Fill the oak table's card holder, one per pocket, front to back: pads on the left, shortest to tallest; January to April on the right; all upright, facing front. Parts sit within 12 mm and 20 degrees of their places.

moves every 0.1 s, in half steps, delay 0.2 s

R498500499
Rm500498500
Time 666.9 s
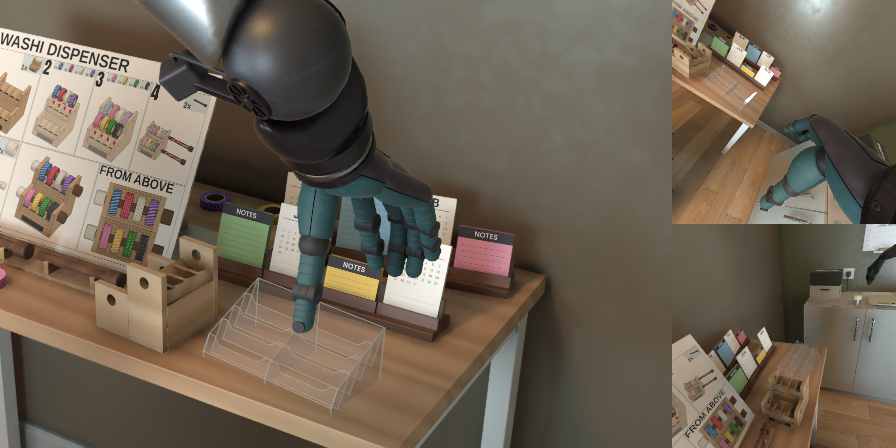C525 R506601437500600500552500585096t515488623i521606624m504606625r487607622l472604602e425498427

Ri498500500m500481499r500489501l500498501
Ri496500500m500456485r500458494l502476507
Ri495500500m502446462r502437467l506446496
Rm502461457r503451448l507440468
Ri498500500m502484470l505463455
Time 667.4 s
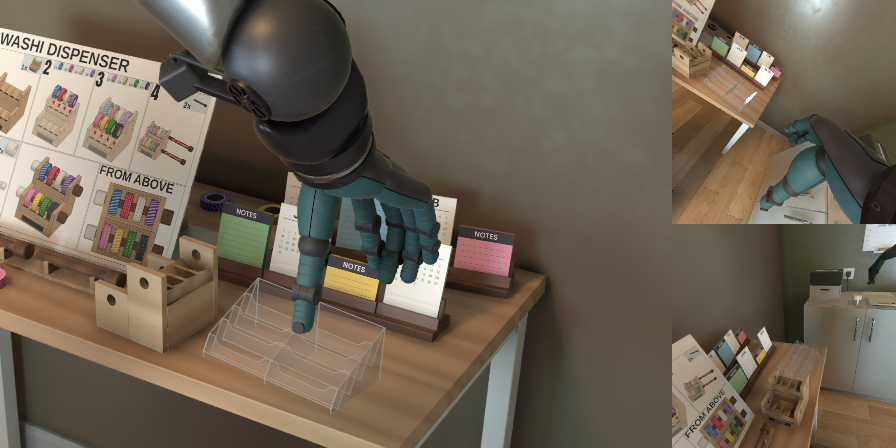C525 R506601437500600500552500585085t515488623i518605624m504571616r487575619l473588608e425498427

Rl501490466
Rm500499494
Rm500500496r500500498l500502495
Rm500500497r500501496l501501497 B504499500
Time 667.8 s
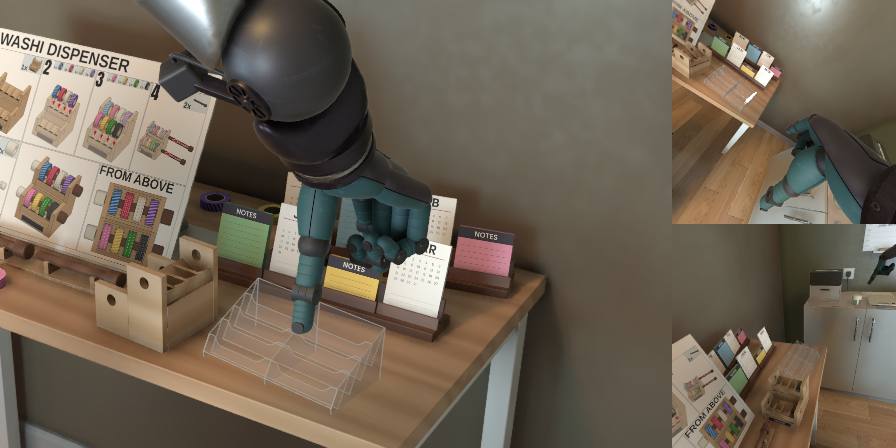C525 R506601437500600500552500585072t515488623i515605624m506544579r490540571l479538566e425498427

B516497500
Rr500500498l500500499 B531495500
Rr500500499 B544493500
B552491500
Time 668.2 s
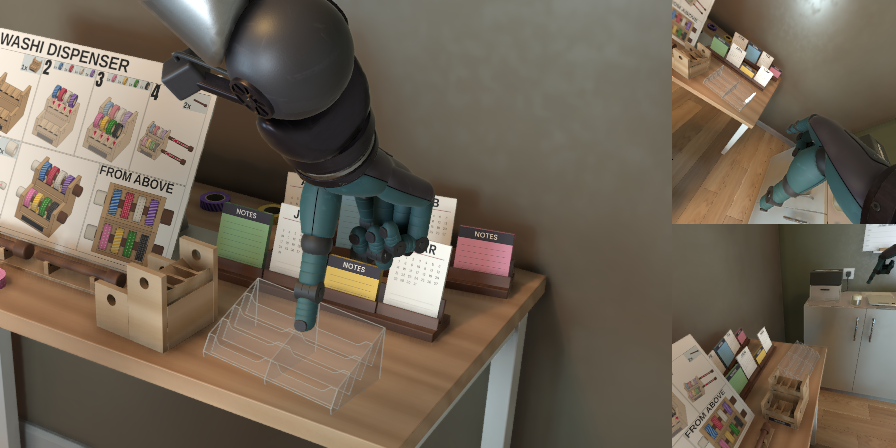C525 R508601440500600500552500585072t515488623i515606624m506544574r490540567l479539560e430498432

B556491500
R500498500 B555491500
B548492500
B537494500
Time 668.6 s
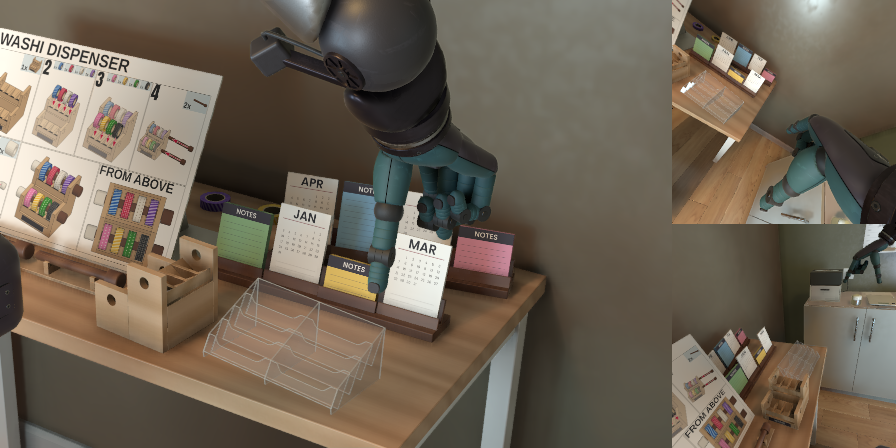C525 R524601458500600500552500585072t515488623i515606624m506544574r490540566l479539560e446498450

B524496500
hold
hold
hold
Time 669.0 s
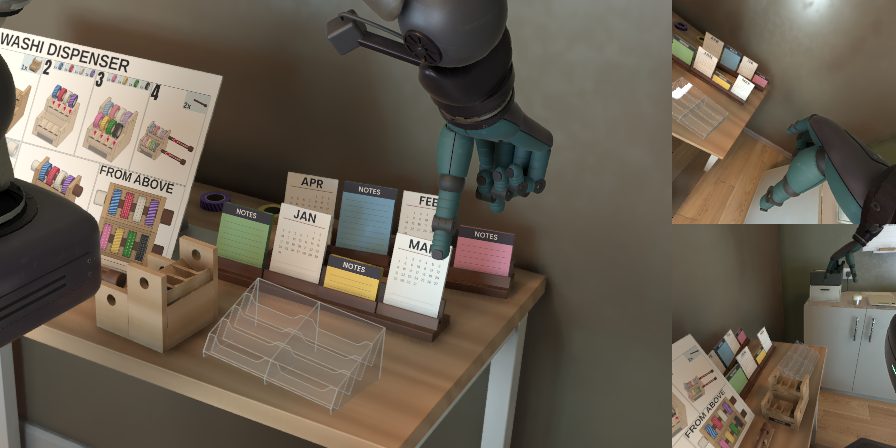C525 R534601470500600500552500585072t515488623i515606624m506544574r490540566l479539560e453497460

hold
hold
hold
hold
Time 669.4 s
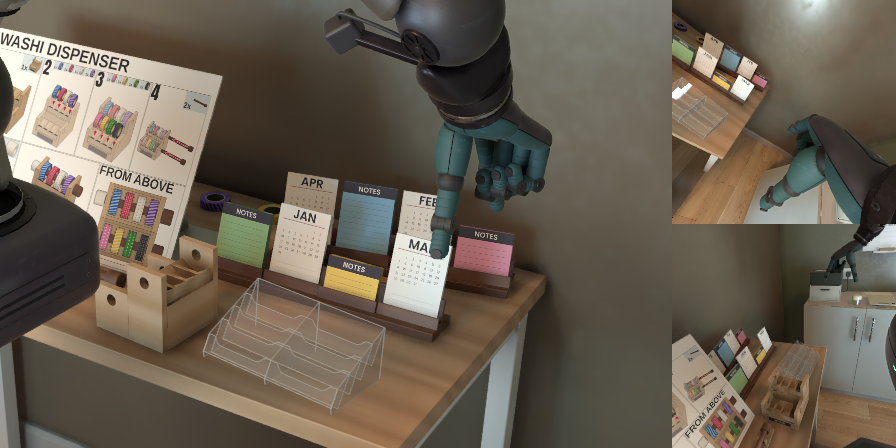C525 R533601469500600500552500585072t515488623i515606624m506544574r490540566l479539560e453498459

hold
R495504515498500499500t500505501i500495501
R491510535t500512501i500489501
R485520567494498500500t500514501i500487501
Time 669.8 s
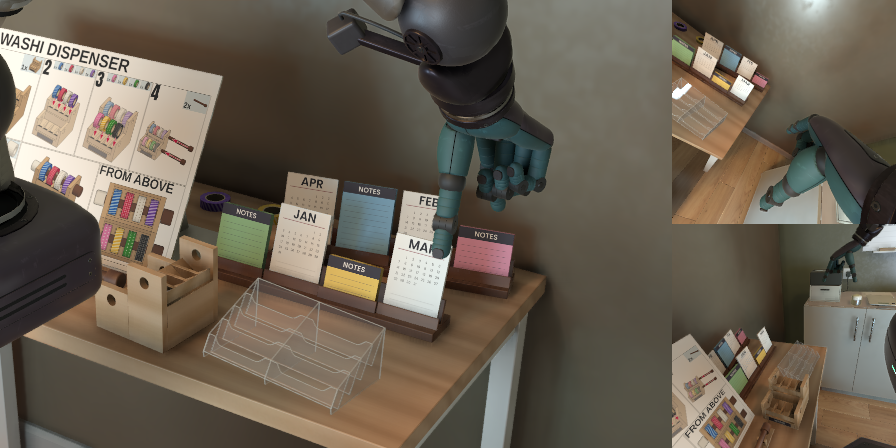C525 R533601469500600500552500585072t515488623i515606624m506544574r490540566l479539560e453498459

R478528590491498501500t500513500i500486500
R476532610489498501500t500512500i500487500
R472536621487498500500t500513500i500487500
R470538627487498500500t500513500i500487500
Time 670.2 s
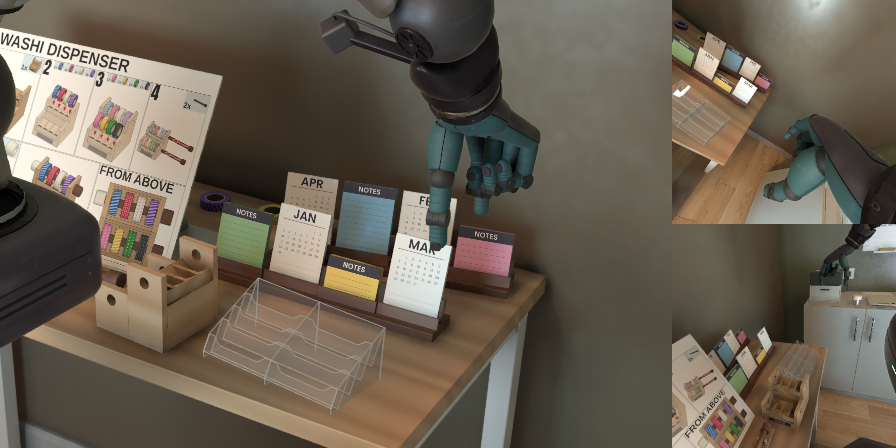C525 R531605480499600496551504586046t515505624i515588625m506544574r490540566l479539560e452497463

R470538627487498500500t500511500i500488500
R470538627490498499500t500509500i500489500
R470538627490498499500t500508500i500496500
R470538627488498498500t500502500i500497500
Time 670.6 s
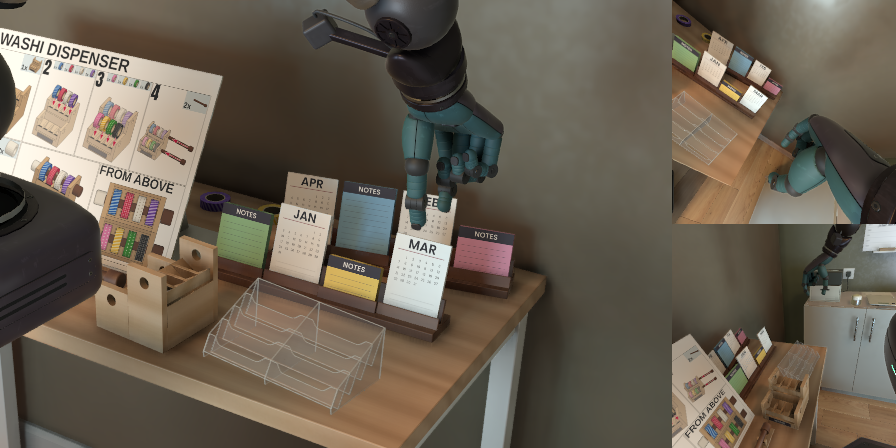C525 R527610498499599490551509586025t515518624i515573625m506544574r490540566l479539560e453497468

R470538629487498500500t500503500
R470540629487496500500t500503499i500496499l500500499
R472538628489496501500t501512497i501488497m500500497r500500497l500500498
R470540627490498499500t500503499i500497499m500500499r500500499l501500500
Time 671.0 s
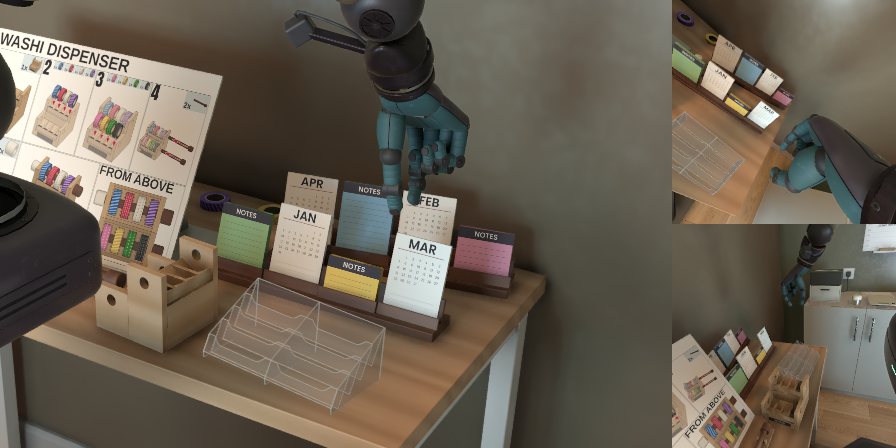C525 R522618522499598482549516585016t515525624i516568625m506544574r490540566l479539560e457499482

R470538627490498499500t501508498i501493498m500500498r500500498l501500499
R470540627488498498500t499495502i499506502m500500502r500500501l500500501
R469544624487498500500i499506502
R472550615489498501500
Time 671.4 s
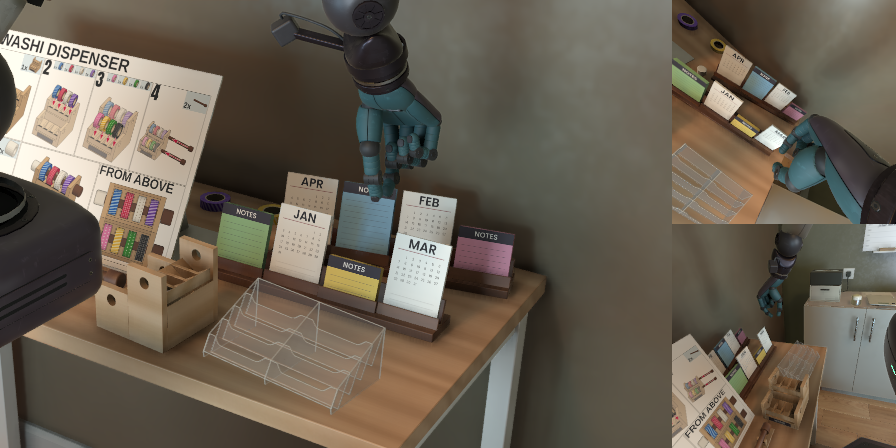C525 R517625543499597475548522585004t516533622i516560623m506544572r490540564l479539559e457504501

R474554601490498499500r500500501
R480552569
R485546539496498499500
R493530515
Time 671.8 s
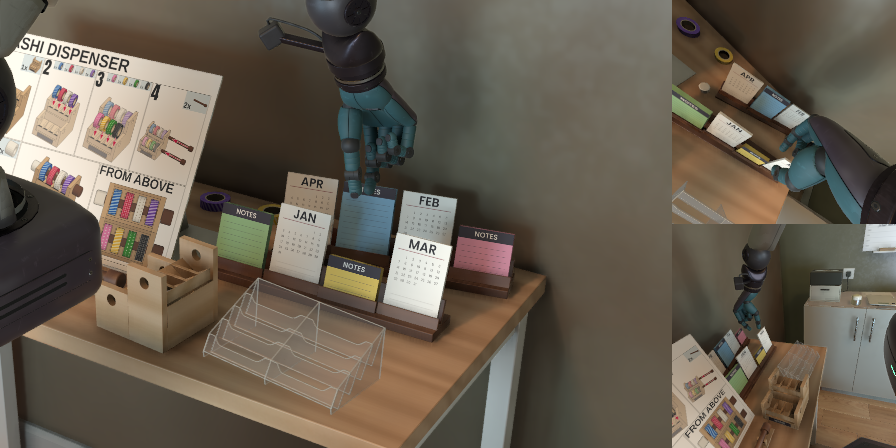C525 R513633562499595469547528584013t515527625i515566625m506544574r490540566l478539560e455512518

hold
hold
hold
hold
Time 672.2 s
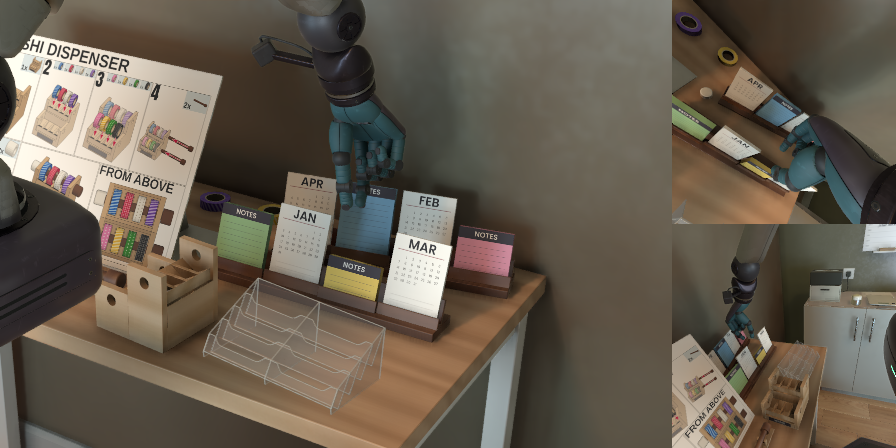C525 R512638565499595467547529584013t515527625i515566625m506544574r490540566l478539560e455515521

hold
hold
R499498496
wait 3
R499514489t500503500i499499500
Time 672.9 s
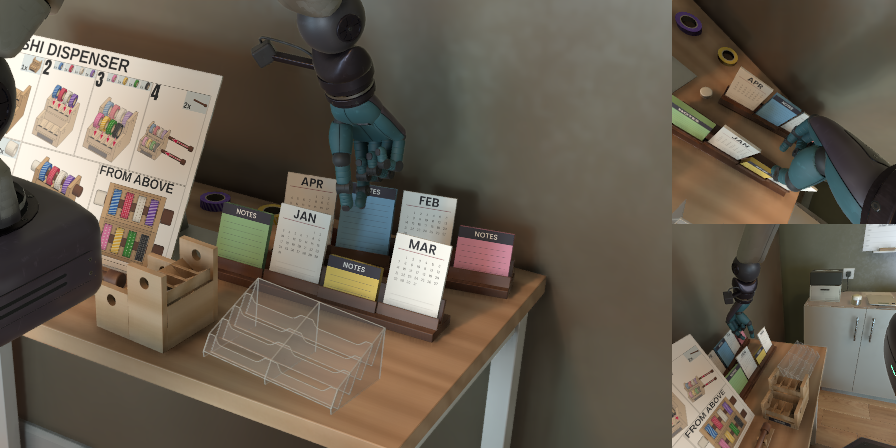C525 R512638565499595468546529584013t515527625i515566625m506544574r490540566l478539560e456515521

R500534481500502500500t500507499i500495499m500500499r500500499l500500499
R501564471t500501500i500498500m500499500r499500500l501500500
R500582468t500499500m500500501
R500580468m500500501
R499564477
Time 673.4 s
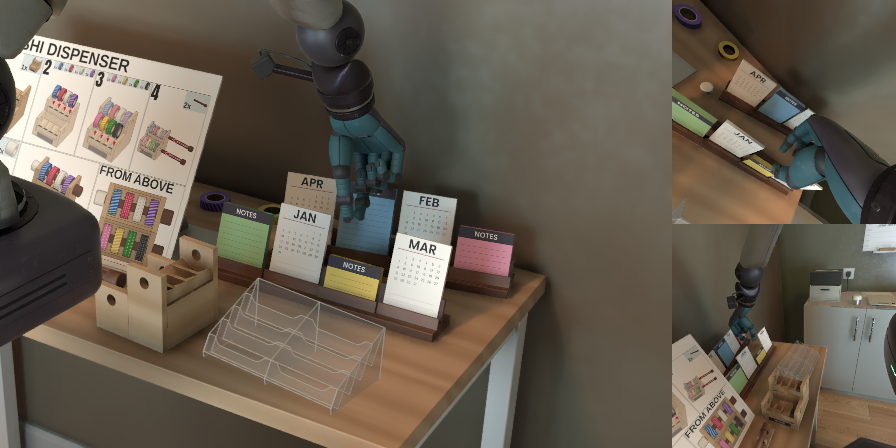C525 R512645562499595468547529583008t515530624i515564625m506543574r490540566l479539559e460518522

R499538485r501500500
hold
hold
hold
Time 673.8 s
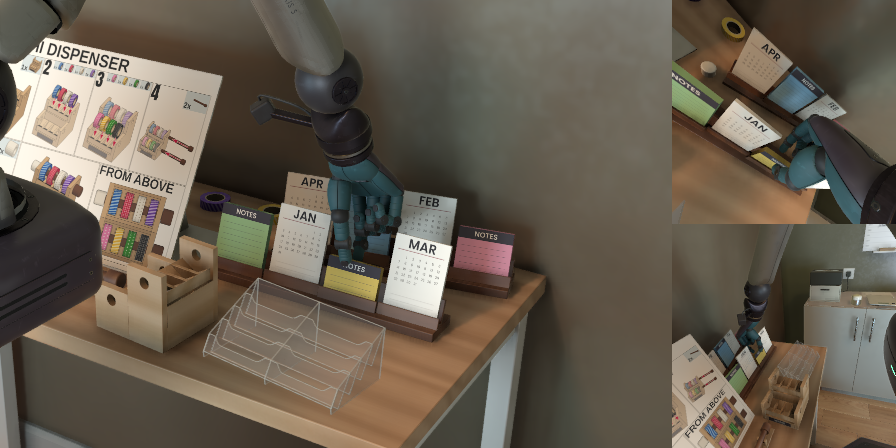C525 R512655558499595467547529583010t515529624i515564625m506543575r490540566l479539560e466522522

hold
Rt500505500i500495500
hold
Rt500505500i500494500
Rt500505500i501494500
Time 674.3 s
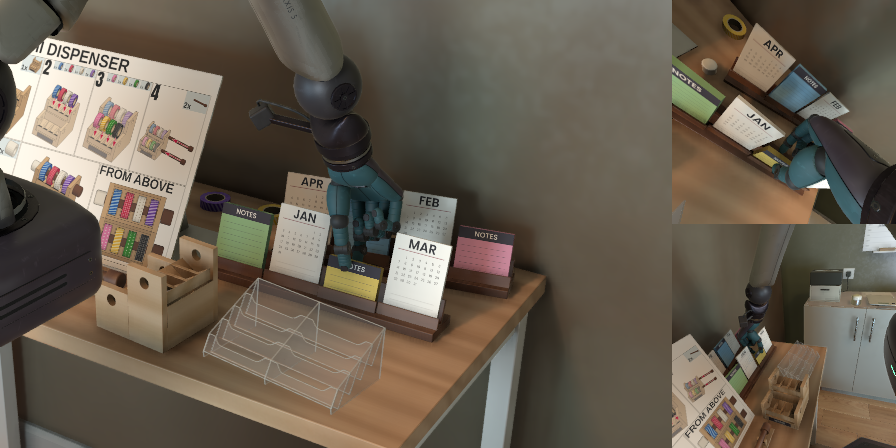C525 R512655558499595468547529583005t515532625i515561626m506543575r491540566l479539560e466522522

Rt500505500i501494500
Rt500505500i501494500
Rt501503499i501496499m500500499
R501500498t501508497i501490496m500500497r499500498l500500498
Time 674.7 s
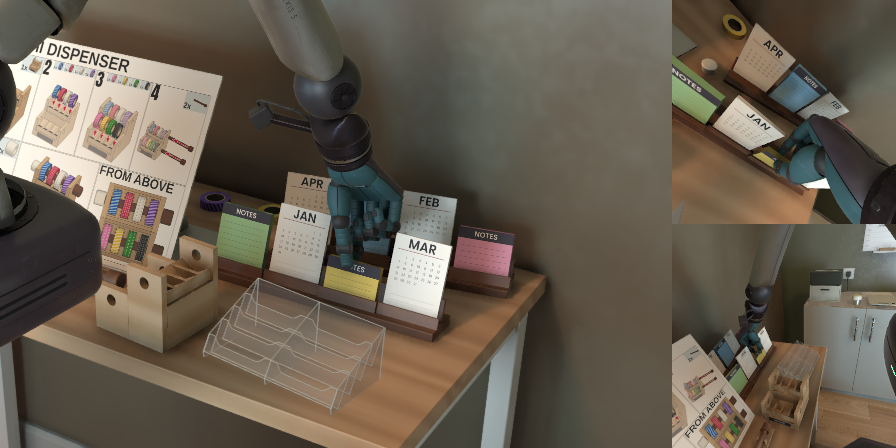C525 R512655558499595468547529583000t515536625i516557626m506543575r491540566l479539560e466522522

Rt501514494i502485493r500500497
Rt502517494i502489494m500500497r500500497l500500497
R500490500i502489494m500500497r500500497
R503472505t502514495m500500497r500500497l501501498
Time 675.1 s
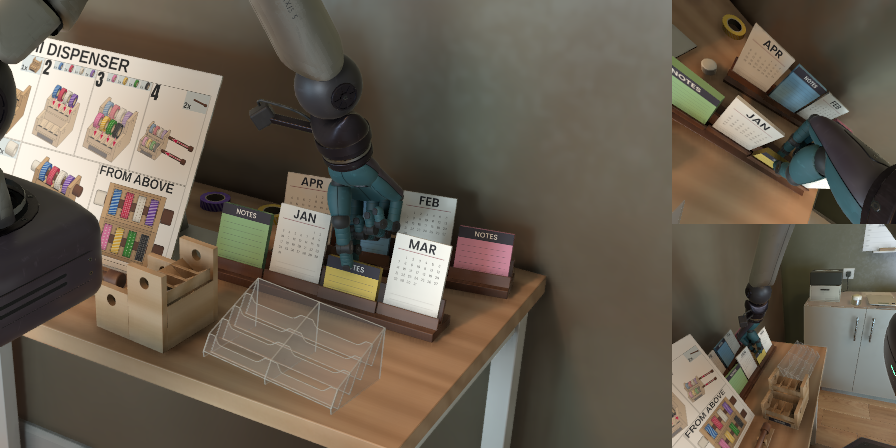C525 R512655558499595468547529583000t515536624i516555626m506543571r490540563l479539557e466523522

R505450510i503486494m500500497r500500497l501501498
R508432515
R499428502498502499500m500500497r500500497l500500498
R480434477496504501500
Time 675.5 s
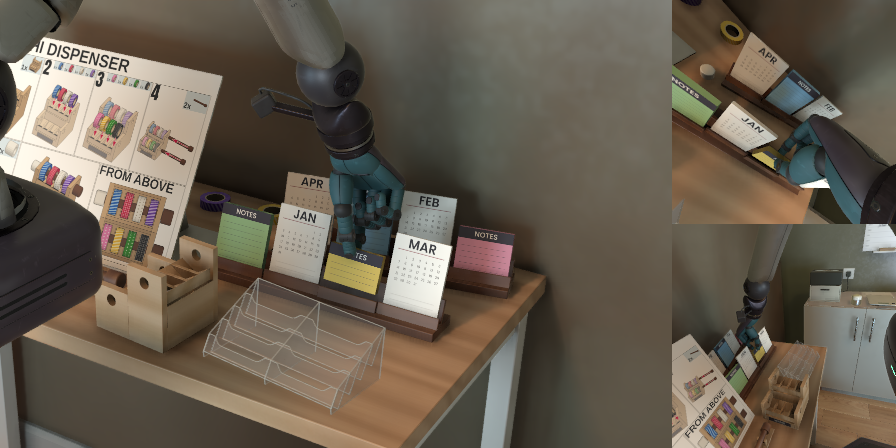C525 R512649560499595468547529583000t515538624i517556625m506544568r490540560l479540555e462519521

R456452446494506505500m500500497r500501498l500500498
R436468417492508506500e446452472
R423482400489512507500e443456474
R414492393487514507500t502512496m500501498r499501499l500501499
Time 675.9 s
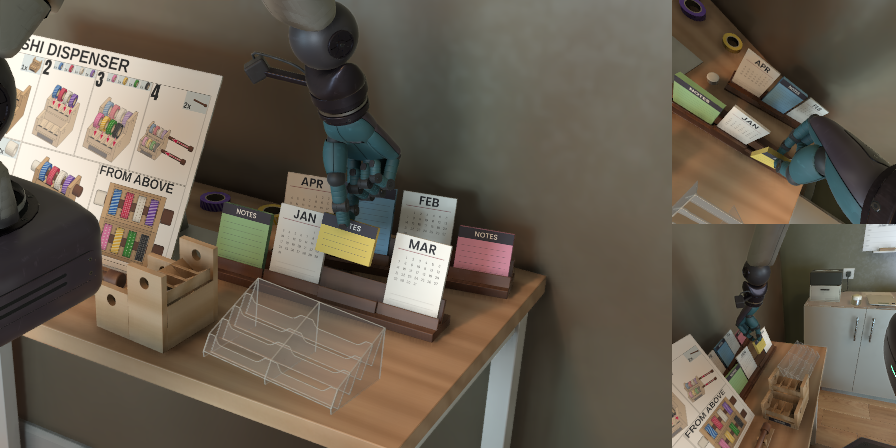C525 R508640555497594466549531582000t515538624i518556625m506544565r491540558l479540553e457513518

R412506399485516508500
R416520408482518509500
R429532427484516510500r500501499l500501499
R449538448
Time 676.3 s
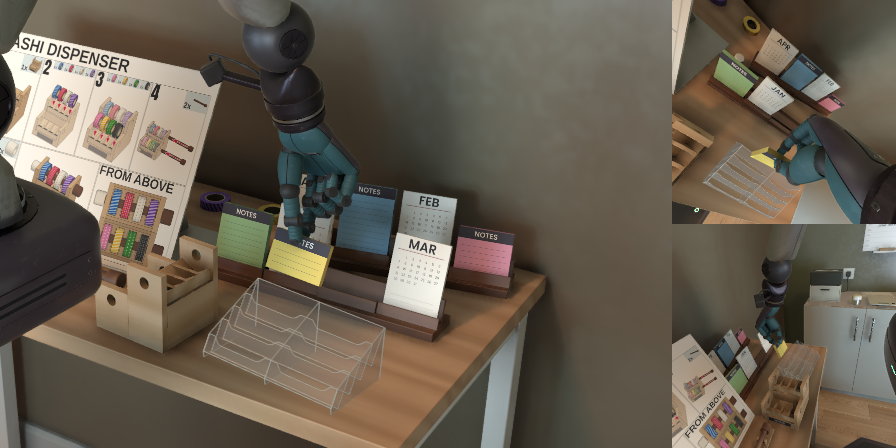C525 R494640538491591460554539575000t515538624i518556625m506545563r490541557l478541552e447507514

R470532468
R485520483497502501500
hold
hold
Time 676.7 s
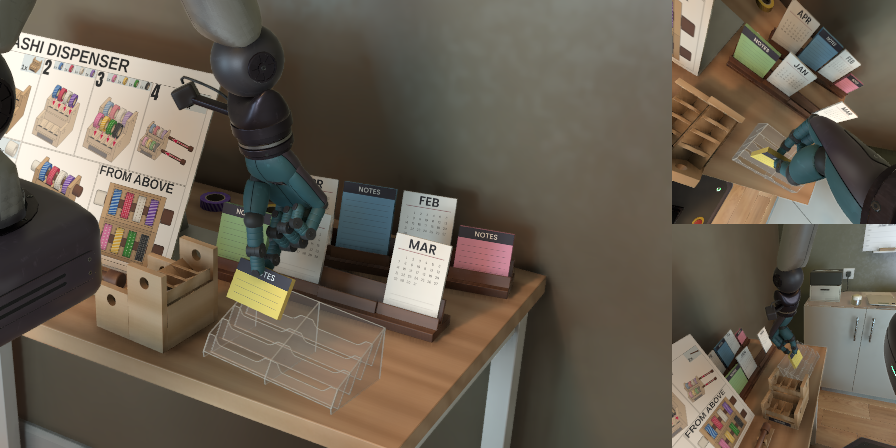C525 R486645529485588455557545569000t515538624i518556625m506545563r490542556l478542551e445507516

hold
hold
R501502496495504496500
R499504496490508491500t503512496r500501500
R497508495
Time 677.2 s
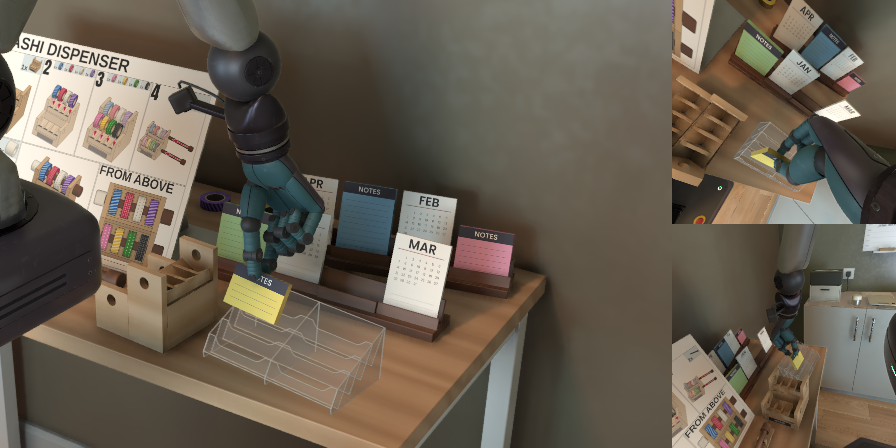C525 R485646529485588455557545569000t515538624i518556625m506545563r490542556l478542551e445508518

R495510494
R497514491
R495522488
R495530490
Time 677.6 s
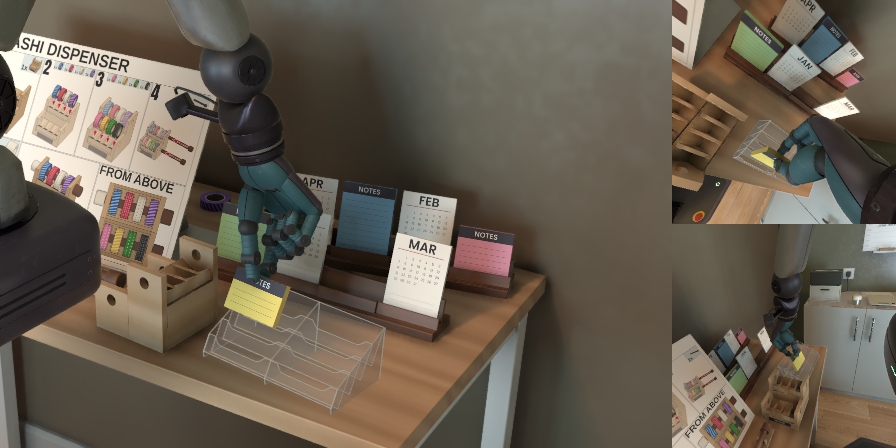C525 R485647529487587452561545565000t516538624i518556625m506545563r490543556l478542551e441510523

R494536492
R492536487503500497500
R487536481508500494500
R484532476513500492500
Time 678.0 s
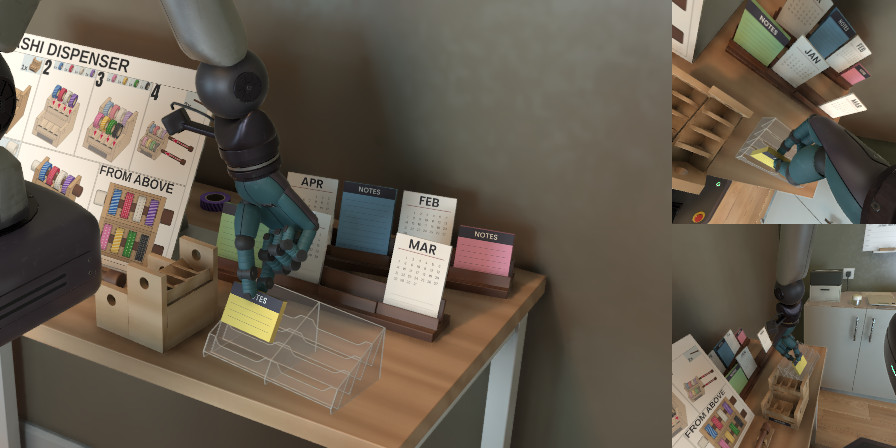C525 R484652527487586451561546565000t516538624i518556625m506545563r490543556l478542551e445513525

R484526476514500490500
R488516484511500491500
hold
hold
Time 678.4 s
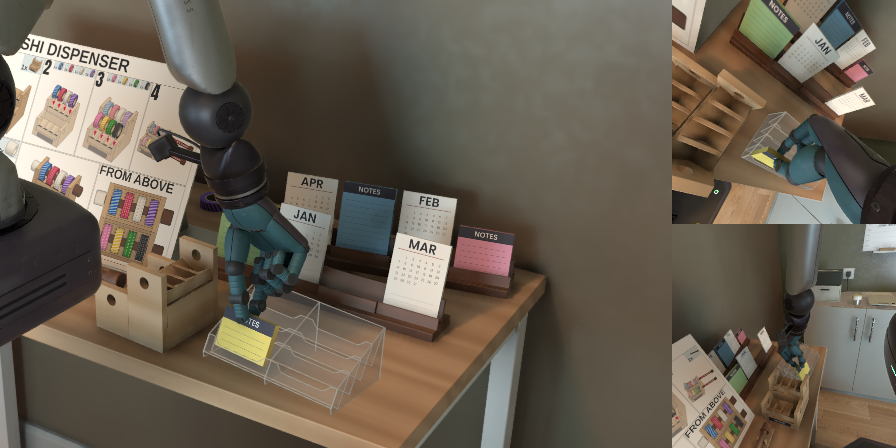C525 R482658524491590457563538568000t516538624i518556625m506545563r490543556l478542551e452514523

hold
Rt504512496
hold
R499498496t502506498i500493498
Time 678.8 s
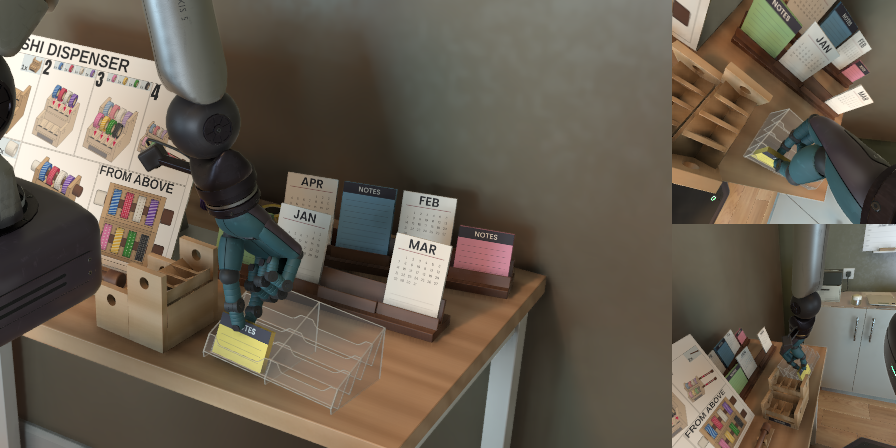C525 R481658524493591459564536568000t516538624i518556625m506545563r490543556l478542551e453515522

R499496496t499500500i499500500
R499490497t499498500i500502500
R501484503t500497500i500503500
R504474508
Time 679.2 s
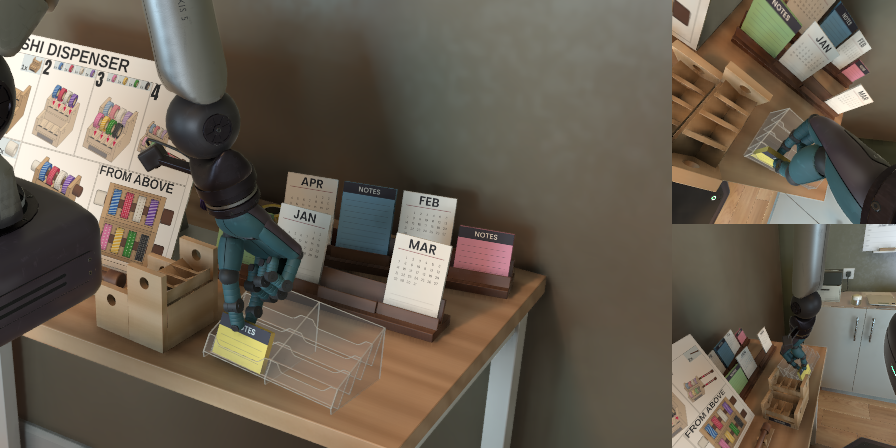C525 R481658523493591459564536568000t515536624i517557626m506545563r490543556l478542551e452514522

R506462514
R512444527502500501500t500499500i500502500m500499504r500499502l500498503
R525426541504498501500i499502499r500498506l500499503
R545420556506494502500i499501500m500498505r500499505l501498506
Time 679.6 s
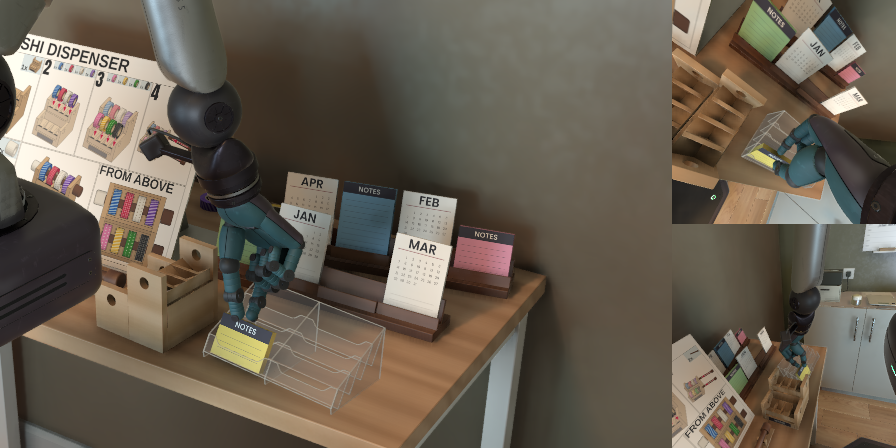C525 R482653525493591459564536568003t516534624i517559626m506545563r490543556l478542551e447510520

R571426568508490501500t500499500m500500506l500499504
R592442573512488502500i499500500r500500502l500500503
R606456576514486502500m500501504r500500502l500500502
R613468574516484501500
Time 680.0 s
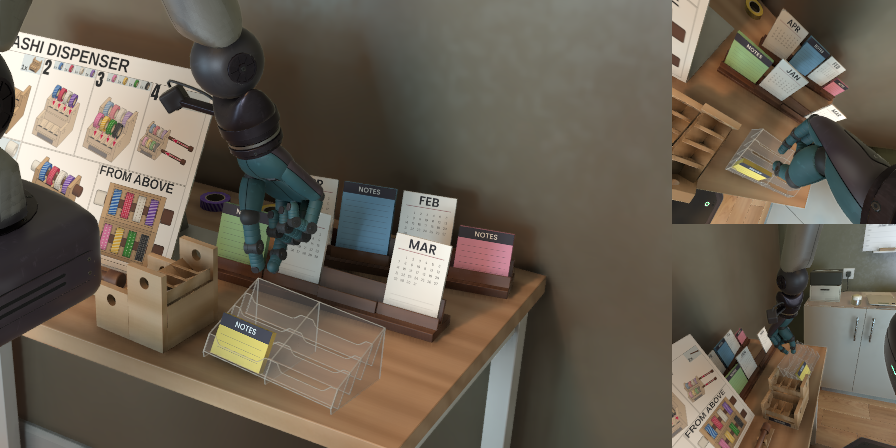C525 R488643533493592461561534571003t516533624i516561626m506543569r490541562l478540556e442506516

R618476573516484501500m500500502r500500502
R618480571518484502500m500500502l501500501e593532479
R620484572518482502500e592540481
R618484571518482502500r500499501
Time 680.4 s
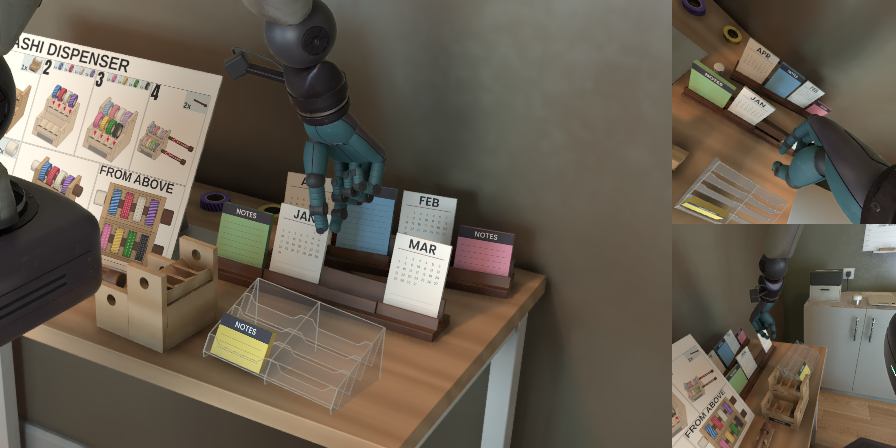C525 R507637547495595468555529579004t516533624i516561625m506544573r490541564l478540558e454507511

R618484571518482502500l500499501
R618486571518484502500r500499501
R621488570518484502500
R617494568518484502500
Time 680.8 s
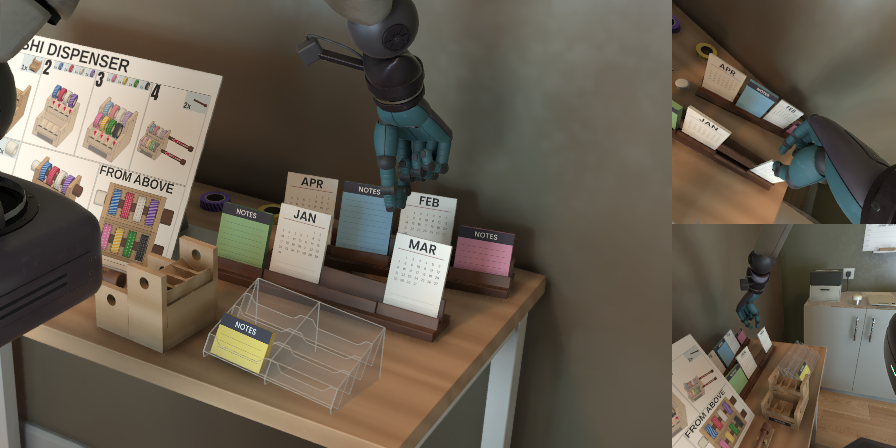C525 R529634561497598478545521587004t516533624i516561625m507543574r490540565l479539560e472518508

R612502565518484502500
R594512553516486501500
R566524536
R538524520506494500500
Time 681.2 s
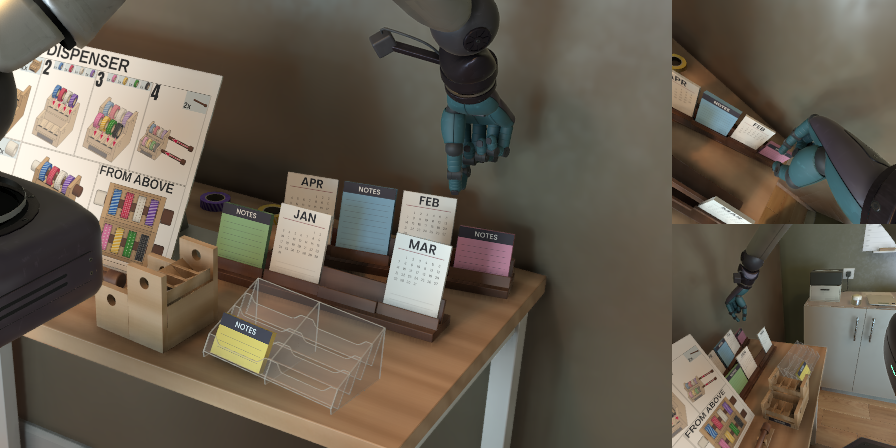C525 R546633572497599486537514592004t516533624i516561625m507544574r490540566l479539560e483528508

R516516509504498499500
hold
hold
hold
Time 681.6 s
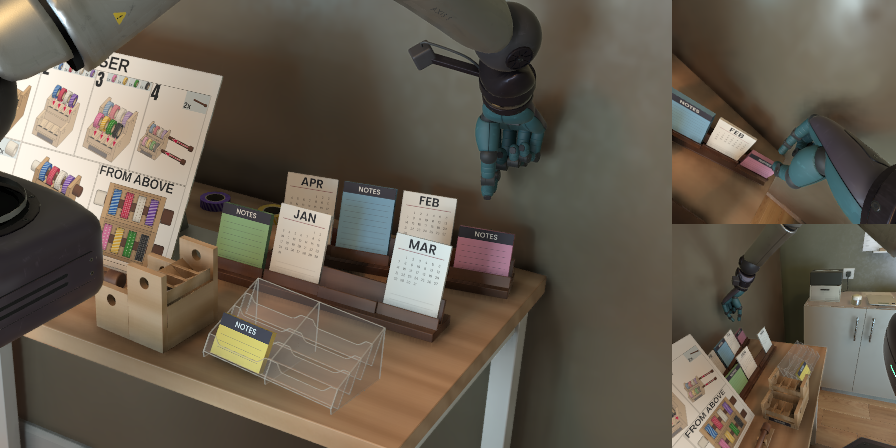C525 R555637577497600491533509594004t516533624i516561625m507544574r490540566l479539560e490539508

hold
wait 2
R496498501
hold
hold
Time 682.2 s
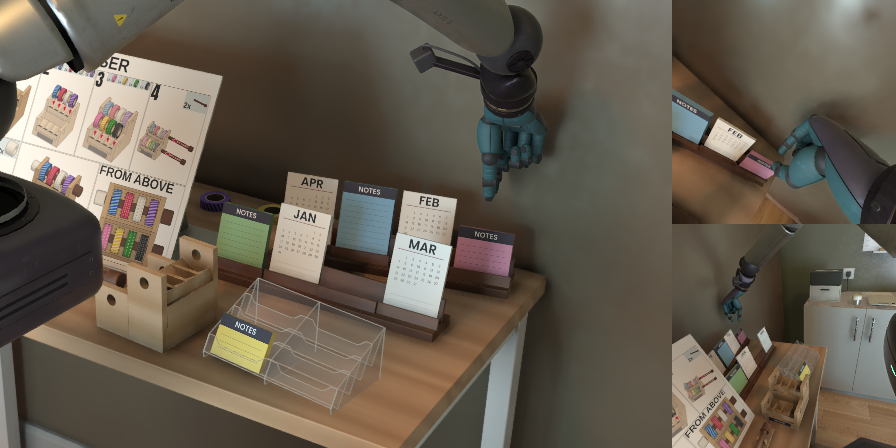C525 R556637577497600492533509594004t516533624i516561625m507544574r490540566l479539560e490539508

hold
hold
R500512500t500497500i500503500
R503526503
R501542503
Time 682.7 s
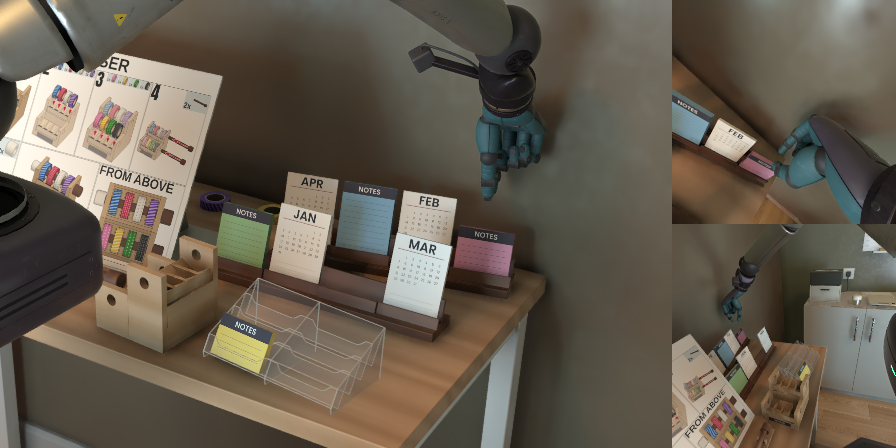C525 R555638577497600492533509594005t515532624i516562625m507544574r490540566l479539560e490539508

R500548500
R499550497
R499548496
R497544495
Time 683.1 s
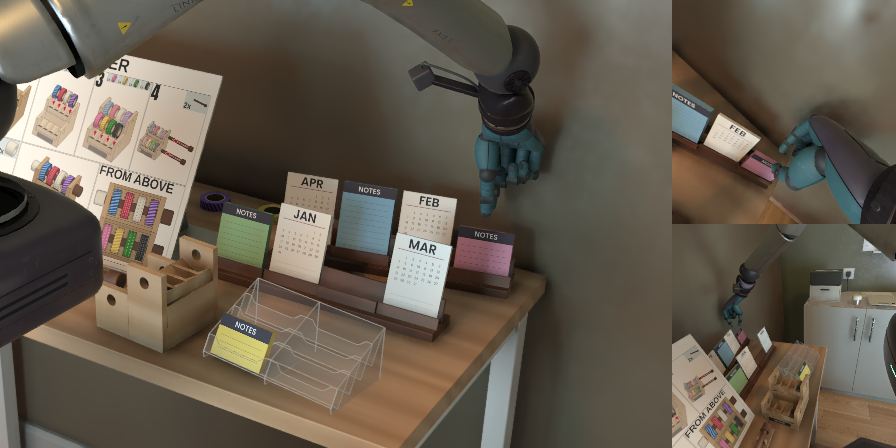C525 R556645578497600492533509594008t515530624i516564625m507544574r490540566l479539560e492544509

R497536495
R497522497
hold
hold
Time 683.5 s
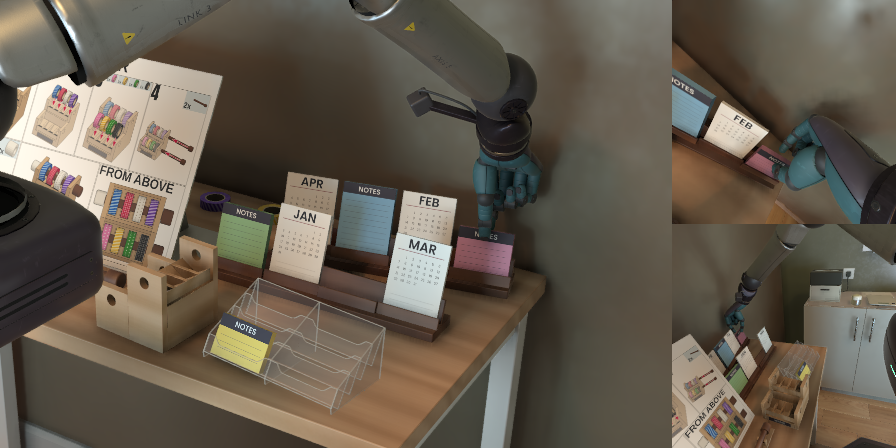C525 R556652577497600492533509594008t515530624i516564625m507544574r490540566l479539560e494547509

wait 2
Rt500504500i500496500
hold
Ri500496500
Rt499503500i500495500
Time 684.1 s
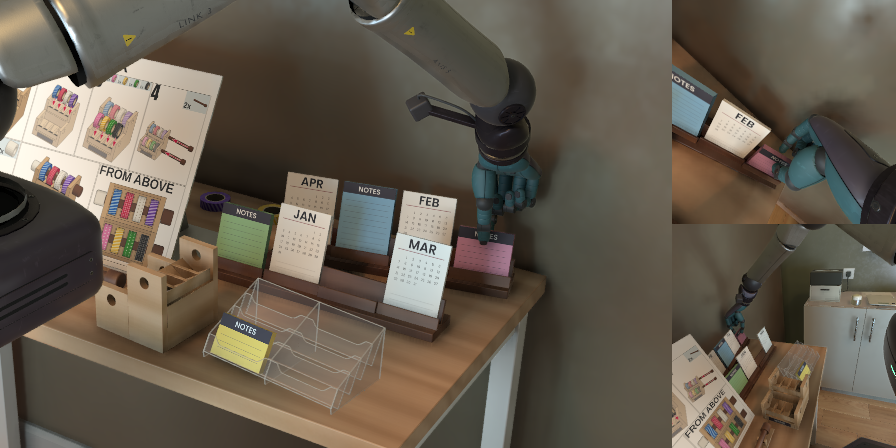C525 R556652577497600492533509594006t516532624i516562625m507544574r490540566l479539560e494548509

Rt499503500
Ri501495500
Ri500497500
Rt501504499i501495498m500500499l500500499
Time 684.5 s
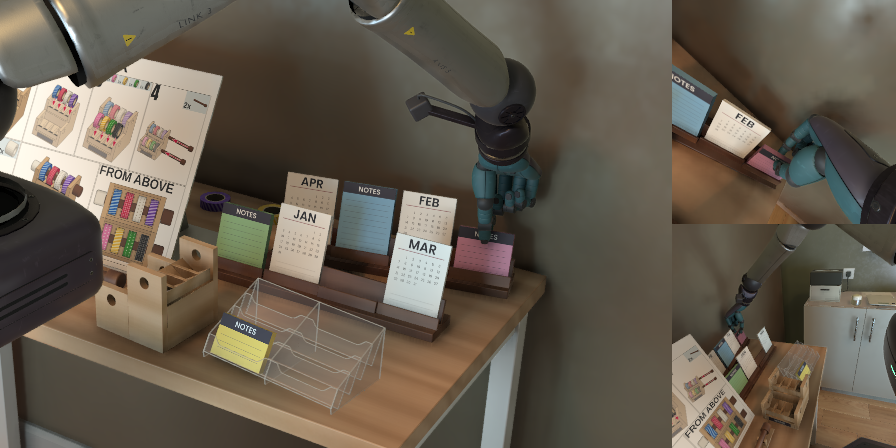C525 R555652577497600492533509594000t515535624i516557626m507544574r490540566l479539560e494548509

Rt502509497i502490496m500500497r500500497l501500498
Rt502514495i503487494l501500497
R499492497i502488495m500500497r500500497
R500478500i502487495m500500497r500500497l501500497
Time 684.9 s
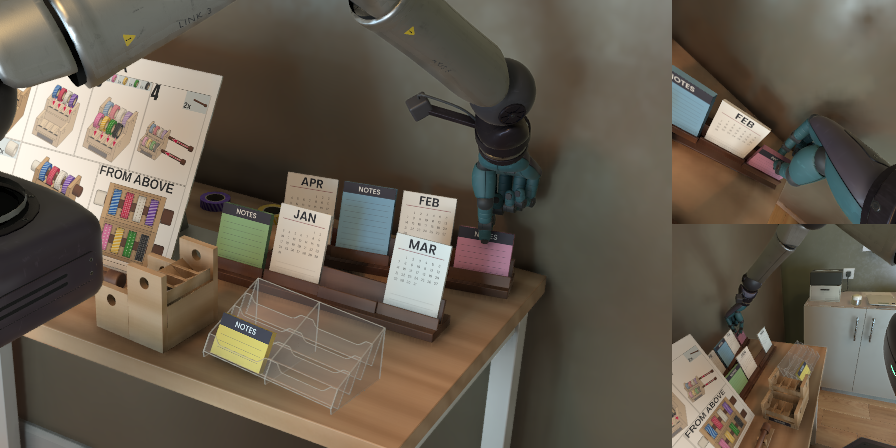C525 R556652577497600492533509594000t515536624i517555625m507544572r490540564l479539558e494548509

R499460497m500500497r500500497
R496444492m500500497r500500497l501501498
R490426480i501487495m500500497r500500497l500500498
R482410463
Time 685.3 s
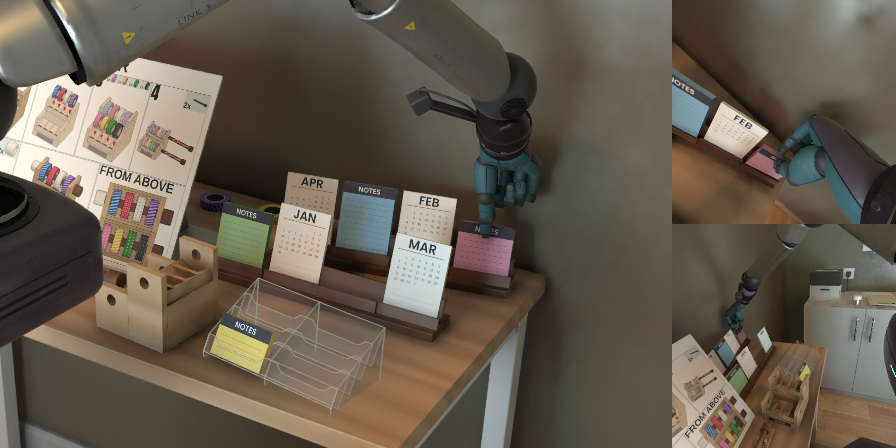C525 R556650577497600492533509594000t516537624i517555625m507544569r490540561l480539555e494546509

R471400447498500499500m500500497r500501498l500500498
R455400436496504501500
R436412430493508502500e435398467
R419430426492512506500m500501498r499501499l500501499e425402472
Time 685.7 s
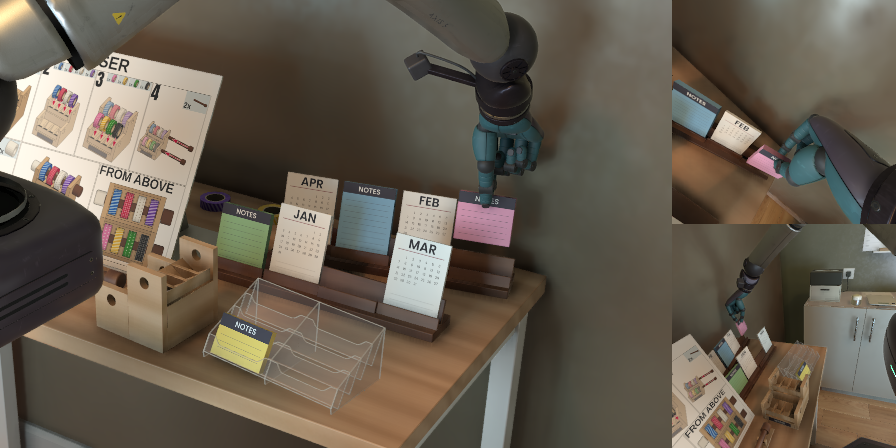C525 R553636572497600492533509594000t515537624i516555625m507544566r491540558l479539553e490534504

R404454426489514507500
R395478427487516507500
R387502433485518508500r500501499l500501499
R385518439485520508500
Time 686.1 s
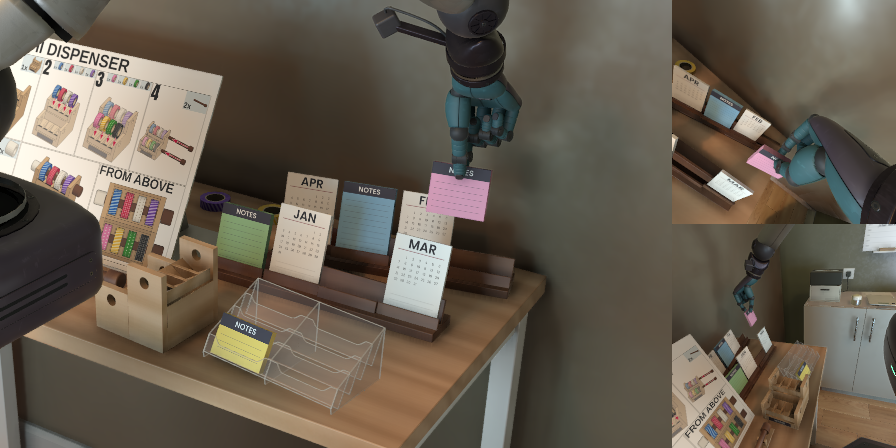C525 R541624560495599488538513591000t515537624i516555625m507545563r490541557l479540552e478517498

R384530442485520508500
R384536442485520508500
R386540443485520508500
R385542445485520508500
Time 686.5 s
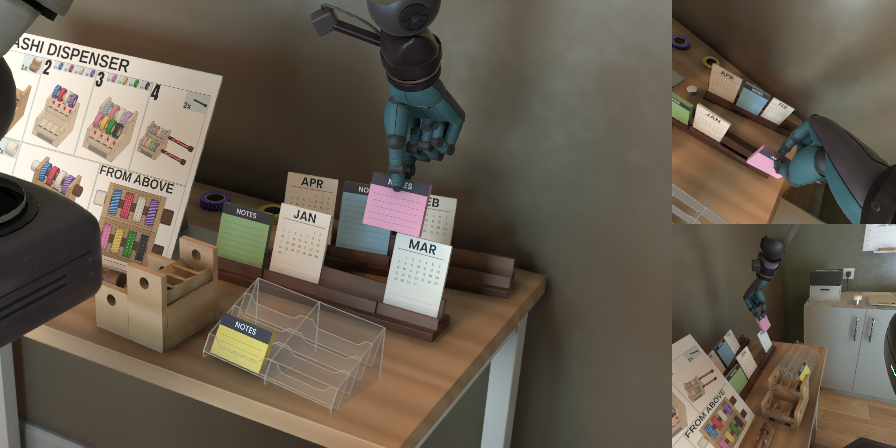C525 R520627548489597480548523584000t515537624i516555625m507545563r490542556l478541551e463506498

R391544447486518506500
R399548447487516507500
R418548453490512505500
R442542463492508504500
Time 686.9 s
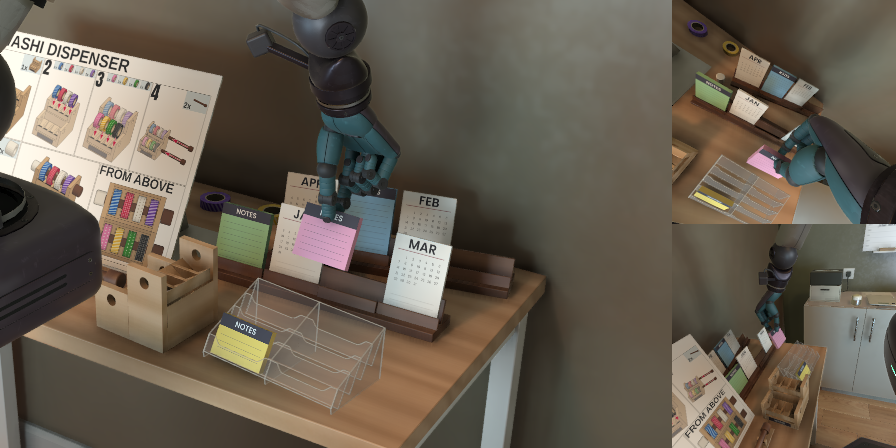C525 R501634539482595474556532576000t515537624i516555625m507545563r490542556l478541551e456503501

R465532476
R483518486
hold
hold
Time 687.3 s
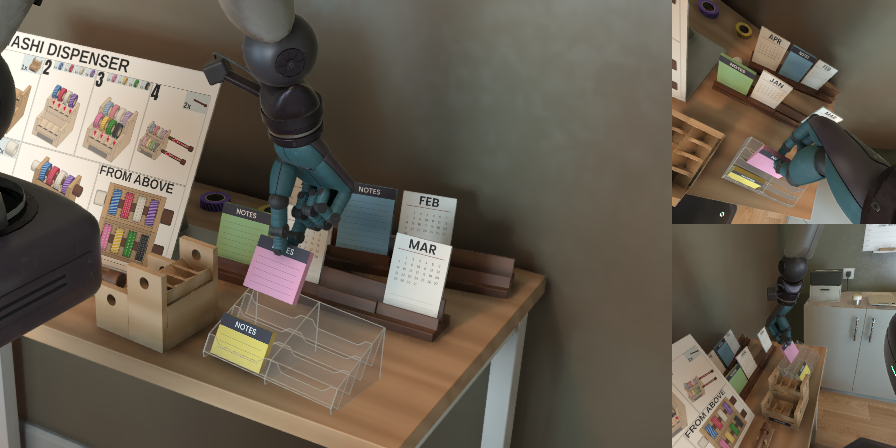C525 R492640533479593471559536572000t515537624i516555625m507545563r490542556l478541551e455504502

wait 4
R501500498
hold
hold
hold
R496504499503500497500
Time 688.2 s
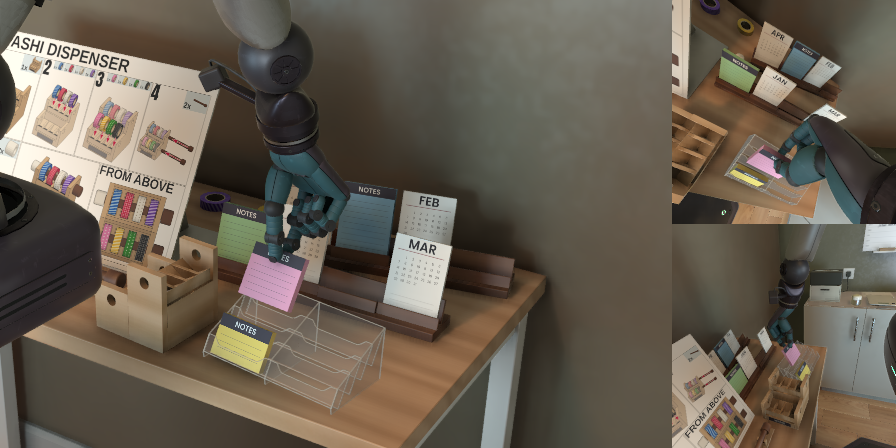C525 R491641533479593471559536572000t515537624i516555625m507545563r490542556l478541551e456504502

R492510498506500495500
R489516494506500495500
R490522493
R494526494
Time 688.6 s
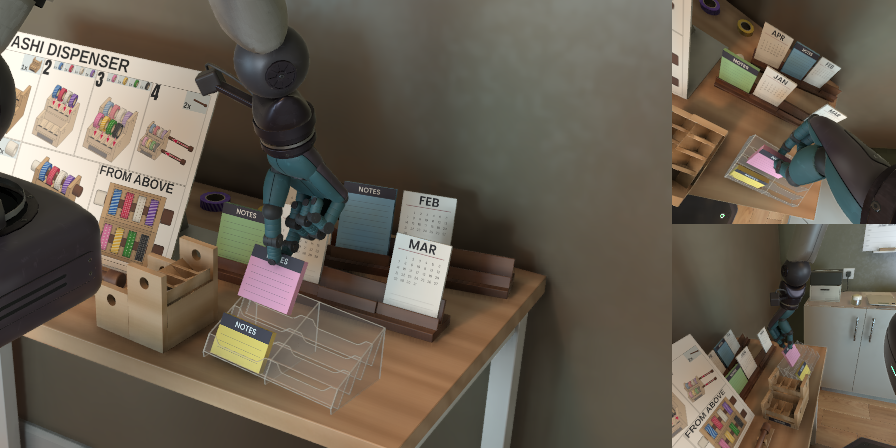C525 R491642533480594472559534573000t515537624i516555625m507545563r490542556l478541551e457504502

R496528492
R493536487503500499500
R489540482505500497500
R484540478508500496500
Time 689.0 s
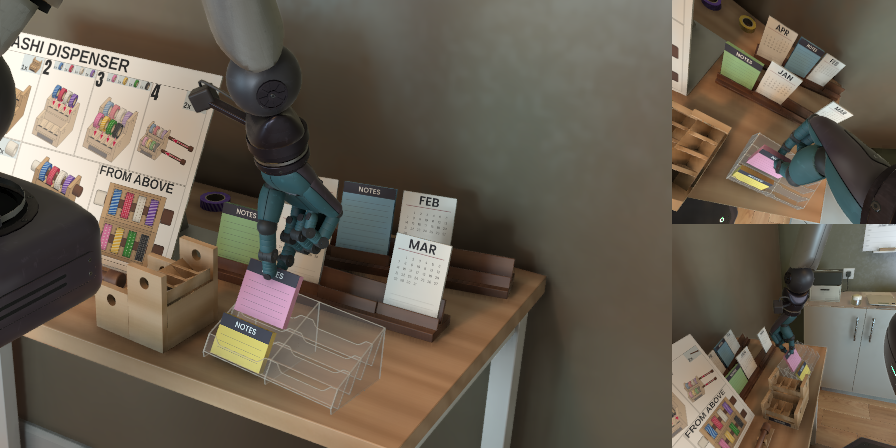C525 R490647532481594473560533573000t515537624i516555625m507545563r490542556l478541551e461506501

R486530479508500494500
R490518486
hold
R497502497
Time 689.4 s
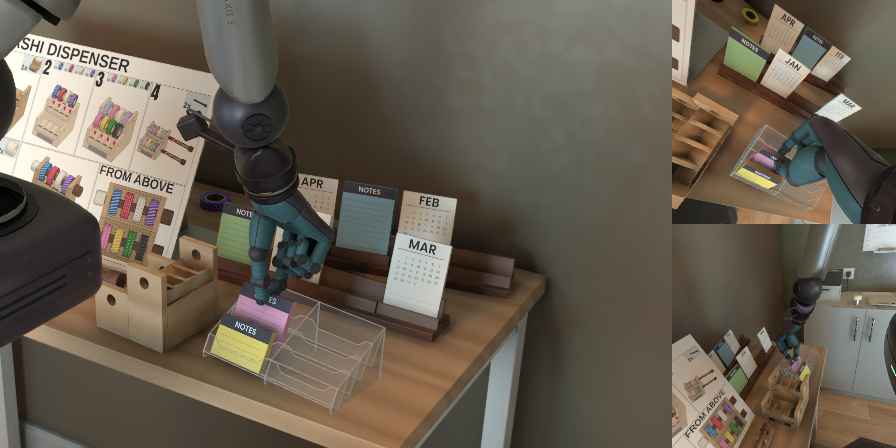C525 R488653529483596477560529574000t515537624i516555625m507545563r490542556l478541551e470511497

hold
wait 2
R499496497t501507498i501494498
R497492497t499500500i500499500
R500478500t500498500i500502500
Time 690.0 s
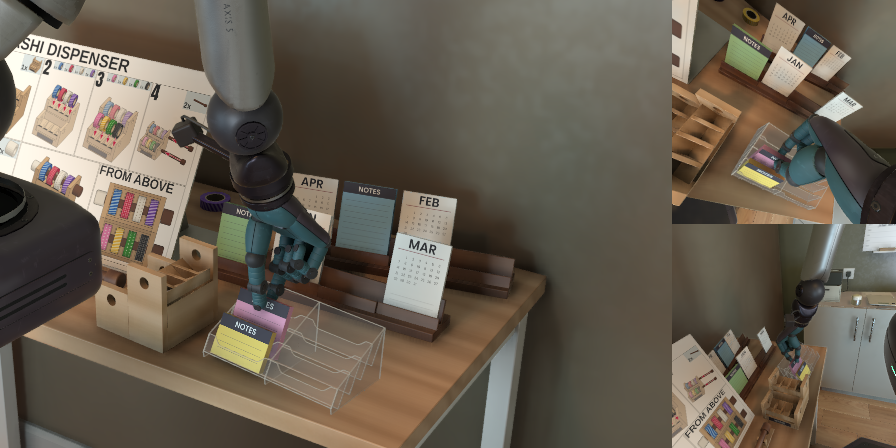C525 R487654528484596477561528575000t515537624i516555625m507545563r490542556l478541551e473512496

R504460508t500497500i500503500
R506442527500498500500
R503434551500496500500
R496436585500494500500i499502500m500501503r500498503l501498502
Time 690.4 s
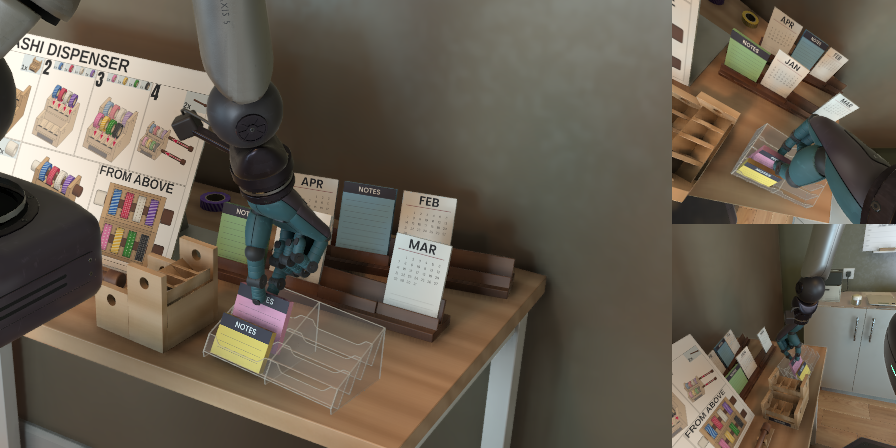C525 R487650529484596477561528574002t515534624i516558625m507545563r490542556l478541551e467507495

R490446610500492500500i499502500m500500505r500498506l500498505
R485456627499490502500i499502500m500497506r500500505l500499504
R481466632499488502500m500499506r500500503l500500503
R480472636500486500500i500501500m499501504r500500502
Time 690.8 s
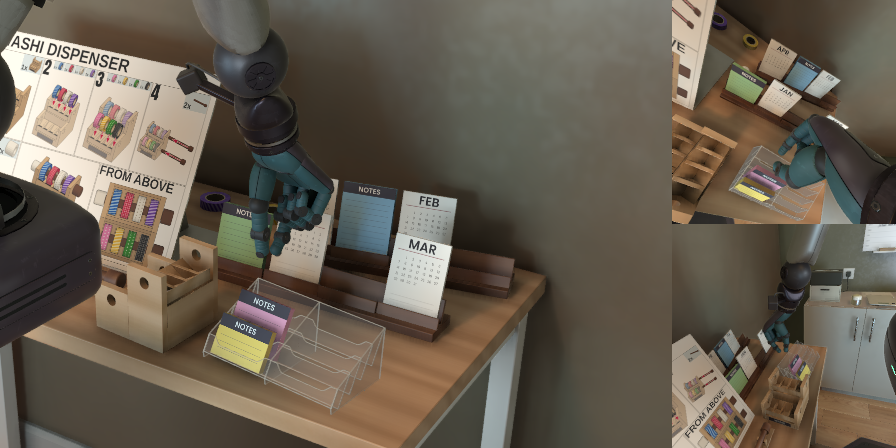C525 R487640543485596477558528577004t515533624i516560625m507545567r490540560l478539554e452504506

R480476636500486500500m499501503r500500502l501500502
R478484629500488500500m500500502r500500502e454530572
R477492619500490500500r500500502l500500502e464534566
R480508588500492500500m500500502r500500502l500500502e479534554
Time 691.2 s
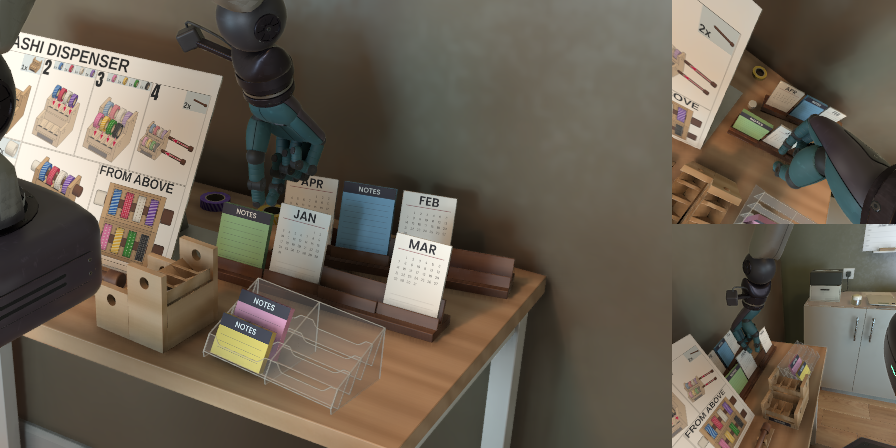C525 R484636563486596475552529580005t515533624i516561625m506544572r490540563l479539557e445506515

R485518554502494501500r500500502e494528538
R492518525e501520523
R495510509502498501500e503510511
Re503504503
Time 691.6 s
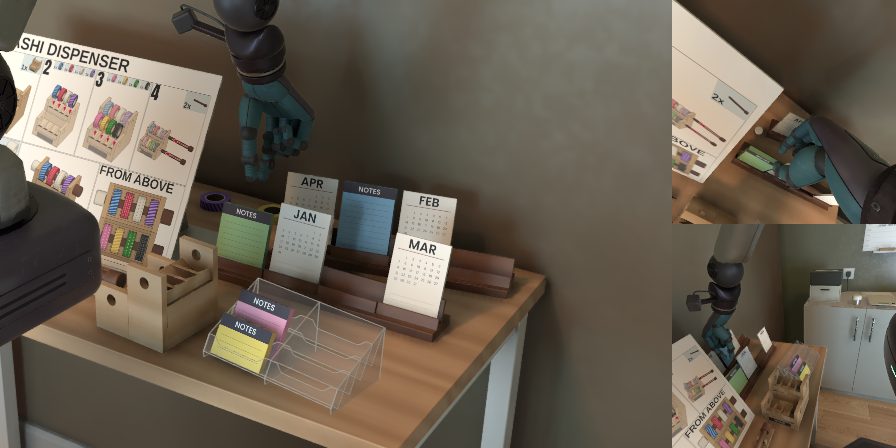C525 R481636580487596474548529583005t515533624i516561625m506544574r490540566l479539559e440512525

R501500498
hold
hold
R499510496t500496501i499503500
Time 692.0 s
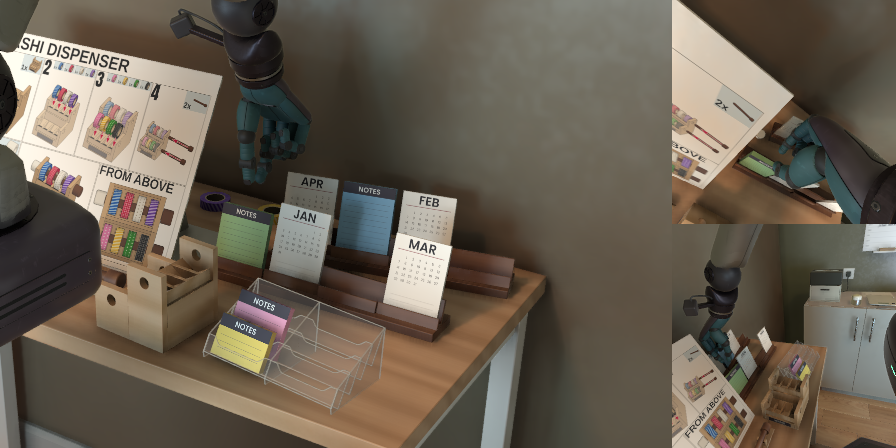C525 R481638581487596474547529583005t515533624i516561625m506544574r490540566l479539559e440513526

R496522492
R493540489
R492550487m500499500
R494548486i500501500
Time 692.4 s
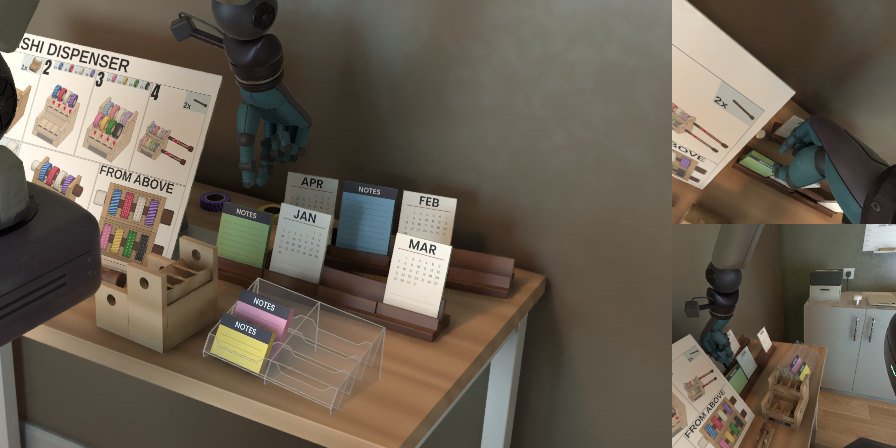C525 R480639581487596474547529583008t515530625i515563625m506544575r490540566l479539559e441513526

R496538486
R497522491
hold
hold
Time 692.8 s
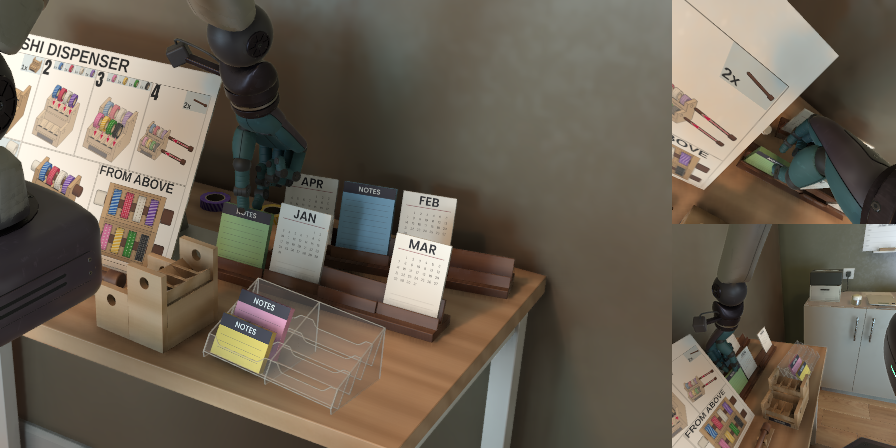C525 R479648579487596474547529583009t515529625i515564625m506543575r490540566l479539559e445517529

hold
Rt500507499i500495500
hold
Rt500506500i500495500
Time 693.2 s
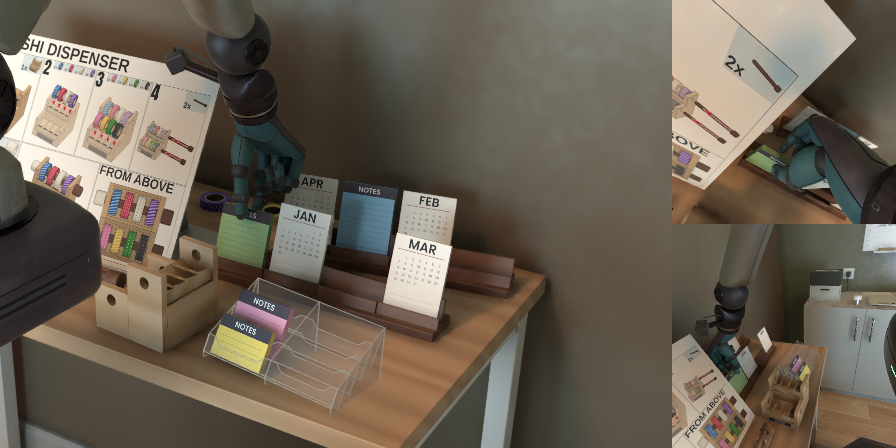C525 R479648579487596474547529583009t515529625i515564625m506543575r490540566l479539559e445517529

Rt500504500i501495500
Rt500504500i501495500
Ri501494500
Rt501505498i501495498m500500499
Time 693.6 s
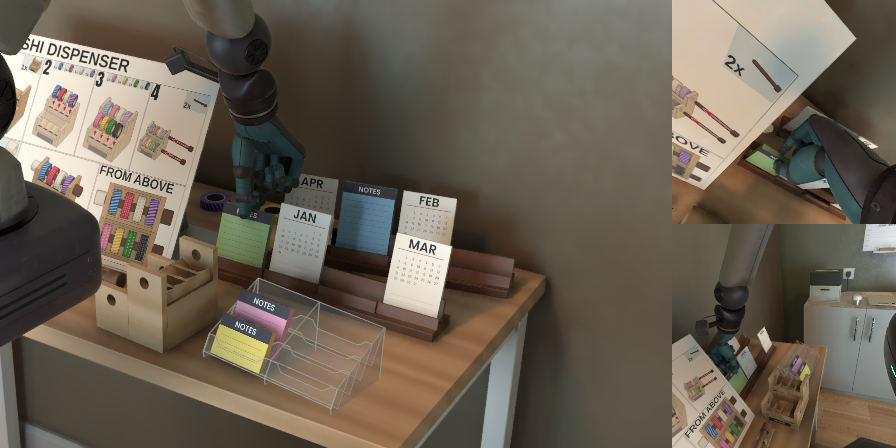C525 R479648579487596474547529583000t515536625i516558626m506543575r490540566l479539559e445517529

Rt501510496i501490495m500500497r500500497l500500498
R501496498t502515494i502487494l501500497
R503480503m500500497r500500497
R507460511m500500497r500500497l501501497
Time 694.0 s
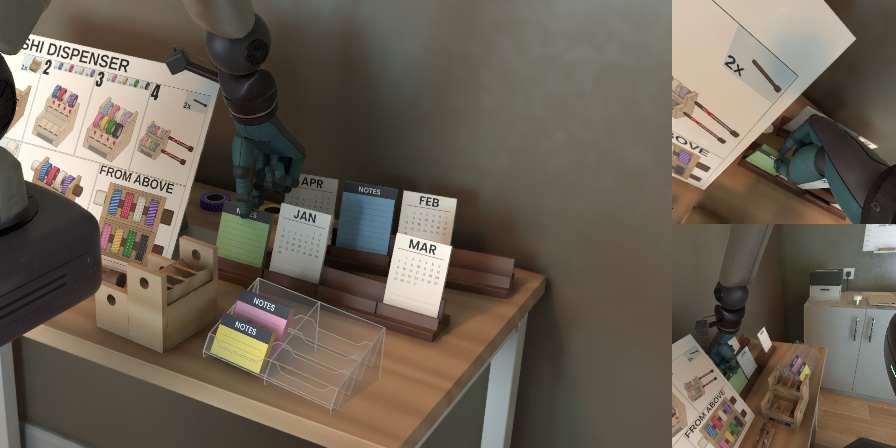C525 R479648579487596474547529583000t515538624i516556625m506543572r490540564l479539557e445517529

R510426520t501513496m500500497
R517398526m500500497r500500497l500500498
R520376529499500502500m500500497r500500497l500500498
R525366527
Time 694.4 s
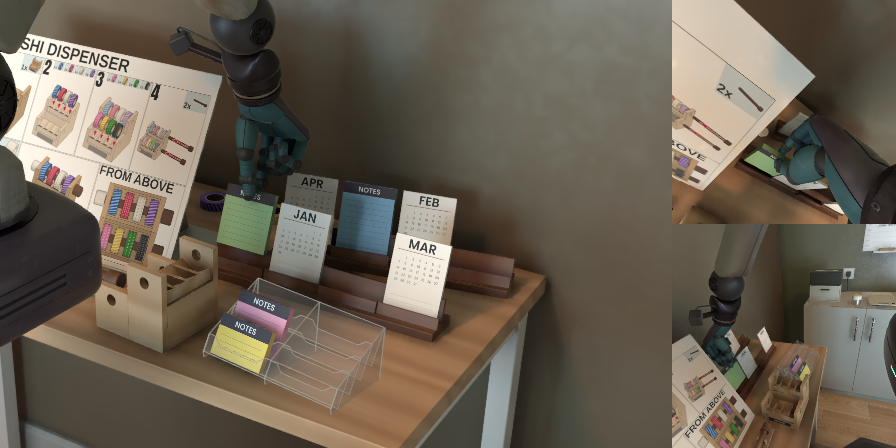C525 R481639582487596475547529583000t515538624i516556625m506544569r490540561l479540554e441513526

R530362518497502501500m500500497r500501497l500501498
R534366505496504501500
R536390480493506502500m500500497r499501498
R538422451492508504500
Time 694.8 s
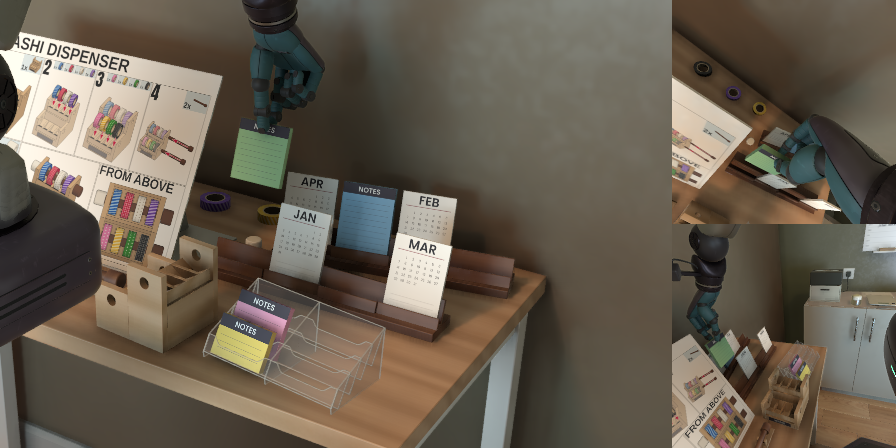C525 R484619585486596474548530583000t515538624i516556625m506544566r491541558l479540552e437508521

R538474420490510505500m500501498r499501499l500501499
R536518398490512505500
R530552384489512507500e517496486
R527570381490512505500
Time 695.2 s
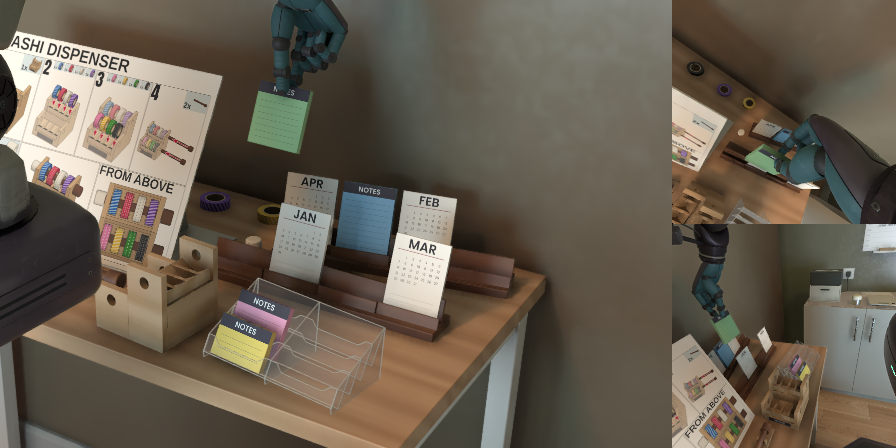C525 R491609575482594470552535578000t515538624i516556625m506545563r490542556l478541551e436503514

R523578379490510505500
R520582383490510505500
R517584388490510505500
R511582399492508506500
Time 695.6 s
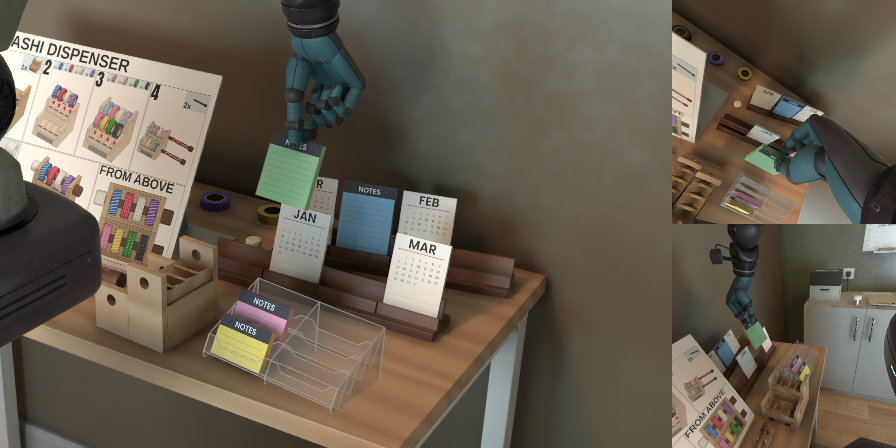C525 R495619557478591466555540573000t515538624i516556625m506545563r490542556l478542551e439504513

R503570419
R499554443497504501500
R495534469
hold
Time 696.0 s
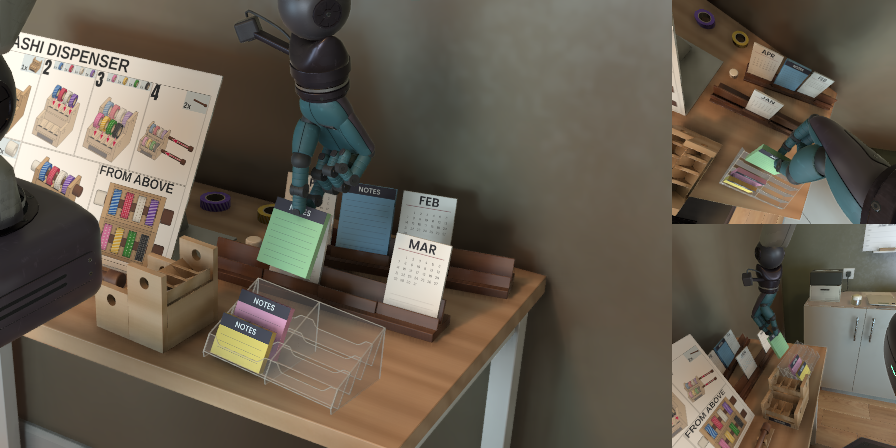C525 R497633541473589464557545569000t515538624i516556625m506545563r490542556l478542551e448506513

hold
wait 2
R495502496500498500500
R491508495
R488516492500498500500
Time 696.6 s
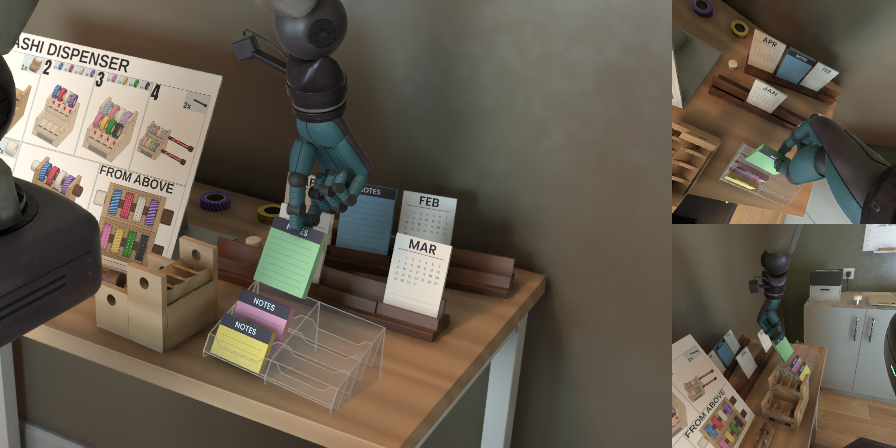C525 R496636539473589463557545568000t515538624i516556625m506545563r490542556l478542551e449507513

R488524490
R489530488
R493534487
R492536485
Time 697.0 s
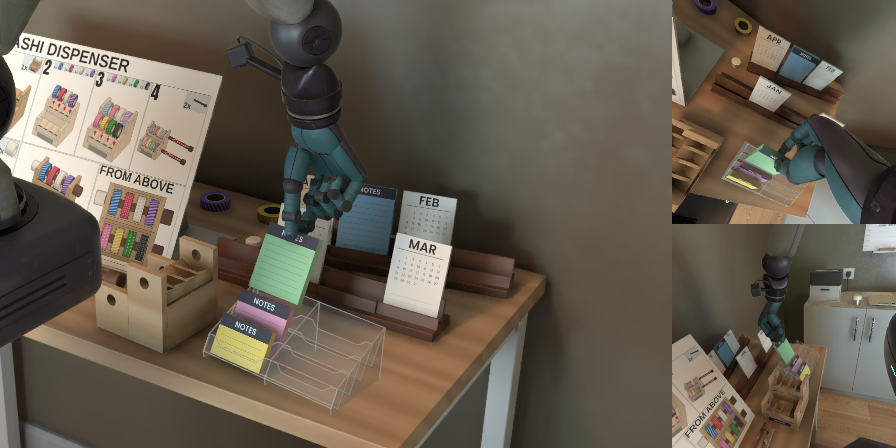C525 R494639538474589463557545569000t515538624i516556625m506545563r490542556l478542551e451508514

R488536484
R487534481503500499500
R488528484
R493518487
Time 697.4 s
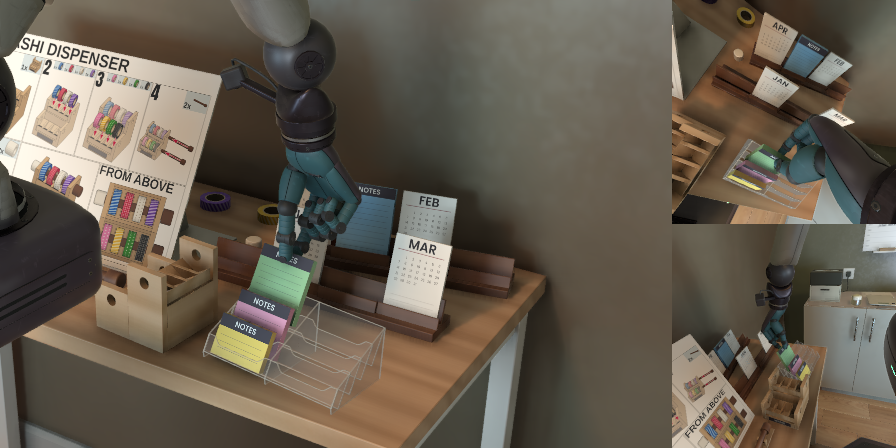C525 R493645536474589463556545569000t515538624i516556625m506545563r490542556l478542551e455510514

hold
hold
hold
hold
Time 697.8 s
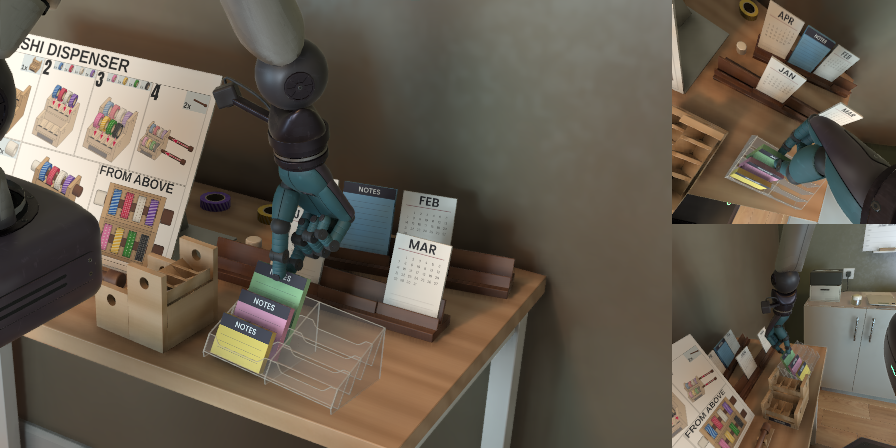C525 R492648534474590464557544569000t515538624i516556625m506545563r490542556l478542551e457510514

Rt501507498i501493498
R500494500t500501500i500499500
R505482506t500498500i500502500
R510466516t500496500i500504500
R520446536503496499500t500490499i499509499m500500502r500499502l500499501
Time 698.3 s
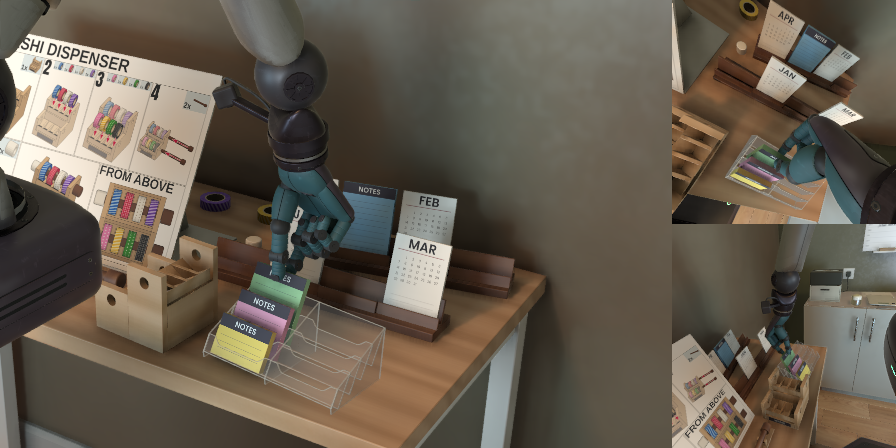C525 R492647534474590464557544569000t515536625i516558626m506545563r490542556l478542551e456510513

R528434557505490497500t500491500i499509500m500500504r501497503l501497503
R537434583508482496500i499505500m500499504r500499506l501498505
R540446601509478497500m500499507r500500504l500499503
R545460615510476495500m500500504r500499503l500500502e506518527
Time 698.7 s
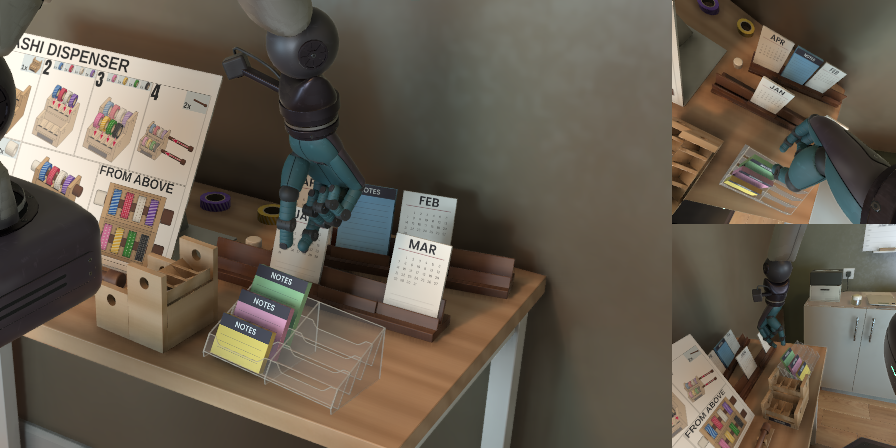C525 R495639541476590465555543572013t515528624i515566625m507545566r490540559l479539553e452508513

R549470618510476495500m500501504r500500502l500501503e516530536
R552478619510478495500m500500502r500500502e523538541
R553482617509480497500m500500502r500500502l501500502e529544541
R555486618509482497500m500500502r500500502e532552544
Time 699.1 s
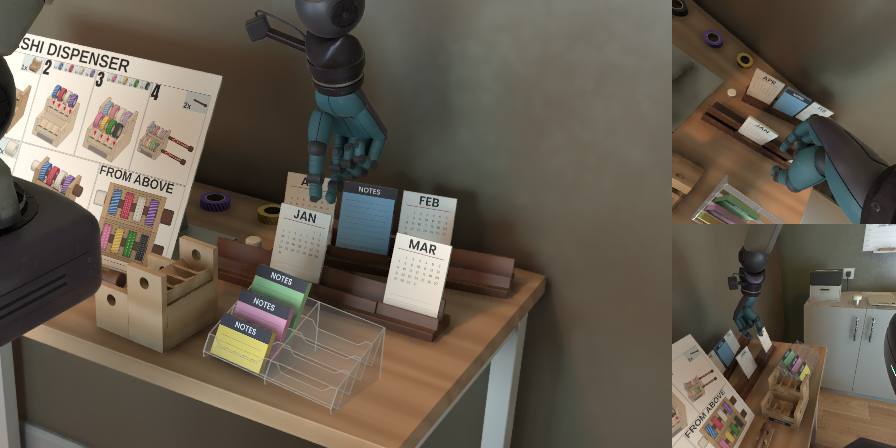C525 R504633560483593467545537581014t515526624i515567625m507544571r490540563l478540557e452510517

R555492618509482497500r500500502l500500501
R550500612509484497500l500500501
R546510600508486496500m499500501
R534520572507490498500
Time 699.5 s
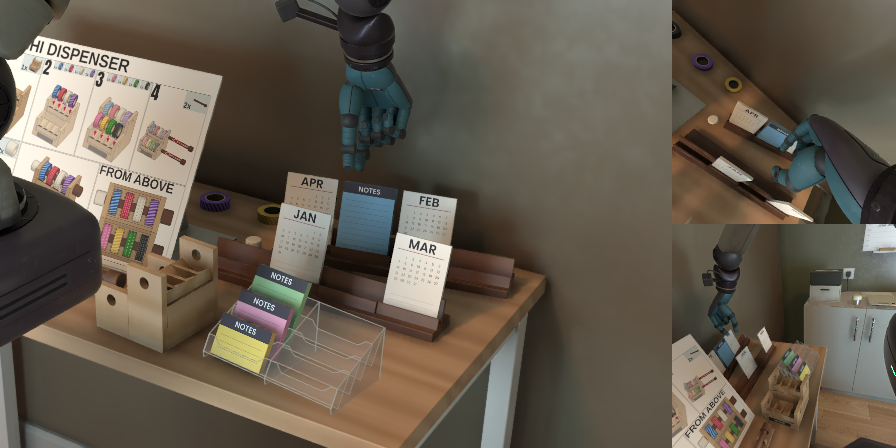C525 R514631583489595470536532588014t515526624i515567625m507544573r490540566l478540559e459521526

R520528542505494497500
R509522518
hold
hold
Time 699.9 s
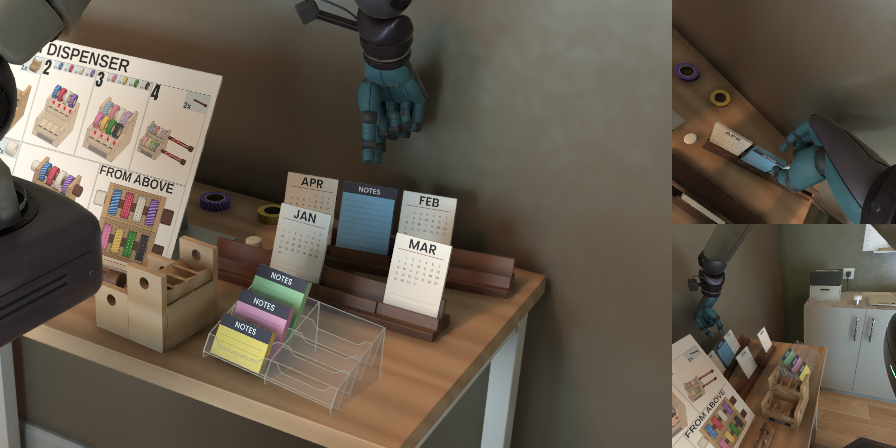C525 R519635593491596472532529590014t515526624i515567625m506544574r490540566l479539559e463529530

R501500498
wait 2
R500510500500498500500t500503500i500498500
R500522500t501507498i501493498m500500499r500501499l500500499
R499534497t500503500i500498500m501500500r500501500l501500500
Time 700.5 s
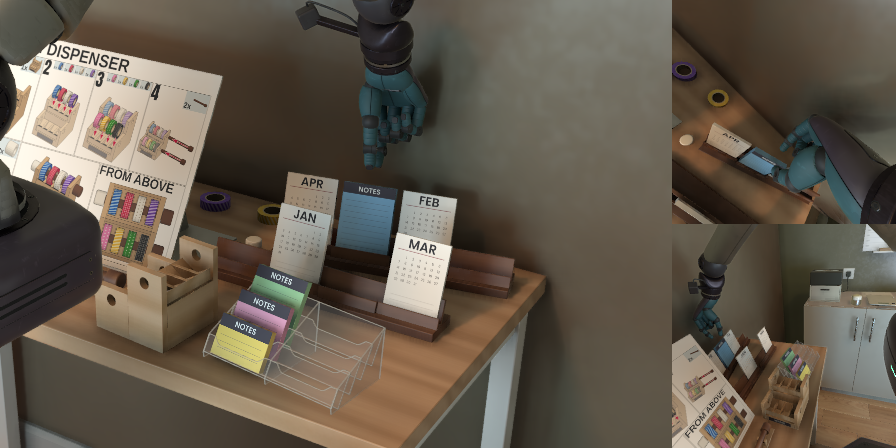C525 R519635593492596472532529590014t515526624i515567625m506544574r490540566l479539559e464529530

R496540492502500501500t501506499i501494499m500500499r500500499l500500499
R497538491t500499500i500501500m500500501r500500501l500500501
R497530491t501505499i501495499m500500499r500500499l500500499
R498520493t499497501i499503501m500500501r500500501l500500501
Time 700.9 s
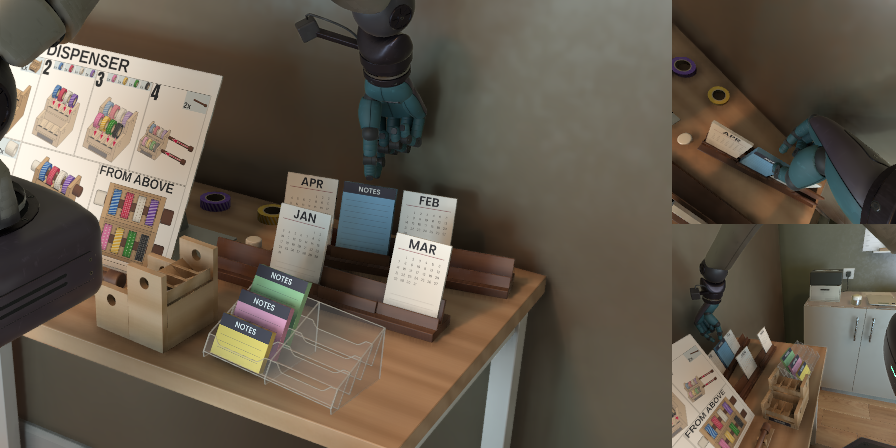C525 R518641593492596472531529591005t515533623i516561625m506544573r490540565l479539559e466532531

hold
hold
Rt500499500
hold
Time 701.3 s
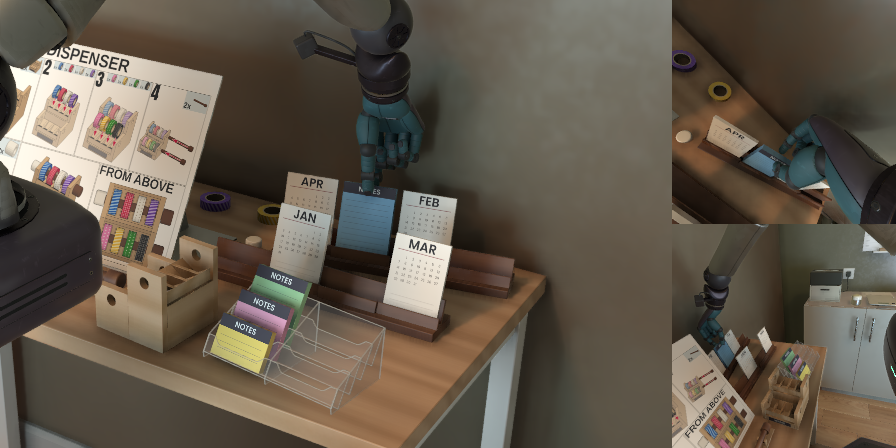C525 R518645592492596473531529591008t515531624i515563625m506544574r490540566l478539560e466533531

hold
Rt500504500i500496500
hold
Rt500504500i500495500
Rt500504500i501495500
Ri501495500
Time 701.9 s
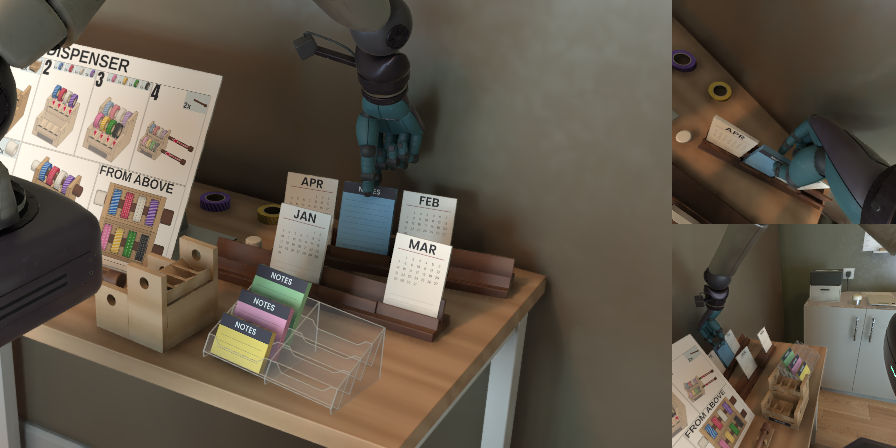C525 R518645592492596473531529591002t515534624i516560625m506544574r490540566l478539560e466533531

Rt500504500i501495500
Rt500502499i500497499
Rt501507498i501492497m500500498r500500498l501500498
Rt501513495i502487494m500500497r500500497
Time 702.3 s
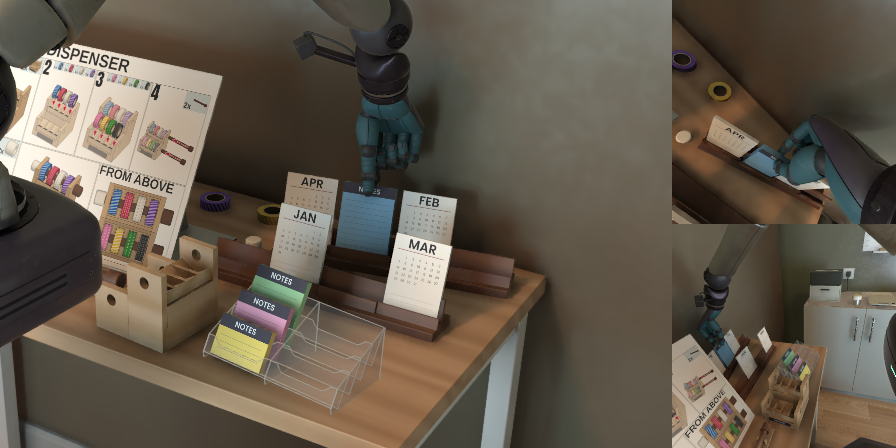C525 R518645592492596473531529591000t515536624i516556626m506544574r490540566l479539559e466533531

Rt501514495m500500497r500500497l501500497
R501490498t501515495i502487495m500500497r500500497
R500478500m500500497r500500497l501500498
R500462500t502513495m500500497r500500497l500500498
R499450497m500500497r500500497l500500498
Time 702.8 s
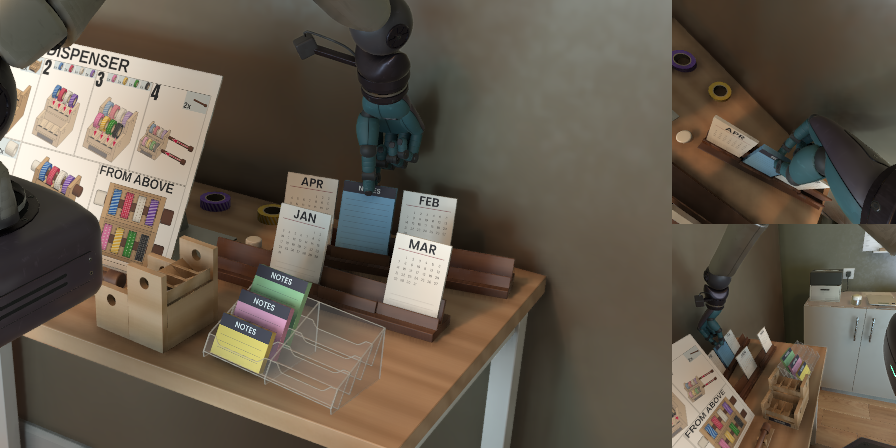C525 R518644592492596473531529591000t515537624i516555625m506544570r490540562l479539556e466533531

R496436486
R491422470m500500497r500501497l500501498
R484410451497502501500
R481402435497504501500m500500497l500501498
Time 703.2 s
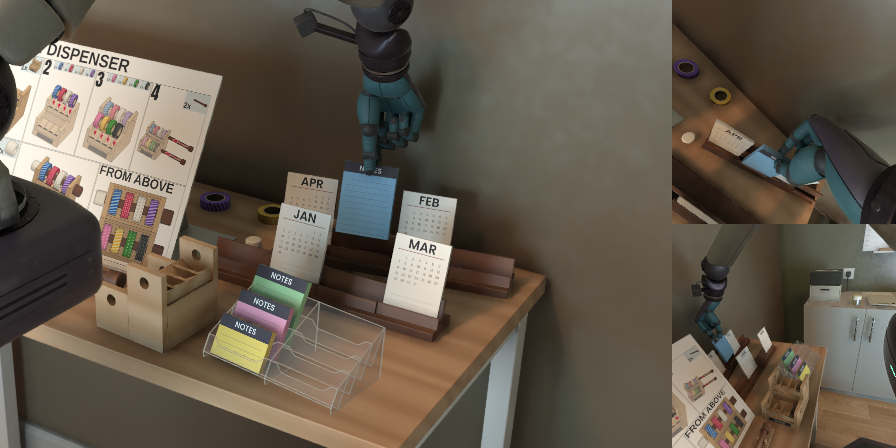C525 R518634591492596473531528591000t515537624i516555625m506544567r490540559l479540554e463527528

R477406421495508503500
R471418407492516504500m500501498r499501499l500501499e445428449
R469440398488524505500
R468466395486530506500
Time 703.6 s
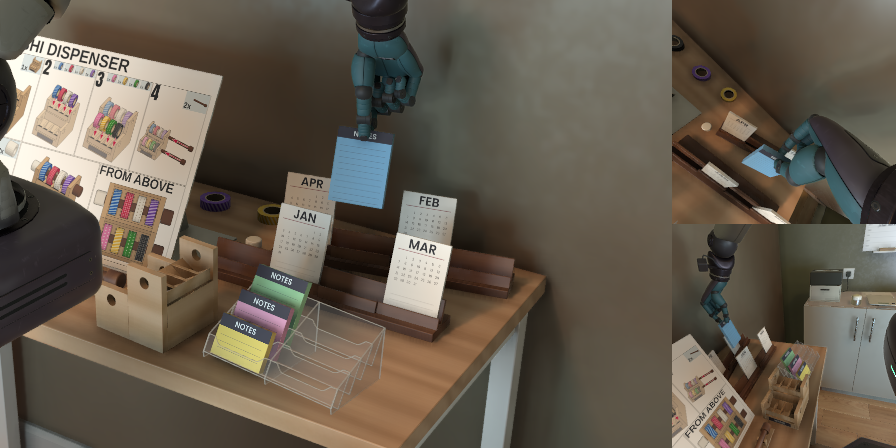C525 R515620581490595472534530589000t515537624i516555625m506544564r490541557l478541552e458517521

R468492395483532507500t502513496r500502499l500500499
R468514395483534507500
R466534403485532508500
R465550411487526507500
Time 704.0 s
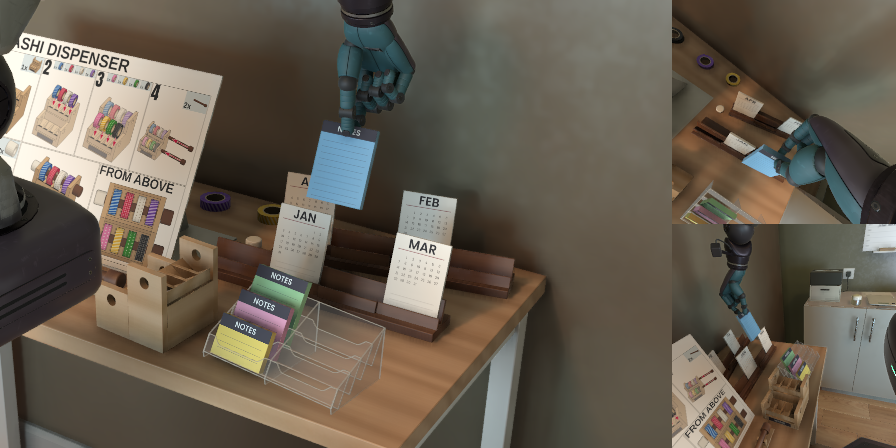C525 R508616561481592466549539578000t515537624i516555625m506545563r490543556l478542551e448507513

R468556429490518505500
R474552450
R482538469
hold
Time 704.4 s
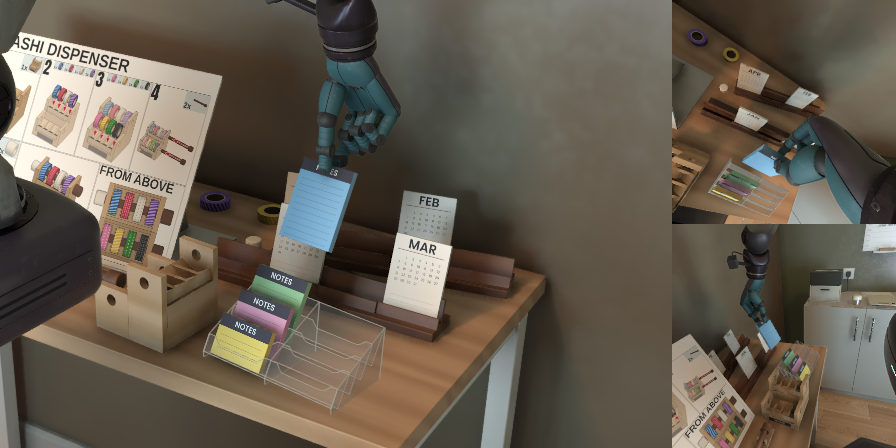C525 R503623549474589464556545569000t515537624i516555625m506545563r490543556l478541551e447506513

hold
hold
hold
R494506498500498500500
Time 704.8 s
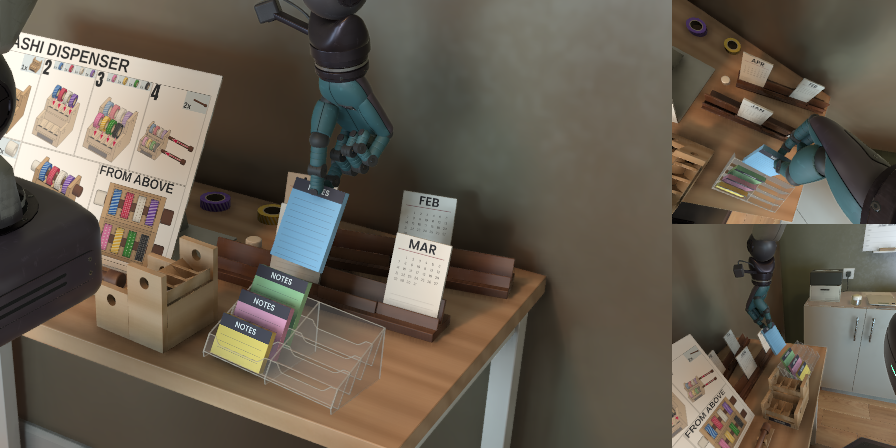C525 R502627547473589463557546568000t515537624i516555625m506545563r490543556l478541551e448506513

R490514499502496501500
R487520494
R490520491
R490518486
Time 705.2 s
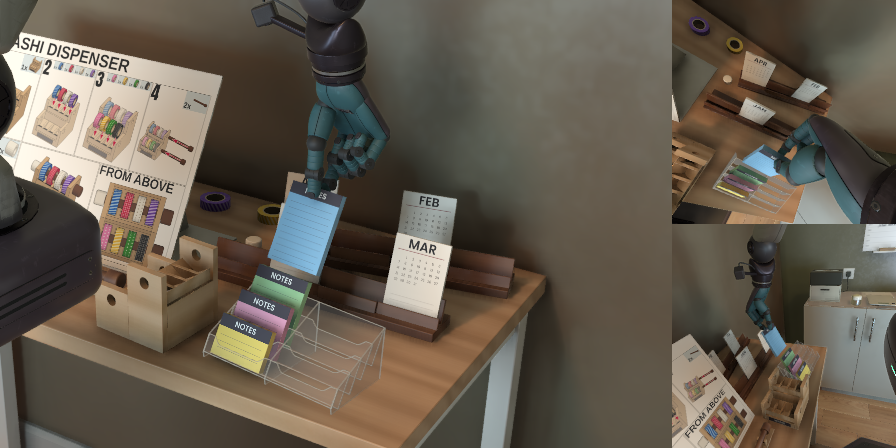C525 R501628547473589463556545569000t515537624i516555625m506545563r490543556l478541551e448506513

R490516486
R490516486
R492518487
R493522489
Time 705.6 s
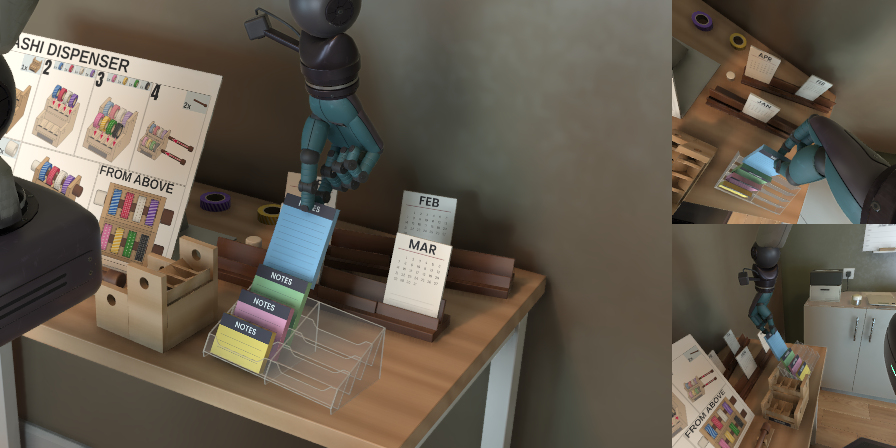C525 R499632545474589463556545570000t515537624i516555625m506545563r490543556l478541551e449507513

R496522492
R497522495
R498520493
R493526489501500498500
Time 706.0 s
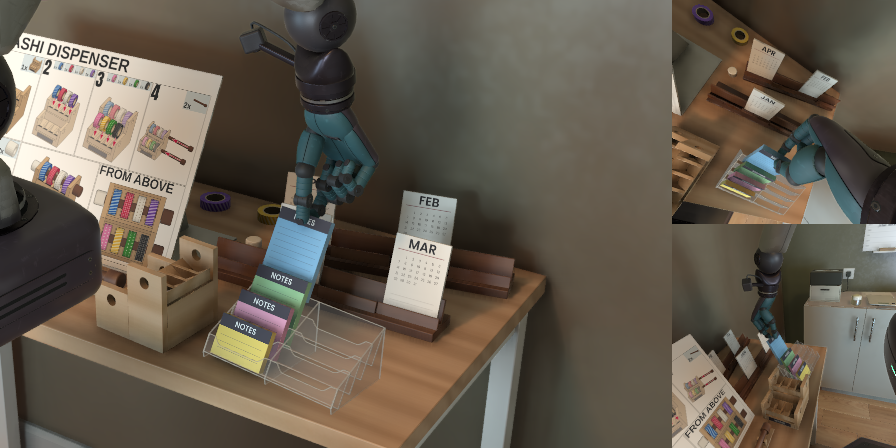C525 R498636543474589463556545570000t515537624i516555625m506545563r490543556l478541551e451508514

R490532484
R486532483
R488528484
R491518489
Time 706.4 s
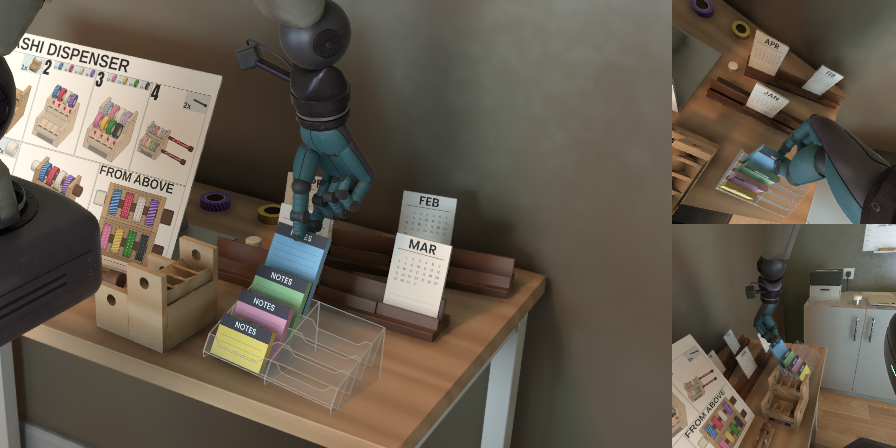C525 R497640542474589463556545570000t515537624i516555625m506545563r490543556l478541551e452509515

hold
hold
hold
hold
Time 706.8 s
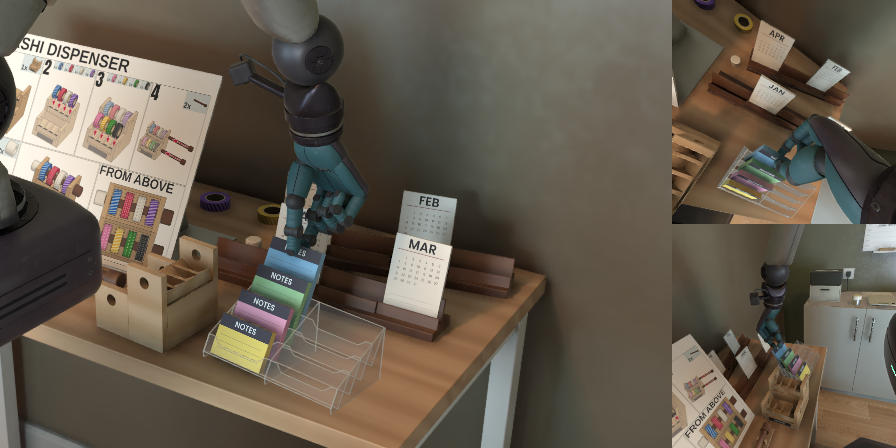C525 R496643540474589463556545570000t515537624i516555625m506545563r490543556l478541551e454510515

R501498498t501507498i501493498
R502494501t501500500i500499500
R506478506t500498500i500502500
R510462516503500499500t500496500i500504500
R514446542505496497500t500491500i499510500m500500502r500499502l500499501
R516440570508494496500t500492500i499510500m500498506r500496504l501498505
R512448600512488495500t500495500i499506500m500499504r500499505l501499504e474500517
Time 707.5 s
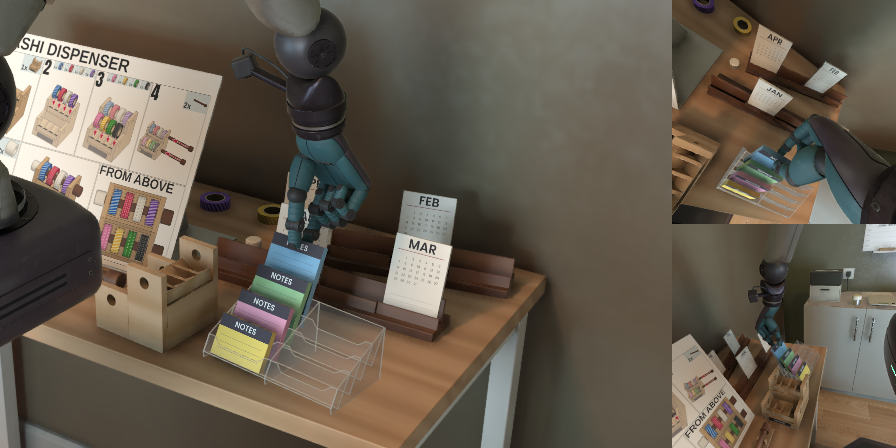C525 R497640541474590464556544570002t515534624i516558626m506545563r490543556l478541551e453509514

R508462620515484492500m500498505r500499503l501498504e483510526
R503480625518482491500m500498504r500501504l500499504
R499498615516482490500m500499504l500500504
R497516581513486493500r500501503
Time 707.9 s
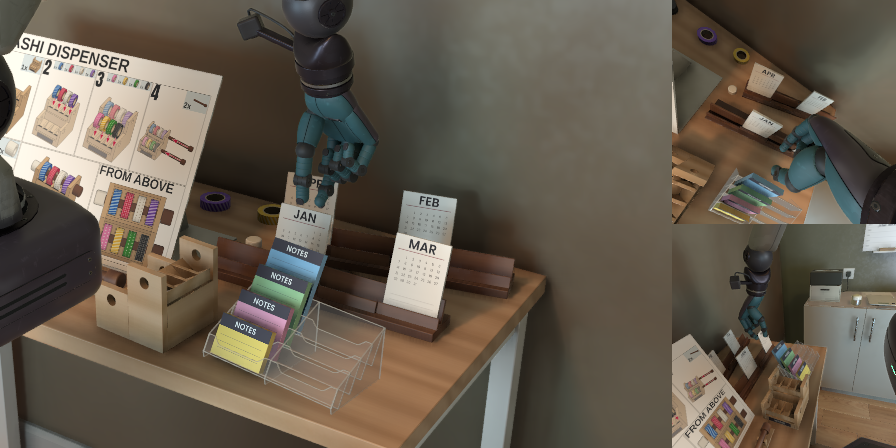C525 R499632556479592468553539576013t515527624i515566626m507544568r490541561l479539555e449508516

R494528546509492497500m500501502r500500502
R496522520
Rm500501502r500499501
Rr500499501
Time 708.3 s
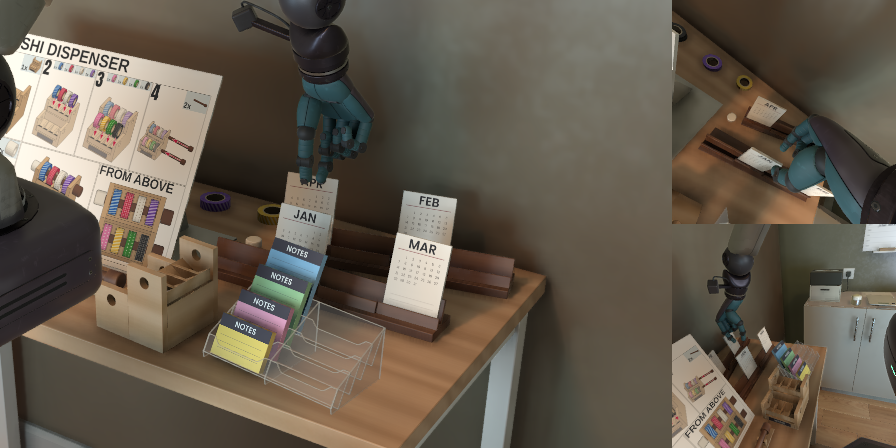C525 R499634573485595473547530583013t515527624i515567626m507543573r490541565l478539559e451513521

hold
R499500497
hold
R499506496t500502500i500497500
R497514495501498498500t501507499i501492498m500500499r500500499l501500499
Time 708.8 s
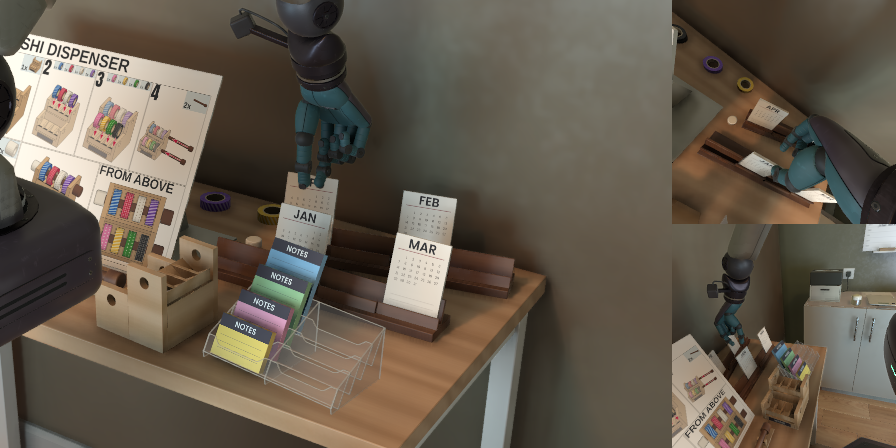C525 R499635573486596474547530583013t515527624i515567626m507543574r490540566l478539559e451513521

R497526491t500502500i500497499m499500500r500500501l501500500
R493540487t500506499i501494499m500500499r500500499l500500499
R492544485t499500500i500501500m500500501r500500501l500500501
R493538487t500505499i500495499m500500499r500500499l500500499
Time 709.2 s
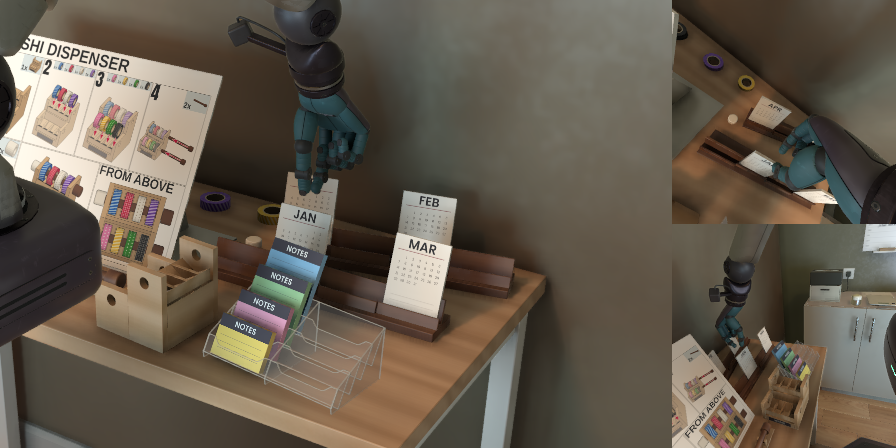C525 R498638573487596474547529583007t516531624i516561624m506543574r490540566l479539559e452514521

R497526491t500500501i500501500m500500501r500500501l500500501
Rt501505499i501496499m500500498r500500498l500500499
Rt500497501i499504502m500500501r500500501l500500501
hold
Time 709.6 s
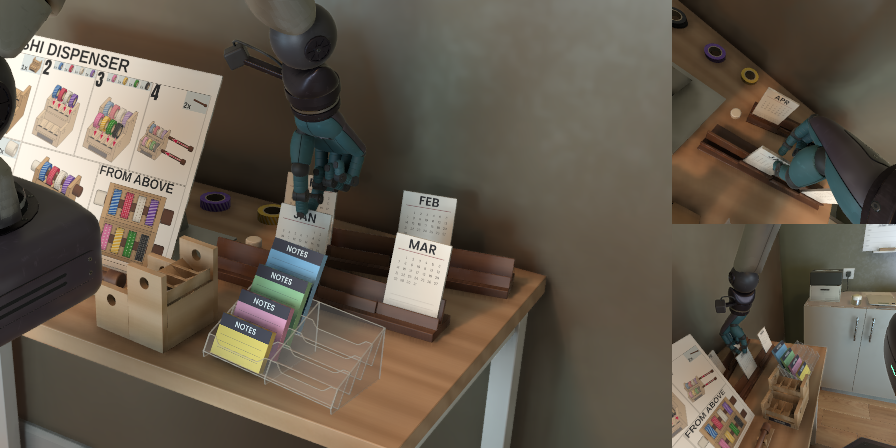C525 R497645571487596474547529583002t515534624i516559624m506543573r490540565l478539559e456516523

Ri499504501
hold
Rt500506500i501494500
Rt500506500i501495500
Rt500506500i501494500
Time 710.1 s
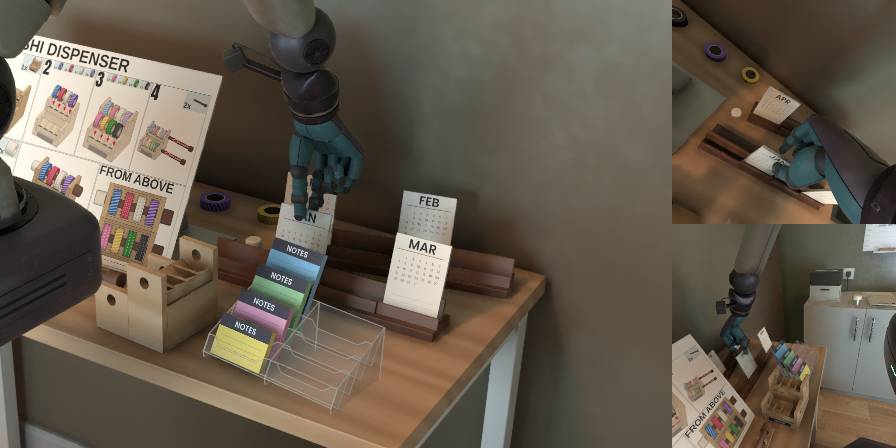C525 R497645571487596474547529583006t515531624i515562625m506543574r490540566l478539560e456516523

Rt500505500i501494500
Rt500505500
Rt500501499
Rt501506498i501493497m500500499r500500499l501500499
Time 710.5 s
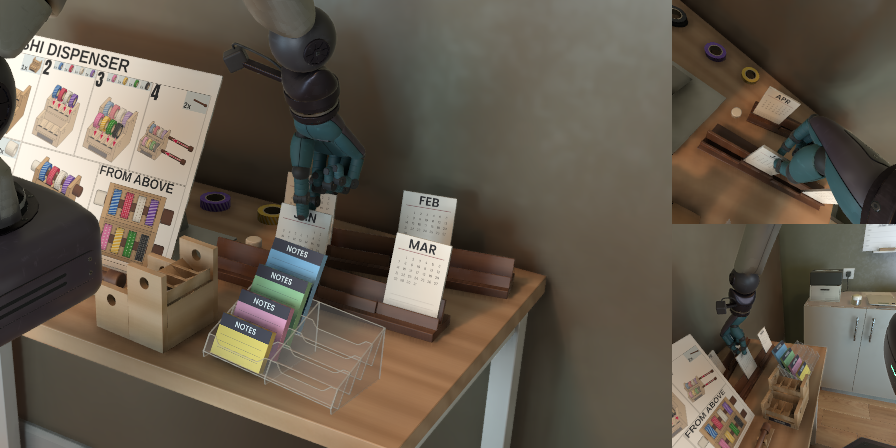C525 R497645571487596474547529583000t515538625i516556626m506543574r490540566l478539560e456516523

Rt501511496i502488495m500500497r500500497l501500497
R501496498t501516494i502486494
R503482503m500500497r500500497l501500497
R506462508m500500497r500500497
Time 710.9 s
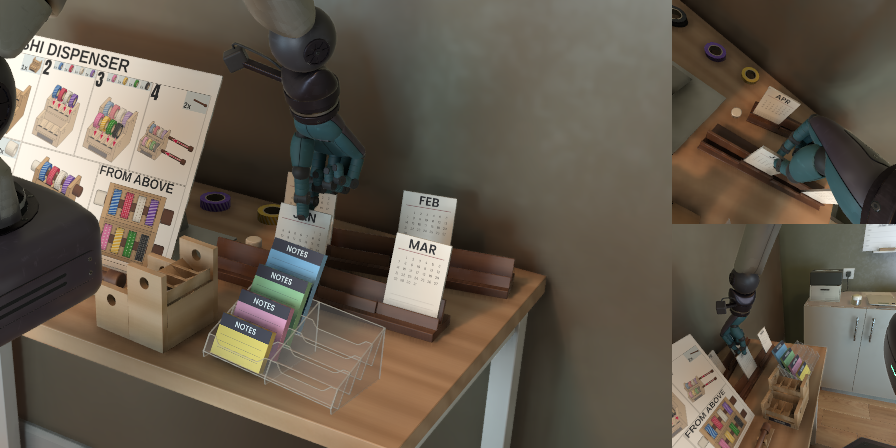C525 R497645571487596474547529583000t515538625i517554626m506543573r490540565l479539558e456516523

R507442513i502486494m500500497r500500497l500500498
R505428510t502514495m500500497r500500497l500500498
R507412490497502501500
R508402463496504501500m500500497r500501497l500501498
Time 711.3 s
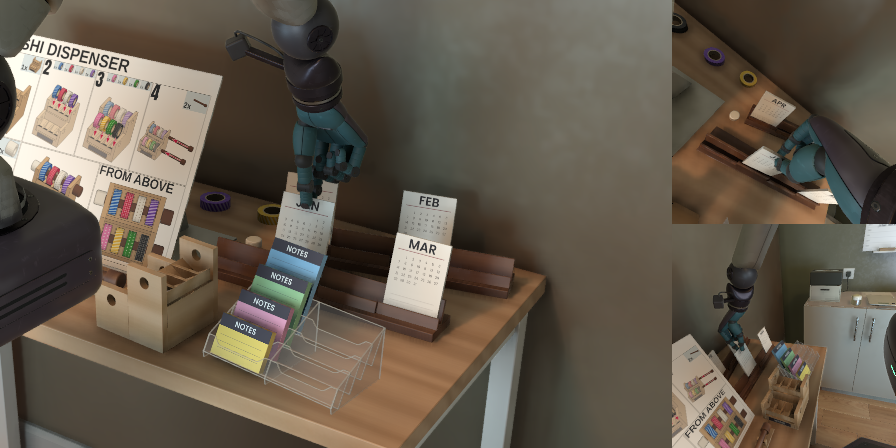C525 R498638572487596474547529583000t515540624i516554626m506544569r490540561l479540555e452513521

R520406429493510502500
R535420402491514503500m500500497l500501498
R549438385488516505500r499501498
R556454375488518505500
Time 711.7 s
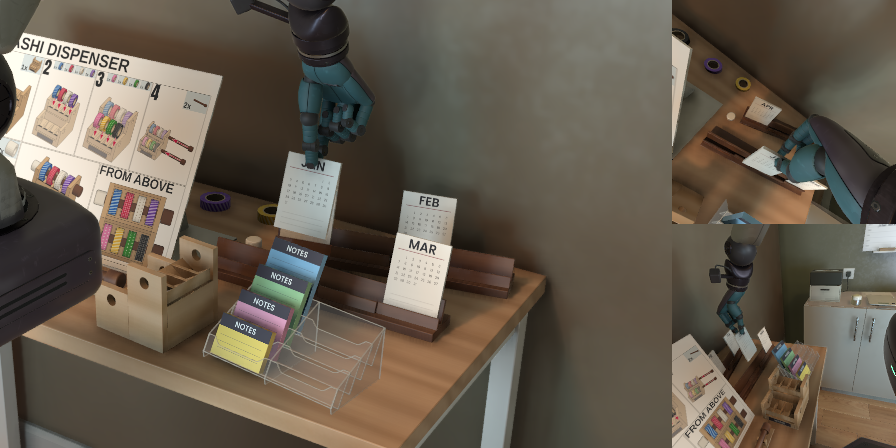C525 R500623566485595472549531581000t515540624i516554625m507544566r491541558l479540553e446505513

R556474369488518505500m500501498r499501499l500501499
R551494365488518505500e512492475
R535526370488516505500
R517554380491514503500r500502499
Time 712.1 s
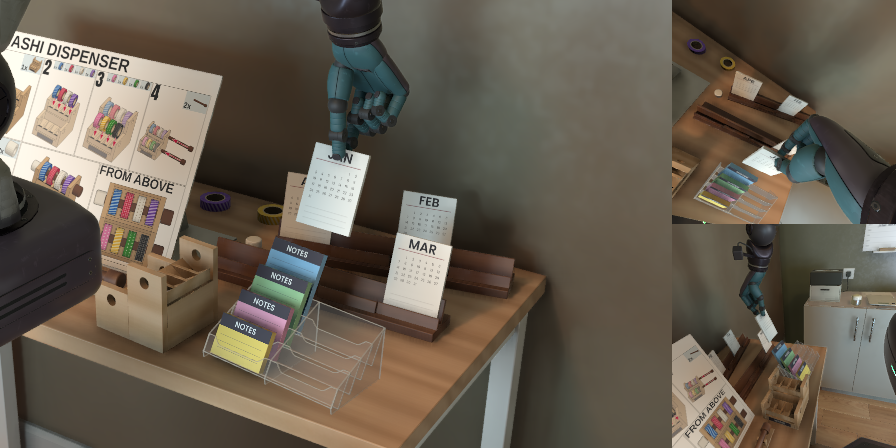C525 R508616548481593469556537574000t515540624i516554625m507544564r490542556l478541551e447502506

R497580396492510504500
R485590415495506503500
R481580440
R482562459498502499500
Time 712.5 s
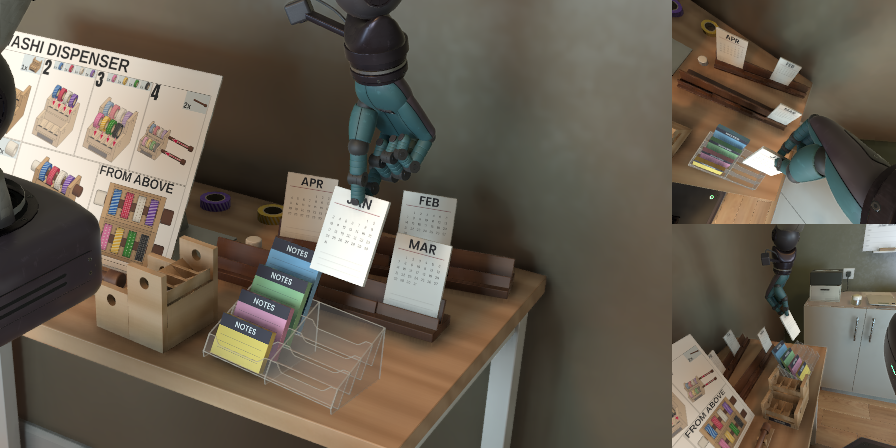C525 R512623527476591465561542567000t515540624i516554625m507545563r490543556l478542551e451503504

R488536477
hold
hold
hold
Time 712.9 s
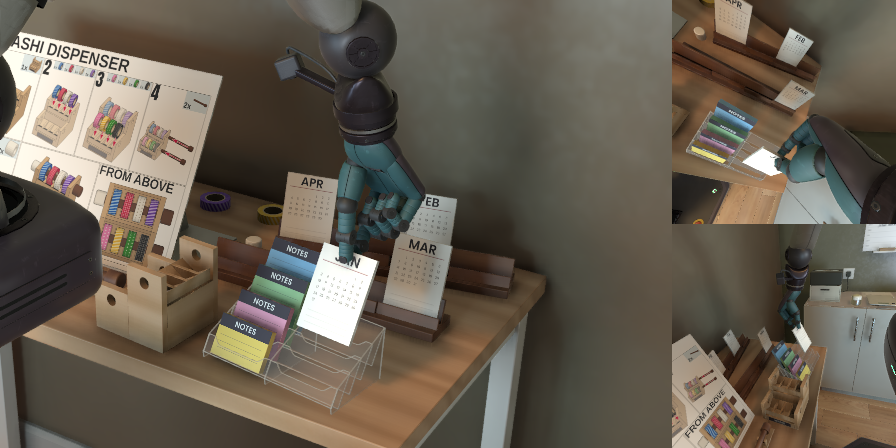C525 R510635519474590464562544566000t515540624i516554625m507545563r490543556l478542551e457505504

hold
R496504501502496501500
R491508501503494503500
R490512499503494503500
R490512497
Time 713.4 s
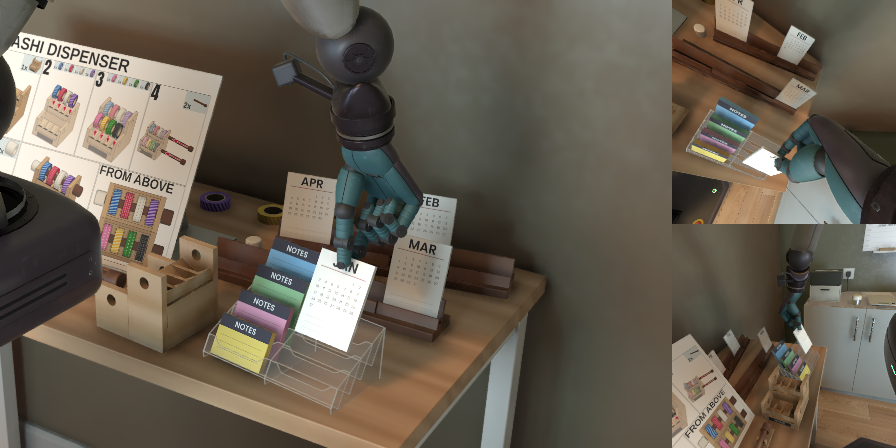C525 R509636519475590464561543566000t515540624i516554625m507545563r490543556l478542551e458506504

R494516494
R492522491
R493530489
R493536489
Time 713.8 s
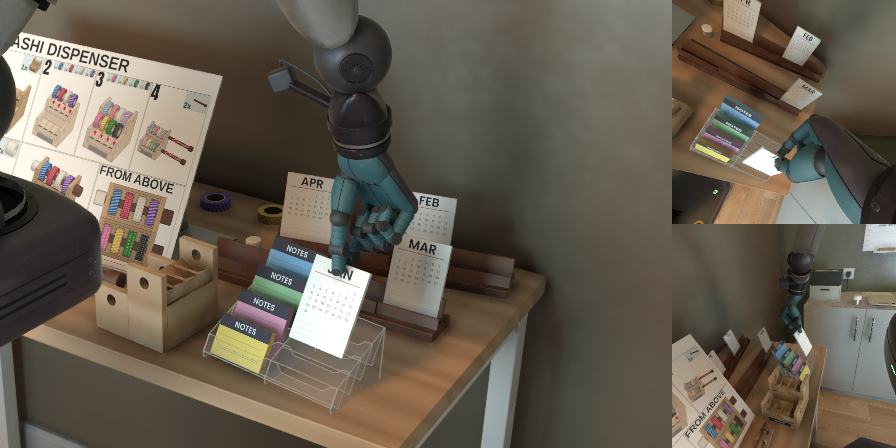C525 R508638519474590465559543568000t515540624i516554625m507545563r490543556l478542551e460506503

R491538489
R490538486
R488534484503500499500
R488528484
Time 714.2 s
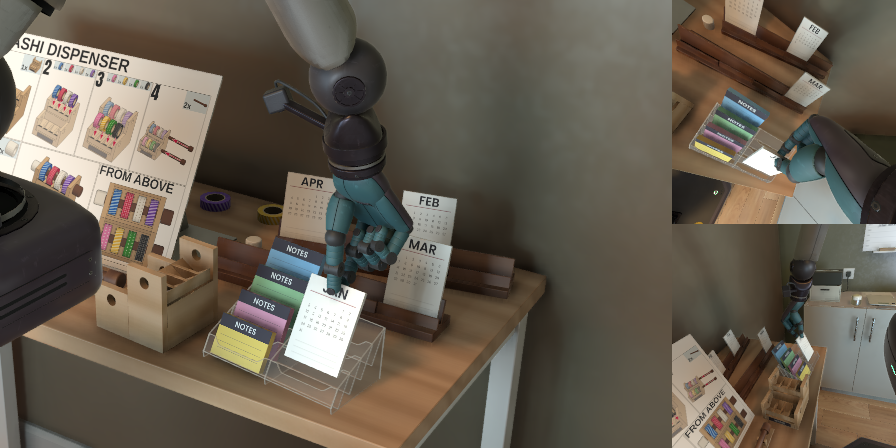C525 R507644517474590465559543568000t515540624i516554625m507545563r490543556l478542551e464509503

R491518489
hold
hold
hold
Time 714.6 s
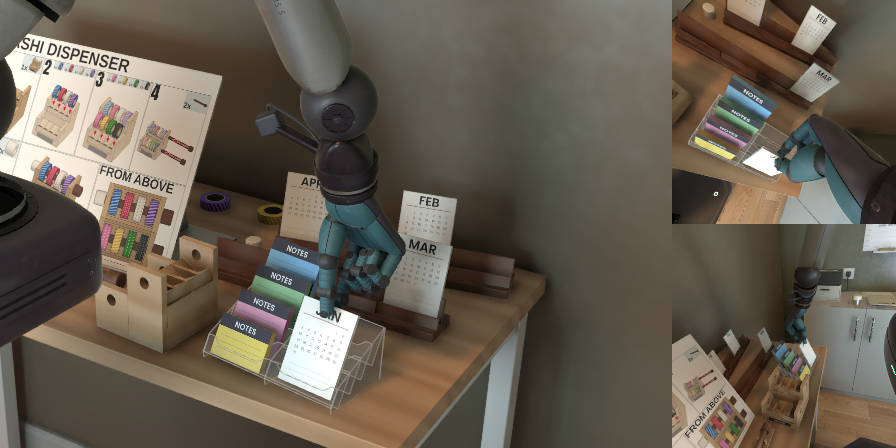C525 R505649515475590466559543569000t515540624i516554625m507545563r490543556l478542551e469511500

hold
Rt501507498i501493498
R500494500t501500500i500499500
R505480506t500498500i500502500
R510466516t500496500i500504500
R520450536503498499500t500490500i499511499m500500502r500499502l500499501
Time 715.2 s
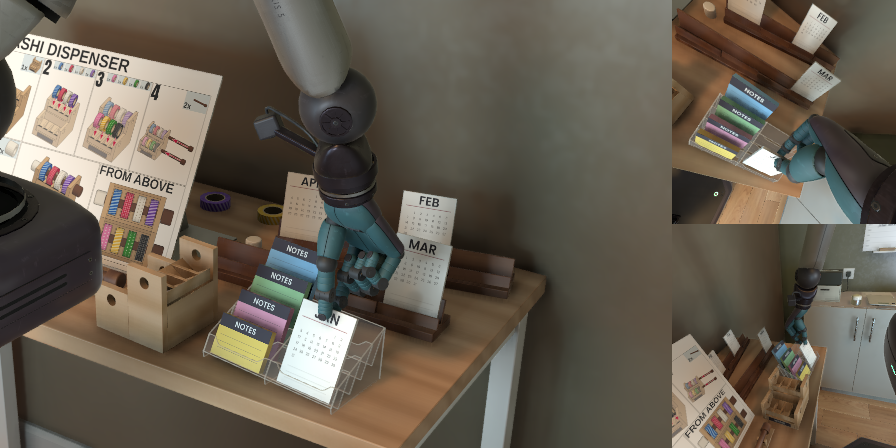C525 R505648515475590466559542569000t515538624i516555626m507545563r490543556l478542551e468510500

R530442558505494497500t500489500i498512499m500497504r500496504l501497503
R539444582508490496500t500493500i499508500m500499507r500499505l501498505
R545456602509486497500m500500504r500499503
R550468614512482495500m500500503r500501504l500500502
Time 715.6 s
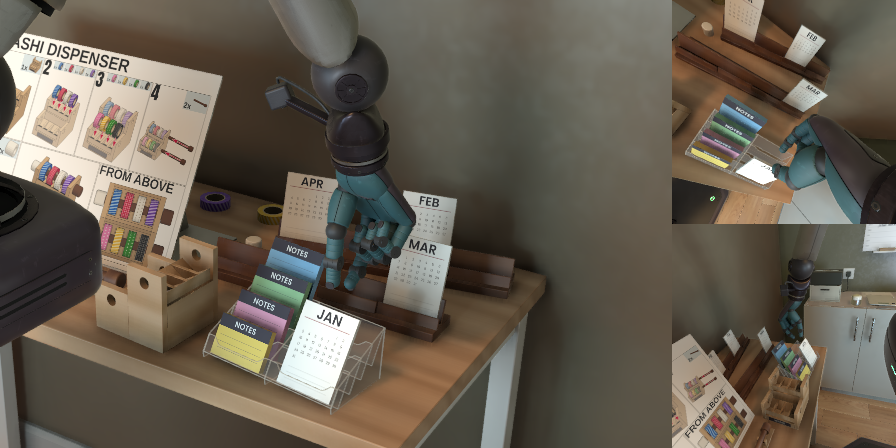C525 R510640524477592467558540571012t515527624i515567625m507543567r490541559l479539554e463508503

R550476621513480493500i500499500m500500502r500501503l500500502e512526535
R550478621513480493500r500501503
R549478623514480494500m500500502r500500502l500500502
R552480621514482494500m500500502
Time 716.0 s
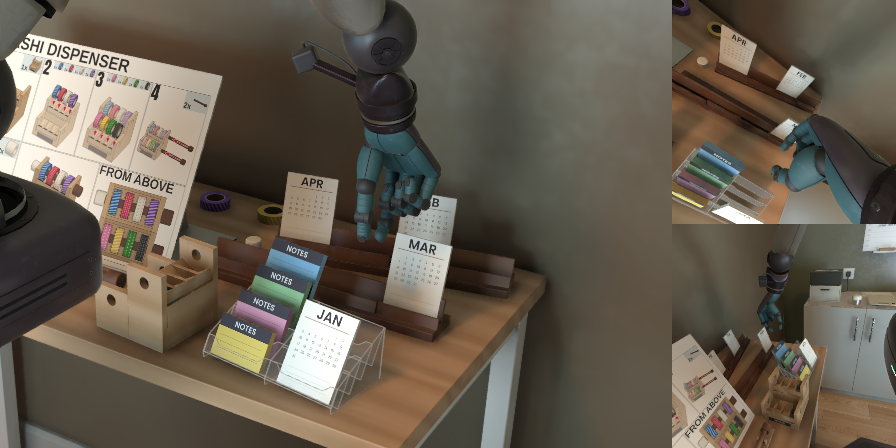C525 R518636541482594470552535578013t515527624i515567626m507543570r490542563l478539557e463510507

R552480621514482494500m500500502r500499501l501500502
R552482621515482492500m499500502r500499501
R550484621515480492500m499500502
R547492616514480494500m500501502r500499501
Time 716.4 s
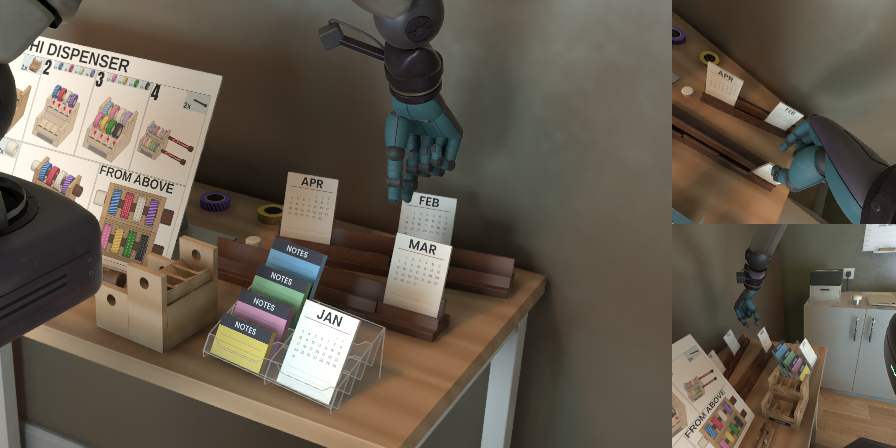C525 R528632565489597477543526587013t515527624i515567626m507543572r490541565l479539559e468518514

R545502604514482494500
R532516577510488495500
R520524548508492496500
R510520522
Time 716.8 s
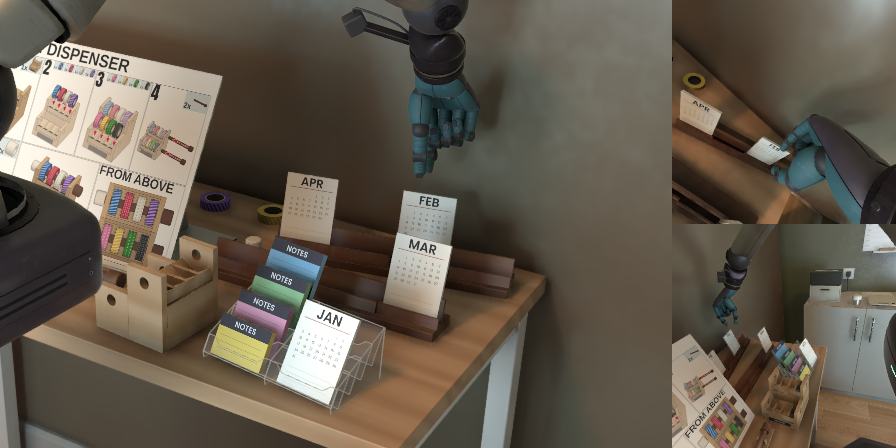C525 R535632583494598483534518592013t515527624i515567626m507543574r490540566l479539559e474528519

hold
hold
hold
hold
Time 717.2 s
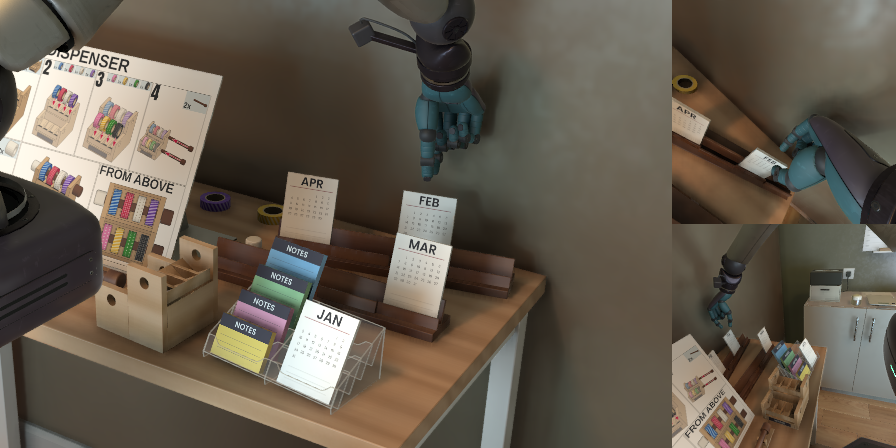C525 R537635586495599484532517593013t515527624i515567626m507544574r490540566l479539559e476531520

R501510503t500502500i500497500
R503522505502500501500t501507498i501493498m500500499r500500499l500500499
R503534503t500502500i500497500m499500500r500501500l500499500
R503540499t501506499i501494499m500500499r500500499l500500499
R499538496t500499500i500501500m500500501r500500501l500500501
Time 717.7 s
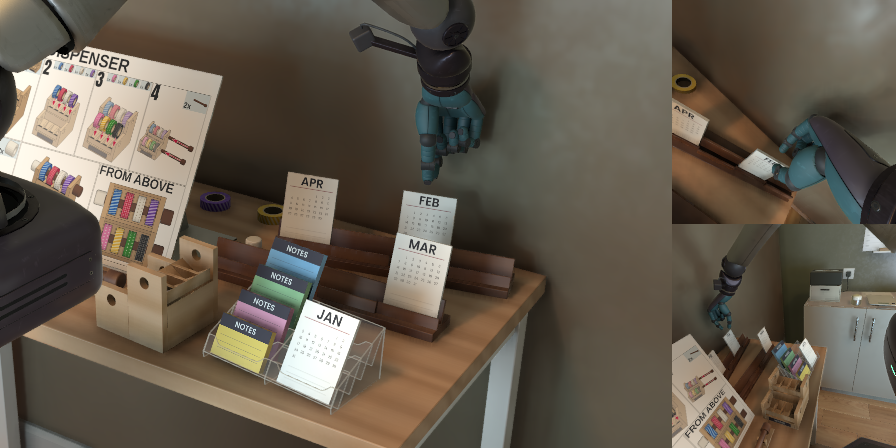C525 R537638587495599485532516593006t515531623i516562625m506544574r490540566l479539559e478533521

R497532495t500505499i500495499m500500499r500500499l500501499
R497520495t500499500i499500500m500500501r500500501l500500501
Rt500505499i500495499m500500499r500500499l500500499
Rt500496501i500503501m500500501r500500501l500500501
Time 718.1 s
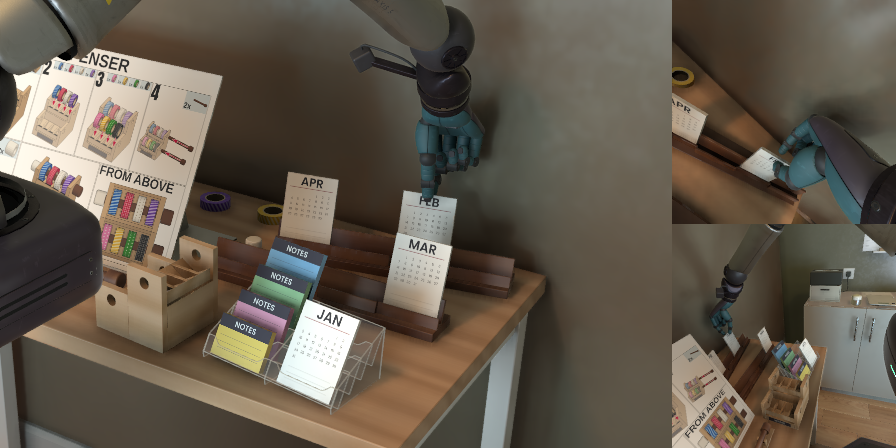C525 R537644586495599485532516593002t515534623i516559624m506543574r490540566l478539559e480536521

Rt500502500i500498500m500500499r500500499l501500500
Rt499496501i499504501m500500501r500500501
Rt500499501
Rt500503501i500498501
hold
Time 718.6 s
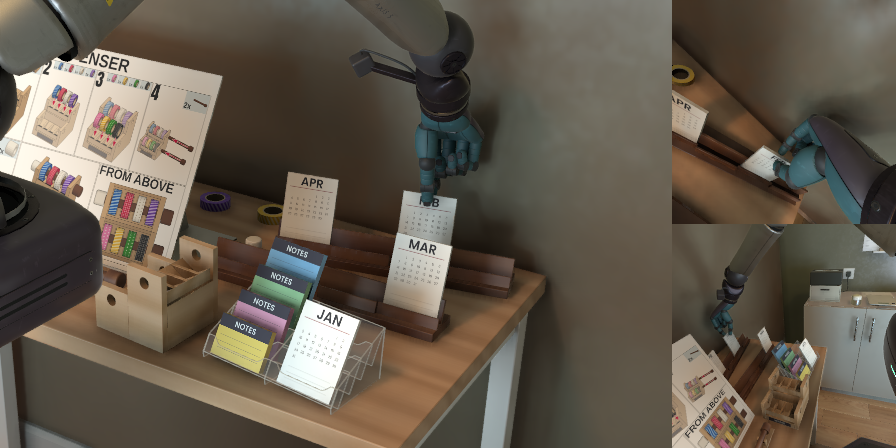C525 R537644586495599485532516593004t515533624i516560625m506543574r490540566l479539559e480536521

Rt500505500i501495500
Rt500505500i501494500
Rt500505500i501494500
Rt500505500i501494499
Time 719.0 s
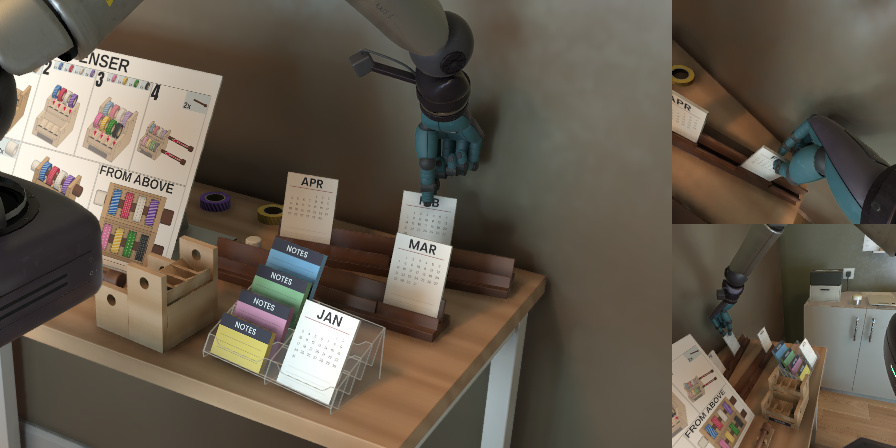C525 R537644586495599485532516593000t515537625i516557626m506543575r490540566l479539559e480536521

Rt500505498i501493497m500500499r500500499
Rt501510496i502489496m500500497r500500497l500500498
Rt501515494i502485494
Rm500500497r500500497l501500497
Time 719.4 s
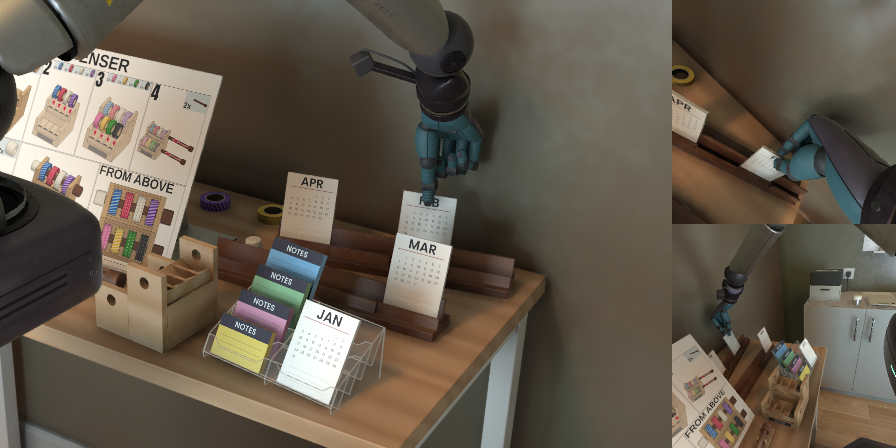C525 R537644586495599485532516593000t515538625i517554626m506544574r490540566l479539559e480536521

R499492497i503484494m500500497r500500497e494498506
R499480497m500500497r500500497l501500498
R497462495m500500497r500500497l500500498
R495448488
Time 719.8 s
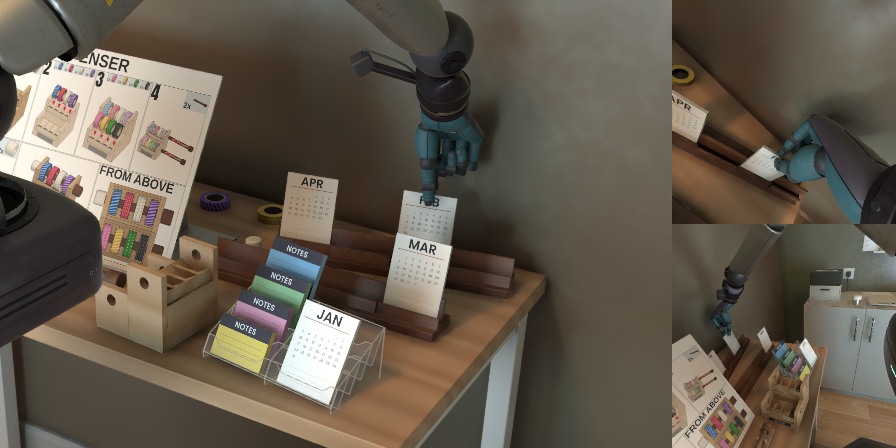C525 R537644586495599485532516593000t515539624i517554626m506544570r490540562l480539556e479536521

R491432474t501515495m500500497r500500497l500500498
R486418458
R481408441497502501500t503515495m500500497r500501498l500501498
R475406427496506501500
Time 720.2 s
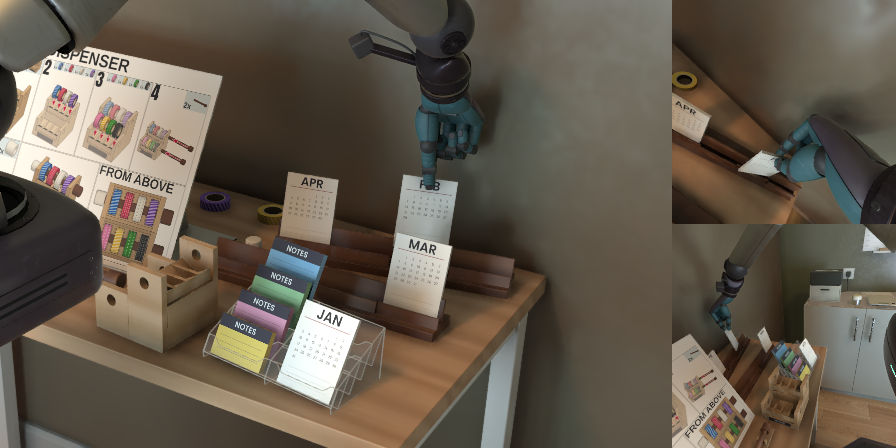C525 R536635584495599485532516593000t515539624i519553626m506544566r491540559l479539553e476528518

R470412415491510503500
R466422403488518505500m500501498r499501499l500501499
R466438397483524507500
R466456395481528509500
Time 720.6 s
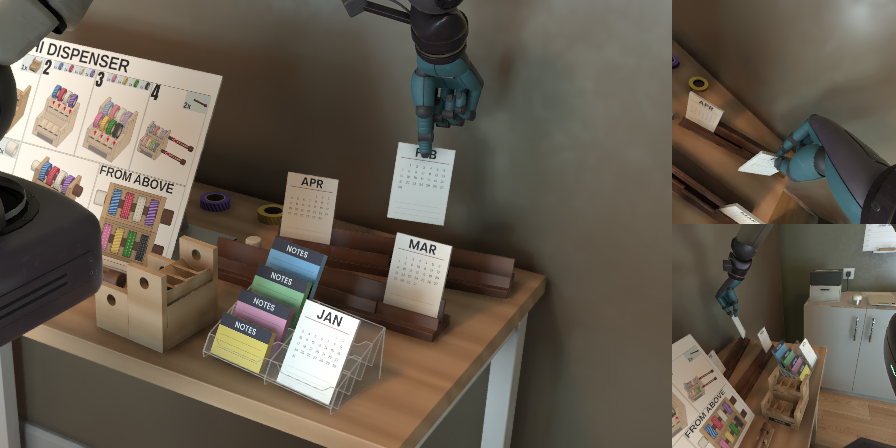C525 R533622574494598483535517592000t515539625i519553626m506544564r491541557l479540552e470518512

R467474397478530510500t504515494i500485494r500502499l500501499
R467488397476532511500
R466508397476532509500
R462530396478530510500
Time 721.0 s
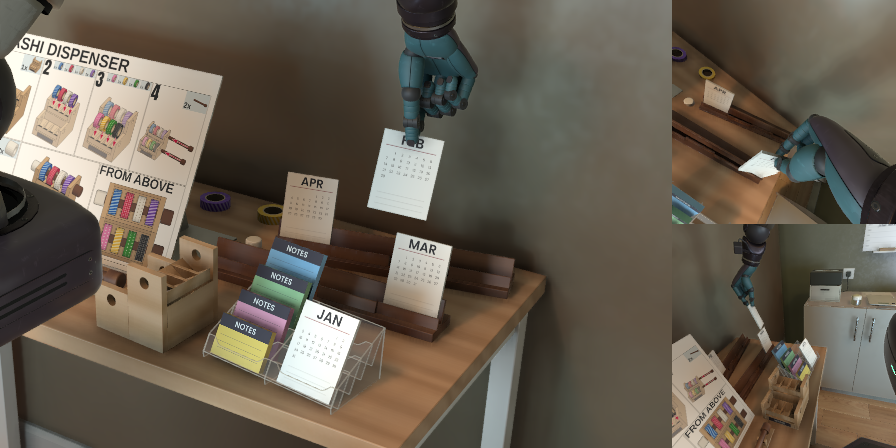C525 R527613554486595474549530582000t515539624i516553626m506545562r490542556l478542551e458507506

R459552403481524507500
R461568416486516504500
R466570435491510503500e505508510
R475560454e510510509
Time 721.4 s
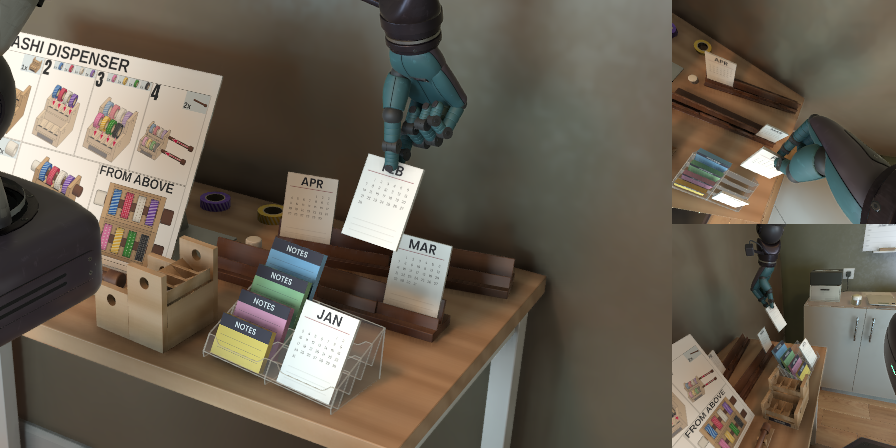C525 R520618537476591466559541569000t515539624i516553626m506545562r490543556l478542550e455505506

R483540474
R492520487
hold
hold
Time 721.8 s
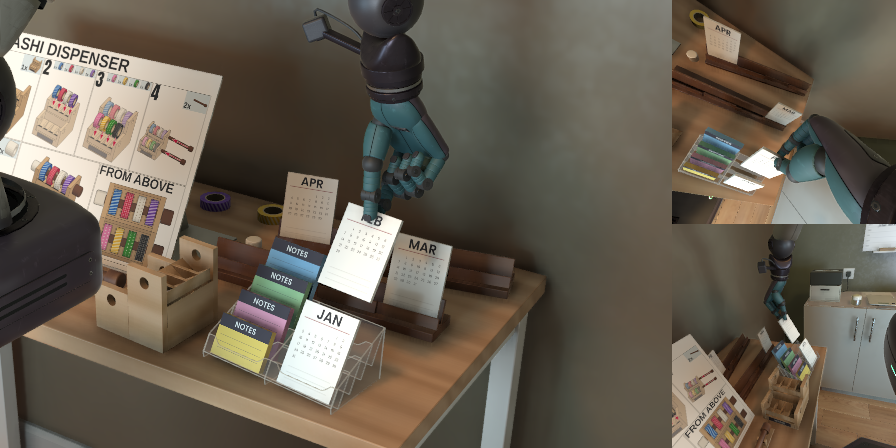C525 R516628530474590464561544566000t515539624i516553626m506545562r490543556l478542550e456507507

hold
R494508494503498499500
R489516488503496497500
R483526480
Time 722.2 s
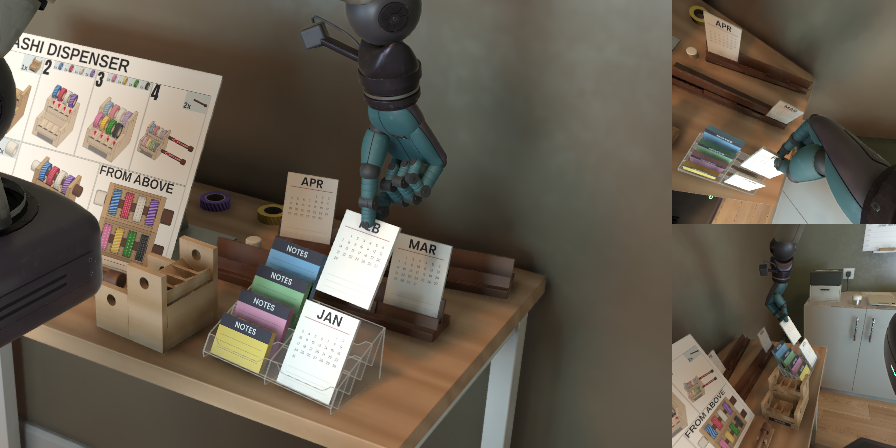C525 R516629530474590464561544566000t515539624i516553626m506545562r490543556l478542550e457507507

R479534472503498499500
R479536468503500499500
R478536470503500499500
R481536473505500497500
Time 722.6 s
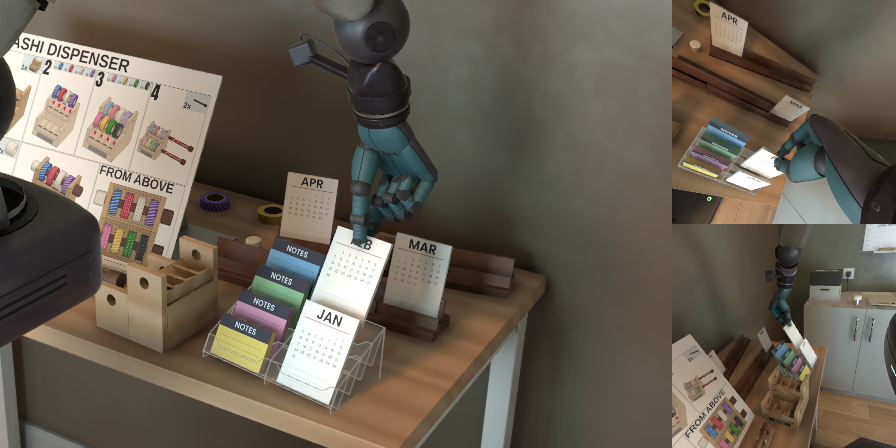C525 R513633527476590465560542568000t515539624i516553626m506545562r490543556l478542550e458507506

R482538478506500495500
R486540479
R487542481503500497500
R488540484
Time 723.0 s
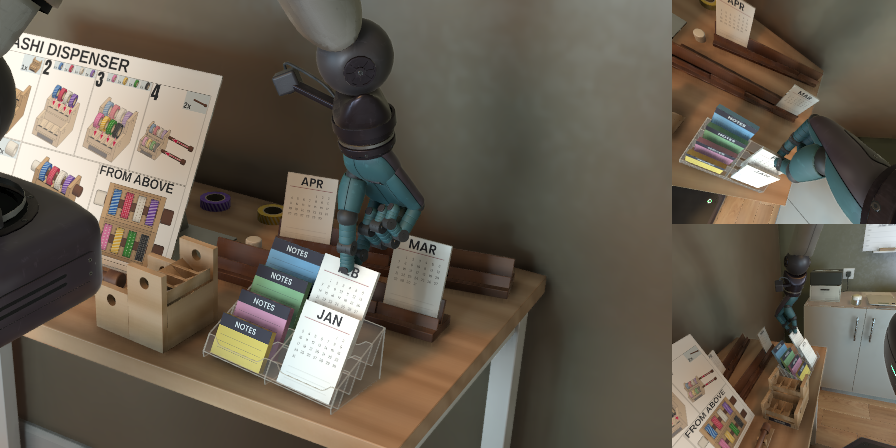C525 R510640522477592467561540568000t515539624i516553626m506545562r490543556l478542550e461507503

R488534486503500499500
R491522489
hold
hold
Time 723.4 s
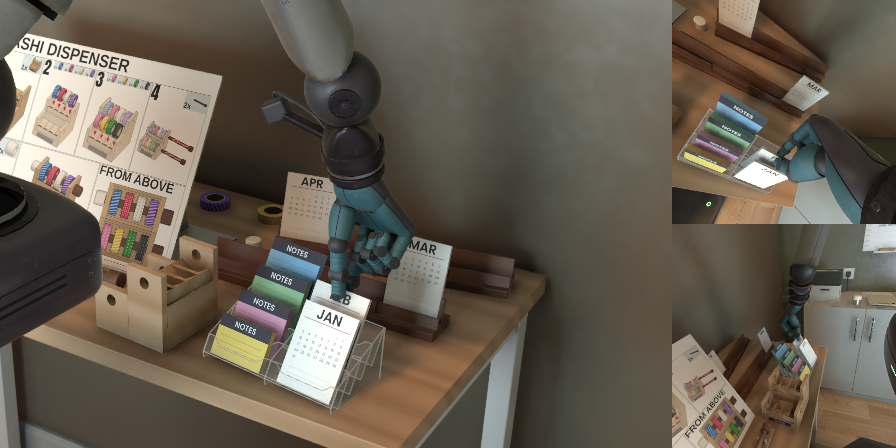C525 R508646520478592468561538569000t515539624i516553626m506545562r490543556l478542550e467509501

hold
hold
R500498500t502508498i501493498
R500494500t501500500i500499500
R505480506t500498500i500502500
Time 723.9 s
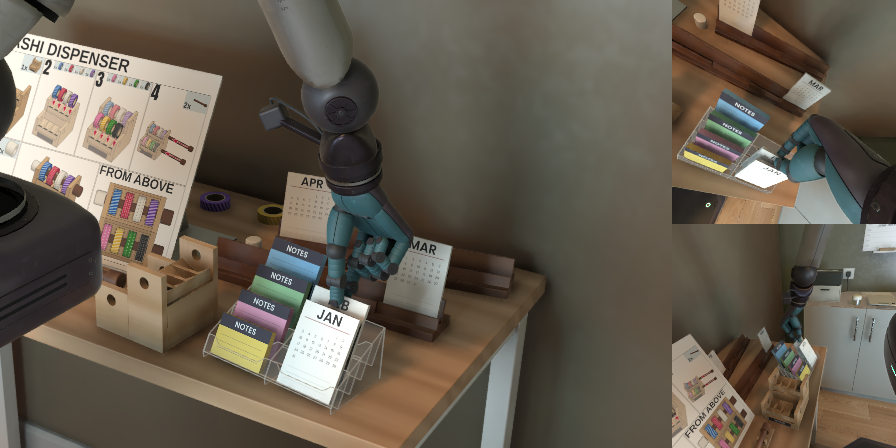C525 R508647519478592468561538569000t515539624i516554626m506545562r490543556l478542550e468510500

R510462514t500496500i499504500
R523446533503496499500t500490500i498513500m500499503r500499502l500499501
R539436554503494499500t500487499i499514498m500499507r500497503l501498505
R556442576504488499500t500492500i499511498m500499505r500498506l500499504
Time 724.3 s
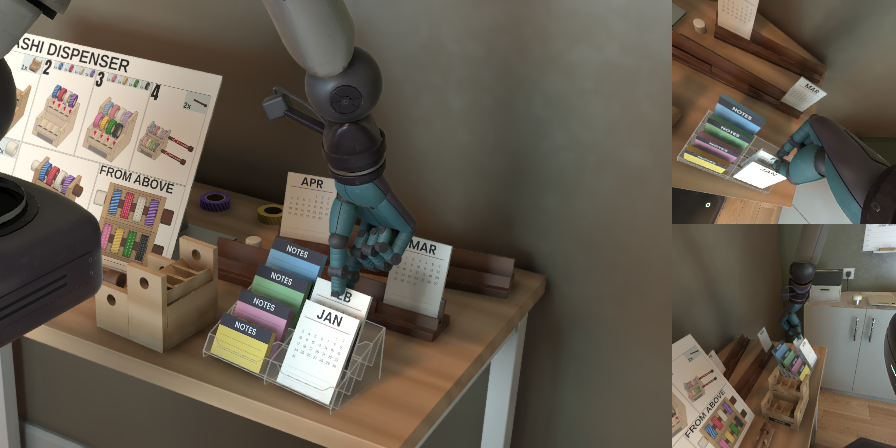C525 R510642522479593469561538570002t515533625i516558627m506544563r490543556l478542551e464508501

R569452595507486498500t500498500i500504499r500499504l501498504
R576466604509482499500m500499504l501499504
R579474607509482499500r500500502l501499504e532540537
R577484602509482499500r500500502l500500503e539546537
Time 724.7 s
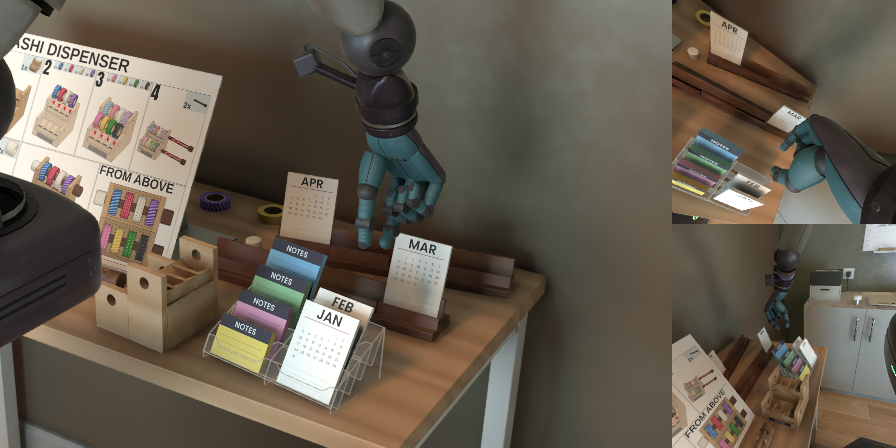C525 R521634536482594470556535575014t515526625i515567625m507543569r490540562l479539556e464510505

R568496591509482497500m500500502r500500502e542550534
R548512566m500501502r500500502e539544523
R530522537507492498500r500500502e534534513
R514520515e521522507
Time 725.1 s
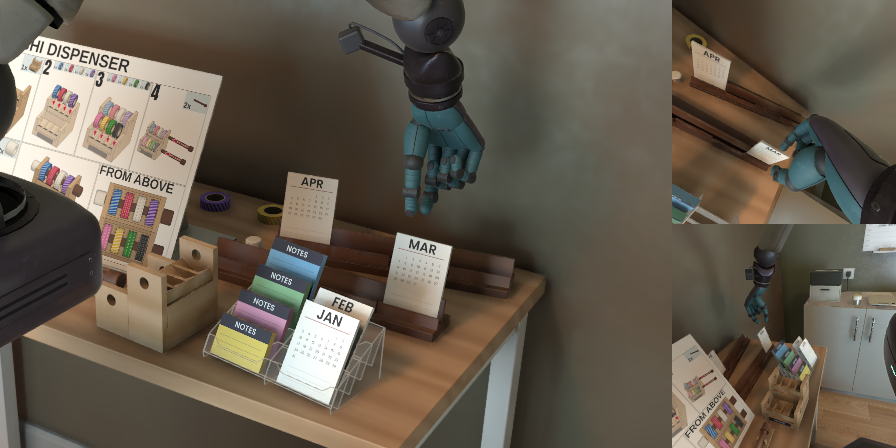C525 R532633552485595473548531582013t515527625i515567625m507542573r490540564l478539559e470517511

Re512510502
hold
Rm500500501
hold
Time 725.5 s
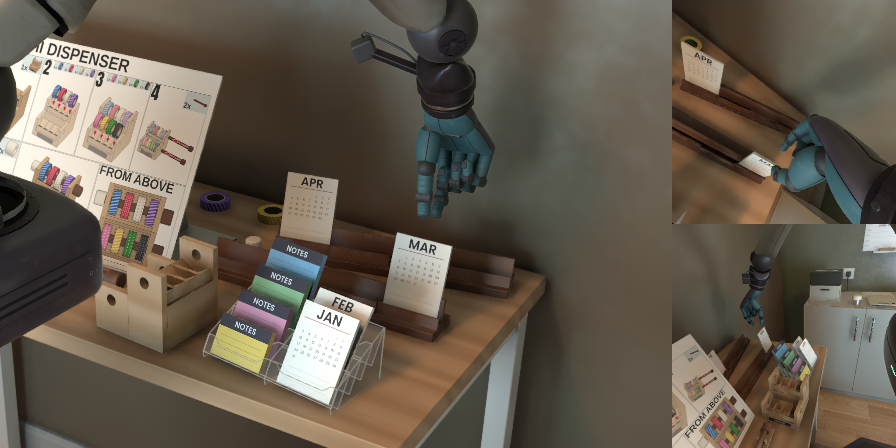C525 R534636555486596474547529583014t515527625i515567625m507543574r490540566l479539559e473520511

hold
R495516494t500504500i500496500
R493534489
R490548484i500499500
R490546484498498499500t501507498i501494498m500501498r500500499l500500499
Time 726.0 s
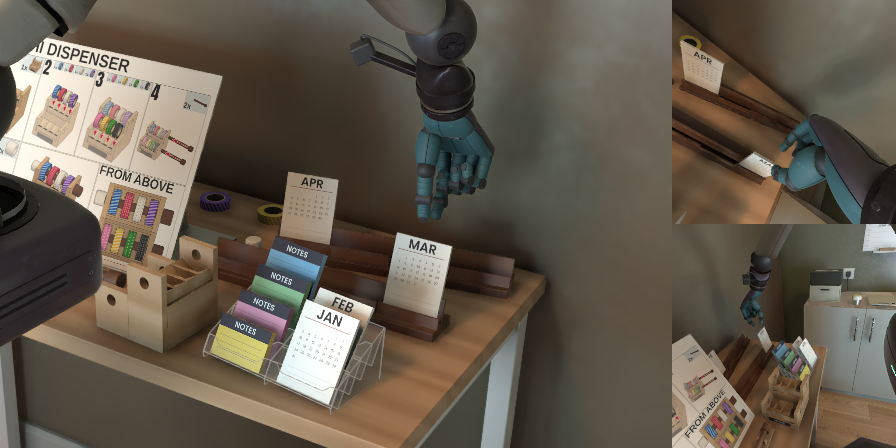C525 R534637554486596474547529583011t515529625i515565625m507543574r490540566l479539559e473520511

R493534489t500503499i500497499m499501500r500500501l501500500
R496516492t500506498i501493498m500500498r500500499l500500499
Rt500509497i501491497m500500497r500500497l501500497
R499500497t501510497i502490497
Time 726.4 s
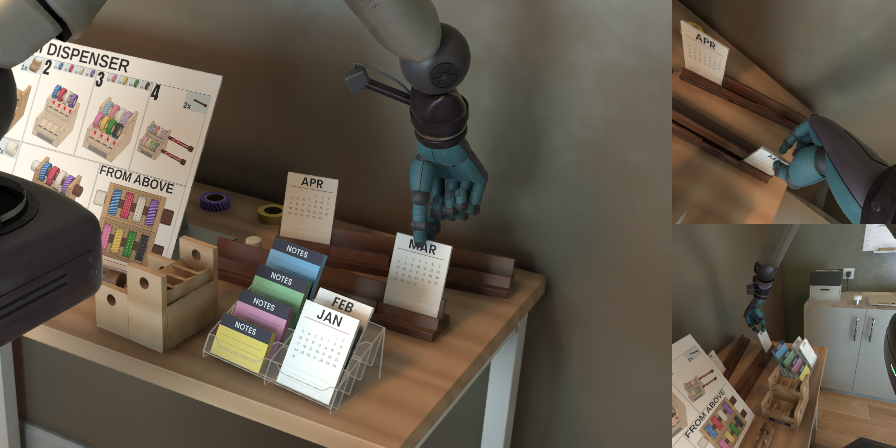C525 R533644552486595473547530583002t516535623i516560624m506544573r490540566l479539559e476523511

Ri501494499m500500497r500500497
Rt500501500i500500501m500500497r500500497l501500498
Rt500504499i500496499m500500497l500500498
Rt500506498i500494498m500500497r500500497l500500498
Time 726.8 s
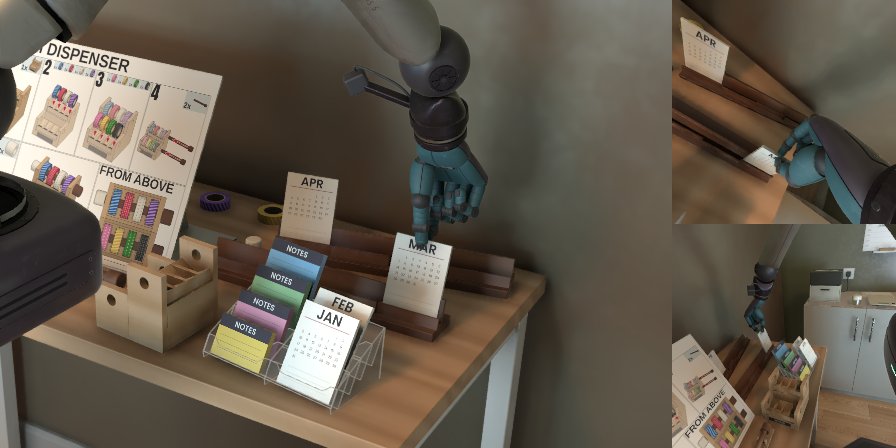C525 R533644552487595473547530583000t516539622i517555623m507544569r490540562l479539556e477523511

R500490500t501508498i501492498m500500497l500500498
R503476505m500500497r500501497l500501498
R505454510t501509497i501492497m500500497
R507434517t501510497i502491497m500501498l500501499
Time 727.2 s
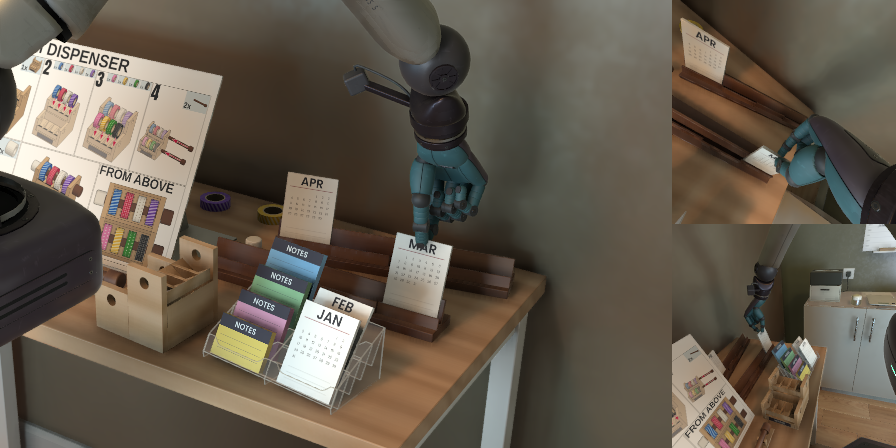C525 R533643552486595473547530583000t516539623i516555624m507544565r491540558l479540553e476523511

R499422508497504501500r499501499l500501499
R487422488492510504500m500501499
R469430459486518506500t501510497i501490496r499501499l500501499
R452442434481524509500
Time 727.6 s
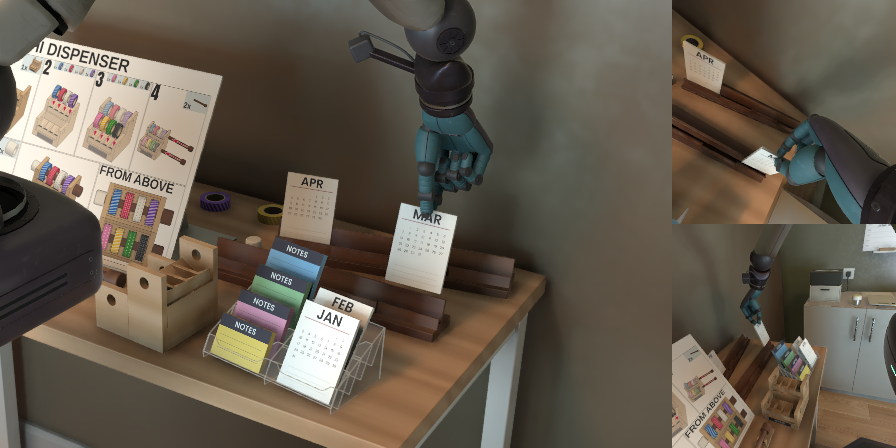C525 R534634554486595473547531583000t516540623i517555624m507545563r490541557l478541552e473519511

R441458421478526510500
R437476413478526510500
R444496424482522509500
R459512443487514507500
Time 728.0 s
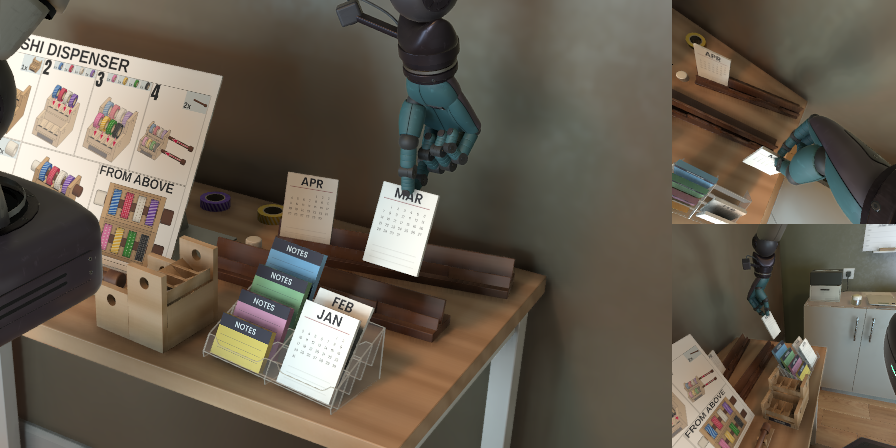C525 R524624542476590465557542570000t515540623i516555624m507545563r490542556l478542551e460510510

R475518465
R487512481
hold
hold
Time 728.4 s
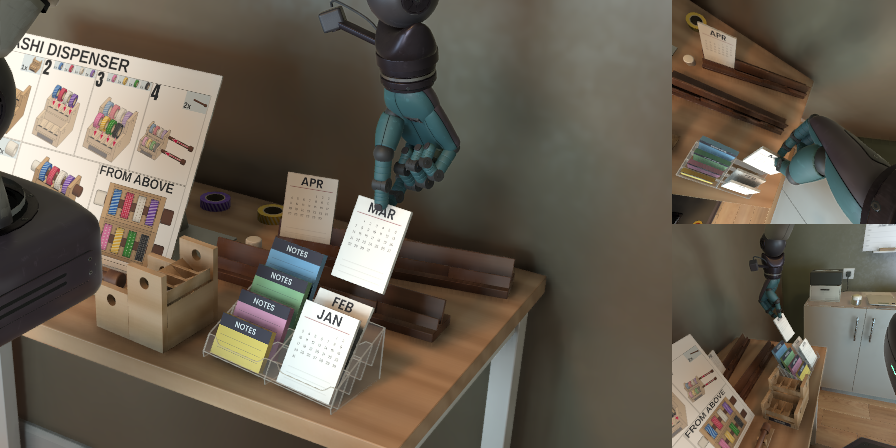C525 R519626534472588461560548564000t515540623i516555624m507545563r490542556l478542551e458509510

hold
hold
R499510497499496504500
R495522494496494507500
R493538487490494512500
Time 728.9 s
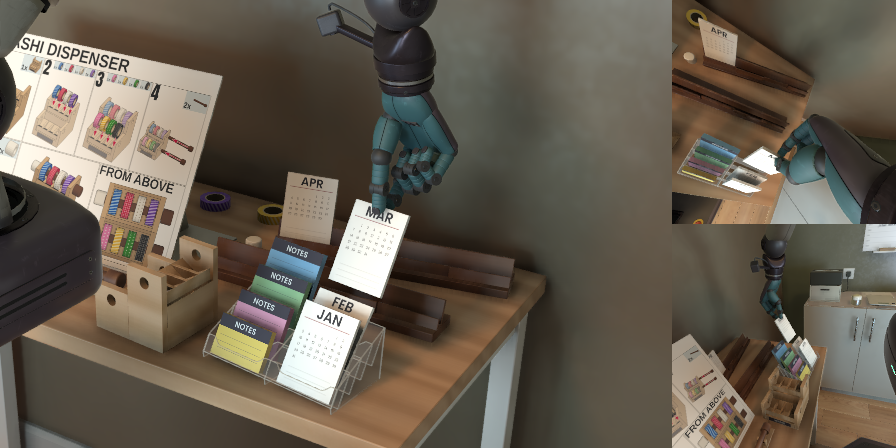C525 R519626534471587461559548564000t515540623i516555624m507545563r490542556l478542551e458509510

R490544484488496513500
R486544479
R483538476494500505500
R483536476500500500500
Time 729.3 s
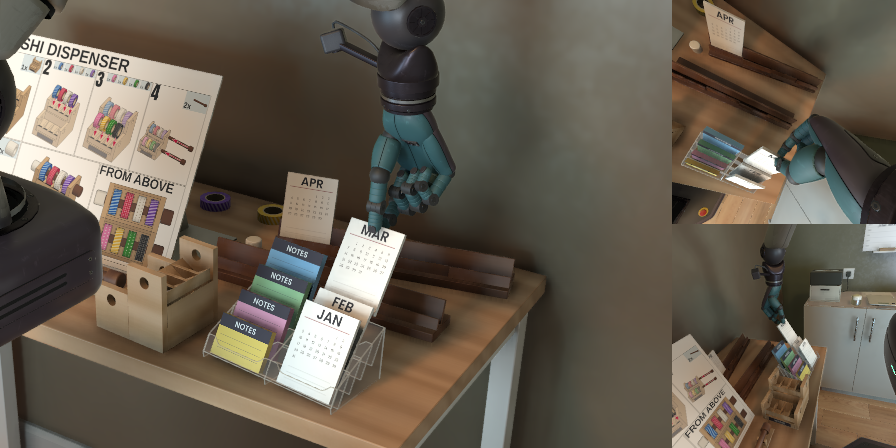C525 R517632532467583456555555563000t515540623i516555624m507545563r490542556l478542551e461512512

R481536475503500497500
R481536473511500491500
R478532470516500488500
R480530471514500490500
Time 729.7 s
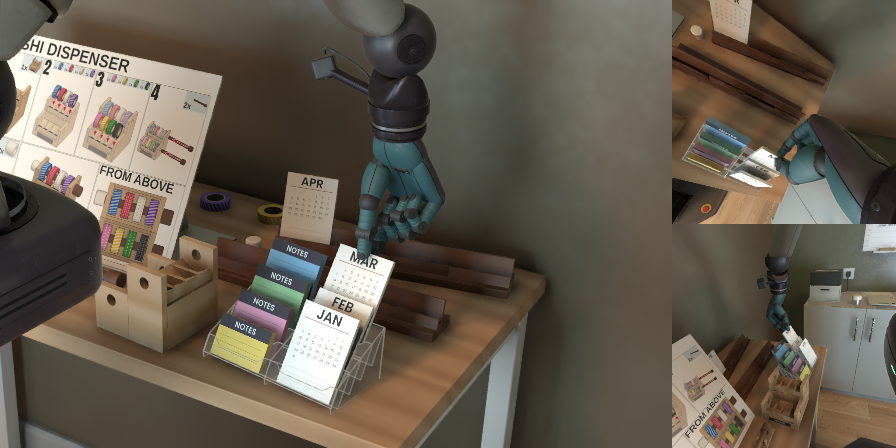C525 R515639528467583455554555563000t515540623i516555624m507545563r490542556l478542551e464514513

R483528476509500492500
R490520486
hold
hold
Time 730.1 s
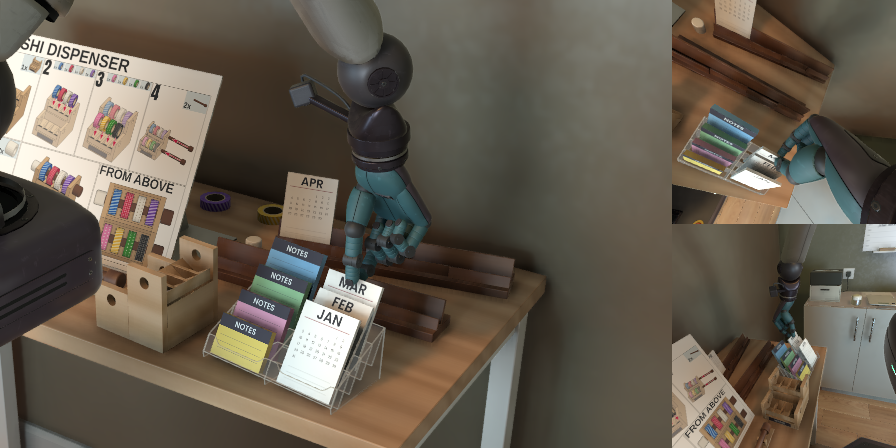C525 R512645524472588462557547567000t515540623i516555624m507545563r490542556l478542551e466512507

hold
Rt501508497i501492497r500501500
R500496500t500503499i500497499
R505482506t500499500i500501500r500499500
R510466516t500497500i500503500r500499500
R511450537502498501500t500495500i499505500e469488511
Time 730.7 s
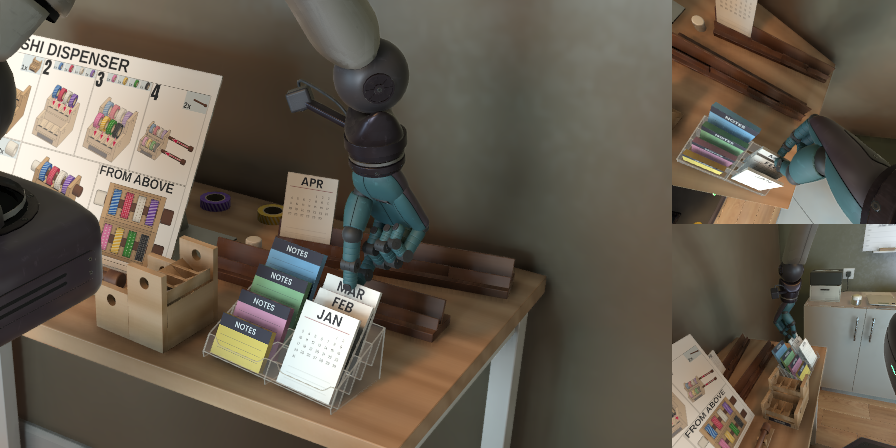C525 R512644524472588462557547567000t515539623i516555624m507545563r490542556l478542551e466512507

R508446561504496501500t500490500i499510500m500499505r500500503l500499504
R500452592508492501500t500491501i499508501m500499504r500499503l500499503
R492462613508488501500m500499507r500499507l501498506
R483474627510484501500i500502501m499500504l501499503
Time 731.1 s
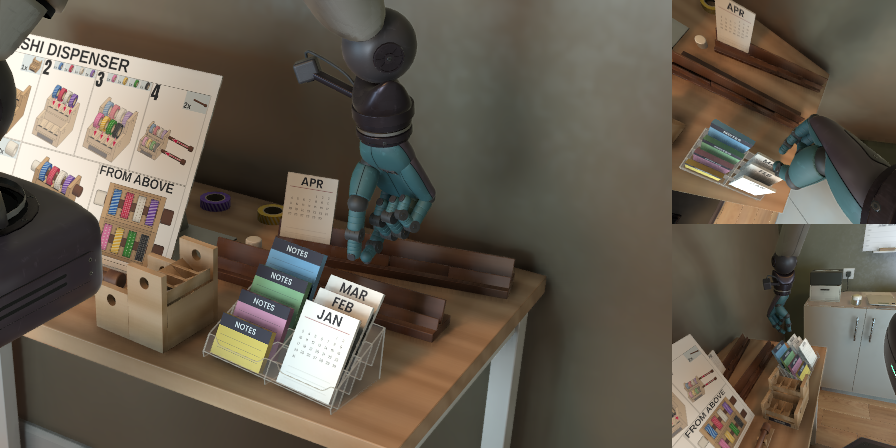C525 R513636533473589463556546569010t515530624i515564625m507544566r490541559l478541554e461510509

R479484632513482500500t500499500m499501504r500500504l500500503
R479488634513482500500m500500502r500500502l500500502
R477488633513484500500m500500502r500500502
R477488633513484500500m500500502r500500502
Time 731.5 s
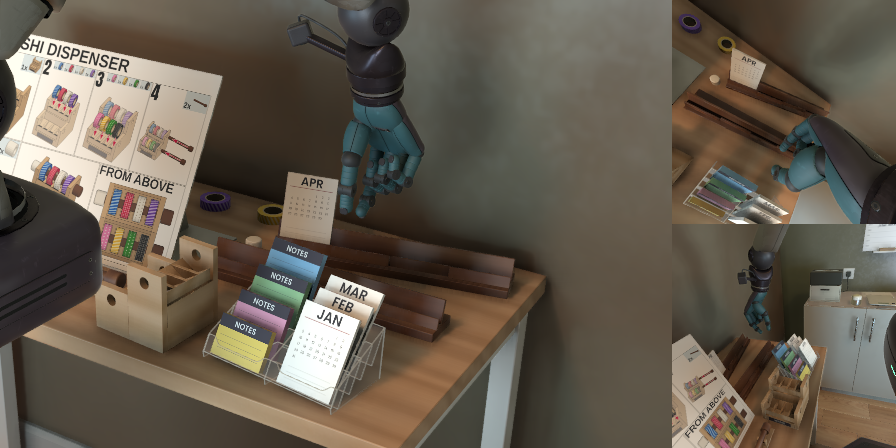C525 R511633555476591466549542577013t515527624i516567626m506544571r490540564l478540558e459513515

R477488633513484500500m500500502l501500501
R477490633513482500500
R477494631512482502500m500500501
R477500625512484502500m500500501
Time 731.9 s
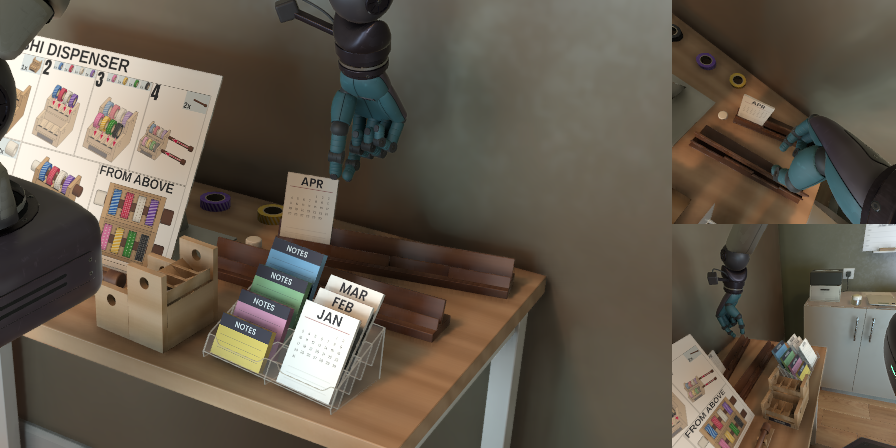C525 R508631575479593469542537583013t515527624i516567626m506544573r490540566l479539559e459516520

R476510614512486502500
R478520583510490501500
R484526551508492501500
R489520522
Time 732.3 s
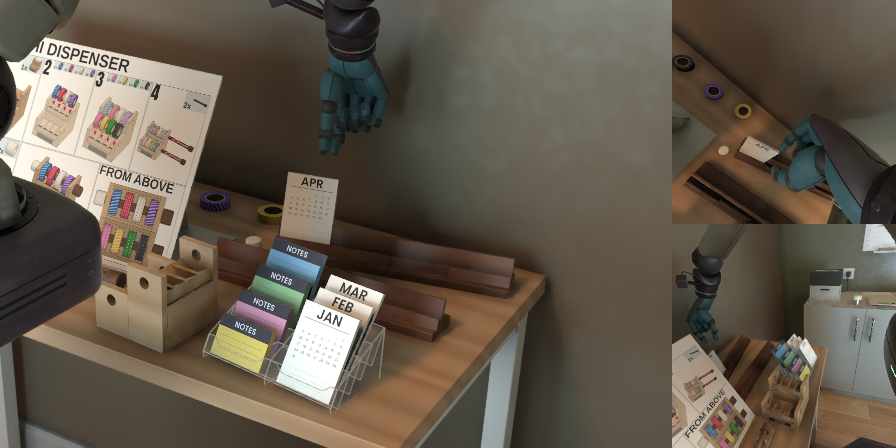C525 R503633597481595474533532589013t515527624i516567626m506544574r490540566l479539559e460525529

R496510507
hold
hold
hold
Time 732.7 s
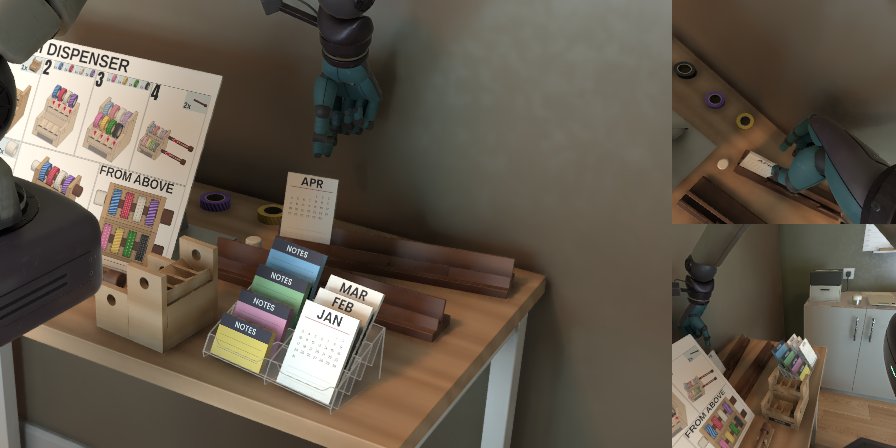C525 R502635601481595475531530590013t515527624i516567626m506544574r490540566l479539559e461527530

R497510495t500501500i500498499
R494520492t500506499i500493498m500500499r500500499l500500499
R491534489t500501500i500498500m499500500r500500499l500499500
R490542486t500505499i500495499m500500499r500500499l500500499
R492540487t500500501i500500501m500500501r500500501l500500501e500514513
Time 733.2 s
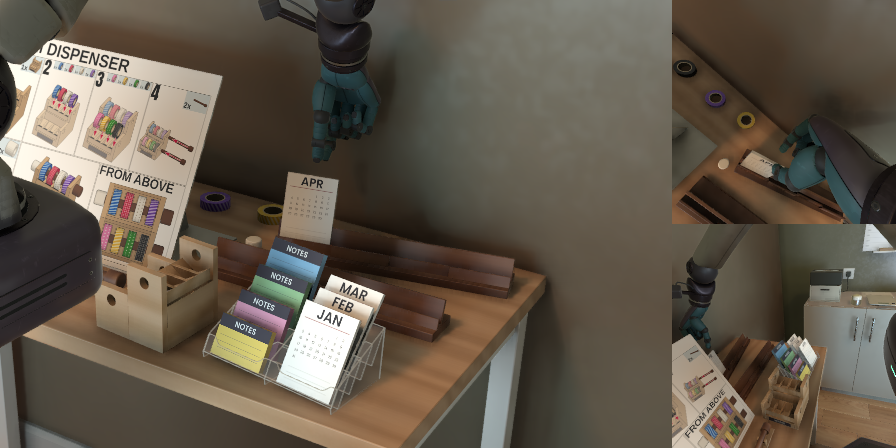C525 R501638600481595475531530590007t515531624i516562624m506544573r490540565l479539559e462528531

R493532487t500503500i500498500m501500500r500500501l501500500e498512512
R496518492t500498501i500503501m500500501l500500501e498508508
Rt500499500i500501500e501506504
hold
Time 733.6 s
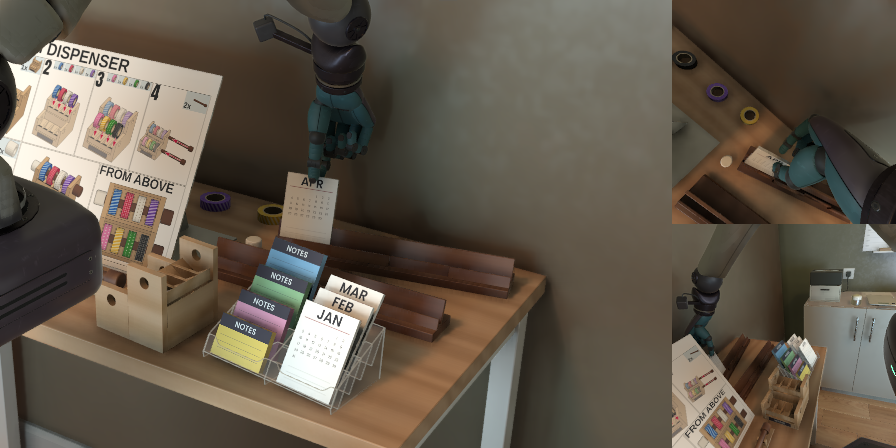C525 R500644598481595475531530590006t515532624i516562625m507544574r490540566l479539559e462530532

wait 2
Rt500504500i500497500
hold
Rt500504500i500497500
Rt500504500i500496500
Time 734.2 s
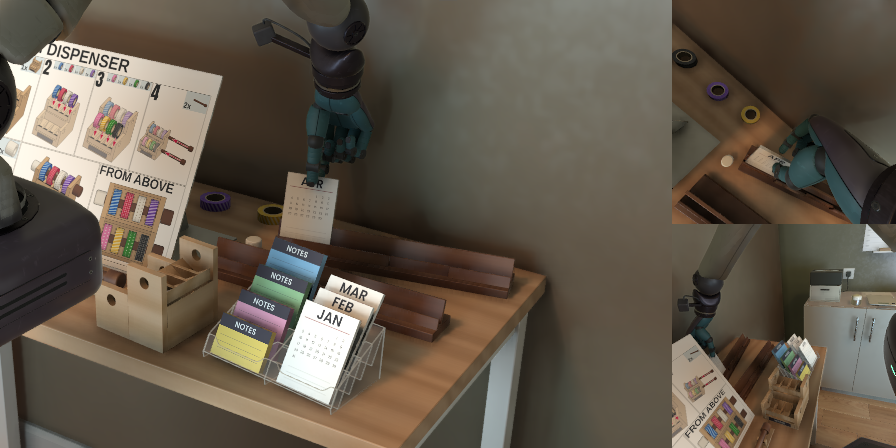C525 R500645598481595475531530590006t515532624i516562625m506544574r490540566l478539560e462530532

Rt500504500
Rt500504500i500496500
Rt500504500i501496500
Rt500504500i501496500
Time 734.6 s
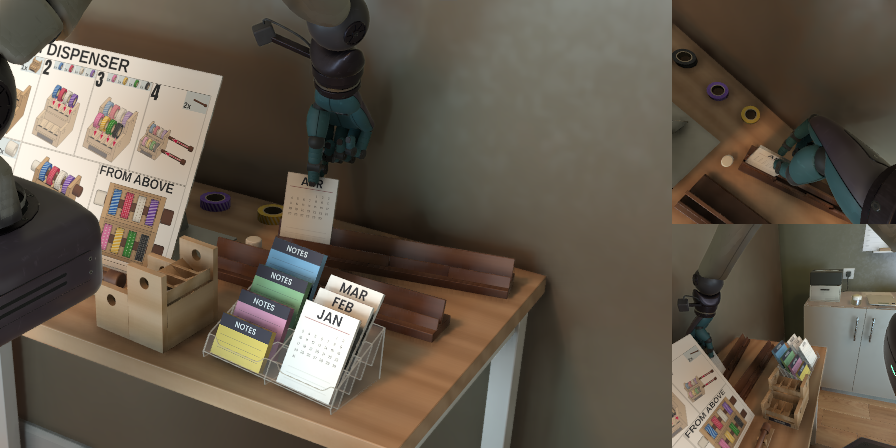C525 R500645598481595475531530590000t515538624i516557625m506544574r490540566l478539560e462530532

Rt500502499i500497499
Rt501508497i501492497m500500498r500500498l501500498
Rt501513495i502487495m500500497r500500497
Ri502488495m500500497r500500497l501500497
R502490501t501514495i502487495m500500497r500500497
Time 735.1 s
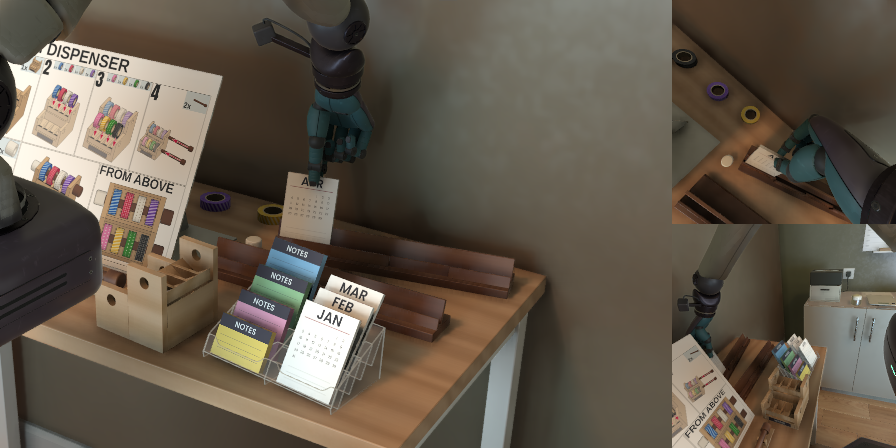C525 R500645598481595475531530590000t515539624i516555625m506544573r490540565l479539559e462530532

R502472507m500500497r500500497l501500497
R505452512m500500497r500500497
R508434515498502499500m500500497r500500497l500500498
R515428500498504499500m500500497r500501497l500500498
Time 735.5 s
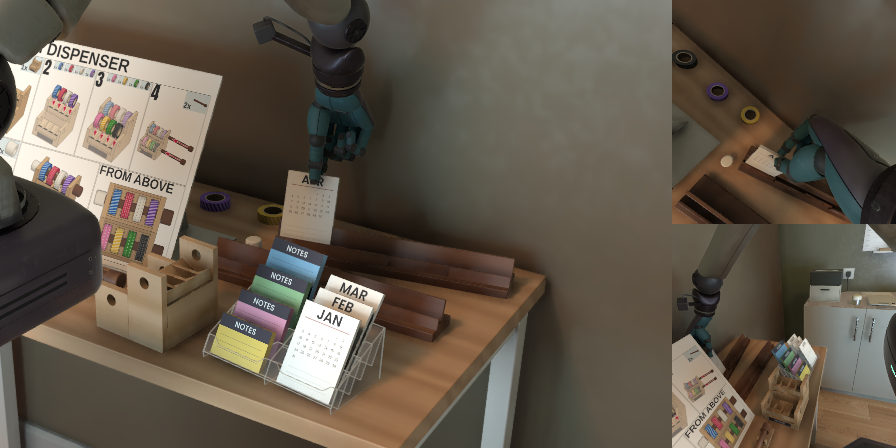C525 R500643598481595475531530590000t515540624i516554625m506544570r490540562l479539556e461530532

R522432471496510501500
R534442433493514502500t502513495m500500497r500501498l500501498
R542452400491520503500
R548462381488522505500
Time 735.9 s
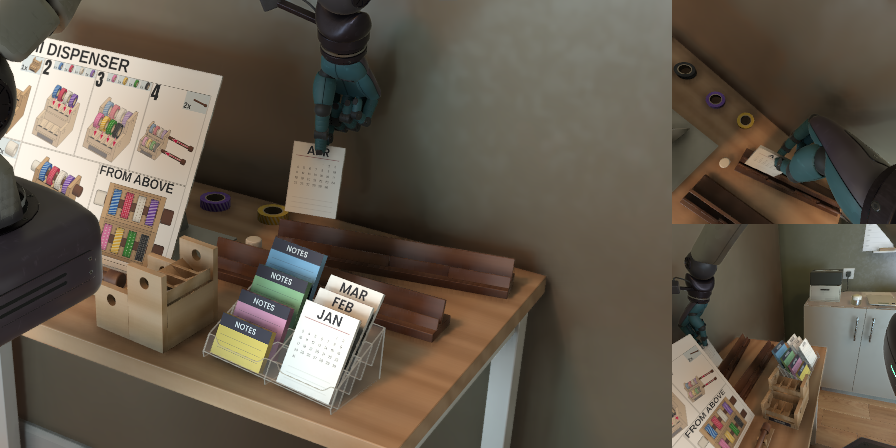C525 R503631598480595474534531589000t515540624i516554625m506544566r490541558l479539553e458524529

R549468373488522505500m500501498r499501499l500501499
R550474369488522505500
R548476368488524505500
R549478366488524505500r500501499l500501500
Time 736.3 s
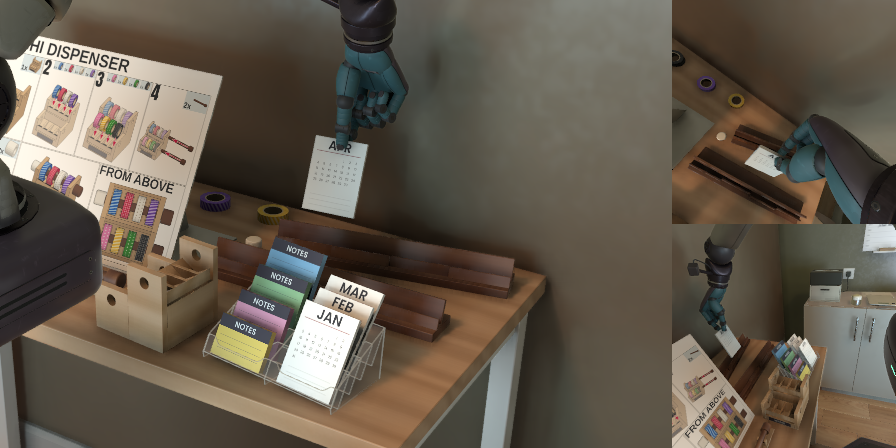C525 R510626581476593472543536583000t515540624i516555625m506544564r490541557l479541552e459518523

R547480366486524504500
R544486367486522504500
R537494371488522505500
R526504391491518503500
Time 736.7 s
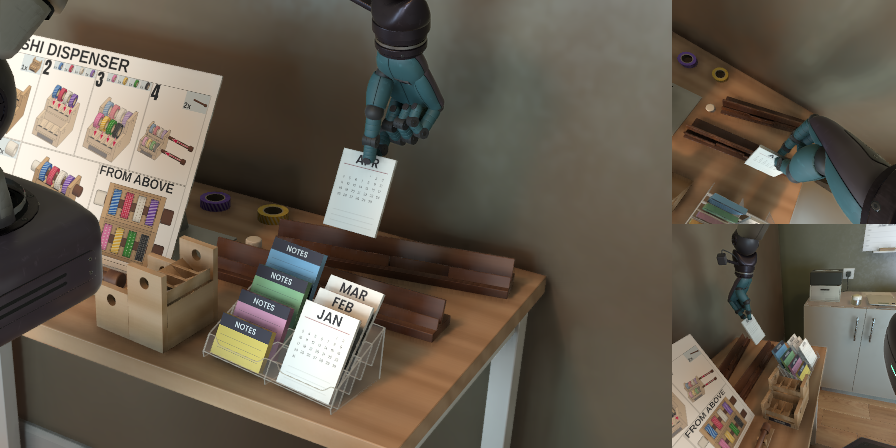C525 R518622556468590469554544572000t515540624i516555625m507545563r490542556l478542551e460512513

R514516416493512502500
R506518449496506501500
R500512475
hold
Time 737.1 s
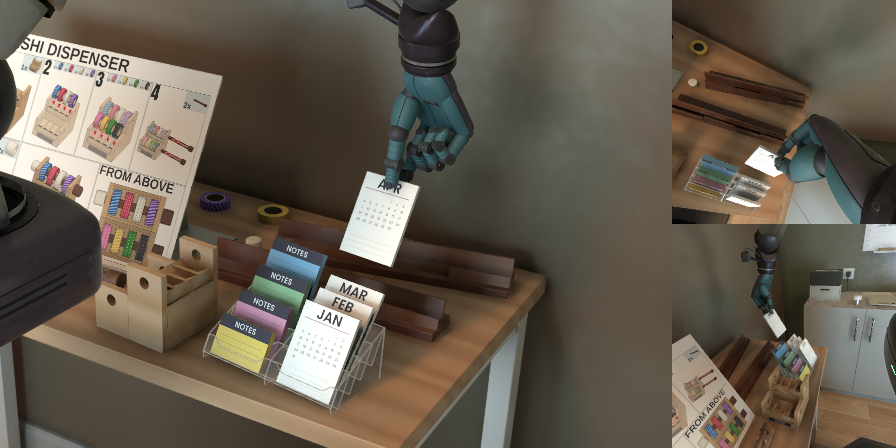C525 R523623539464587468560548564000t515540624i516555625m507545563r490542556l478542551e462511509

hold
hold
hold
R498504499503496503500
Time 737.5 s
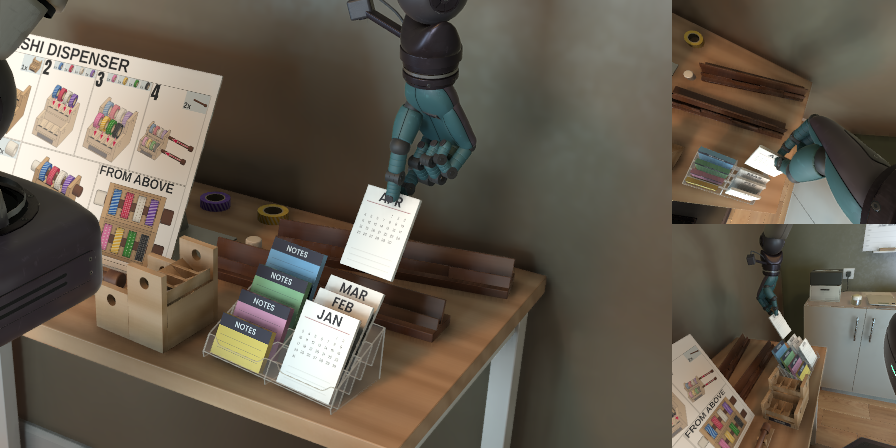C525 R523624537463587467560549563000t515540624i516555625m507545563r490542556l478542551e462511509

R499510497505490506500
R497516495
R494520492
R490530486496498505500
R486540483489500509500
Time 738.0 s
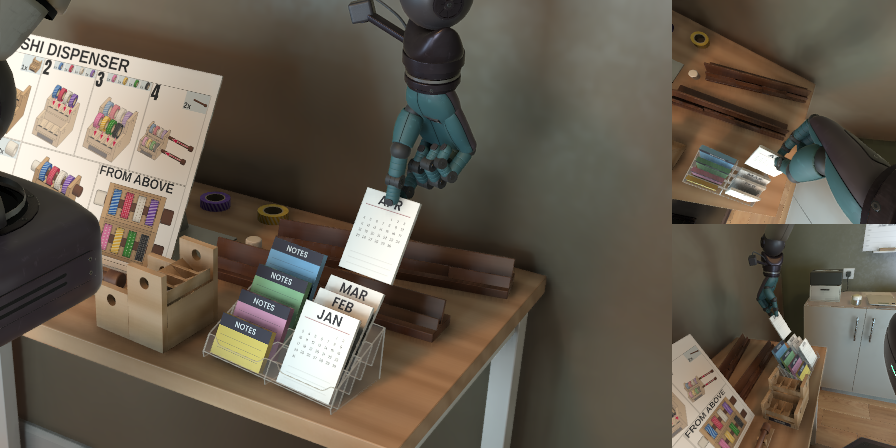C525 R523626537463587467556549567000t515540624i516555625m506545563r490542556l478542551e465512508

R486542479
R484538478
R483534476500500500500
R483534476505500497500
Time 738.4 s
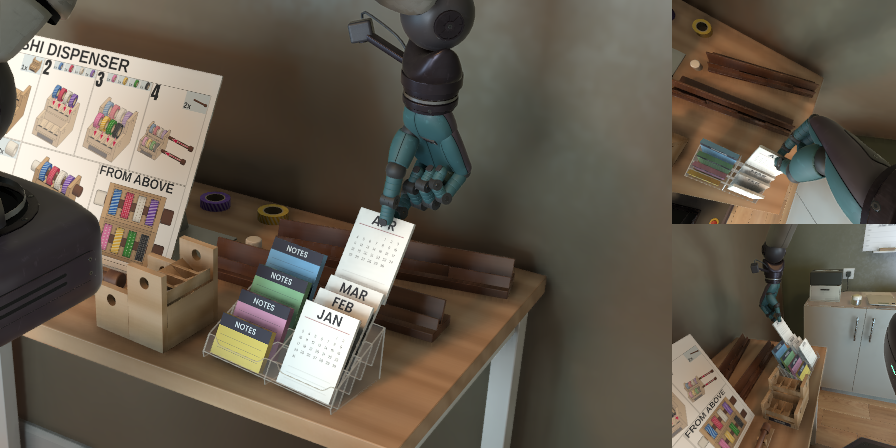C525 R520632534460584463554554564000t515540624i516555625m507545563r490542556l478542551e467515510

R479534472511500493500
R478534470516500488500
R479530472514500490500
R483528476509500492500
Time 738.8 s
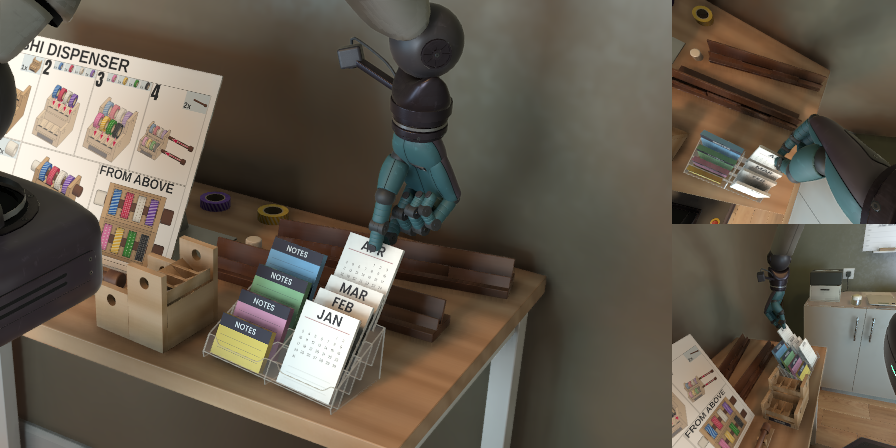C525 R518638530461586466555551566000t515540624i516555625m507545563r490542556l478542551e469514507

R490520484
hold
hold
hold
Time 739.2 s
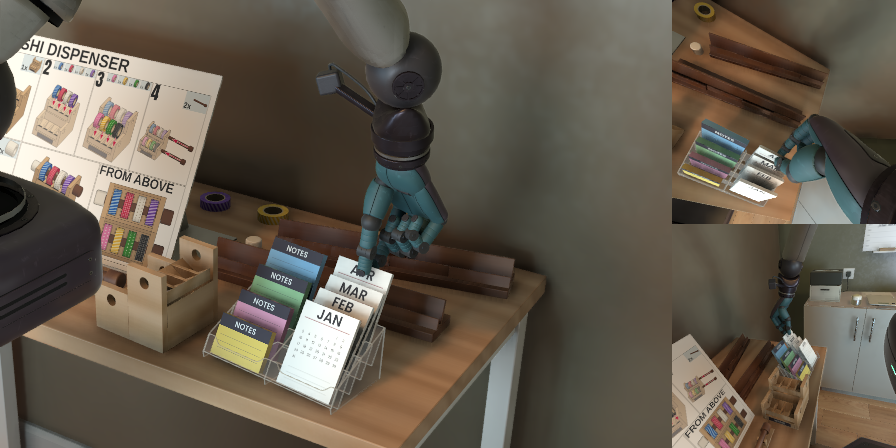C525 R515643527465589471557545569000t515540624i516555625m507545563r490542556l478542551e471513503

hold
R498498499t501506498i501493498
R500494500t500499500i500499500
R505480506t500498500i500502500
R512462510t500496500i499504500
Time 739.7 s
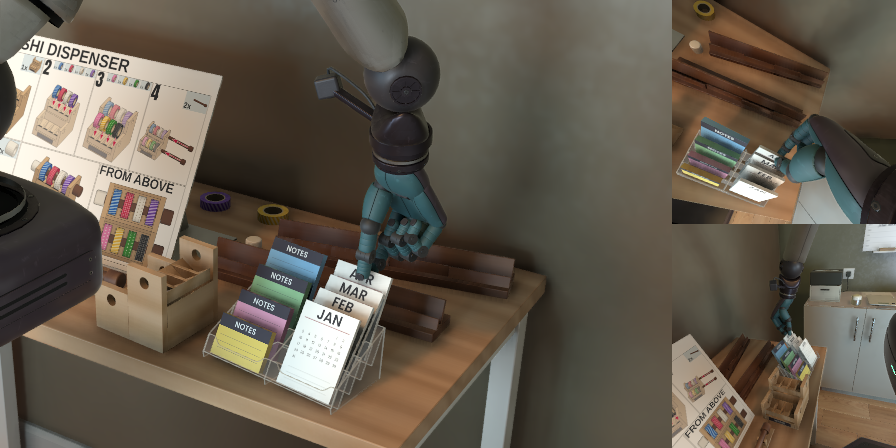C525 R515643527465589471557545569000t515539624i516555626m507545563r490542556l478542551e471513503

R520436515t500490500i499511500m500500502r500499502l500499501e469482505
R523410514t500482500i499519499m500497504r500497503l501498505
R507394498i499515500m500499505r500499506l500499503
R487388475i500508500m500498505r500499504l501498503
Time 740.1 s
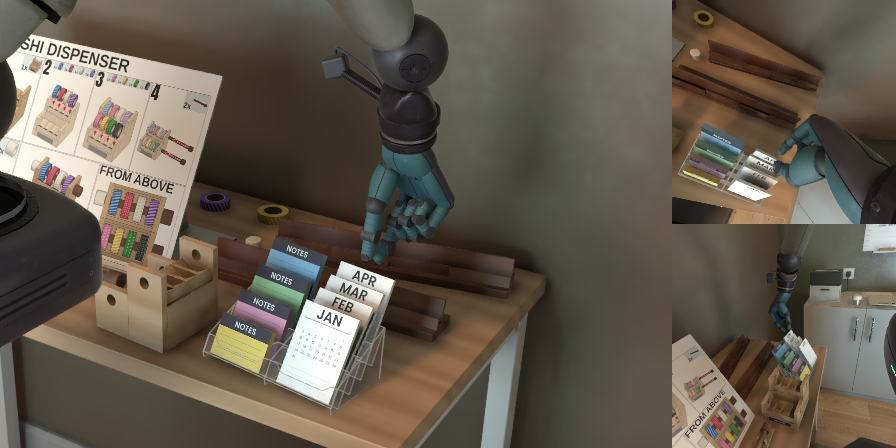C525 R518636529465589471557545569007t515532624i515563626m507545564r490542557l478541552e468512504

R467396452m500500506l501498503
R455410442m500500506r500500502
R460430447r500500502
R469450459r500500502l500500502
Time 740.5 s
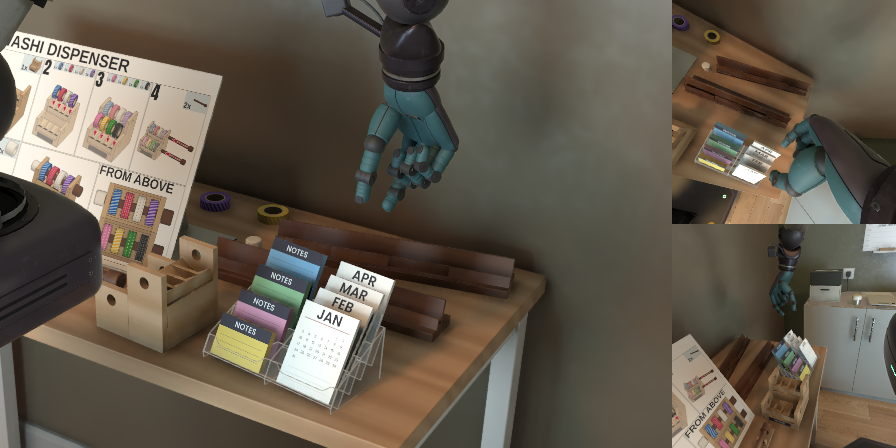C525 R514616523465589471557545569024t515519624i515574625m507543572r490540562l479538557e455501496

R481472475r500500502
Rr500500502
Rl500501501
R499498497
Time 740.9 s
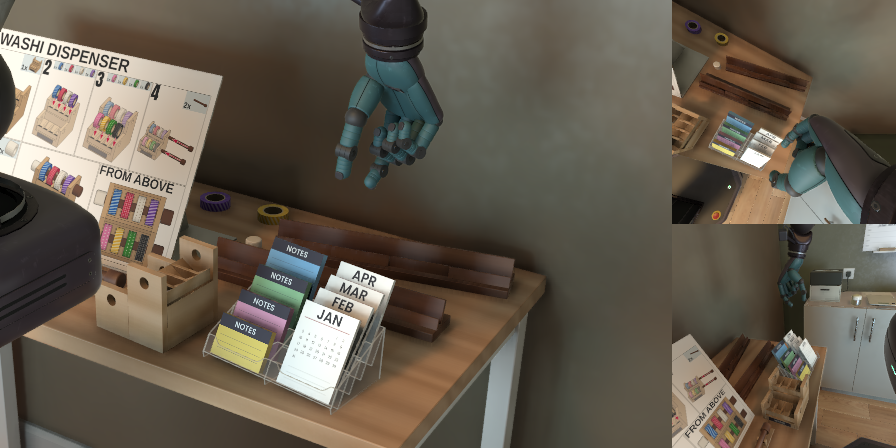C525 R510610518465589471557545569025t515519624i515574625m507543574r490540565l479538559e449498492

hold
hold
hold
hold
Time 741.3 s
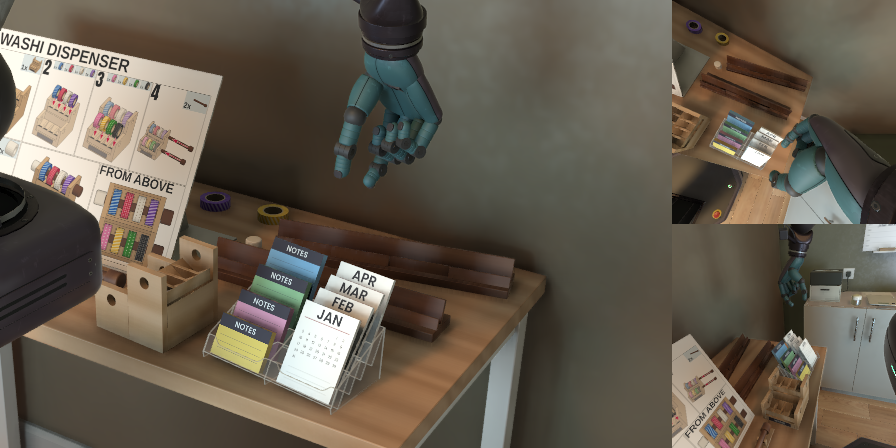C525 R510610518465589471557545569025t515519624i515574625m507543574r490540566l478539560e449498492

hold
hold
hold
hold
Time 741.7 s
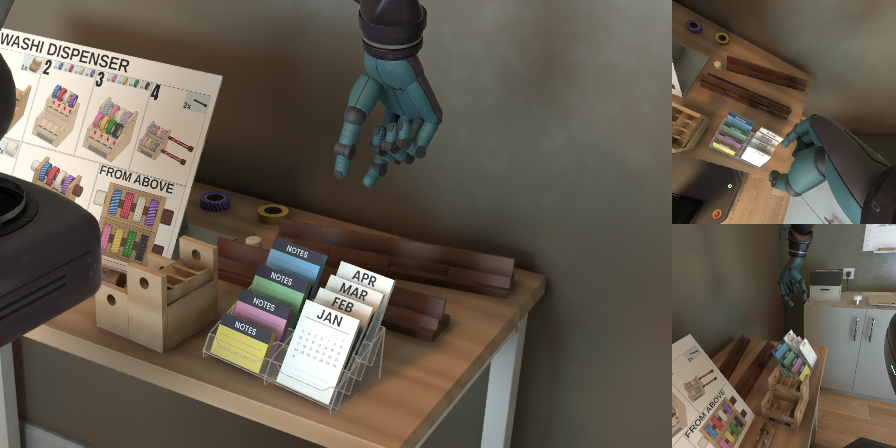C525 R510610518465589471557545569025t515519624i515574625m507543574r490540566l478539560e449498492

done
